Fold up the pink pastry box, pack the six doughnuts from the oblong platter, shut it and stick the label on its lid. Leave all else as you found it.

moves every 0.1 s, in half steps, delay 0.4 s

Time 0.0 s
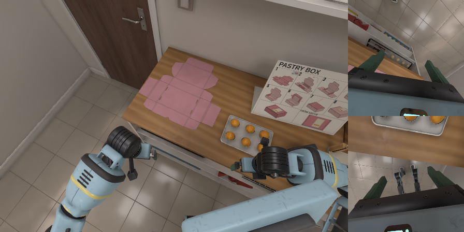C566 R569681264499600500599501488110e641642240 L461668279499600501401499512110e420627216

hold
R500496500 L500496500
R500488500e498510511 L500488500e502486497
R501476498e496510514 L499476497e504470493
R500466500e494500513 L501464498e504460493
R500456500e492488509 L501456498e506454494
R498448499e488480507 L500448500e507450493
R500450500501500498500e491476504 L500448500502500501500e507450493
R500452500e492472502 L500452500e506454494
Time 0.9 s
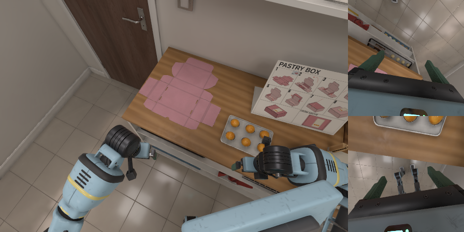C566 R569677263499600500599501488110e640643242 L461664279499600500401499512110e420624215

R500458500e496474500 L500460500e503458495
R500460500e496472500 L500460500e503458495
R500458500e496470500 L500458500501500498500e503456495
R500456500e496468500 L500456500e505454496
R500456500502500501500e497468498 L500454500e505454496
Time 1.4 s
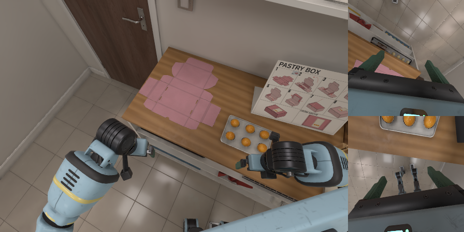C566 R569663263500600500599500488110e638638243 L461651279499600501401499512110e422611214

R500456500e497468498 L500456500e505456496
R500460500e495468497 L500460500e504458498
R500460500e495466497 L500460500e504456498
R500458500e495464497 L500456500e505454496
R500458500e496464495 L500458500e505454496
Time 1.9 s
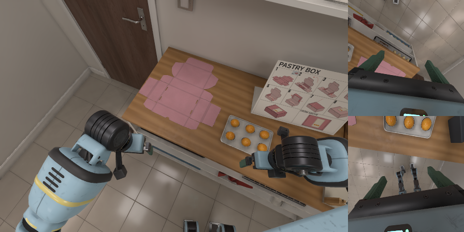C566 R569652263499600501599501488110e636630243 L461639279500600502401499512110e423599212

R500460500e496466495 L500460500e505454496
R500460500e494466494 L500462500e505454496
R500462500e494466494 L500462500e504454498
R500466500e495468492 L499466502e504454498
R499474502e498472492 L501474503e503456499
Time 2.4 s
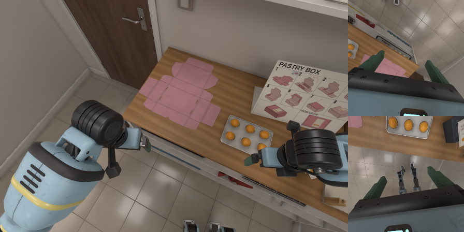C566 R569641263499600501599501488110e635620242 L461628279500600501401499512110e425587211

R501490503497500501500e499486494 L501490503499500502500e502474504
R501500503 L501500503
hold
L500496500
R499496497
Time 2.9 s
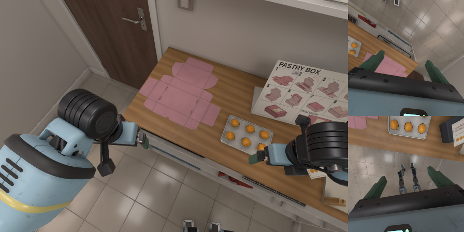C566 R569632263500600501599501488110e634612240 L461619279499600501401499512110e426575211

hold
hold
B501502500
B501505500
B502508499
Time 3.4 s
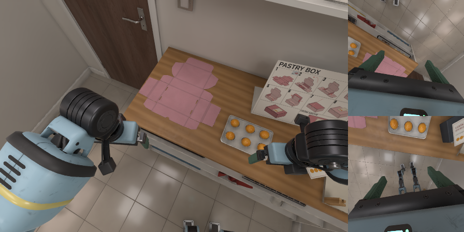C566 R569632263499600500599501488110e634611240 L461620279499600501401499512110e426574211

R497498501 B503511499
B504514498
L499500502498500499500 B505517498
B506520498
B506523498
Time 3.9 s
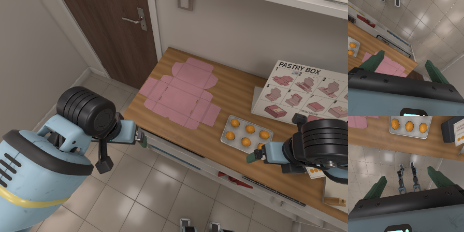C566 R567632264499600500599501488110e633612240 L459619280499600501401499513110e424574212

B507525498
B508527497
B508529497
B508532497
B509534497
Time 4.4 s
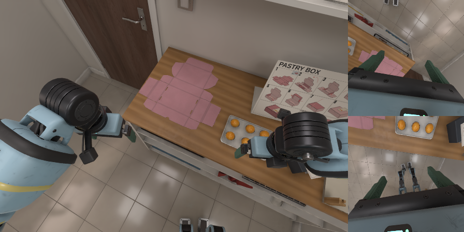C566 R556632269499600500599501487110e621611245 L449620286499600500401499513110e413574218

B510535496
B511536496
B511538496
B511539497
B511539496
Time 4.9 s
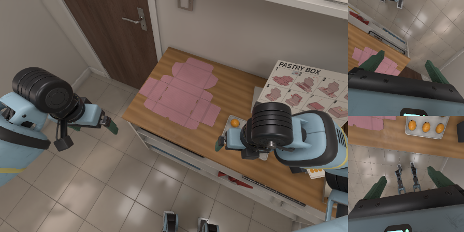C566 R542632275499600500599501486110e609611249 L435619293499600500401499514110e401574225

B511539496
B511540496
B511540496
B511540496
B511540496
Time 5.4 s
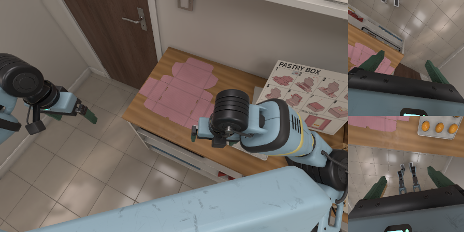C566 R524632283499600500599501484110e591611257 L417620303499600500401499516110e382574235

B511539496
B510537496
B510536497
B510535497
B509533497
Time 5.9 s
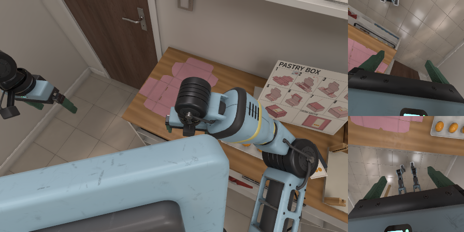C566 R504632293499600500599501483110e568611266 L397620314499600500402499517110e359574248

B508531497
B508530497
B508528497
B507525497
B506522498
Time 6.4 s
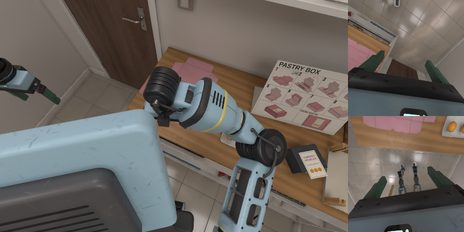C566 R489632300499600500598501482110e555611272 L383620323499600500402499519110e345574256

B506519498
B505516498
B504514499
B503511499
B502508499
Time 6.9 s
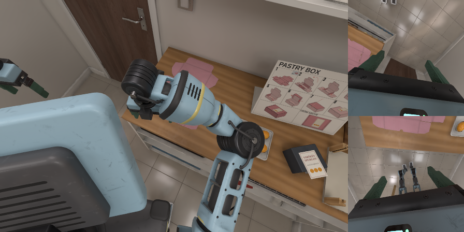C566 R477632306499600500598501481110e542611277 L371620329499600500402499519110e333574264

B501505499
hold
hold
hold
L500500500
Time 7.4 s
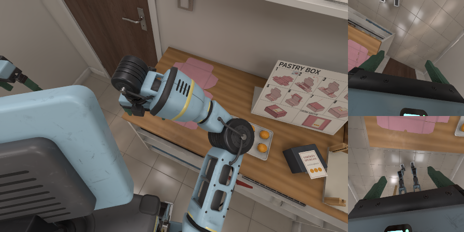C566 R472632309499600500598501480110e536611280 L366620333499600500402499520110e326574268

L497502501
L494504501501502498500
L492506502502506497500
L489508502502508497500
L485510505504510498500e488508492
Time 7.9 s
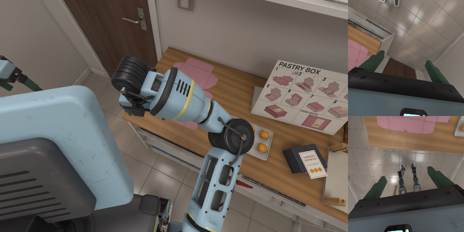C566 R472632309499600500598501480110e536611280 L366620333499600500402499520110e326574268

L482512505505512496500e485508490
L482516505506512494500e479514489
L480518506507514493500e476518489
L477524507507518493500e474522488
L477526507509520494500e470526488
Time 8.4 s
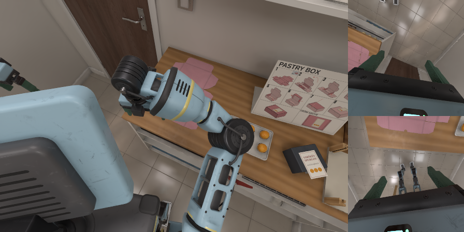C566 R472632309499600500598501480110e536611280 L363622333502600503404501527110e323576267

L477528507509522494500e468530487
L477532507510524492500e468532487
L477536507513526491500e468536484
L481538507515530491500e466540483
L484542506515532491500e466546486
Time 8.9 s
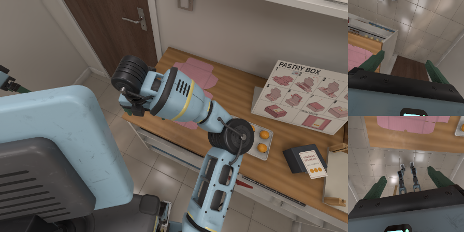C566 R472632309499600500598501480110e536611280 L358627335509599509409505542110e317581264

L488544507517534492500e466550486
L493548507520536491500e466556486
L499548509523538491500e469558485
L506552506524540492500e471564486
L515552507527542491500e473570490
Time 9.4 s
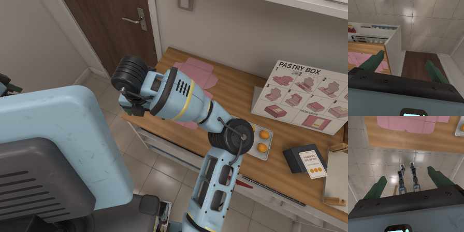C566 R472632309499600500598501480110e536611280 L353638337521596517425505566110e308592260

L525550506530544491500e478570493
L535550505531546492500e481574493
L544550505536548492500e484586495
L556544505540548490500e489588498
L569536504545548489500e496588502
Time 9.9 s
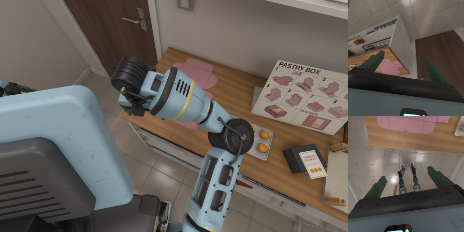C566 R472632309499600500598501480110e536611280 L355651339537589527455492589110e300608256

L581522507552546488500e505594508
L592496516557536484500
L591450537558516476500
L573410554549492467500
L549384565542478460500e523546534
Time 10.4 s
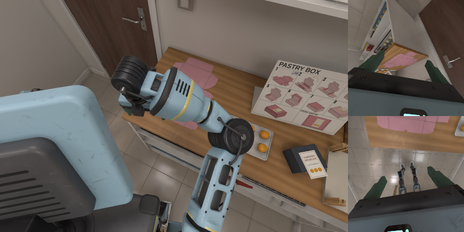C566 R472632309499600500598501480110e536611280 L370662340559572536494459591110e296630255

L533386564538474460500e522530533
L527402555535478463500e520524532
L524416544535486470500e518520528
L527428532538492474500e519518529
L536430518538498477500e521514530
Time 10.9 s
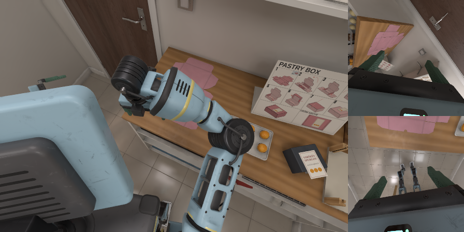C566 R472632309499600500598501480110e536611280 L389642351572532561480424562110e301650262

L544434505539504480500e523514531
L551432490540508483500e524510532
L559438474540514485500e526510533
L568442460541522488500e527506536
L574450448539526491500e527502536
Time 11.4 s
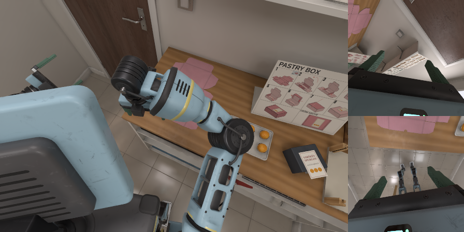C566 R472632309499600500598501480110e536611280 L400619359571486569455416529110e308656273

L576460437538530496500e527498536
L582470424538534500500e527494536
L582486417536536507500e530492535
L581496410536538511500e528488534
L579514406534540517500e530486535
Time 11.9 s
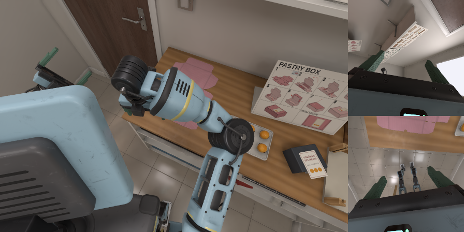C566 R472632309499600500598501480110e536611280 L416605349579459546450414510110e314657280

L576528404534540522500e530482535
L569540407533538526500e529478533
L562554411530538531500e530478531
L556568417530536535500e530476531
L547578426530532538500e529474528
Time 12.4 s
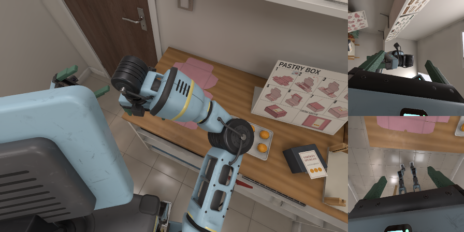C566 R472632309499600500598501480110e536612280 L438605325591460502460409496110e322655290

L536584435530528543500e528472527
L526590448529526544500e527470524
L519596460528522546500e527470524
L510592473529518547500e526468522
L501594484529514547500e529470521
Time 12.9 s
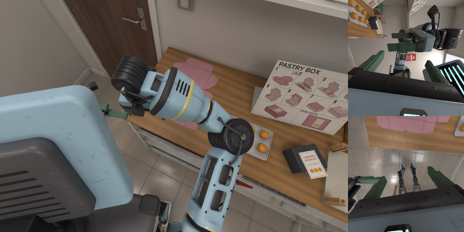C566 R472632309499600500598501480110e536611280 L452622303593494464485404478110e330650298

L497588493529510547500e526468519
L493586503529506544500e527470517
L491574511531504541500e527470517
L488568516533504538500e528472516
L492558516533504533500
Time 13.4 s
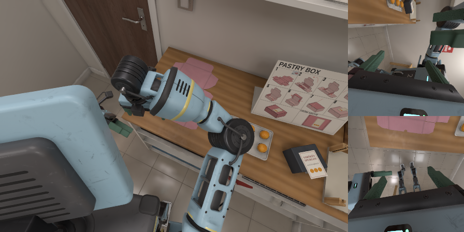C566 R472632309499600500598501480110e536611280 L455648295578543455520414453110e337642305

L496548517532506528500
L500544514532508525500
L503536514532510520500
L506528513531510518500
L508522510529510514500
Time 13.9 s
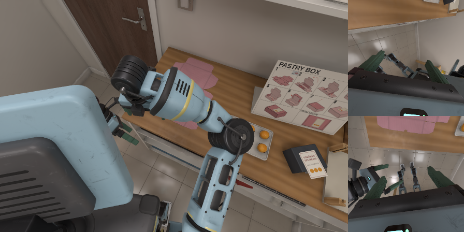C566 R472632309499600500598501480110e536611280 L453667299554580472543446428110e346633310

L510516506527512513500
L512514508525512509500
L512510508523510508500
L510510506522510507500
L511506505518508505500
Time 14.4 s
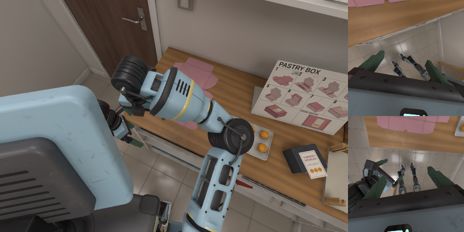C566 R472632309499600500598501480110e536611280 L454674302540591491543472414110e354628312

L510506504516508505500
L506504502511506505500
L505502503510504504500
L503500502506504502500
L502500501504502500500
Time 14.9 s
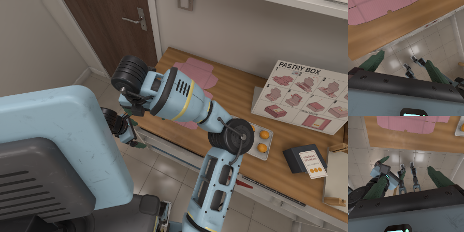C566 R472632309499600500598501480110e536611280 L457677304534594506536493407110e361625314

hold
hold
R509514515500514504460e514500493 L500504500500500500460
R521530535496530510460e529500485 L500506500500500500460
R530544553495544516460e538494477 L502510501500500500460
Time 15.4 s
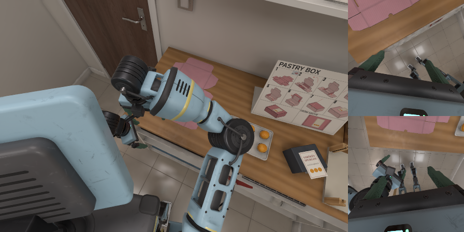C566 R472632309499600500598501480110e536611280 L458677305532594511533500405110e365623314

R539554565494554520460e542498475 L502512501500500500460
R541556569494560520460e537508479 L500510500501500498460
R542560572493562522460 L500514500501500498460
R540558571493562522460 L500512500500500500460
R540560571494560520466 L500514500500500500461
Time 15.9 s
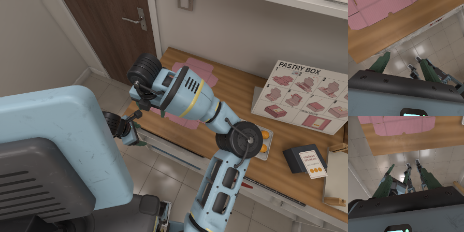C566 R477639317491600498590508457070e541611277 L458679305532594511533500405075e365624314

R542558572494560520500 L500514500
R540558571494560520500 L500514500
R540558571494562520500 L500512500
R540558571496562521500 L499512502
R540558571496560521500 L499514502
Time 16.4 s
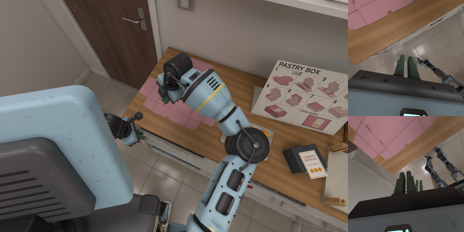C566 R488655336472596502550517415000e548619274 L459682305533594511533500405003e365626314

R540558571494560520500 L500514500
R539558572493560522500 L500512500
R539558572493560522500 L500512500
R540558571494562520500 L500514500
R537556569495558518500 L500512500
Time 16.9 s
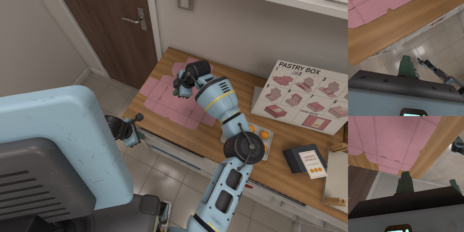C566 R500673357458589518487514402000e549631274 L458686305533594511533500405000e365629314

R530546557496548517500 L500510500
R521532542497536512500 L500508500
R510516521498520506500
R503506507502506501500
hold
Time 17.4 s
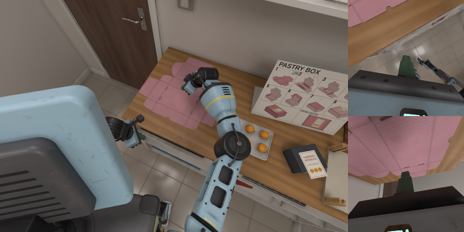C566 R510687373457583534441503419000e544639277 L459689305533594511533500405000e365631314

R500500500
R499502502
R499514502
R496528502
R498544503
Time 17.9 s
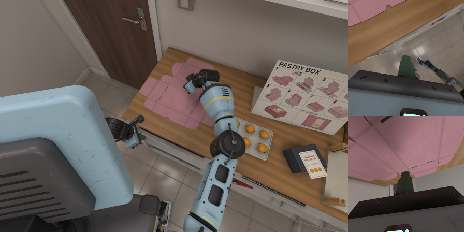C566 R512690377458582539432500427000e541641279 L459690305533594511533500405000e365631314

R498556503
R499562502
R498558503
R501548503500498500500
R499534502
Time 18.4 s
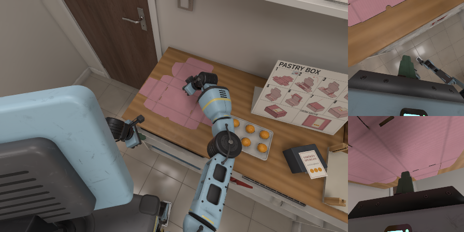C566 R512697378458582539432500427000e539644279 L459690305533594511533500405000e365631314

R500524500
R500520500
R502518501
R501520498
R496522488 L501502503
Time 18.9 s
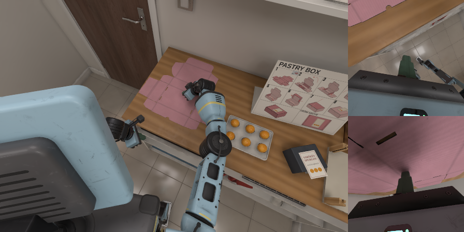C566 R511710378458582538433500426000e533650281 L459690305533594511533500405000e365631314

R489522476
R478522457
R468522442
R465522435
R467524436 L499502502
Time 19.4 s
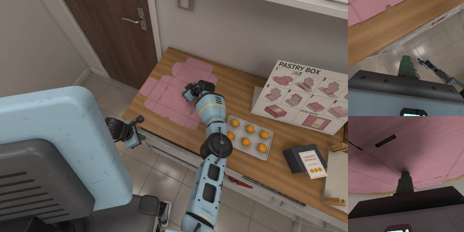C566 R511710378458581540432501427000e534651280 L458690305533594511533500405000e365631314

R466524438 L501514503
R465524435 L501532503
R465524435491498499500 L501548503
R467524436 L501560506
R466524438 L500566507
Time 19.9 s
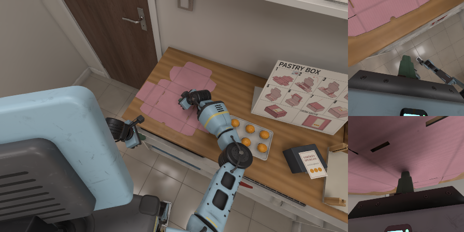C566 R504710364458580542432502427000e552652269 L458691305533594511533500405000e365632314

R465524435 L501568506502500501500
R464524437 L500568504
R467524436 L500564504e508532495
R472526447494500498500 L500552504e505524496
R479526458 L501536503e505518496
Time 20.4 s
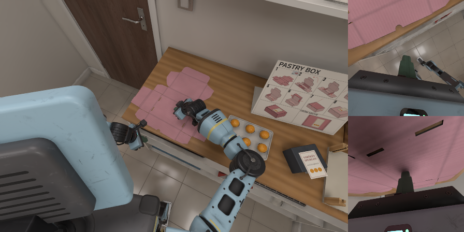C566 R497710351458580542432502427000e558651263 L459705306533594511533500405000e365640314

R486526470 L501520503500498500500
R491526480
hold
L500500500
R495520490 L501500503
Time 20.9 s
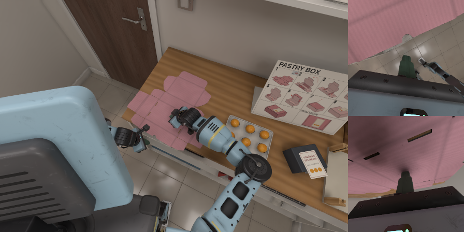C566 R491710340458581541432502427000e562651259 L459719306532594511533500405000e367648313

R498500496 L500500514500502500500
R501480510 L502498530500506500500
R509476539497504501500 L502498537500506500500
R514488556500508500500 L505496534498506499500
R509512541500506500500 L506482528
R505526518 L510462521
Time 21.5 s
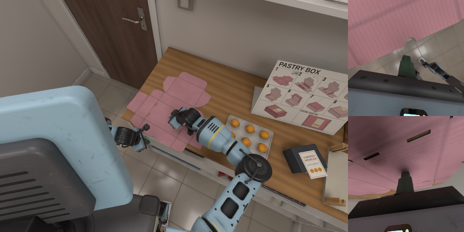C566 R491709340458582539432500427000e562651259 L459719308532594511532500405000e367648313

R503528502 L514446519
R503522499 L517440522e510462506
L522442528501500498500e515462507
R499522494496500500500 L527448532
R497522493 L532456539
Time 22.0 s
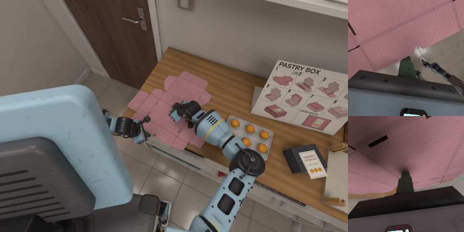C566 R493709349459581542429501429000e558651263 L461712316532594509529499404000e368643314

L536464544
L537476550503500492500
L536486551506500487500
L534500550505500484500
L531512548506500483500
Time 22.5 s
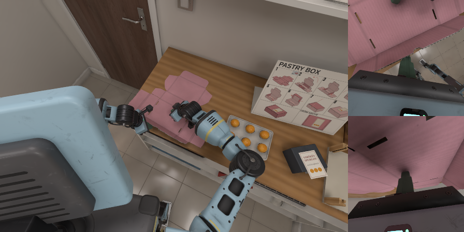C566 R494710350459581542429501430000e558651263 L467699325532594510529500404000e373636315

L525524539506500483500
L518534531506500487500
L512544522
L505548515
L502544511
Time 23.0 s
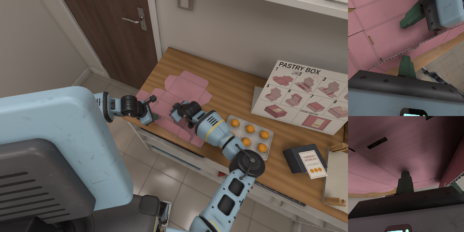C566 R494710350459581542429501430000e558652263 L474700335543590512528499404000e375639315

L501542510
hold
hold
hold
hold
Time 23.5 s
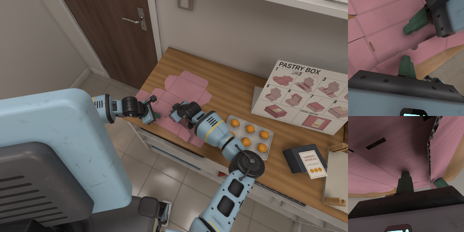C566 R493710349459581542429501430000e558652263 L477703338549586514528501404000e376644314

hold
L498532503
hold
hold
hold
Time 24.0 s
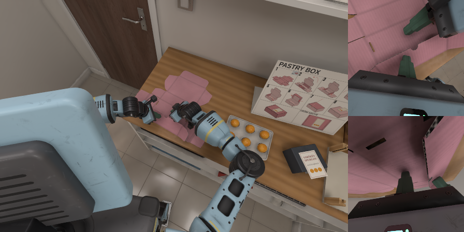C566 R493710349459581542429501430000e558652263 L477704338548586514528500404000e376645314

L496528502498498503500
hold
hold
hold
hold
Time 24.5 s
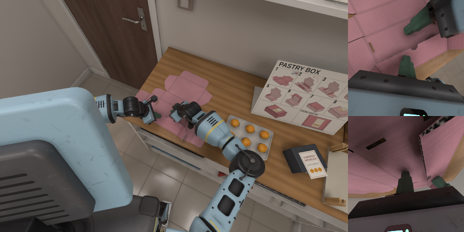C566 R493710349459581542429501430000e558652263 L477705339548586514528500404000e376645314

hold
hold
hold
L490496501498510506500
L480466501497524508500
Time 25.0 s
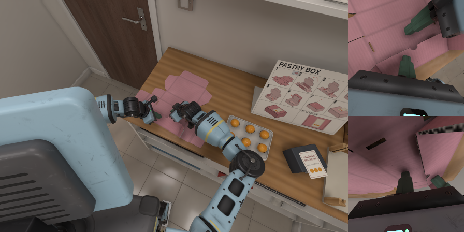C566 R493710349459581542429501430000e558652263 L477705339548586515529500404000e376645314

L456438503499538509500
L431424501499546509500
L410434492504552509500e430456498
L402452487512554508500
L406482480525554502500
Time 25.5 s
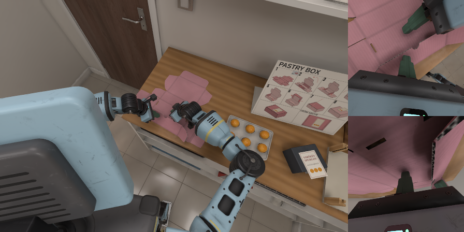C566 R493710349459581542429500430000e558652263 L475700339547588509517501401000e375643314

L416510475537554498500
L426536474545550493500
L440552483543546492500
L473578504529530495500
L507592530514516497500
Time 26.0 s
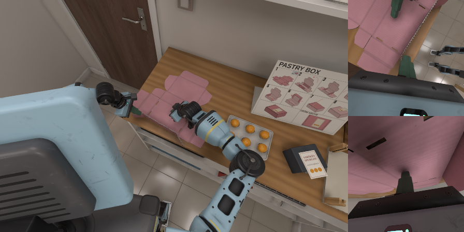C566 R493710349459581542429500430000e558652263 L449689335544590502466519408000e351635311

L517568558506506499500
L513528580499500502522e541508514
L523502572487498509500e565492525
L537502545475498517540e592490530
L546496513468500520531
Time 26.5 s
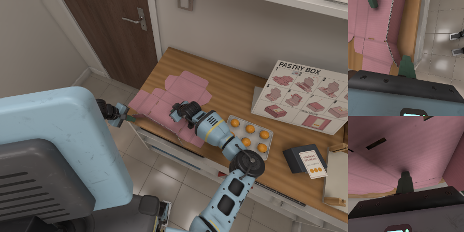C566 R493710349459581542429500430000e558652263 L443705337550586511446541426000e342643307

L546490491467500522523
L549492479470500521500
L552496474474500519492
L551504464484500511500
L547510459495500504478
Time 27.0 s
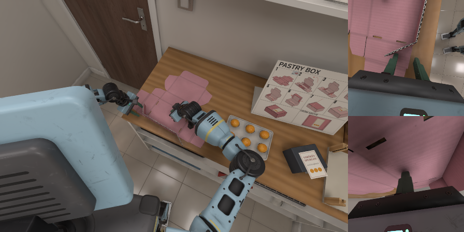C566 R493710349459581542429500430000e558652263 L451706348539592494443519420049e361643313

L542518460
L533522471500500500492
L519522481
L505518492500500500479
L498510496500496500500
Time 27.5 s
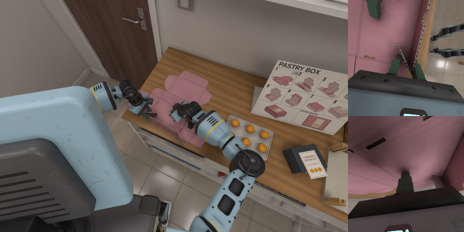C566 R493710349459581542429500430000e558652263 L465707338528594480442500419026e382643314

L496506500500490500500
L497506498
hold
hold
R513506494503488492500
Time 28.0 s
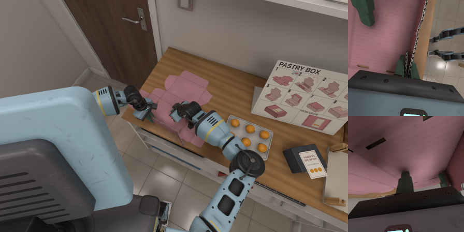C566 R493710349459581542429500430000e558652263 L467709335529594481444501417009e382645314

R529490492510474485500
R551466490515460476500e526468481
R559446490522450474540e531460477
R565446487523446472540
R567454484523446472540
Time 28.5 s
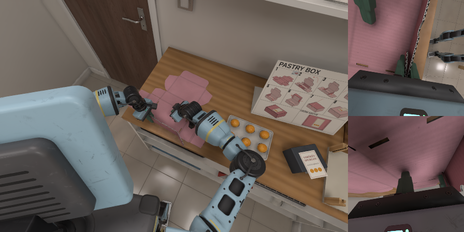C566 R496709348460582541436506424000e560651262 L467709335530594482445501416009e381644314

R571462481523446472540
R574474476523444472540
R578478474524444470529 L496502502497500498500
R580482475524446470500 L495496504494498494500
R571488481523446472500 L495490504490498489500
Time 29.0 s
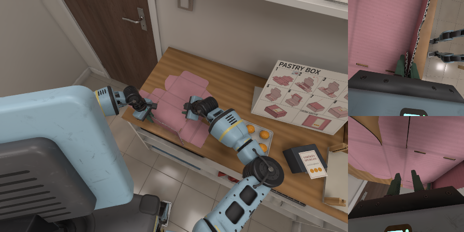C566 R512697345462583540477533408036e566643256 L467709335530594482445501416009e381644314

R557496489523446472500 L496484502487498482500
R527514506524446470500e501500498 L496486502487500482500
R499528521523448472500e489508517 L496490502489500484500
R482534529520456477500e482512529 L499494502
R477530528512470484500
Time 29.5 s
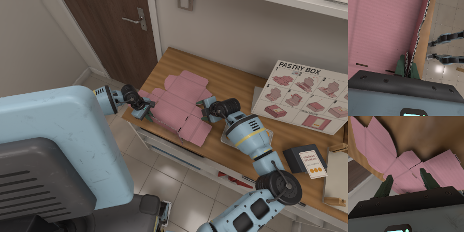C566 R533692339465585540539552424072e574640244 L467707336537590476446500416009e378646314

R471520527506484490500 L501502498498500499500
R468508524500494496482
R480488513491500487500 L500502500499500502500
R497478501483500475464 L501504498503500507500
R497490505477500466500 L505510496507502512500
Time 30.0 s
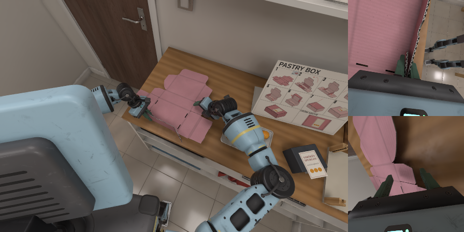C566 R530699345466585540569551450072e571642249 L466705336543586472446500416009e376648313

R493514515471502460473 L505516496511502516500
R487530520469502456500 L501518498513502518500
R487532520470502457479 L500518500509502515500
R494520510481500471500 L501518498506502509500
R504508500 L498518499
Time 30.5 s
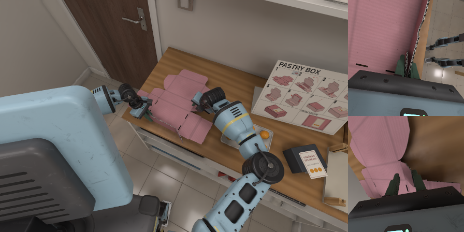C566 R526697348484595528578530446028e565639259 L467707336537589476446499416009e377647313

R511506498 L498518499499500502500
hold
hold
hold
R504500493498502496506
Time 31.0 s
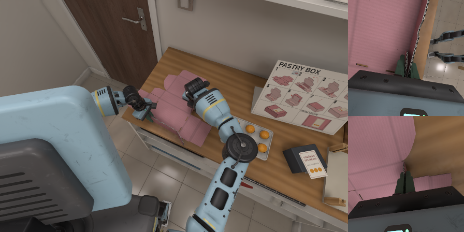C566 R524702351507599512583501444002e549636274 L467709336530594482446501416009e381644314

R499494487498500496500
R490490479
R482488469 L498518499
R473494464
R470500462
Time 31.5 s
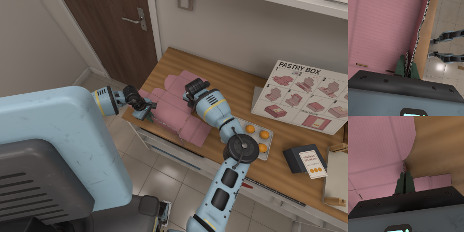C566 R524702350508599512582501443003e550636273 L467709336530593481446501416009e381645314

R469506463
R467512462
R468518465497496505506
R471524467502496501506
R477532473521496485500
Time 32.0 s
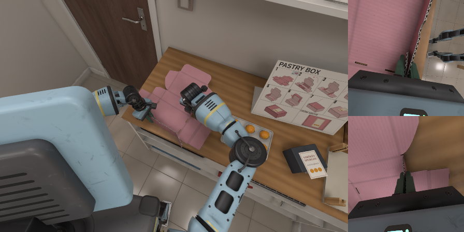C566 R520700342510599513582499443004e555635270 L467709335529594480445500416009e381645314

R482536479544498469500e512504489
R486540484558498461500e498492503
R492540490559498459500e475490524
R493530496539498473500e476498523
R497518501515498491506
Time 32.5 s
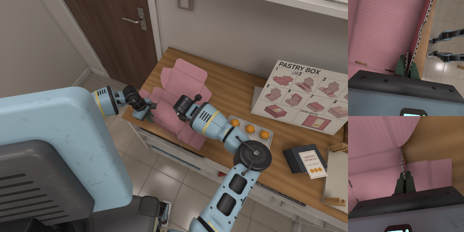C566 R515703335518595525582499443004e557635267 L467709335530594481445500416009e381645314

hold
hold
hold
hold
R502508504497496501490 L502510501501496503500
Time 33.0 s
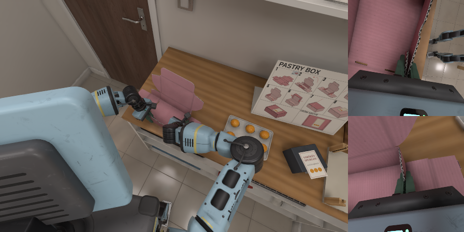C566 R513708333538574556583500444003e554634270 L467709335530593481446500416009e381645314

R503508507497492501500 L504504498501494503500
R506508509497488501500 L507504493499488502500
R508508510497486501500 L510502488500486500500
R510508511499482502500 L512502484500482500500
R510506514500480500500 L514502483498482499500
R509506513498482499500 L514502485498482499500
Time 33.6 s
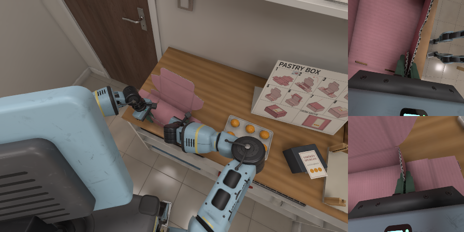C566 R513708333536574557584500446002e555634270 L467709335530594482448500414009e381645314

R507506512498484499500 L513502487498484499500
R504506509499486502500 L511502490498488499500
R503506507497490501500 L509502494500492500500
hold
hold
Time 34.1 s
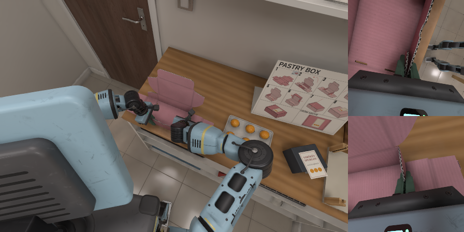C566 R516708337527574562591500460002e559633266 L470709331532594487463500407009e380644314

hold
L502500504500500500513
L501490506
L494460513500502500500
L484430518500506500500e484456506
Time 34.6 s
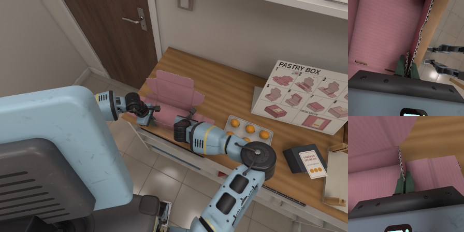C566 R517708338524574563593500464002e560632264 L471709330533594489467500405009e380643314

L477410525504508500500
L474410529512514500500
L480438549528530501500
L486474570544546505500
L492496580553554506500
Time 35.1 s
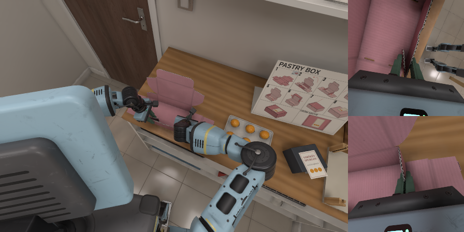C566 R516708338524574563594500465002e561632264 L469699333532594489465501406022e378639315

L494502579556556505478
L494504579557556503500
L494504579557556503500
L493506581556556505500
L494508579556556505500
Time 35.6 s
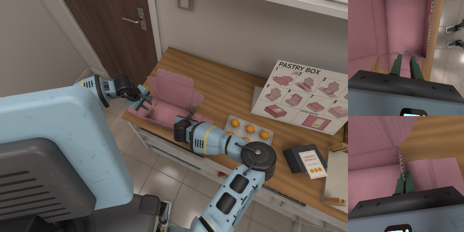C566 R516708338523574563594500465002e561632264 L465688349530595511434529430021e376629315

L498514577556556505500
L501528569555554507500e494522498
L511558545548546510500
L516578515538536515500
L498562477515524517500
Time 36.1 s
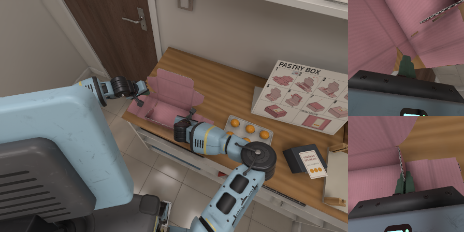C566 R516708338523574563594500465002e561632264 L464689370540583539412546493000e373631315

L478540441492514521500
L481528422480508523500
L500502422483506520500
R500504500497500501500 L526496426487504513500
L547498438493502507500
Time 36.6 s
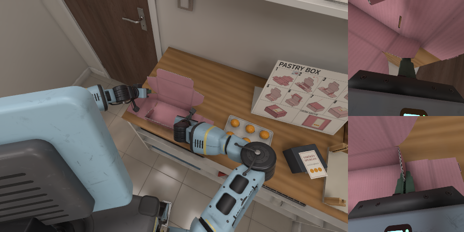C566 R516708338524574564594500465002e560632264 L464700375547573549413532537000e373637315

L561500461495500504500
L564500482
L559500500
L550500511
L538500519
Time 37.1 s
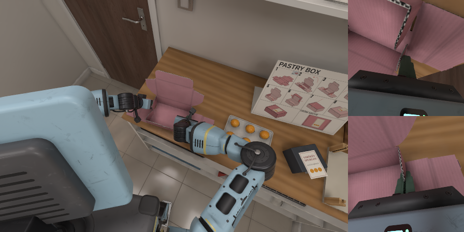C566 R516708338523574563594500465002e560632264 L469701356539584539411524538000e374633315

L526500522
L515500514501500498500
hold
hold
hold
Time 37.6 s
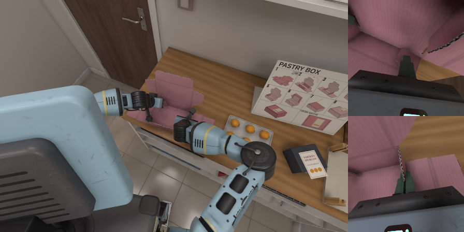C566 R516708338523574563594500465002e560632265 L482701358538584538410524537000e389635314

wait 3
L498500496499500502500
L486500470498500506500
L474500441498502511500
L461500430501502517500e478466505
L452500438505500522500
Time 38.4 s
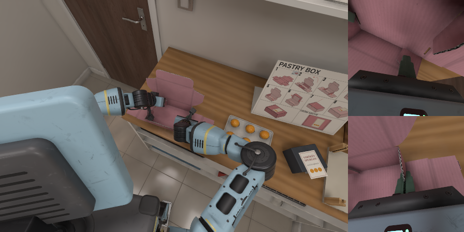C566 R516708338523574563594500465002e560632264 L483701359539584538411525537000e391635314

L445498472505500518500
L444494507
L477474525496500495500
L516456527493500486500
L529444533493500481500
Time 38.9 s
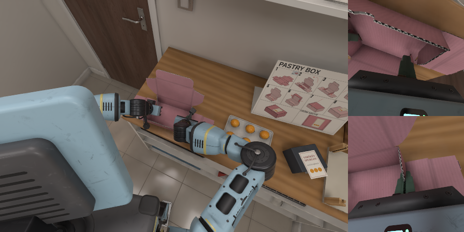C566 R516708338523574563594500465002e560632264 L475701346529587539409514538000e386629315

L522448536493500481500
L509468527
L504490509
hold
hold
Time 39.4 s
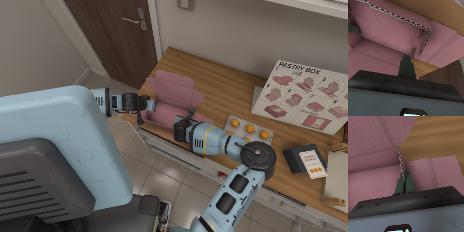C566 R516708338523574563594500465002e560632264 L472692351534587537409519538000e379626315

R500502500492500502500 L458496521494492494500
R500500500488500504500 L414490542490486489500
R500500500491500504500 L390488553488482485500
R500502500496500502500 L394490551487482487500e410504488
R501502498501500506500 L397490550487482487500e420504484
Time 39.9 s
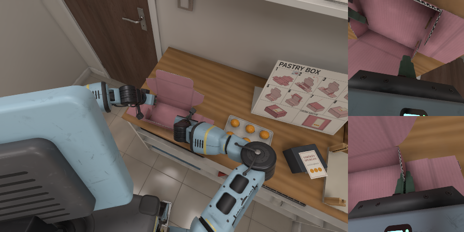C566 R516708338523574563594500465002e560632264 L473688354538586535410524537000e379625315

R502502497505500510500 L402496549487482487500e428510483
R504502498508500517500 L420532544486480484500e448528485
R503500499509500520500 L442572534485480486500
R503500499507502519500 L468574524489484488500
R502500501506502516500 L490560512493490493500
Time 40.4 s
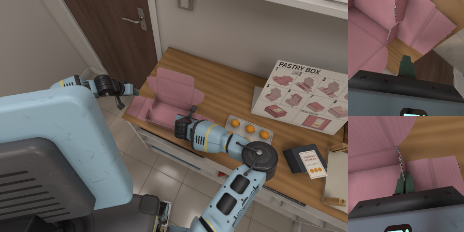C566 R516708338520578560594502465002e561631264 L447685366542585532409537520000e357627313

L522536495499496497500
L550512482504504500510
R500502500499500497500 L555482485513510501507
R489502502497496493500 L552462488521512497526
R483502504495494490500 L552460488528512489500
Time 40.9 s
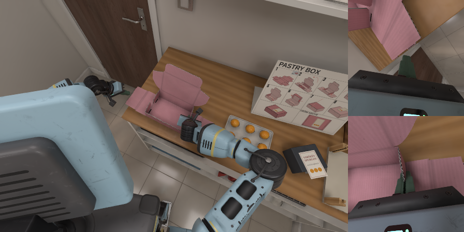C566 R517708338509576564592517465002e566633258 L434699375547583529413549502000e350636311

R486502503493496488500 L551468487532512483540
R492502502493498486500e479488525 L555478481531512474528
R492504502493498488500 L561490475524510470533
R494504501497498493500 L563506472512508470500
L563516472504506472504
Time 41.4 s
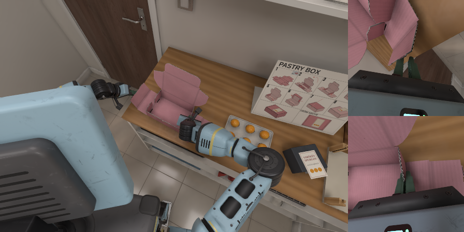C566 R517708338516577562593510464002e564632261 L446694372552577538415550515020e353635312

L560520472499504483500
L554518475500502496488
L547514478504502509500
L541520481505502522490
L530520486509504539500
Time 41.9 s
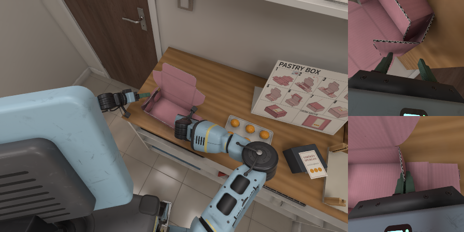C566 R516708338521577560593502464002e561631264 L461692365572553545432567530068e353646310

L519518493512506552494
L513522494512508560500e579434517
L510522492508508558500
L507522493504504538500
hold
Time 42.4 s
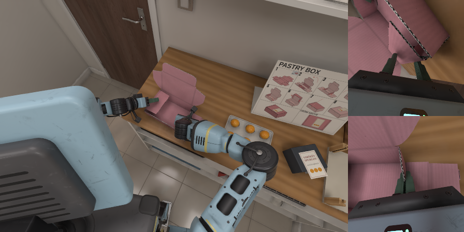C566 R516708338521578559593502464002e561631264 L472695360566560546425557534047e364648312

hold
hold
hold
L504532493503502521496
L504542493511502538504
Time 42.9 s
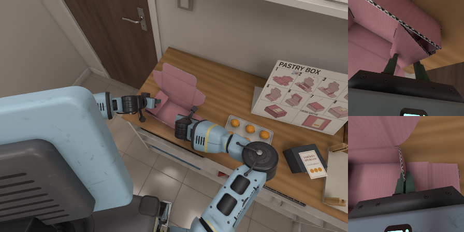C566 R517708338522578559593502463003e561630264 L474696360543575550412523540042e377636315

L503552492511502538500
L504552493509500530490
L498534499507500519483
L494530498502500511490
L490528501498498506490
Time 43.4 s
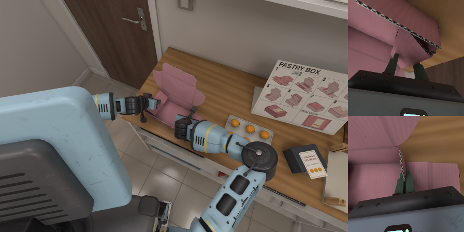C566 R517708338522577559593502463003e561631264 L473698360533577554409509542038e382634315

L487526501496496502490
L489524502496496500500
L489522502497494501490
L491520504498496503490
L492520502500496504490
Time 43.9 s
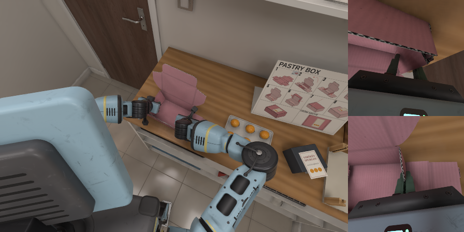C566 R517708338523577559593501463003e561631264 L473701360524578558410495544032e386634314

L493518503501494506490
L493518503501494506490
L493518503501496506490
hold
L494516501
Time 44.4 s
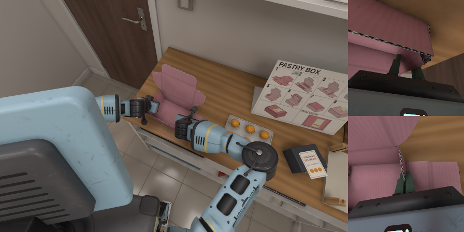C566 R517708338523577559593501463003e561631264 L472702360527578556410499544027e385635315

L494508501501494506500
L494498501501494506490
L496492502
L500494504503496507490
L500498504501496506490
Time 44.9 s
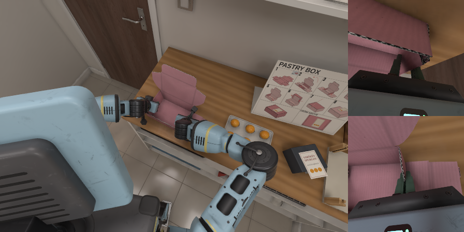C566 R517708338523577559593501463003e561631264 L471702360527578556410499544024e385635315

L500502504502494504490
hold
hold
hold
hold
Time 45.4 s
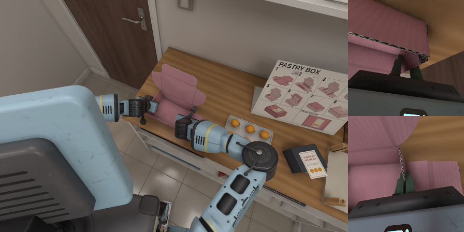C566 R517708338522578559593502463003e561631264 L471701360526579555410499544020e384634315

hold
L503500502502496504490
L503500502
hold
L502500504503494502493
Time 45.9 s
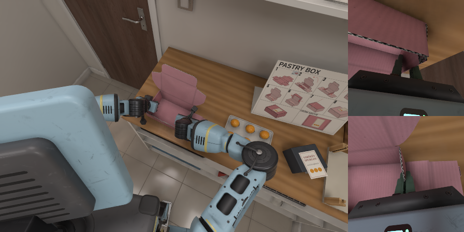C566 R517708338522577559593502463003e561631264 L471701360526579556410499543018e384634315

L502500504503494502494
L501500506503494502494
L501500506
L500500500
L500502493
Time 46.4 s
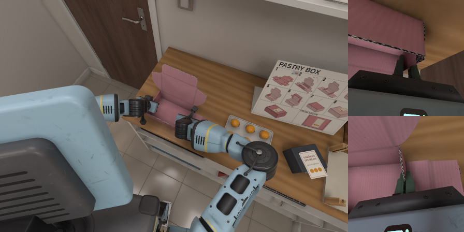C566 R518708338523577559593501463003e561631264 L471701360526579555411498545012e384634315

L498504485
L498506477
L498506477
L499506483
L500504488
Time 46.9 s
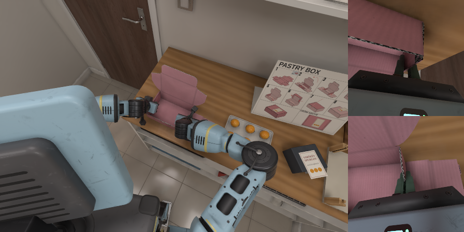C566 R518708338523577559593501463003e561631264 L471701359526579555411498545010e384634315

hold
hold
L501518506499498502500
L501532510498498499500
L499544509
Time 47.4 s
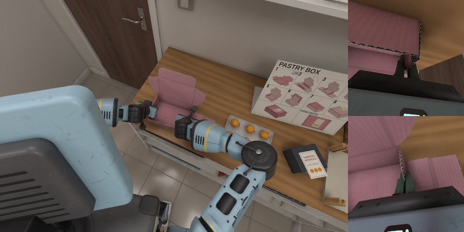C566 R518708338524577559593500463002e560630265 L470702354525578557410498543009e383634315

L499550509498498503500
R490500501 L498548506498498503506
L499544502
L497540501
L499542502
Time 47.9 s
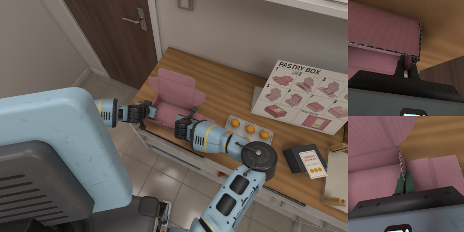C566 R517708338524577559593500463003e560631265 L470704354527578557410500543009e382636315

hold
L498538503503496502500
hold
hold
hold
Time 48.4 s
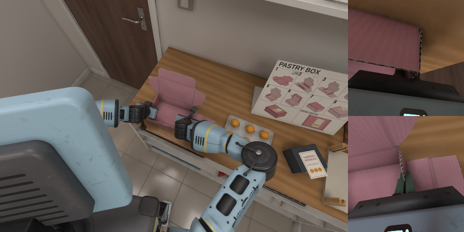C566 R517708338523577559593500463002e560631265 L470707355526579555410500543009e383637315

hold
L500542504
L498546503
L498548503
hold
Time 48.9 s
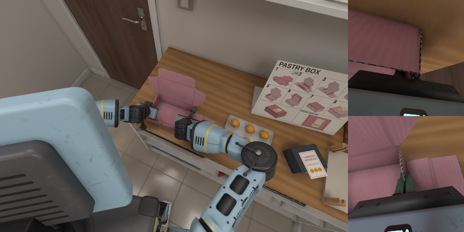C566 R517708338523577559593500463002e560631265 L470707355526580555410500543009e383637315

hold
hold
L500544504
hold
L500546504
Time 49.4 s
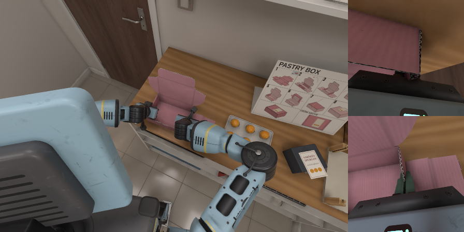C566 R517708338524577559593500463002e560631265 L470708355526580554410500543009e383638314

hold
hold
hold
hold
L500546504
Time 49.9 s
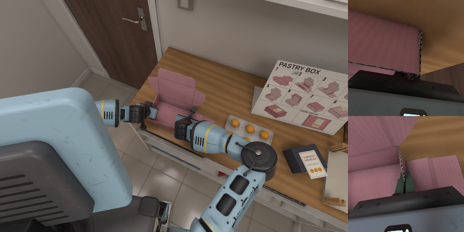C566 R517708338524577560593500463002e560631265 L470708355526580554410500543009e384638314

hold
hold
hold
L500548504
L500550504
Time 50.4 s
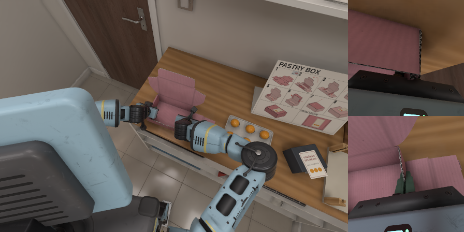C566 R517708338524577560593500463002e560631265 L470708355526580554410500543009e384638314

hold
hold
hold
hold
hold
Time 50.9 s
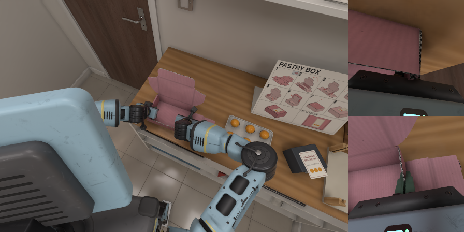C566 R517708338524577560593500463002e560631265 L470708354526580554410500543009e384638314

hold
hold
hold
hold
hold
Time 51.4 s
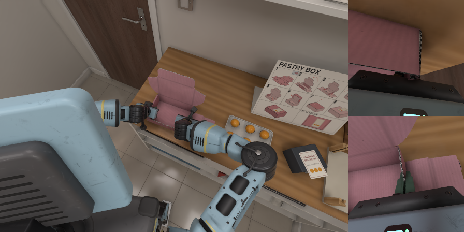C566 R517708338524577560593500463002e560631265 L470708354525581554410500543009e384638314

hold
hold
hold
R491500504496496502522 L500546504507498500490
R491494504 L498532506
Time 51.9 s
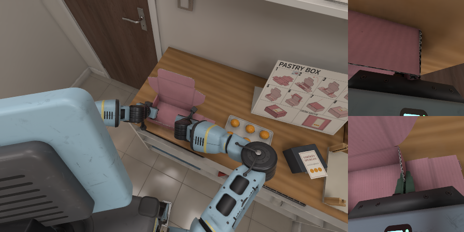C566 R517708338524577560593500463002e560631265 L470708354525581553410500543009e384638314

R494484501496496502500 L496520507
R500468496 L496516507
R496456483
R484444466497500505500
R472440451494500513476 L496516507507498500500
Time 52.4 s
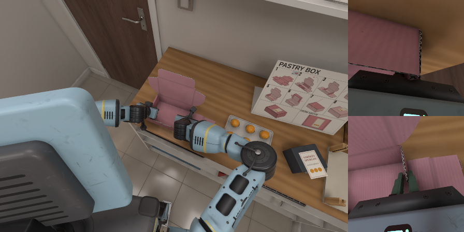C566 R516707337523577559593500464021e560630265 L470708354525581553410499543009e384638314

R454456442492500521500
R437478436487500527500e512484484
R428490435484500532500e505492492
R426496438486498534500e508500491
R430518453484498537500
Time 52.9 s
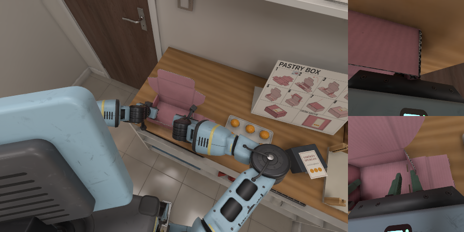C566 R513694331518580558594504465019e564623260 L470708354525580554410499543009e384638315

R437540469484500537500
R455550493485500531500
R475548510489500521500
R497530524495500511500
R510512533
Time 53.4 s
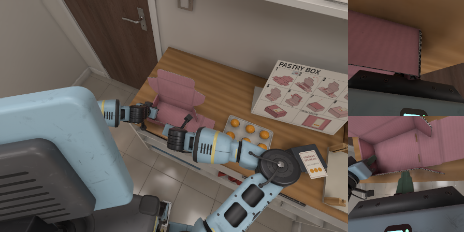C566 R495691314493588547590526464000e566623257 L469708354525580554410499543009e383638315

R514502530
R510502521 L497518508
R506502513 L497526508
L498532506
L498538506
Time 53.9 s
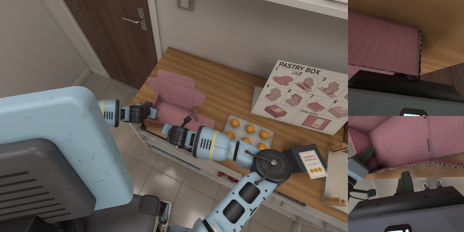C566 R489700317479589540584537461000e566629258 L469708354525580554410499543009e383638315

R502504504 L498544506
L497546505
hold
hold
hold
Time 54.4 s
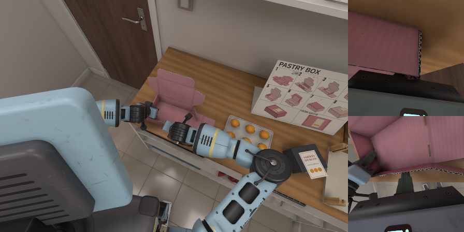C566 R490699319479589540584537461000e566629258 L469708355524581554409499542009e384638315

hold
hold
R503502507
R502502508
hold
R502502508
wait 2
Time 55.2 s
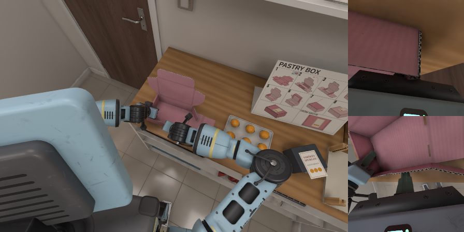C566 R491700319479589540584537461000e566629258 L469708355524581554409499542009e384638315

hold
L499546509514500497506
L500546512518500495500
L498546511518498495500
hold
hold
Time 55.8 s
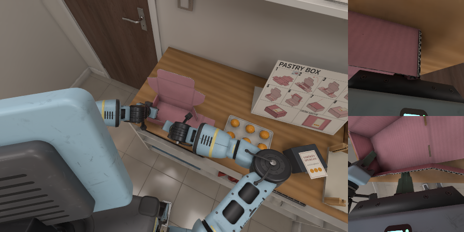C566 R491700319479589540584537461000e566629259 L469708355524581554409499542009e384638315

hold
hold
R502506482497498498500 L497548508512498496490
R507508459492498497500e509492487
R530510446487498494500
R558512442484496492500
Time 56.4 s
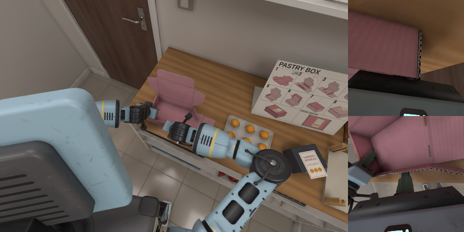C566 R491700319479589540584537461000e566629259 L470708355525579556409499542009e384638315

R580514449482496491500
R587512468484496492500
R580508497
R570504528e513492473 L497546508
R556502562 L497542508511498498500
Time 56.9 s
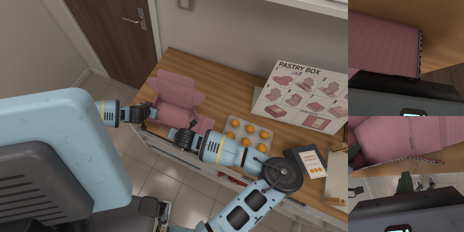C566 R501702306484594530587528460000e572627249 L470708355525579556409499542009e384638314

R537502583 L497536505508498498500
R503502592 L497530505506498499500
R470502588 L496526502504500500500
R450500563 L498524503504500500500
R445500538e461494553
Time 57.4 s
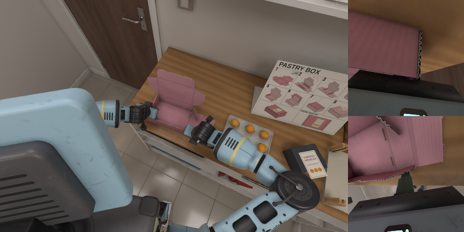C566 R517702312485595526588525460000e575626243 L470708355525579555409499542009e384638315

R445502515
R448504500500500500500
R454504490
R464504486
R480504490
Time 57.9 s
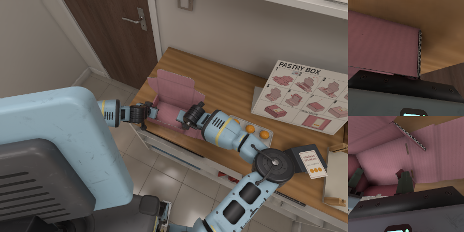C566 R508702328486596526588524460000e566626258 L469708355525580555409499542009e384638315

hold
hold
hold
hold
hold
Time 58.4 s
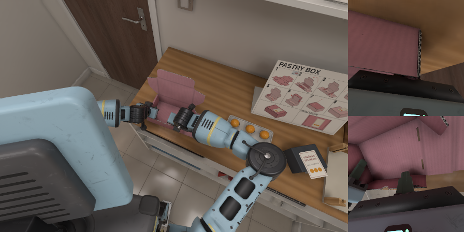C566 R498702325486595526588524460000e562626263 L469708355525580555409499542009e384638315

hold
R503500502
R515482510
R527460517
R538446515507502497500
R547448509513504494500
R567466517519506493500e530482457
R589490528520506494500
R596508535521506492500
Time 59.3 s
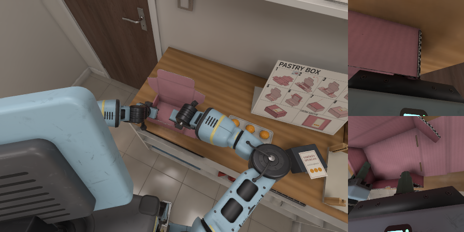C566 R502696327486595526588524460000e563624261 L470708355525580555410499543009e384638315

R591524539524506492500
R568552541524508492500
R540574538521508492500
R492556516513504491500
R456526495503500492500
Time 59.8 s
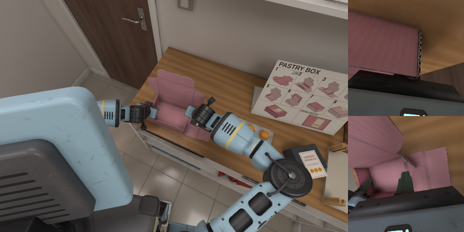C566 R523691333494589544588526460000e571622250 L470708355525580554410499543009e384638315

R434506496499500494500e476496537
R434506507
R442502524
R451502535 L497524505506498499500
R466502542
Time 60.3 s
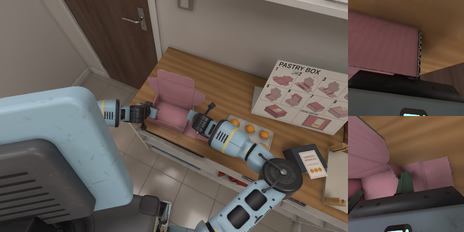C566 R524702337501584555588525460000e571630251 L470708355525580554410499543009e384638315

R476502544
R489500543
R498500537
R502502523
hold
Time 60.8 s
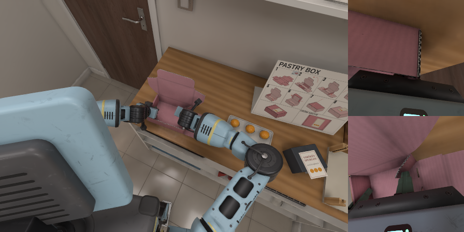C566 R511703345502584554588524459000e562630263 L470708355525580554409499542009e384638315

hold
hold
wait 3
R500500500
R501482487
R504460472
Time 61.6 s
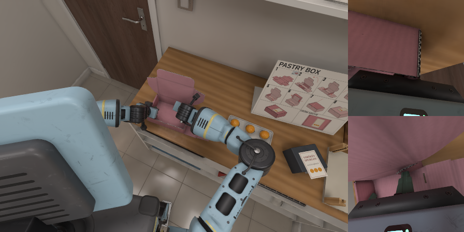C566 R510702350502584554588524460000e558630267 L469708355524580555409499542009e384638315

R516444468
R524444473e530466464
R519464486e517472477
R508490495e505490492
hold
hold
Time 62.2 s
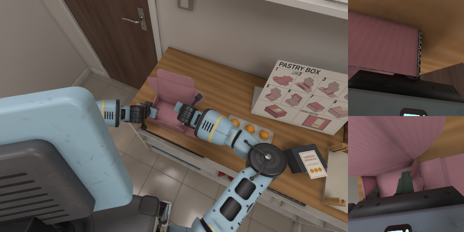C566 R512693344502584555588524460000e562626262 L469708355524580554409499542009e384638315

hold
hold
hold
hold
hold
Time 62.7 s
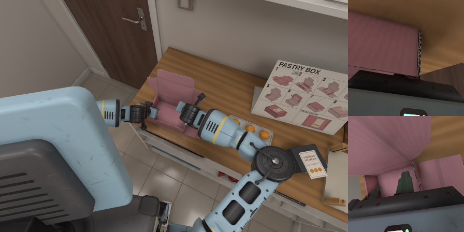C566 R513690343502584554588524460000e564623260 L469708355524580554409499542009e384638314

R543496480499508509500 L498520503
R586492458499516516500 L497518505
R605488446501518520500
R601488446501518520500
R602490449499520521500e542506401 L497518505504500493500
R600500452499520521500e531506406 L497518505500500488500e483512501
R582534465499520521500 L497518505499498483500
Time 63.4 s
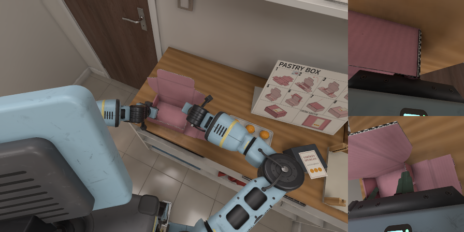C566 R525689337500584554583531453000e574625245 L469708355524580554409499542009e384638315

R563566479500522522500 L497516505497498479500
R539580491498518518500 L497518505497500479500
R516560501501512510500 L497516505499500483500
R480536516501502503500
R456512529502496497510
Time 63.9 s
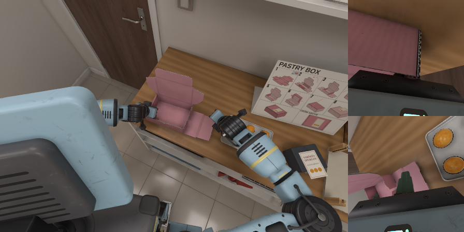C566 R550691325494583555566545439000e582629224 L469708355531580552409508542009e379639315

R457484534508492491507 L500518504508498503500
R461464532516488486520 L503518502509500508500
R456460531527486484500 L508518498512502510500
R456466531535488487538 L508518498511504512500
R452478531538490493500 L508518498511504512500
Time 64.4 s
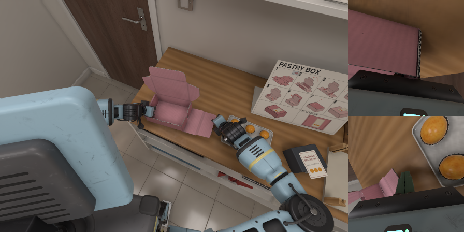C566 R550702327493583556559549436006e581631228 L469708355537579549410517541009e376640315

R445488534539490501529 L508518498511504509500
R439504532533492512500 L506518499
R437516531523494517504
R441522529512496510500
R448522526503498502490
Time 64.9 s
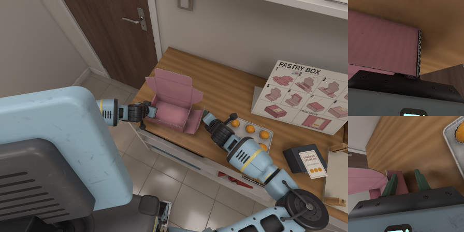C566 R538693334494567574570555455048e580633230 L468708355525580554409501541009e383637315

R454520523494498491500
R461518520486496481490
R470522514476494468500
R483522508466494457493
R492518505462494452500
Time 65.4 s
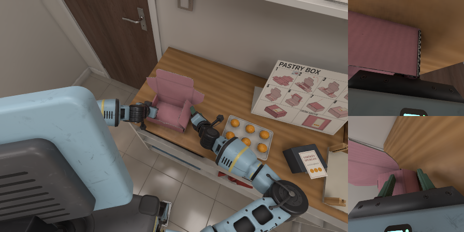C566 R523695341486551585567568470056e577643237 L469708355524580554409499542009e383637315

R499516502463496455500
R502510501476498470500
R503506499
hold
hold
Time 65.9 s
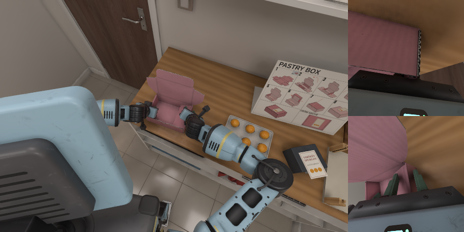C566 R516699345500570571584538462039e569637254 L469708355524581554409499542009e384637315

R504516500490500482500
R504528500482500465497
R502534501482502465500
R506532499485502471486
R512524496489500481500e476496523
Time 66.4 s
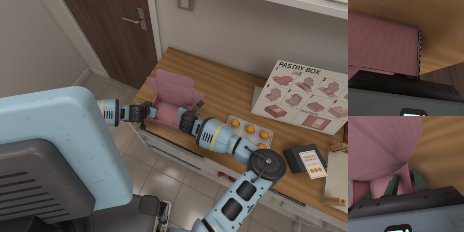C566 R516699344509576564589523460039e565634259 L469708355524581554410499543009e384637315

R510514495495500490473
R516512494496502495500
R519510493497504501500
R516510494497504501500
R515508495
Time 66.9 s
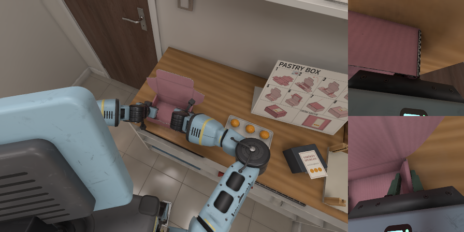C566 R517705344529578555591495459027e556632268 L469708355524581554409499542009e384637315

R508510498495502497500
hold
hold
R503524499498502499497
R500538496501502498500
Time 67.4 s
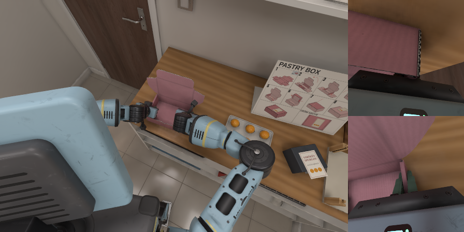C566 R518704343526578557591499460009e559632266 L469708355525581554410499543009e384637315

R502546494502502497500
R500550493502502497506
R500544496
R500544496
R502544497
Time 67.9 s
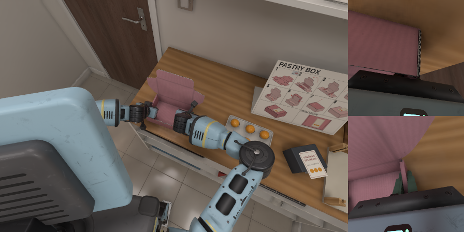C566 R518705343527577558591499459009e559633266 L469708355525581554410499543009e384637315

R502544497
R501544498
R501544498506502494500
hold
hold
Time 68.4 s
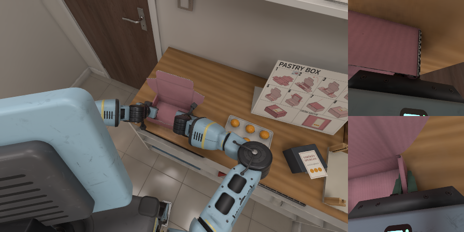C566 R518708342526577557591499459010e559635266 L469708355525581554410499543009e384637315

R503528499502502497500 L501518506512498500506
R504516500497502498500 L502520508517498504500
R504512500498502499500 L501526510518498502500
L501534510
L499538509513496501500
hold
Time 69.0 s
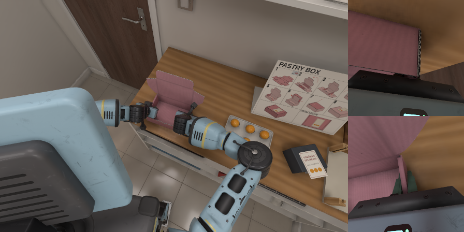C566 R518709342526579556591499459010e559635266 L469708355525580555410498543009e384637315

hold
hold
L500538507
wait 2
R505508503501502498490 L500520507513496501490
R507504504501500498500 L501506506
R514504504501496498500 L507502500513490501500
R526504505501490498500 L515502491512486503500
R534506503498486499500 L523504479510480504500
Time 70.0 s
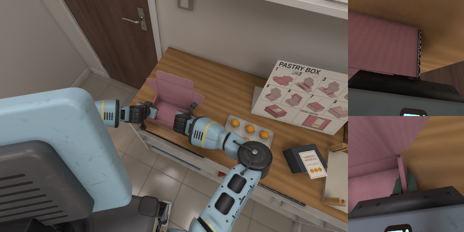C566 R518709342526579555591499459009e559634266 L469708355525579556410498543009e384637315

R540508504498482499500 L527506472510476504500
R542508505498480499500 L529506469507474504500
R542508505498480499500 L530506467507474504500
R542508505498480499500 L532506466508474505500
R539508506498480499500e516488479 L530506467507474507500
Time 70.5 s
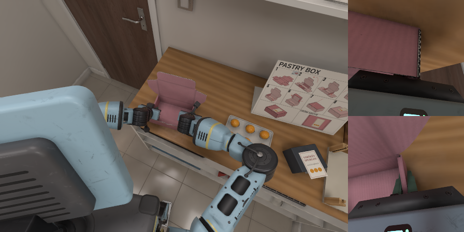C566 R522708343522578558594499466009e562634263 L472707352521578559407498536009e388638314

R531508503498486499500 L526508474506480506500
R522508502498490499500 L518508483506484506500
R513508501 L508506491
R506508502501500498500
hold
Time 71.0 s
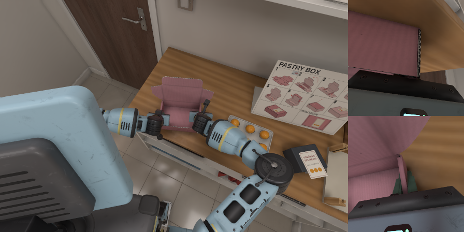C566 R532708344509579561599499487009e569631254 L481707343508578563401498516009e402641310

hold
R502502501500502500517 L498500499502496501517
R500494500499502502500 L499490497495496497500
R498470492493502503500 L500468493489498498500
R497446482485502502500 L496446491486498500500
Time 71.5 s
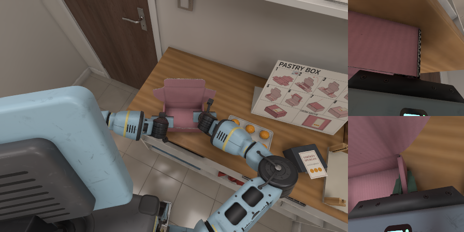C566 R535708345505579561600499492009e570630253 L484707340505578563401498510009e407642309

R501426477470502502500e502462494 L485430490488492497500
R503416473459502505500e497472501 L477424492490488494500
R515422458458508506500e503478492 L467428496484478488500
R542448430470520507500e520480461 L460442500474462478500
R568478408483530504535 L453458503468450472500
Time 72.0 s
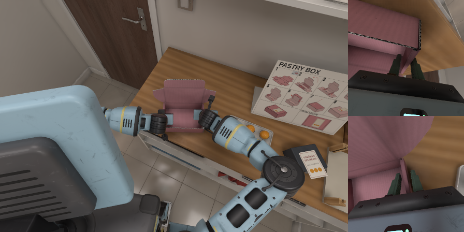C566 R535700342505584554600500491026e570626252 L483698338505583556400501508026e405638310

R580496401494534501500 L455468504466446468500
R584506399497536501500 L459476509466446468540
R582508401499536502500 L464480515466448468500
R570514417500534500500 L472484522466448468500
R549528446498528499500 L481486530466446468500
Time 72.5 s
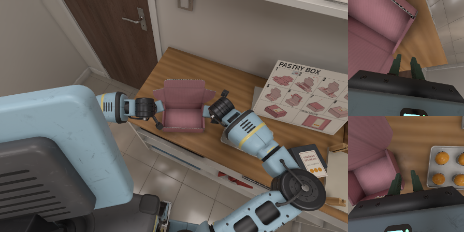C566 R545685326508595530597500475033e575620243 L473682338507592539405518475026e393632314

R527532472498520499500 L488490537463446469500
R511520490 L495492544466448468500
L499494549466448468500
L503494552466446468500
L505496548469452471500
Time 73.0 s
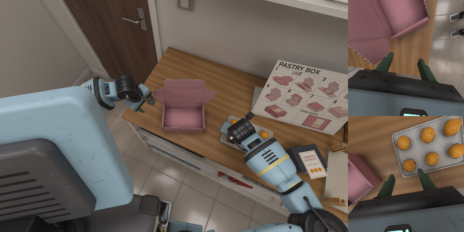C566 R563690305516595526585500448061e582625220 L465677344522596515437526427066e380636315

L504498538476462478500
L503498525485476486500
L502500511494490494500
R500500500
hold
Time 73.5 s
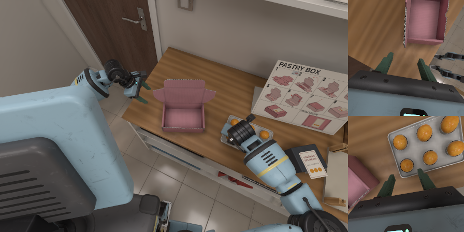C566 R564691304517595526584500446061e583626219 L465675356545589500483509402066e378642314

hold
hold
hold
R499500497
hold
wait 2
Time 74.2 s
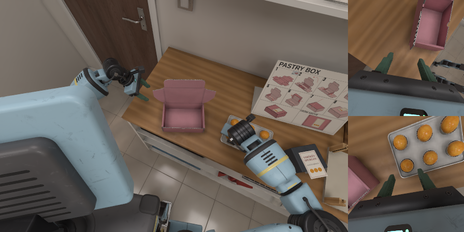C566 R564691304517595526584500446061e583626219 L466675359548587500491505401066e378643314

R507516507
R516534515e498498515
R519556519
R518566521500502500497
R512564515500502500496
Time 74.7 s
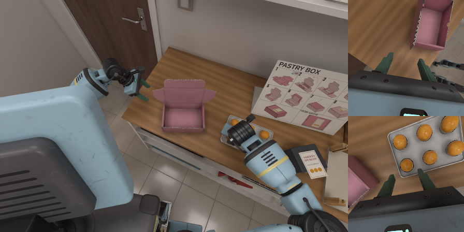C566 R564691304517595526584500446061e583626219 L466675359548588500491505401066e378643314

R507544512
R504526505500500500497
R502514501500500500500
R500506500500500500497
hold
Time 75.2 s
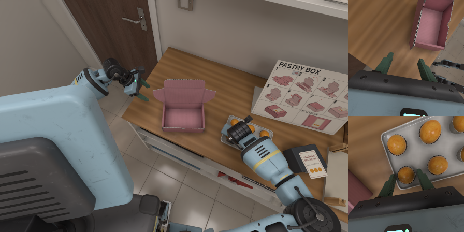C566 R568707309517595526584500445057e581629225 L466675359548588500491505401066e378643314

R500502500500500500497
hold
L500500500
hold
hold
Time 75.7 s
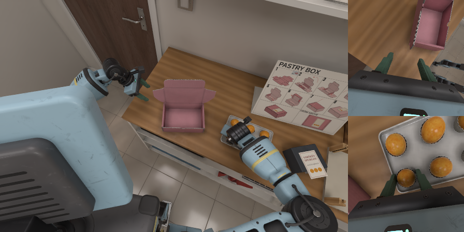C566 R568708309517595526584500445049e581629226 L466675359548588500491505401066e378643314

R503502499500500500497
R503502499500500500496
R503504499498500499509
R500504500498500499497
R500500500500500500509
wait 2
R499500502500500500509
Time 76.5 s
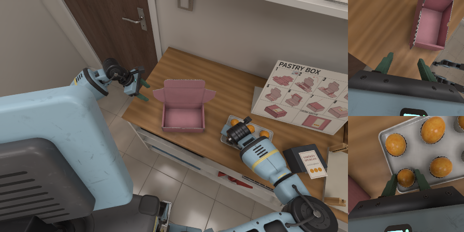C566 R568708309517595526584500445047e581629226 L466675359548588500491505401066e378643314

hold
hold
hold
hold
hold
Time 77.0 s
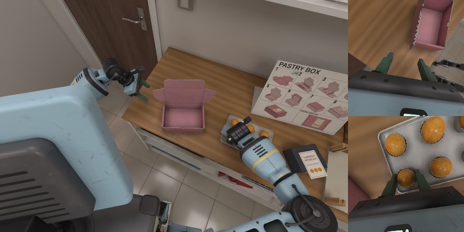C566 R568709309517595526584500445047e581629226 L466675359548588500491505401066e378643314

hold
R498470496
R493436493
R484402492500498500500
R471392498500494500500e501470487
R436420523501488503500e493468526
R402460549500482504500e482474569
R386490563500478504500e473482590
R383496568502476504500e467482588
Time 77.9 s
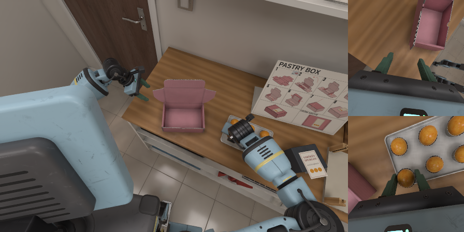C566 R566696308517595526584500446046e582627223 L466675359548588500491505401066e378643314

R384496566504476505500e459484590
R383498565503476507500
R385506562501476506500
R381498567504476505500
R384500566502478504500e436500582
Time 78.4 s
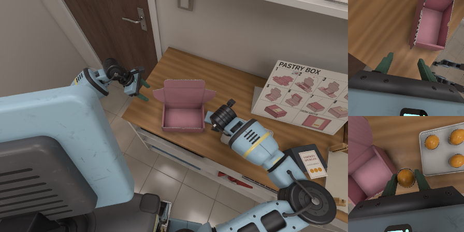C566 R542685320509595529592503460046e577620239 L466675359548588500491505401066e378643314

R389508562501478506500e428500580
R412542553501482506500e437522564
R438574541502488504500
R470588524502494501500
R494572513
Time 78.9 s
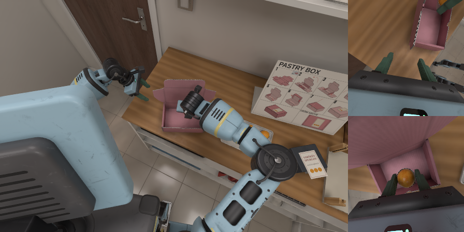C566 R510685338498595531598508481046e561619263 L466675359548588500491505401066e378643314

R502556504
R502542501
R502528501
R501520498
hold
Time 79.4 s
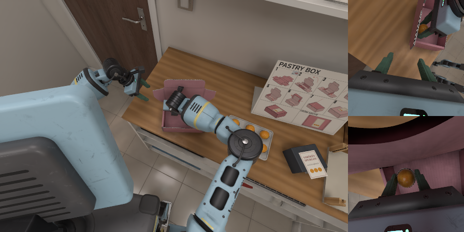C566 R496701347493595531599510491046e550628274 L466675359548588500491505401066e378643314

hold
hold
R500500500500500500510
hold
hold
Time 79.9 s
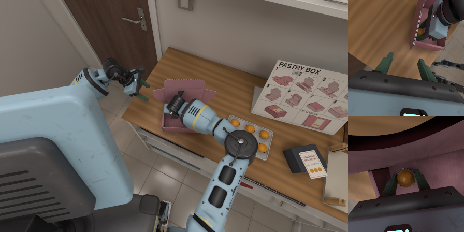C566 R496709347493595532599510491046e549632275 L466675359548588500491505401066e378643314

hold
R501496498
R500474493
R500444488
R502412482499500490500
R511398476496500483500e504430490
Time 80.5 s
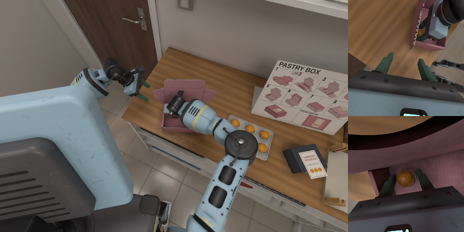C566 R496708347493595532599510491056e549632275 L466675359548588500491505401066e378643314

R549416472498500485500e526440471
R590452467498502492500
R616484467
R621496470498502499505
R621502470
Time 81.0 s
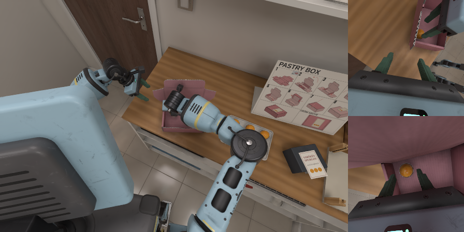C566 R497692343499595531600504491056e551622272 L466675359548588500491505401066e378643314

R619502469500502500500e554508427
R620502468500504500500e547506426
R621502470e539510432
R620500472500504500500e532508435
R619506469e527510439
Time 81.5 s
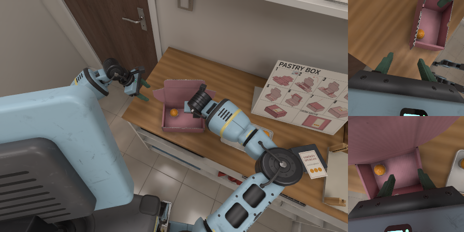C566 R526685335503595531599500490061e567619255 L466675359548588500491505401066e378643314

R621504470500502500500
R615506472500502500500
R583520482
R548530492501502498500
R520524499
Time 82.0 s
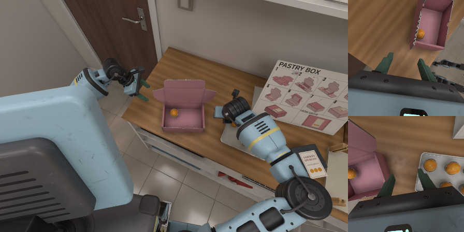C566 R558686327504595530599500487061e577622237 L466675359548588500491505401066e378643314

hold
hold
hold
R496516502500514500500
R491536506500528500500
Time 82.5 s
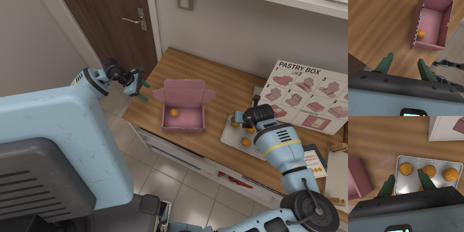C566 R577691323504595531599500486061e580625230 L466675359548588500491505401066e378643314

R495558511500540500500
R502566515500548500497
R506560513500544500500
R505544510500530500497e489506529
R504526505500516500500
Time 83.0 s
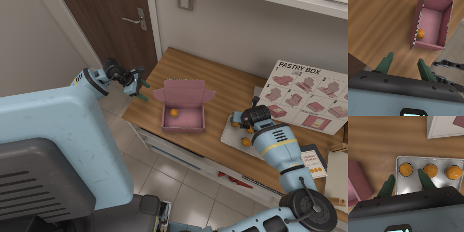C566 R577695323508595530597500476061e580626232 L466675359548588500491505401066e378643314

R501510503500506500497
R500504500
R500502500500500500497
hold
R500502500500500500497
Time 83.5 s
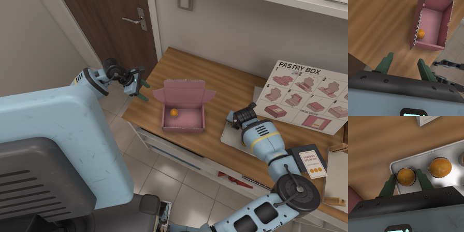C566 R577708326516595526584500446052e577629240 L466675359548588500491505401066e378643314

hold
hold
hold
hold
hold
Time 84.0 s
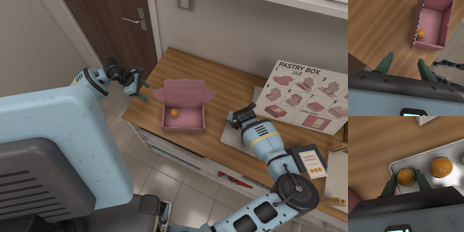C566 R577708327516595526584500446049e577629240 L466675359548588500491505401066e378643314

hold
R501502498500500500497
R501502498500500500496
R501502498498500499509
R500502500498500499497
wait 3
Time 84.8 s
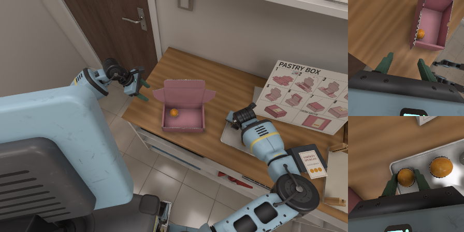C566 R577708326516595526584501446046e577629240 L466675359548588500491505401066e378643314

R499470497
R494436494
R485402490502498501500
R468392494500494500500
R433420512500486500500
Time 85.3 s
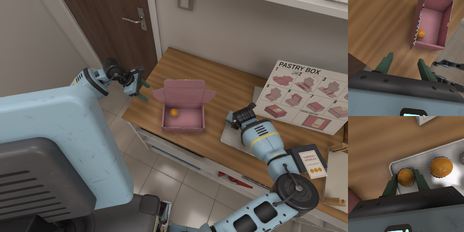C566 R577708326517595525584500446044e577629240 L466675359548588500491505401066e378643314

R396460529499476502500e482476539
R378488538499472502500e474480555
R373494542501472503500e469488563
R372500541501472503500e464496567
R374500541502472501500e459496568
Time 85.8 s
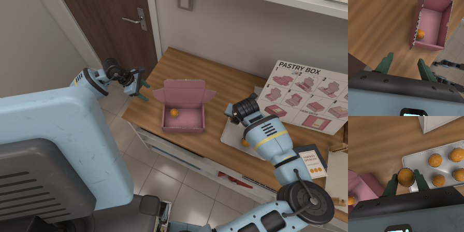C566 R563686328513595528589501455043e577621239 L466675358548588500491505401066e378643314

R376500542502472501500e452490567
R380508539501472503500
R403542537501478503500
R434580529499486502500
R467584519502492501500
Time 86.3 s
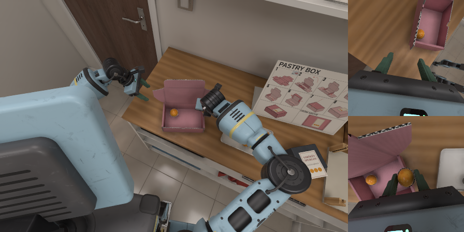C566 R533685338505595530597502477043e569619253 L466675359548588500491505401066e378643314

R492570509
R498554503
R493540500
R485524502
R479514503
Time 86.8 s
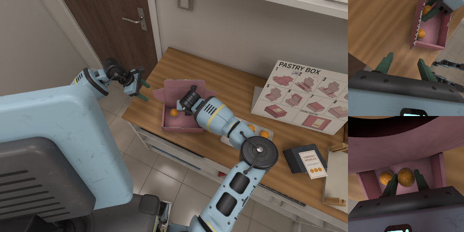C566 R513700345499595531600503492043e558625267 L466675359548588500491505401066e378643314

R479508503
R483506501
R490504501
hold
hold
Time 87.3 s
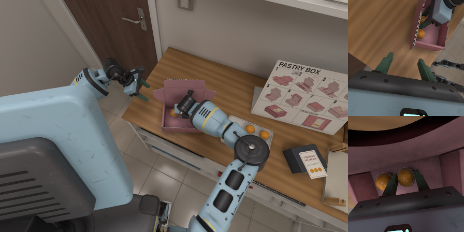C566 R510708346499595531600504492043e555630270 L466675359548588500491505401066e378643314

hold
R500498500500500500513
hold
R500500500
hold
R500486496
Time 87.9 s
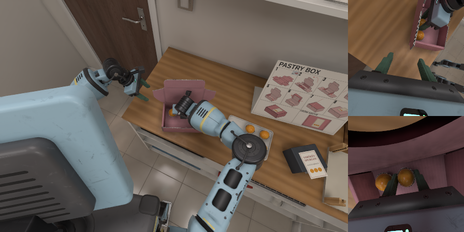C566 R508709346499595531600504492044e554631271 L466675359548588500491505401066e378643314

R499460490e510472492
R501426484498500499500e513454487
R503400476498502496500e515442481
R526402462499508494500
R563436446499520494500
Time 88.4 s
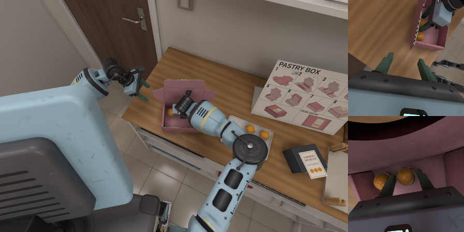C566 R508706345499595532600504492056e554630271 L466675359548588500491505401066e378643314

R594472434499528497500
R605492432500530500500
R606502430499532502505
R608504431498532499500
R608502431498532499500e543508414
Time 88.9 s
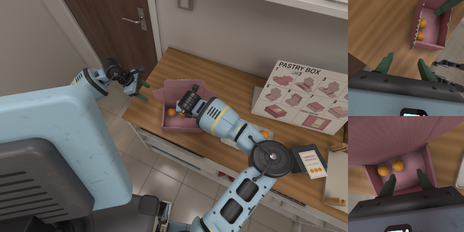C566 R517686335506595531598500482056e561618262 L466675359548587500491505401066e378643314

R608504431500532500500e538506408
R606502430500534500500e531518411
R605500432500532500500e525518409
R606510430497532501500
R609502434500532500500
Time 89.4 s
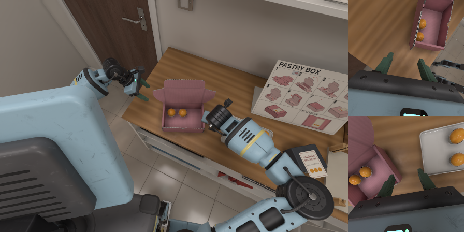C566 R546686317514595528589500454061e576620239 L466675359548587500491505401066e378643314

R590512444498530499500
R560526465498524499500
R531528484500516500500
R510516495500508500500
hold
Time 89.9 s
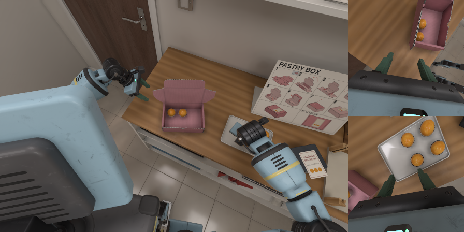C566 R575687299521595522571501430061e583625214 L466675359548587500491505401066e378643314

hold
R500500500
R503502502
R509516508500506500500
R517532514500514500500
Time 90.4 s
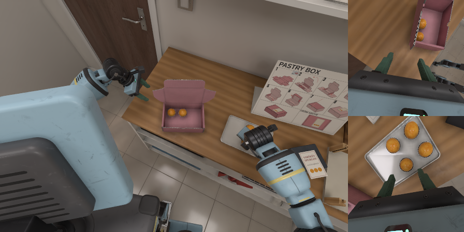C566 R581691296523595520564500423061e583627210 L466675359548588500491505401066e378643314

R524554515500520500500
R522568514500524500497
R517562511500522500500
R512544508501516498496e497500527
R506526502501508498500
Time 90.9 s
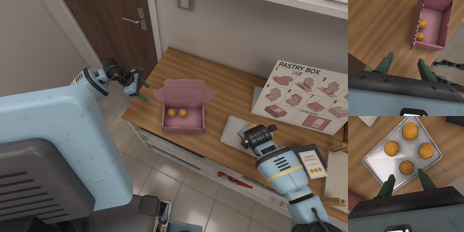C566 R583696298525595518558500419061e583628212 L466675359548588500491505401066e378643314

R502512501500502500497
hold
R500502500500500500497
hold
R500500500500500500497
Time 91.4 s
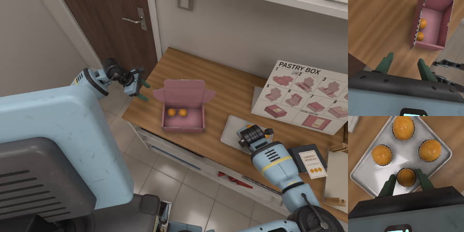C566 R587708299528595514546500411054e583629220 L466675359548588500491505401066e378643314

hold
hold
hold
R500500500500500500497
R500500500500500500496
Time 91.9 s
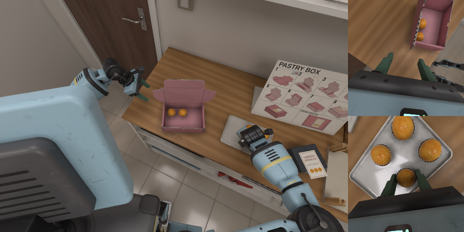C566 R587709299527595514546500411049e583629220 L466675359548588500491505401066e378643314

hold
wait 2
R497470498
R490438496
R482406498500498500497
R471394505500492500496
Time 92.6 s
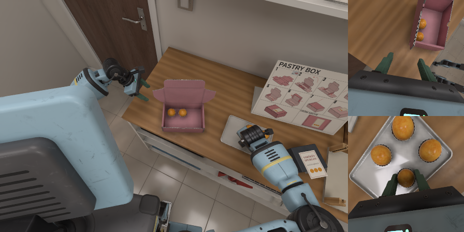C566 R587709299527595514546500411045e582629220 L466675359548588500491505401066e378643314

R443420530497478498509
R417456556496462495497e489472557
R400484574495454492500e482470581
R397494576497452493500e476476586
R395502575494450494496e469480589
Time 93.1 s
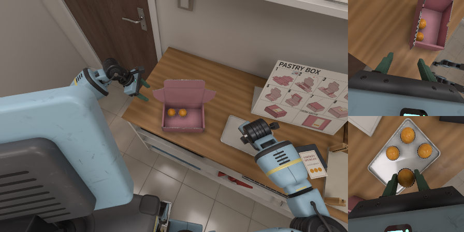C566 R582688300527595516550500413044e583626216 L466675359548587500491505401066e378643314

R397500576496450495509e462486592
R397498579496452495497e456488591
R398502577496452495509e452494586
R397494579499450494500e446488581
R402512572496452495500e439494580
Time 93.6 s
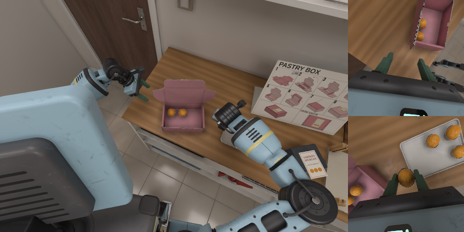C566 R552685322523594524584493446042e575618241 L466674359549587500491505401066e378643314

R423544560498464496500e447518568
R447574547499476497500e457534553
R477588525500488500500
R494570513
R503554502500500500500
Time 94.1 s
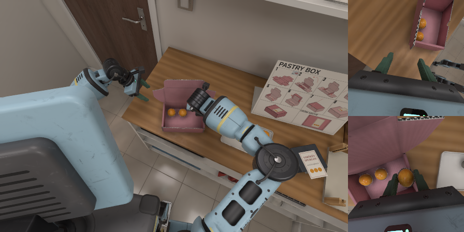C566 R528687340517594528598487483042e563617260 L466675359548588500491505401066e378643314

R503540499
R502526501
R500518500
R500508500
hold
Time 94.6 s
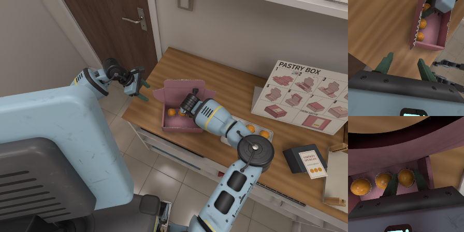C566 R523706344516594529599486492042e556627269 L466675359548588500491505401066e378643314

R501502498
hold
R501502498500500500514
hold
hold
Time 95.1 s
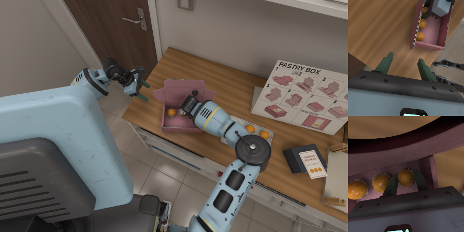C566 R523708345516594529599486491042e556628269 L466675359548588500491505401066e378643314

hold
R500494500
R499472494
R499444487502500501500
R502412482501502513500
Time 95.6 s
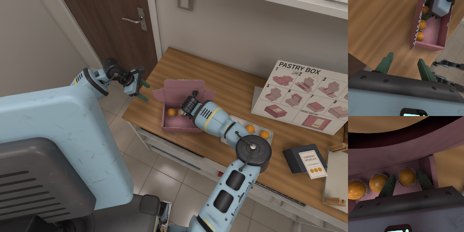C566 R523709344516594529599486491056e556628269 L466675359548588500491505401066e378643314

R513396475502506523500
R550418463503520521500
R587454453501534513500e554484427
R609484451500542504500e547494430
R616496453500546500505e540504433
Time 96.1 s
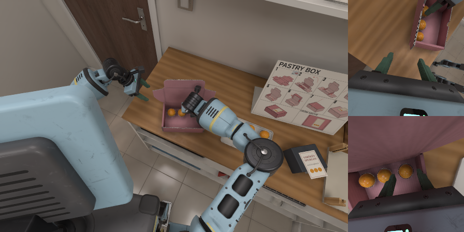C566 R523694342510595530599492490056e559623265 L466675359548587500491505401066e378643314

R616502453500548500500e535504434
R617504451500548500500
R617506451500546500500
R617504451500546500500
R616504453498548499500
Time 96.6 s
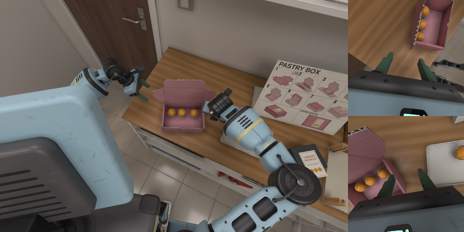C566 R552685328514595528588500453061e575620243 L466675359549587500491505401066e378643314

R612506455498548499500
R582518469500540500500e507506478
R549530484500528500500e501504498
R520522494500516500500
hold
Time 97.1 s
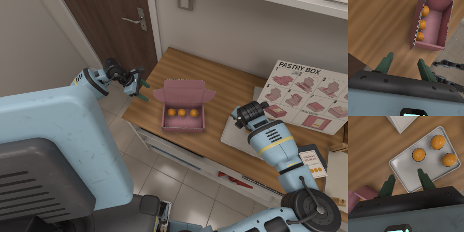C566 R580686317524595520563500422061e579623231 L466675359548588500491505401066e378643314

R500502500
hold
R502502501
R511516505
R521532508
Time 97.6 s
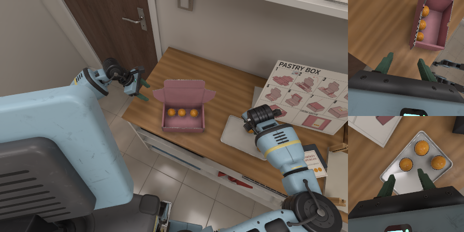C566 R590691313527595515548501412061e580624229 L466675359548588500491505401066e378643314

R526554512
R524566511500500500497
R518562509
R513546506501500498497
R505526503
R502512501500500500497
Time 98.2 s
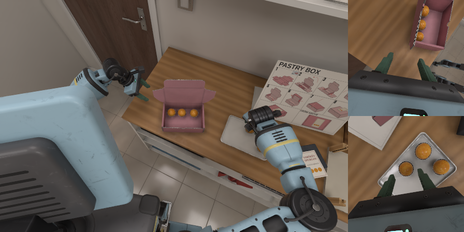C566 R593698315527595515548500412061e580626232 L466675359548588500491505401066e378643314

R502504501
R500502500500500500497
R500500500
R500500500500500500497
hold
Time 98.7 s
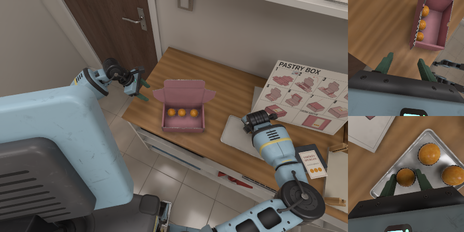C566 R596708316527595515548500412052e579630235 L466675359548588500491505401066e378643314

hold
hold
hold
R500500500500500500497
R500500500500500500496
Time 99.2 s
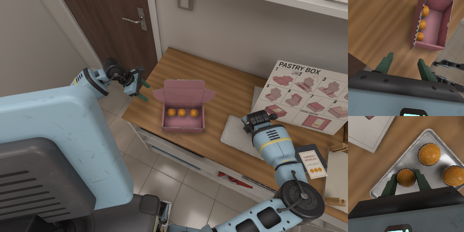C566 R596709316527595515548500412047e579630235 L466675359548588500491505401066e378643314

R500500500500500500509
R500500500500500500497
R500500500500500500496
R500500500500500500509
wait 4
R497470498
R490438496
R483408494e506466480
R470398495500496500500e504460479
R436420504501484503500
R401454513501472503500
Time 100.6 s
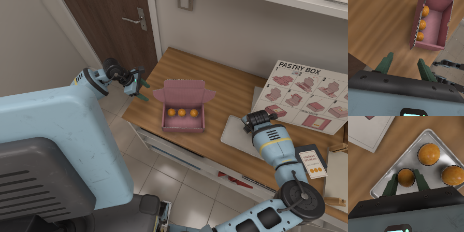C566 R596707316527595515548500412044e579629235 L466675359548588500491505401066e378643314

R384484518501466503500
R379494522501466503500
R376500520501464503500
R376498523502464504500e484488540
R376500523502464504500e481486545
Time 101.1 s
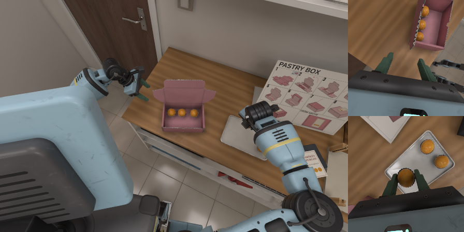C566 R579685317524595520560502420044e579622231 L466675359548588500491505401066e378643314

R377500521502464504500e478492550
R377500521502464504500e475494550
R377498521502464504500e470492554
R377498521502466504500e462488559
R377506518501466506500
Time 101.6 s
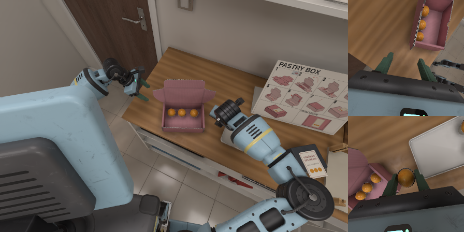C566 R549685322515595526581504441044e576620240 L466675359548588500491505401066e378643314

R378500524504464505500
R384512521502466504500
R408542517502472504500
R438578512501482503500e466532542
R471584505502492501500
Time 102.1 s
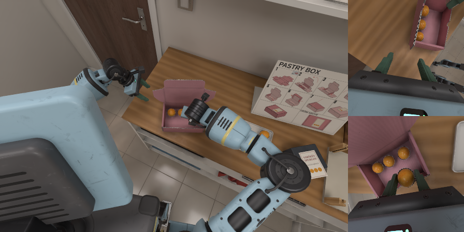C566 R516685328502595531595508470044e567618255 L466675359548587500491505401066e378642314

R492568502
R502550501
R503542499500500500500
R500528500
R500518500
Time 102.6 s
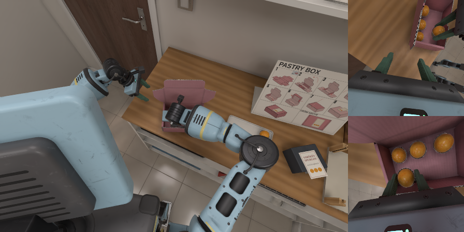C566 R494699331493595531599510491044e557624268 L466676359548588500491505401066e378643314

hold
hold
hold
R500500500
R500500500500500500512
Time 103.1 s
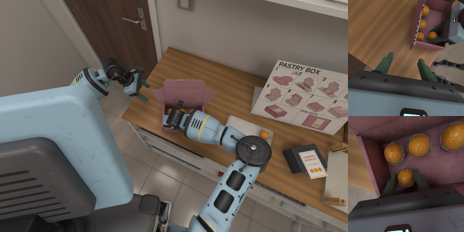C566 R494708331493595532599511491044e556630269 L466675359548588500491505401066e378643314

hold
hold
hold
R500496500
R499474494
R499444487499500497500
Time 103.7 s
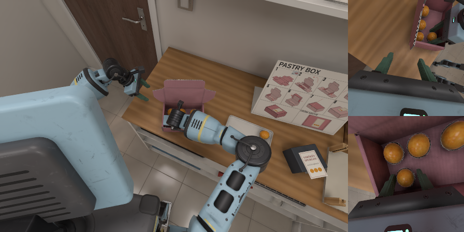C566 R495708331493595532599511491056e556630269 L466675359548588500491505401066e378643314

R504410479499500490500
R516394472498502485500e504430486
R551418464497510486500
R590456456496516491500
R617486451498520496500
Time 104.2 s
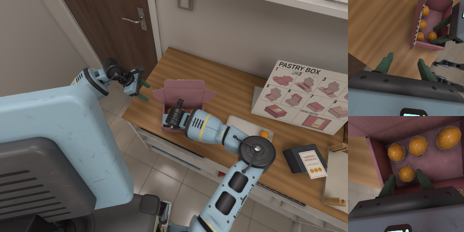C566 R495700330494595532599509491056e557627268 L466675359548588500491505401066e378643314

R622496454501522498500
R620502453500522500500e560510403
R618502452498522499505e551508402
R620502453498520499500
R619502455500520500500
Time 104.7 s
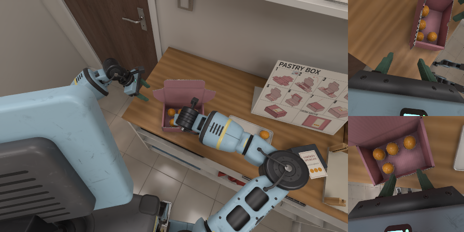C566 R515685319506595531598501479056e567617255 L466675359548588500491505401066e378643314

R619502455500522500500
R619500455500522500500
R620502453498522499500
R620504453498522499500
R619502455500520500500
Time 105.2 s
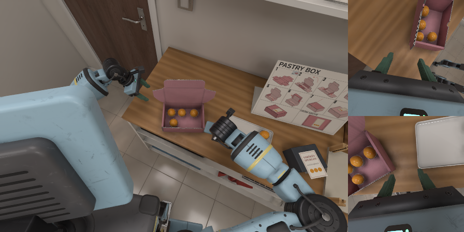C566 R547686307512595529592501461061e580621228 L466675359548588500491505401066e378643314

R619502455500520500500
R619504455500522500500
R613506456500522500500
R584518468500518500500
R550528485499514497500
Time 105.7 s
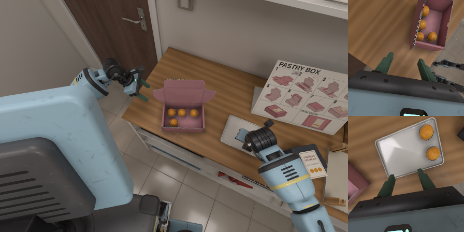C566 R580686295517595526582501443061e583628206 L466675359548587500491505401066e378643314

R521522497
R504508500
R500502500500500500500
hold
R500500500
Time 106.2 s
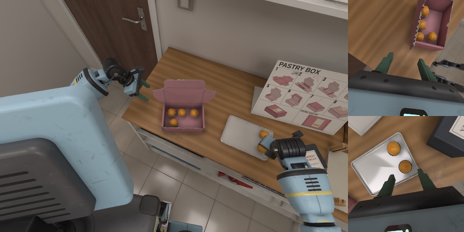C566 R602691286521595522572500431061e583631198 L466675359548588500491505401066e378643314

R499502502
R500516507
R503534514
R508556517
R513566518500500500497
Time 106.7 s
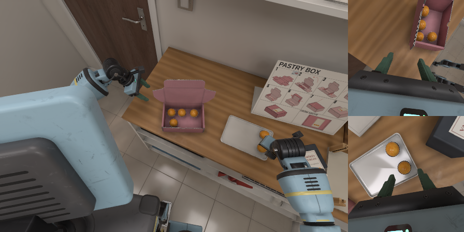C566 R603691287521595522572500431061e583631198 L466675359548588500491505401066e378643314

R510560514
R508544510502500501497
R505524503
R502512501501500498497
hold
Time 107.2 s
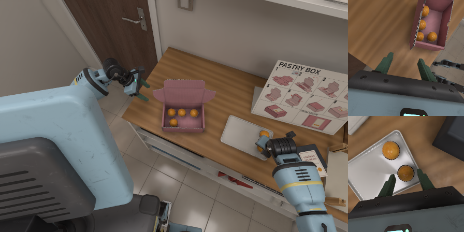C566 R604704290521595521572500431058e583631203 L466675359548588500491505401066e378643314

R499504502500498500497
hold
R500502500500500500497
hold
hold
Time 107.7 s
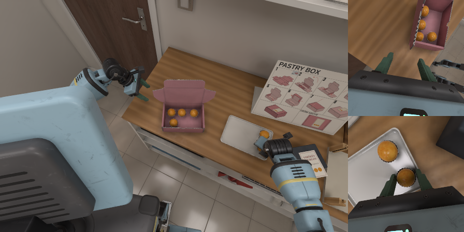C566 R605708291522595522572500431049e584632206 L466675359548587500491505401066e378643314

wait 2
R500502500499500502497
R500502500499500502496
R500500500500500500509
R500500500500500500497
hold
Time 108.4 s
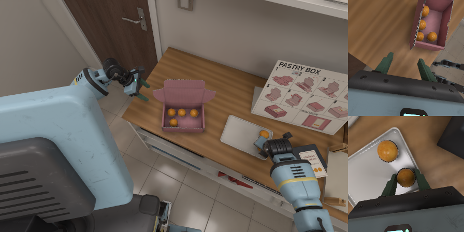C566 R605708291522595522572500431047e584632206 L466675359548588500491505401066e378643314

hold
R500500500500500500496
R500500500500500500509
R500500500500500500497
R500500500500500500509
R500496500
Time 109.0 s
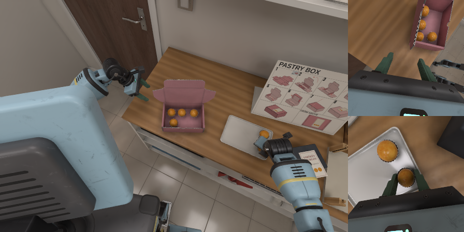C566 R605708291521595522572500431043e584632206 L466675359548588500491505401066e378643314

R498472496
R494442494
R487410494
R473398497500496500500
R443420516500488500500
R412454534500482500500
R393480548499478502500
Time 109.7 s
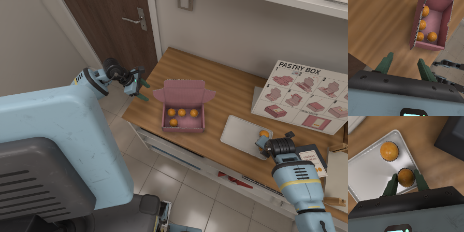C566 R604702291521595522572500431043e583631204 L466675359548588500491505401066e378643314

R388494552501476503500e503484552
R386500553501476503500
R387498551502476501500
R387500551500474500500
R388500552502474501500
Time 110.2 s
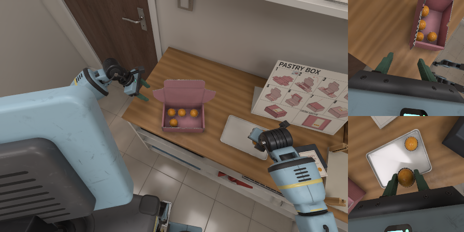C566 R587685296518595525580500440043e584629205 L466675359548588500491505401066e378643314

R388500552501476503500e482482581
R388500552501476503500e475480584
R388498552502476501500e468482587
R388500552502476501500
R389502550499476502500
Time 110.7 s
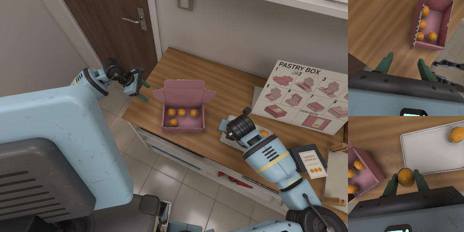C566 R556685310511595529592501460043e582625224 L466675359548588500491505401066e378643314

R392508550501476503500
R415544540502482501500
R445578527502488501500
R475582513e481532530
R493568503
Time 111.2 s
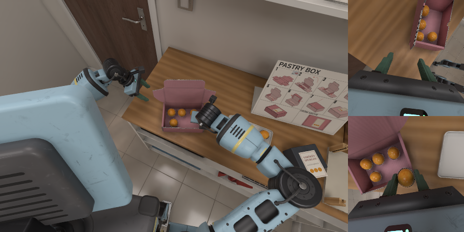C566 R526685324503595530598503481043e572622247 L466675359548588500491505401066e378643314

R497552501
R493538500
R485526502
R480514501
R479508503
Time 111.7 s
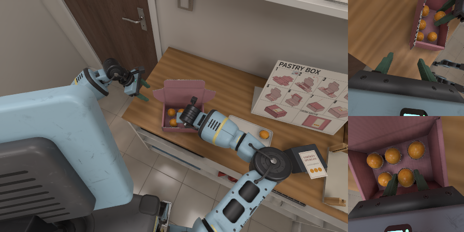C566 R512702330499595531600504491043e565628259 L466675359548588500491505401066e378643314

R483506501
R488504500
hold
hold
hold
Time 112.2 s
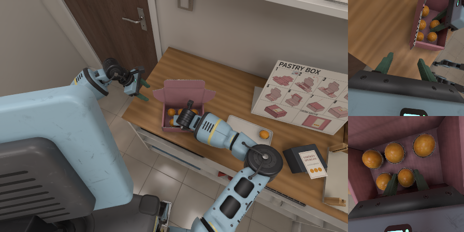C566 R508708330499595531600504491043e562632262 L466675359548588500491505401066e378643314

R500500500500500500513
hold
hold
hold
R500486496
R501460491
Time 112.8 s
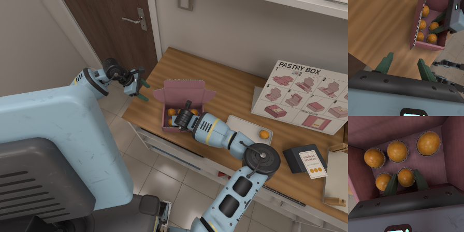C566 R507708330499595531600504491049e561632263 L466675359548588500491505401066e378643314

R502426485499500497500
R507396478499500494500e511442483
R534402472499506494500
R577436469499514497500
R610474468498520499500
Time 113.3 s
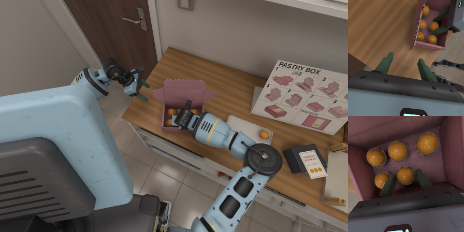C566 R507705329499595531600504491056e562630262 L466675359548588500491505401066e378643314

R625492468498522499500
R626500469500522500500
R625502471500522500500e537504417
R628502470500522500506
R625502471500522500500
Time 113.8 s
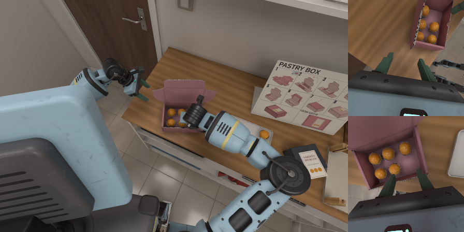C566 R521685322505595531598500482056e571621250 L466675359548587500491505401066e378643314

R626506469498524499500
R625502471500524500500
R625502471500522500500
R625502471500522500500
R625502471500522500500
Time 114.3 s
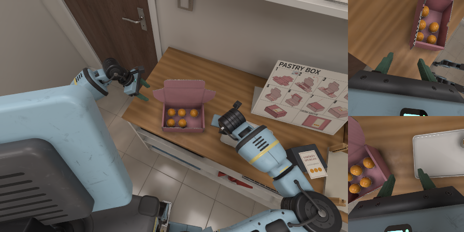C566 R555686315511595529593501463062e580624228 L466675359548587500491505401066e378643314

R625502471501522498500
R605512477499520497500
R571526486498518499500
R535528497500512500500
R514514500
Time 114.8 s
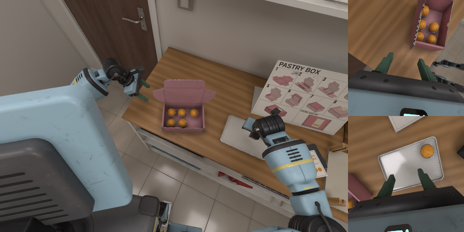C566 R590686307516595526583501444062e583627216 L466675359548587500491505401066e378643314

hold
hold
hold
R507516507
R517534514e499498521
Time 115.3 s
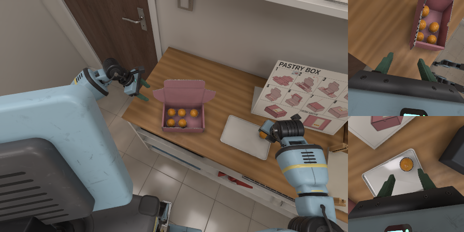C566 R607691304520595523575500434062e583629215 L466675359548588500491505401066e378643314

R520556517
R520564520501500498497
R514558516
R509548508500500500497
R504528505
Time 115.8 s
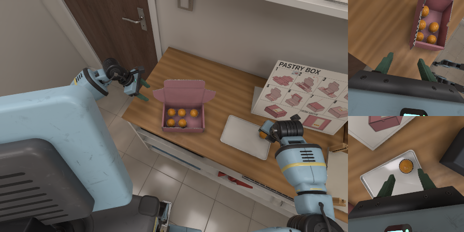C566 R608695305520595523575500434062e583629217 L466675359548587500491505401066e378643314

R501514503500500500497
hold
R501502498500500500497
hold
R500500500500502500497
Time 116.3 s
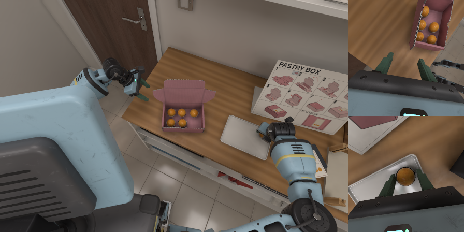C566 R612708308520595523575500434055e582632224 L466675359548588500491505401066e378643314

hold
hold
hold
hold
R500500500500498500497
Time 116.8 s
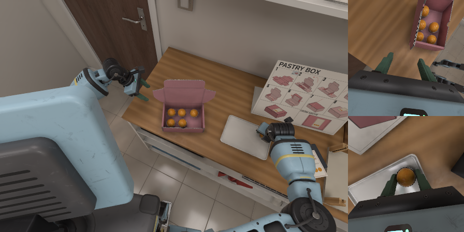C566 R612709308520595523575500433048e582632224 L466675359548588500491505401066e378643314

R500500500500498500496
R502500501500500500509
R502500501500502500497
R500500500
hold
R500500500500500500496
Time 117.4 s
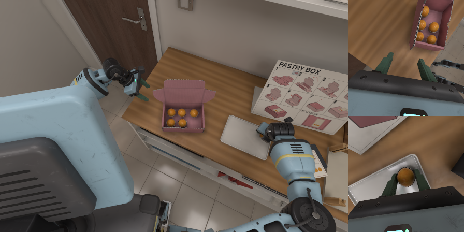C566 R612709308520595523575500434045e582632224 L466675359548588500491505401066e378643314

R500500500500500500509
R500500500500500500497
R500500500500500500509
hold
R499484497
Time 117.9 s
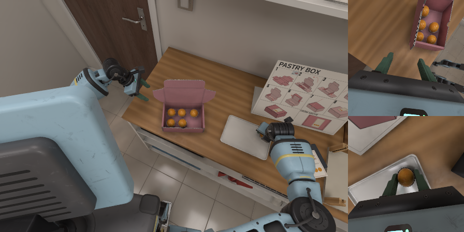C566 R612709308520595523575500433043e582632225 L466675359548588500491505401066e378643314

R496456495
R488422492500498500500
R478396490500496500500
R452404500499492497500
R415440514498484496500e500480500
R387474528496476495500e497484512
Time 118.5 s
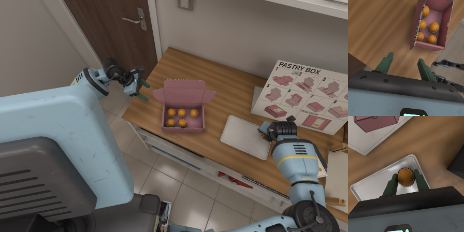C566 R611702308520595523575500434043e582631223 L466675359548588500491505401066e378643314

R376490535496474495500e495488526
R374500533496474495500e493494536
R374500533498474496500e490488546
R376498535498474496500
R376500535498474496500
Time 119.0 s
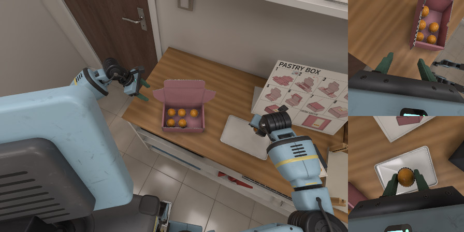C566 R591685311520595525583497445043e583626219 L466675359548588500491505401066e378643314

R377504533496474495500
R376500535499474494500
R374498533499474494500e464486579
R374500533499474494500e454482582
R391524530498476496500
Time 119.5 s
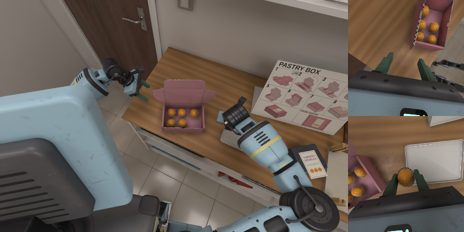C566 R557685319518595527594492466043e579623233 L466675359548588500491505401066e378643314

R418560524499482497500
R454590513498490499500
R483578508
R497560501
R501546498
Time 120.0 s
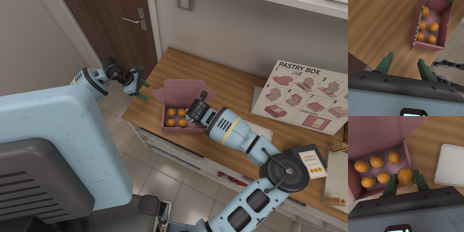C566 R524691328516594529599486490043e567622257 L466675359548588500491505401066e378643314

R500534500
R502524501
R500512500
R501504498
hold
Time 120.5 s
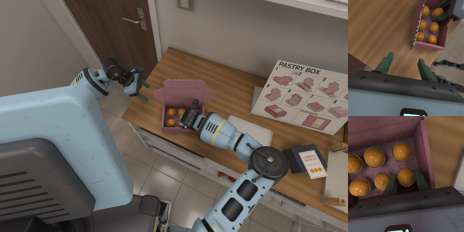C566 R522706329516594529599486492043e564629260 L466675359548588500491505401066e378643314

hold
hold
R500500500500500500513
hold
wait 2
R499486497
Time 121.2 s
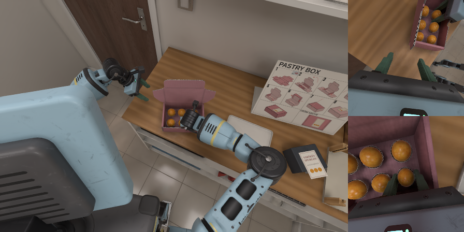C566 R522708329515594530599487491043e564631260 L466675359548588500491505401066e378643314

R498460492e507474493
R506428490499504502500e514458483
R519398489498512503500
R538394496495528511500
R563422502492550521500
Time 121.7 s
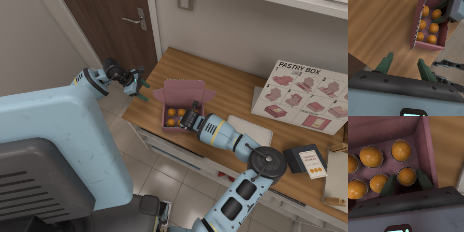C566 R522708329515594530599487491056e564630260 L466675359548588500491505401066e378643314

R580446508490566527500
R583460511489572529500
R579464515489572529510
R570468521490572527500e497490501
R558470532490572527500
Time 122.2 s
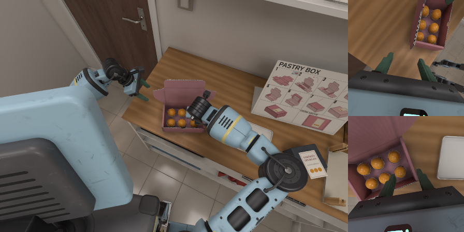C566 R530685327513596524595494471056e569620253 L466675359548587500491505401066e378643314

R544470547490570527500
R526476559488566526500
R512478567489562524500
R503482566492558521500
R503486559494548517500
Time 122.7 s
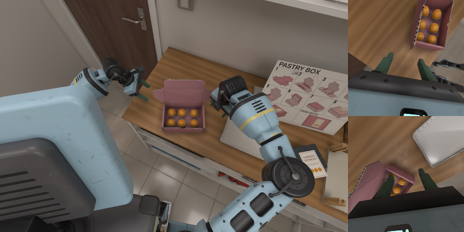C566 R551675334496600508550509414066e568619255 L466675359548588500491505401066e378643314

R503488547496538514500
R502494527497522508500
hold
hold
hold
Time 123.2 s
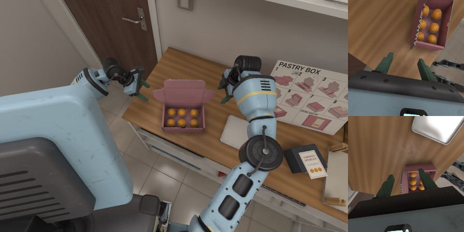C566 R553670349480598506501506400066e555620269 L466675359548588500491505401066e378643314

hold
R489504498 L509502496500498500500
R477506495 L521506492
R464508496 L534510491
R458508499 L539510494
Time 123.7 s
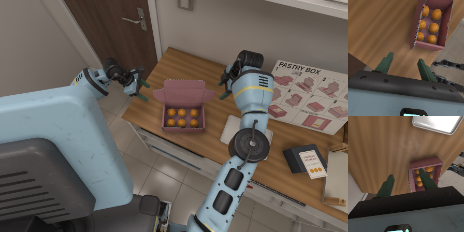C566 R554669352478597507491505400066e550620273 L466675359548588500491505401066e378643314

R460510503 L533508497
R472506503500500500464 L524506499501500498464
R484504499 L514504497
R493500496500500500460 L503502495500500500460
R501500491500500500466 L498500492500500500467
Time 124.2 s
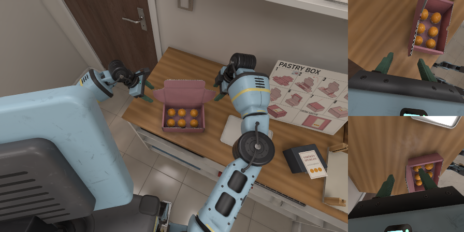C566 R547671352478597507492505400066e553621271 L472677357548588500492505400066e383643314

R500500488500500500468 L499500490500500500469
R499500490503500499500 L498500492502500501500
R499500494 L500500496503500499500
hold
R500500500502500501500 L501498498500500500500
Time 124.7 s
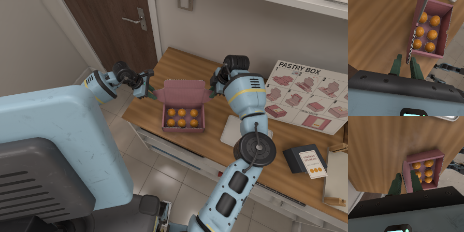C566 R542672351478597507492505400018e554621270 L475677356549587501492505400016e385644314

hold
hold
R497500493502520501500 L501500491499478497500
R496500488501544503500 L502502482499456497500
R494502484500560504500e535488460 L505502474499440497500e478522498
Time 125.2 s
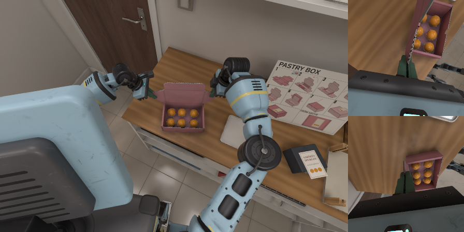C566 R543672350478597508491506401002e556621268 L475678355549587502492507401002e384644314

R492502483501568506500 L508504472498432496500e492522497
R489502481501576506500 L512504470498426496500e509514496
R487504480503580507500 L517506470499422497500
R483504482503582507500 L521506471500418496500
R481504485503584507500 L525508476499416497500
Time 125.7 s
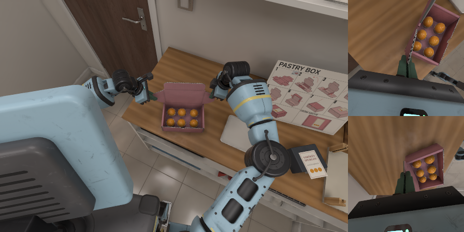C566 R542672348480597514465506407002e561620263 L475678352548586516520507402002e379646314

R480502490500584507500 L527506480498416496500
R479504492502582508500 L529508485499418494500
R481504493505578508500 L527508487503424495500e589478479
R483508489512564508500 L523510486512436493500e572464484
R490512486522546507500 L516514486521454492500e550464489
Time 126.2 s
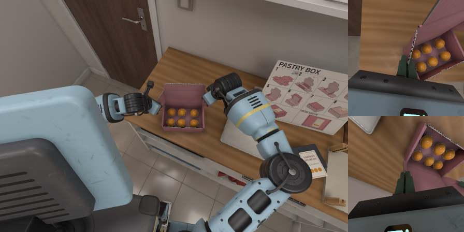C566 R538672343491595529411505455002e568616254 L480678345530583547581505441002e388649312

R496520476534526503500 L507522485535476494500e525472495
R502528468544510497500 L500526481543492496500e513472499
R503532466546500494500 L495530482548500500500e515470498
R503534469545496493500 L494530484547502501500e527468491
R505534474540496493500 L492528490544504502500e536474485
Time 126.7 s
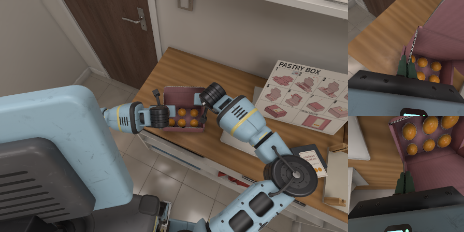C566 R532673340505591541401499514002e569614251 L486679341503576565600498498002e408643308

R505532477534496491500 L493524493540504504500e532494483
R504522486522496495500 L495516497527502503500
R504510493507500497500 L496506500
hold
hold
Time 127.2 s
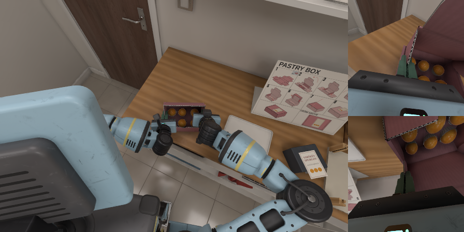C566 R532680332507565575401496513002e578625235 L486687336506544590600496496002e413635306

R506500499496502500516
R505494492494502501500
R499478468
R500456452498498499500
R522428462496488495500
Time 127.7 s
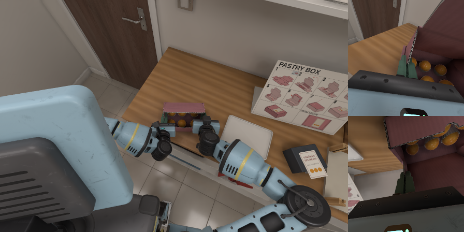C566 R532683330507557582401497510002e580629232 L486689335508533594600497493002e416636305

R542410486491476492500
R533422512489464488500e503464462
R509442530487454482500
R497454538486448481500
R491462537486446481500
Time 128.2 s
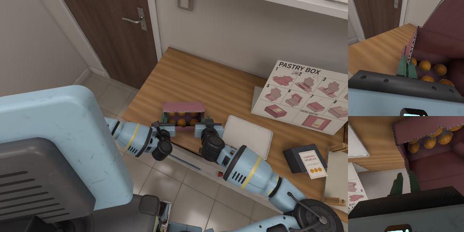C566 R534673323505559580400499507018e582626222 L485689335506533594600498494002e416637305

R489458536487444480500
R481464533485442479540
R462470530482432476540e470460573
R442480524481424474540
R428486520480422473533
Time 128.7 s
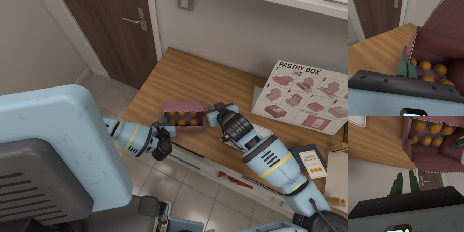C566 R537657330484569571407512466018e581618221 L485689335506533594600498494002e416636305

R421496516481424474500
R420522506481426474500
R433542497485438476500
R463554488491464487500e476506534
R489556481
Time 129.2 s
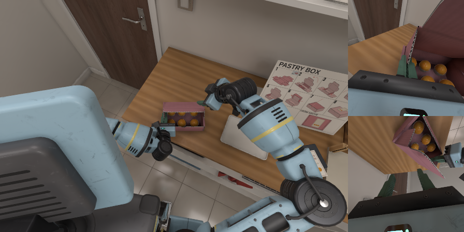C566 R526650337465584541449519416066e573609242 L485689335506533594600498494002e416637305

R501544479
R501538479
R500540478
R500544478
R501544487
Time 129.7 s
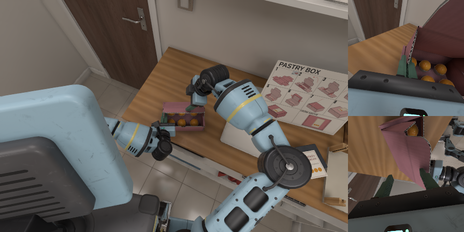C566 R512660336466593516492514401071e563608257 L485689335506533594600498494002e416637305

R503544499501500498500
R502542511504500498500
R501536520508502498497
R503526525517502499500
R504516527525500497491
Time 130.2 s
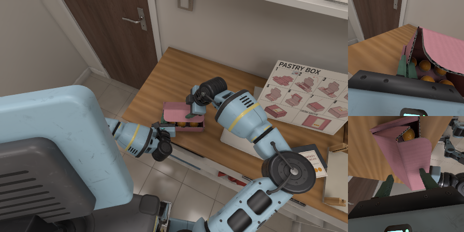C566 R512669331466593516492514401070e567612254 L485689335507532595600498494002e416637305

R505508525528500497500e511498483
R504504517527502498460e512496481
R502506501523502498500e517500473
R500510488517502499500
R499502490
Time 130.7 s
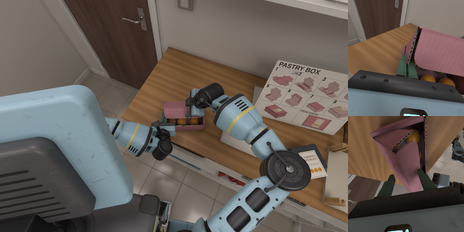C566 R512676336467591525493524403059e567616254 L485689336505534594600499495002e416637305

hold
hold
L501496503500500500516
L500492496
L499486468499500502500e514474497
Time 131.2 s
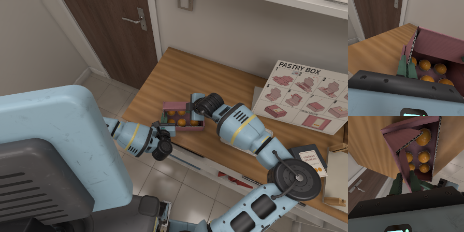C566 R513677336469586541492541409020e570615249 L485689335506534594600497494002e416636305

R498504496500500500500 L493480444e518464495
R499510490507500500500 L479474432500504504500e506462499
R499514483515500498500 L463470439497510508482e494444501
R501528477524500496500 L452474467480512509500e458436518
R500538474531502496503 L452474498462512507500
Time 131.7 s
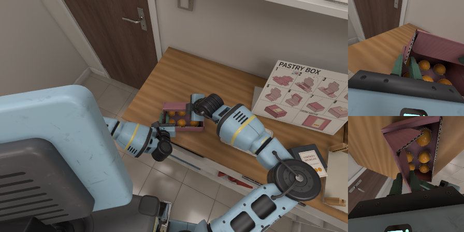C566 R513677336469586541492541409020e571616249 L485688333506534594600498494018e417634305

R499546476533502497500 L458476518455516507500
R499546480527500498504 L466478523457524508500
R498532485504500500500 L476480530466532509500
R500520486476500504522e490478515 L486486534474538507500
R499514480459500505500 L493490536480544506500
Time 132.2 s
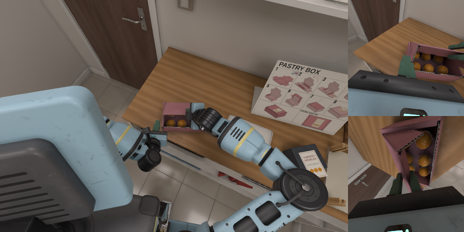C566 R512682331471578556493557418023e575619242 L476680322512547588599502485000e409620308

R498514477455500504520 L498494537484546506500
R496524473457500504500 L501498539488548507500e440494502
R496526476465498503500e486494526 L506498539491548506500e455492500
R497526482472498503500 L506498539491548506500e463494498
R500520493477500502500 L507494538492548505500e473494497
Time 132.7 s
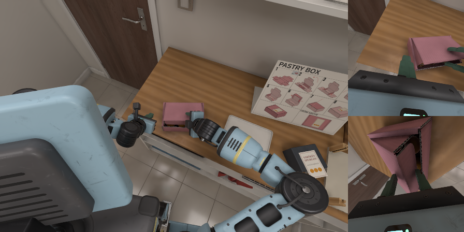C566 R512689327470579553493554416051e575620241 L470676329530571564589502455000e382612313

R499524494483500501500 L507500538495548504500e487498499
R499520497487500501500 L508498536495544504500e496500500
R499514497 L507496530496538502500e502514504
R501510498 L505500522496530502500e501524506
R501510498 L502500511499518502500
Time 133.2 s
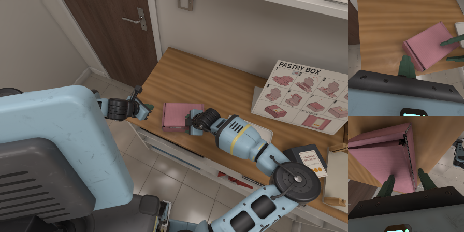C566 R511694322468591527492526404063e572618248 L471676339547579539562502421000e371611313

hold
hold
hold
hold
hold
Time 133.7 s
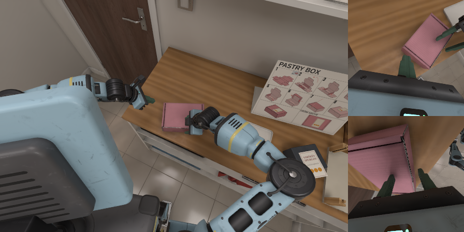C566 R511697321467592523492522403063e571619249 L473676346554582520535500406000e370614313

L501502503
L500502504
hold
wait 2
R506480499499502497500
R517450496503502492500
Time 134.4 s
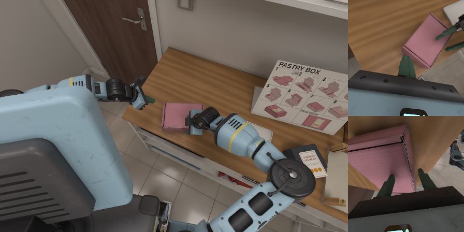C566 R511697321467591523492522403063e571619249 L473676346554582520535500406000e370614313

R536420488509502487500
R559418471511504483500
R584444454512504484500e538490410
R602480441511504486500e539512394 L501500498499500502500e500498500
R609500437510504485500
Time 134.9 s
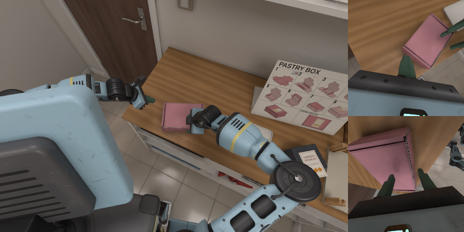C566 R514690321471592525492524403062e572617247 L473676347554582520535500406000e370614313

R609506434510504485500
R608500436511504486500
R610504432510504485500
R610504432511504483500
R609504434511502483478
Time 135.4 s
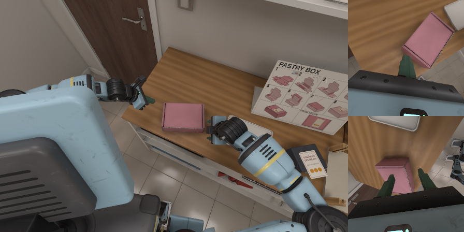C566 R538680307485592536493535407062e581618222 L473676346554582520535500406000e371614314

R608504436510502485500
R610504435510504485500
R610504435511504486500
R609504434511504486500e462544426
R609504434510504485500e463538436
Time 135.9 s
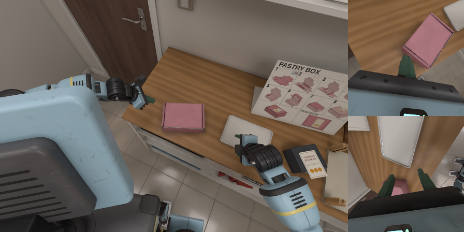C566 R568681289499589546496546411054e582635191 L473676346554582520535500406000e371614313

R609504434510504485500e465530447
R609504434511504483500e467528455
R608502436512504484500e470526465
R609502434511504486500e476524475
R610502435511504486500e482520484
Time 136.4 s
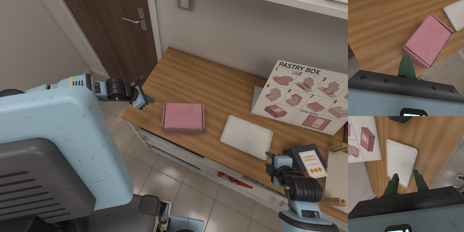C566 R597681272512583554500555416040e573647169 L473676346554582520535500406000e371614313

R609504434512504484500e488520492
R604504438510504485500e494514498
R586502448509504487500e500510504
R560500465506504490500e500508504
R532502483503502495500
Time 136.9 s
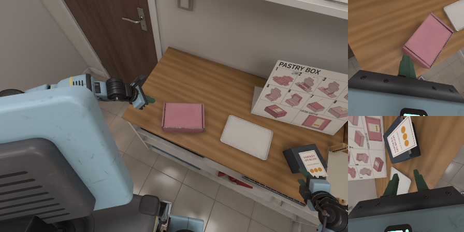C566 R627682254525574562506563423040e566653161 L473676346554582520535500406000e371614313

R510500495
hold
hold
R505508508500500500496
R511516516
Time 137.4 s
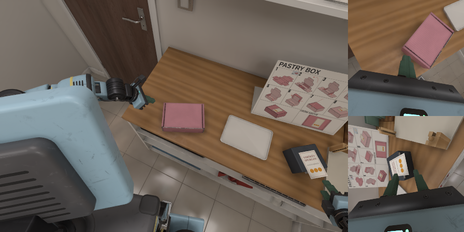C566 R644682244532568566509567426040e565656161 L473676346554582520535500406000e371614313

R519522526
R520526532
R520528536e523480527
R515528536e523474524
R511522531
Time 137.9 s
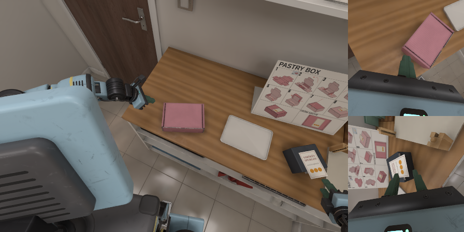C566 R645685246532568566509567426036e566656163 L473676346554582520535500406000e371614313

R507514523500500500488
R502502515
R501492510500500500476 L500500500
R499486509
R499484513501500498488
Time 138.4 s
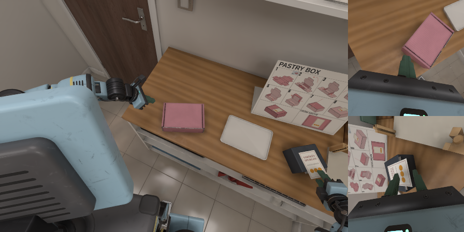C566 R649691255532568566509567426036e572651170 L473676346554582520535500406000e371614313

R499492513
R500504512
hold
hold
hold
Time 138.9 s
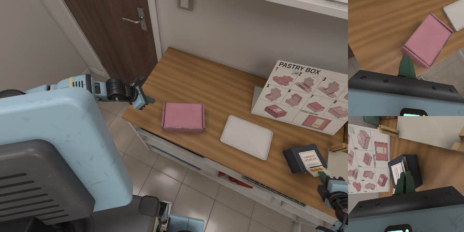C566 R649687257533567567510568427000e573650171 L472676346554582520535500406000e371614313

R499484513
R499454521
R495412526
R488396519e511478512
R460410529e503488502
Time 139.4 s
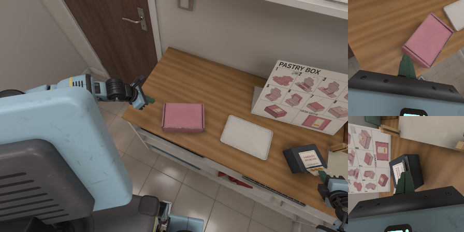C566 R649687257533567566510567427000e573650171 L472676346554582520535500406000e371614313

R430440543500502500500e496494491
R408474551497504501500e493502486
R397492553500504500500e495500490
R392502554500504500500e497498493
R392502554500504500500e502496504
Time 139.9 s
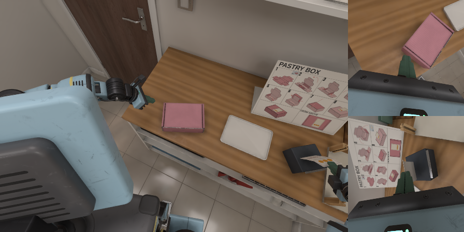C566 R643666265533568566509567426000e575645173 L473676346554582520535500406000e371614313

R392502554499504502500e509492515
R393500555500504500500e514484523
R392504554500504500500e518480535
R393500555502504501500e521476545
R395502554499504502500e524472558
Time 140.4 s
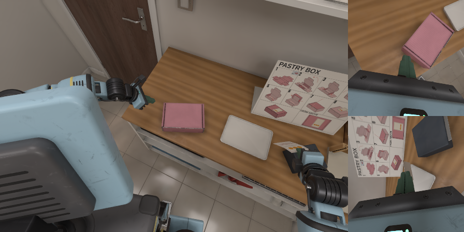C566 R615664279536568564507567426000e574644171 L473676346554582520535500406000e371614313

R395502554499504502500
R393500555500504500500
R392504554500504500500
R392502554500504500500
R393500555500504500500
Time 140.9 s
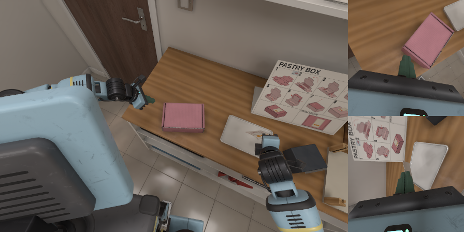C566 R586665294538568563504567426000e579638182 L473676346554582520535500406000e371614313

R393500555500504500500e489442636
R393500555499504502500e474444640
R393500555500504500500e460450641
R392502554500504500500e448460637
R392500554502504501500e434466629
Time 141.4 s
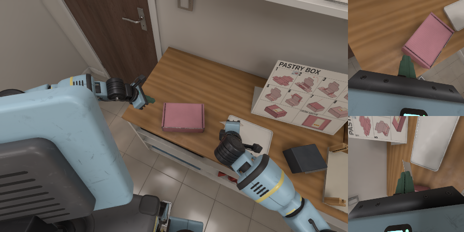C566 R554665310540568561501567426000e582621217 L473676346554582520535500406000e371614313

R392500554500504500500e424476622
R392500554500504500500e413486613
R395500554500504500500e412492600
R414498545e424496575
R438504529e445498548
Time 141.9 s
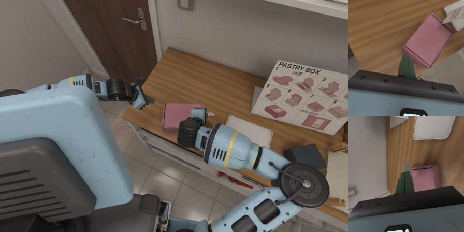C566 R528666323542568560498567426000e571612247 L473676346554582520535500406000e371614314

R469502516
R492498505502500501500
R500498500
hold
R502504501
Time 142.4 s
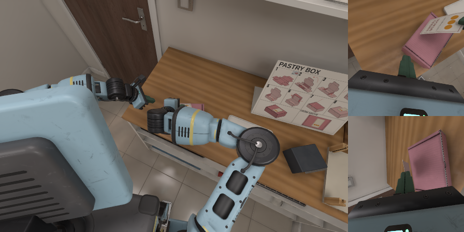C566 R505666334544568559496567426000e551610270 L472676347554582520535500406000e371614313

R510512504500504500500
R517522506500506500500
R512530508500504500500
R505536503
R499542487
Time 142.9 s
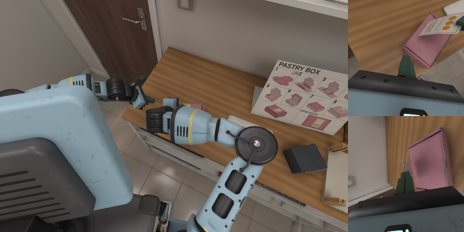C566 R506666334544568559495567426000e550610271 L473676346554582520535500406000e371614313

R497546472
R498550466
R499550468
R498548477
R498544485
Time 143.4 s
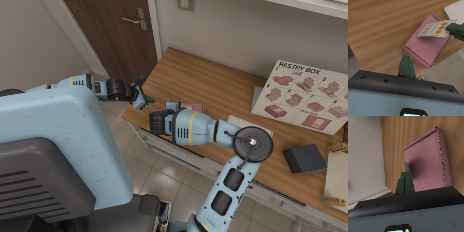C566 R507677332545568558494567426000e550616272 L473676346554582520535500406000e371614313

R498536489
R498530492
R499516497
hold
hold
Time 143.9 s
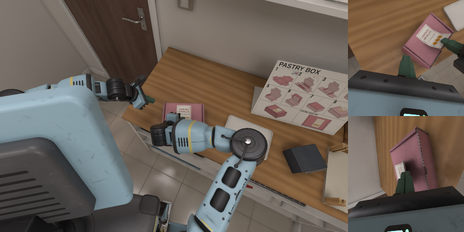C566 R507688327545568558493567426000e551622273 L473676346554582520535500406000e371614313

hold
R500502500 L514506500506514499500
R499500497 L531510501510530499500
L547516501514546500500
R500498500498500499500 L558516502518556497500
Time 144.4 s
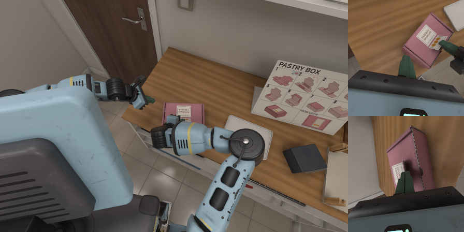C566 R507690326545568558493568427000e550624273 L473676346554582520535500406000e371614313

Re496492502 L563520498518562497500
L563522498520564499500
R500500500 L566524497521562497500
L570526498521558497500
L574536492515542498500
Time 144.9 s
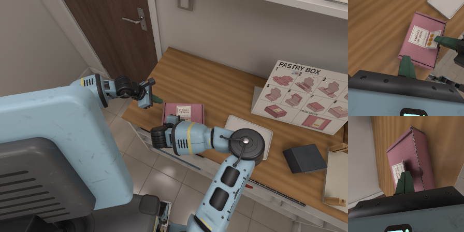C566 R507690326546568557493567426000e550624273 L484679346560580508499511401000e377623315

L572544487508524498500
L546544491
L517534499
L500526504
R500500500500500500514 L498518503502500501500
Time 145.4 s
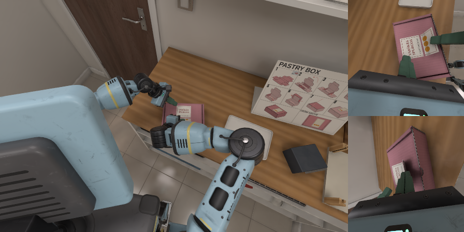C566 R507690326546568557493567426000e550623273 L504688344561579489452525416000e405639310

L497514501
hold
R499498497
R499498494
R497494482
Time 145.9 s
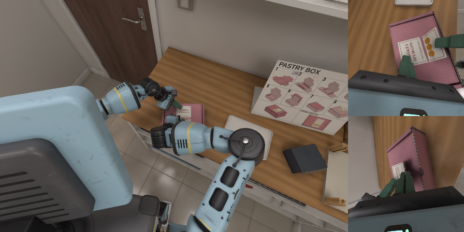C566 R507690326546568558493567426010e550623273 L507693344561578489451526417000e409642308

R497490467 L499510502
R497480448 L505494496
R504472438 L511476486
R540468452 L511472460
R579468472e567472429 L502484442
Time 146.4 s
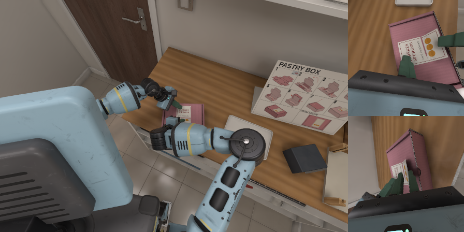C566 R506690323546568557493567426014e550623273 L507693344562578489451526417000e409642308

R599468483 L496510455
R602468485500502500540 L497530479
R602468485500500500540 L497534493
R602468485500500500540 L499520497
R602468485500500500528e548506384 L500494493
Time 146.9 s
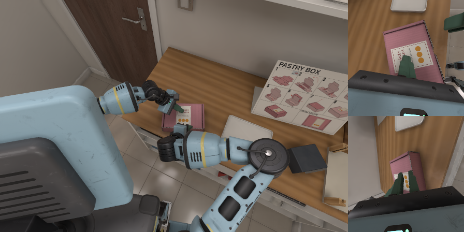C566 R517682312546568558494567426014e560618264 L508689335561579489451526417000e405638310

R599470487 L499474483
R581474488 L499470461
R559482490 L496484443e476470511
R529490495 L496510455
R510496499 L497528479
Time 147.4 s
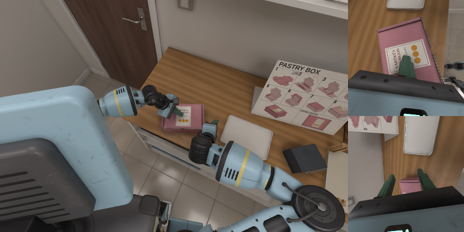C566 R545673308546568558494567426060e578618233 L507692333561579489451526417000e403640310

L498532496
L500524500
L500512500
L500512500
hold
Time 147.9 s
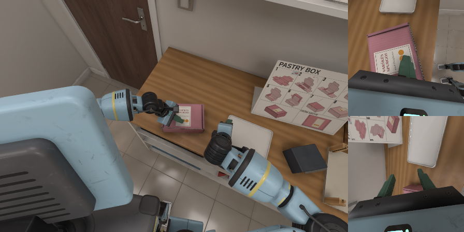C566 R555669306546568558494567426060e582621218 L506693323561579489451526417000e399636312

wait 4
R501500503
hold
hold
R502500501
hold
L498496499
L496470500
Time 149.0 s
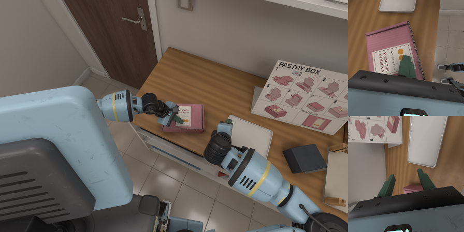C566 R555669306546568558494567426060e582621219 L506693323561578489452527417000e398637312

L482436503
L455412507
L431410511500500500540
L409424516498500499540
L398436518498500499540e401464506
L394442518500502500540e397468498
L405448515499502502528e412478493
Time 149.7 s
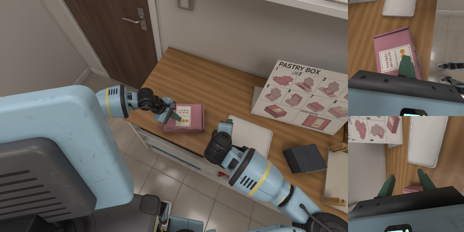C566 R555669306546568558494567426060e582621219 L500679324561579490451527417000e389627314

L426460512e436486492
L455476507e461492494
L482490503e483496496
L497500501
hold
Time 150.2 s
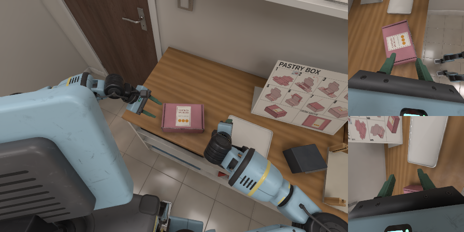C566 R555669306546568558494567426060e582621219 L476664328561579490452527417060e368621314

hold
hold
hold
hold
hold
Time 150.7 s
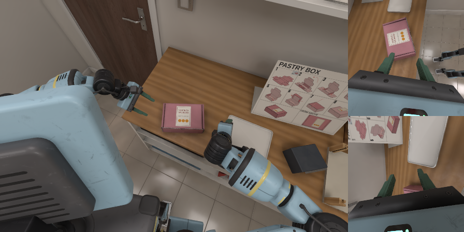C566 R555669306546568558494567426060e582621219 L470661329560579489451526417060e363620313

L498500499
hold
L500500500
hold
hold
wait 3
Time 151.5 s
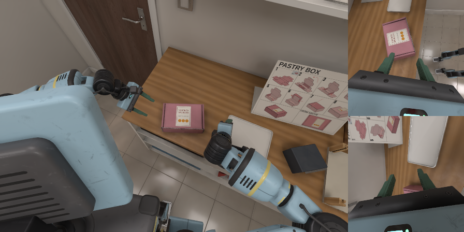C566 R555669306546568558494567426060e582621219 L470661329560579489451526417060e363620313

hold
hold
hold
hold
hold
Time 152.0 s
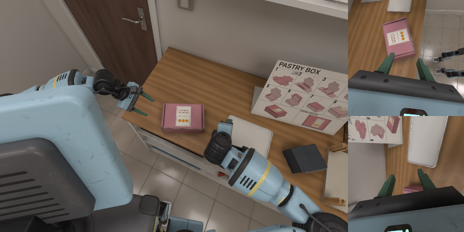C566 R555669306546568558494567426060e582621219 L470661329560579489451526417060e363620313

done
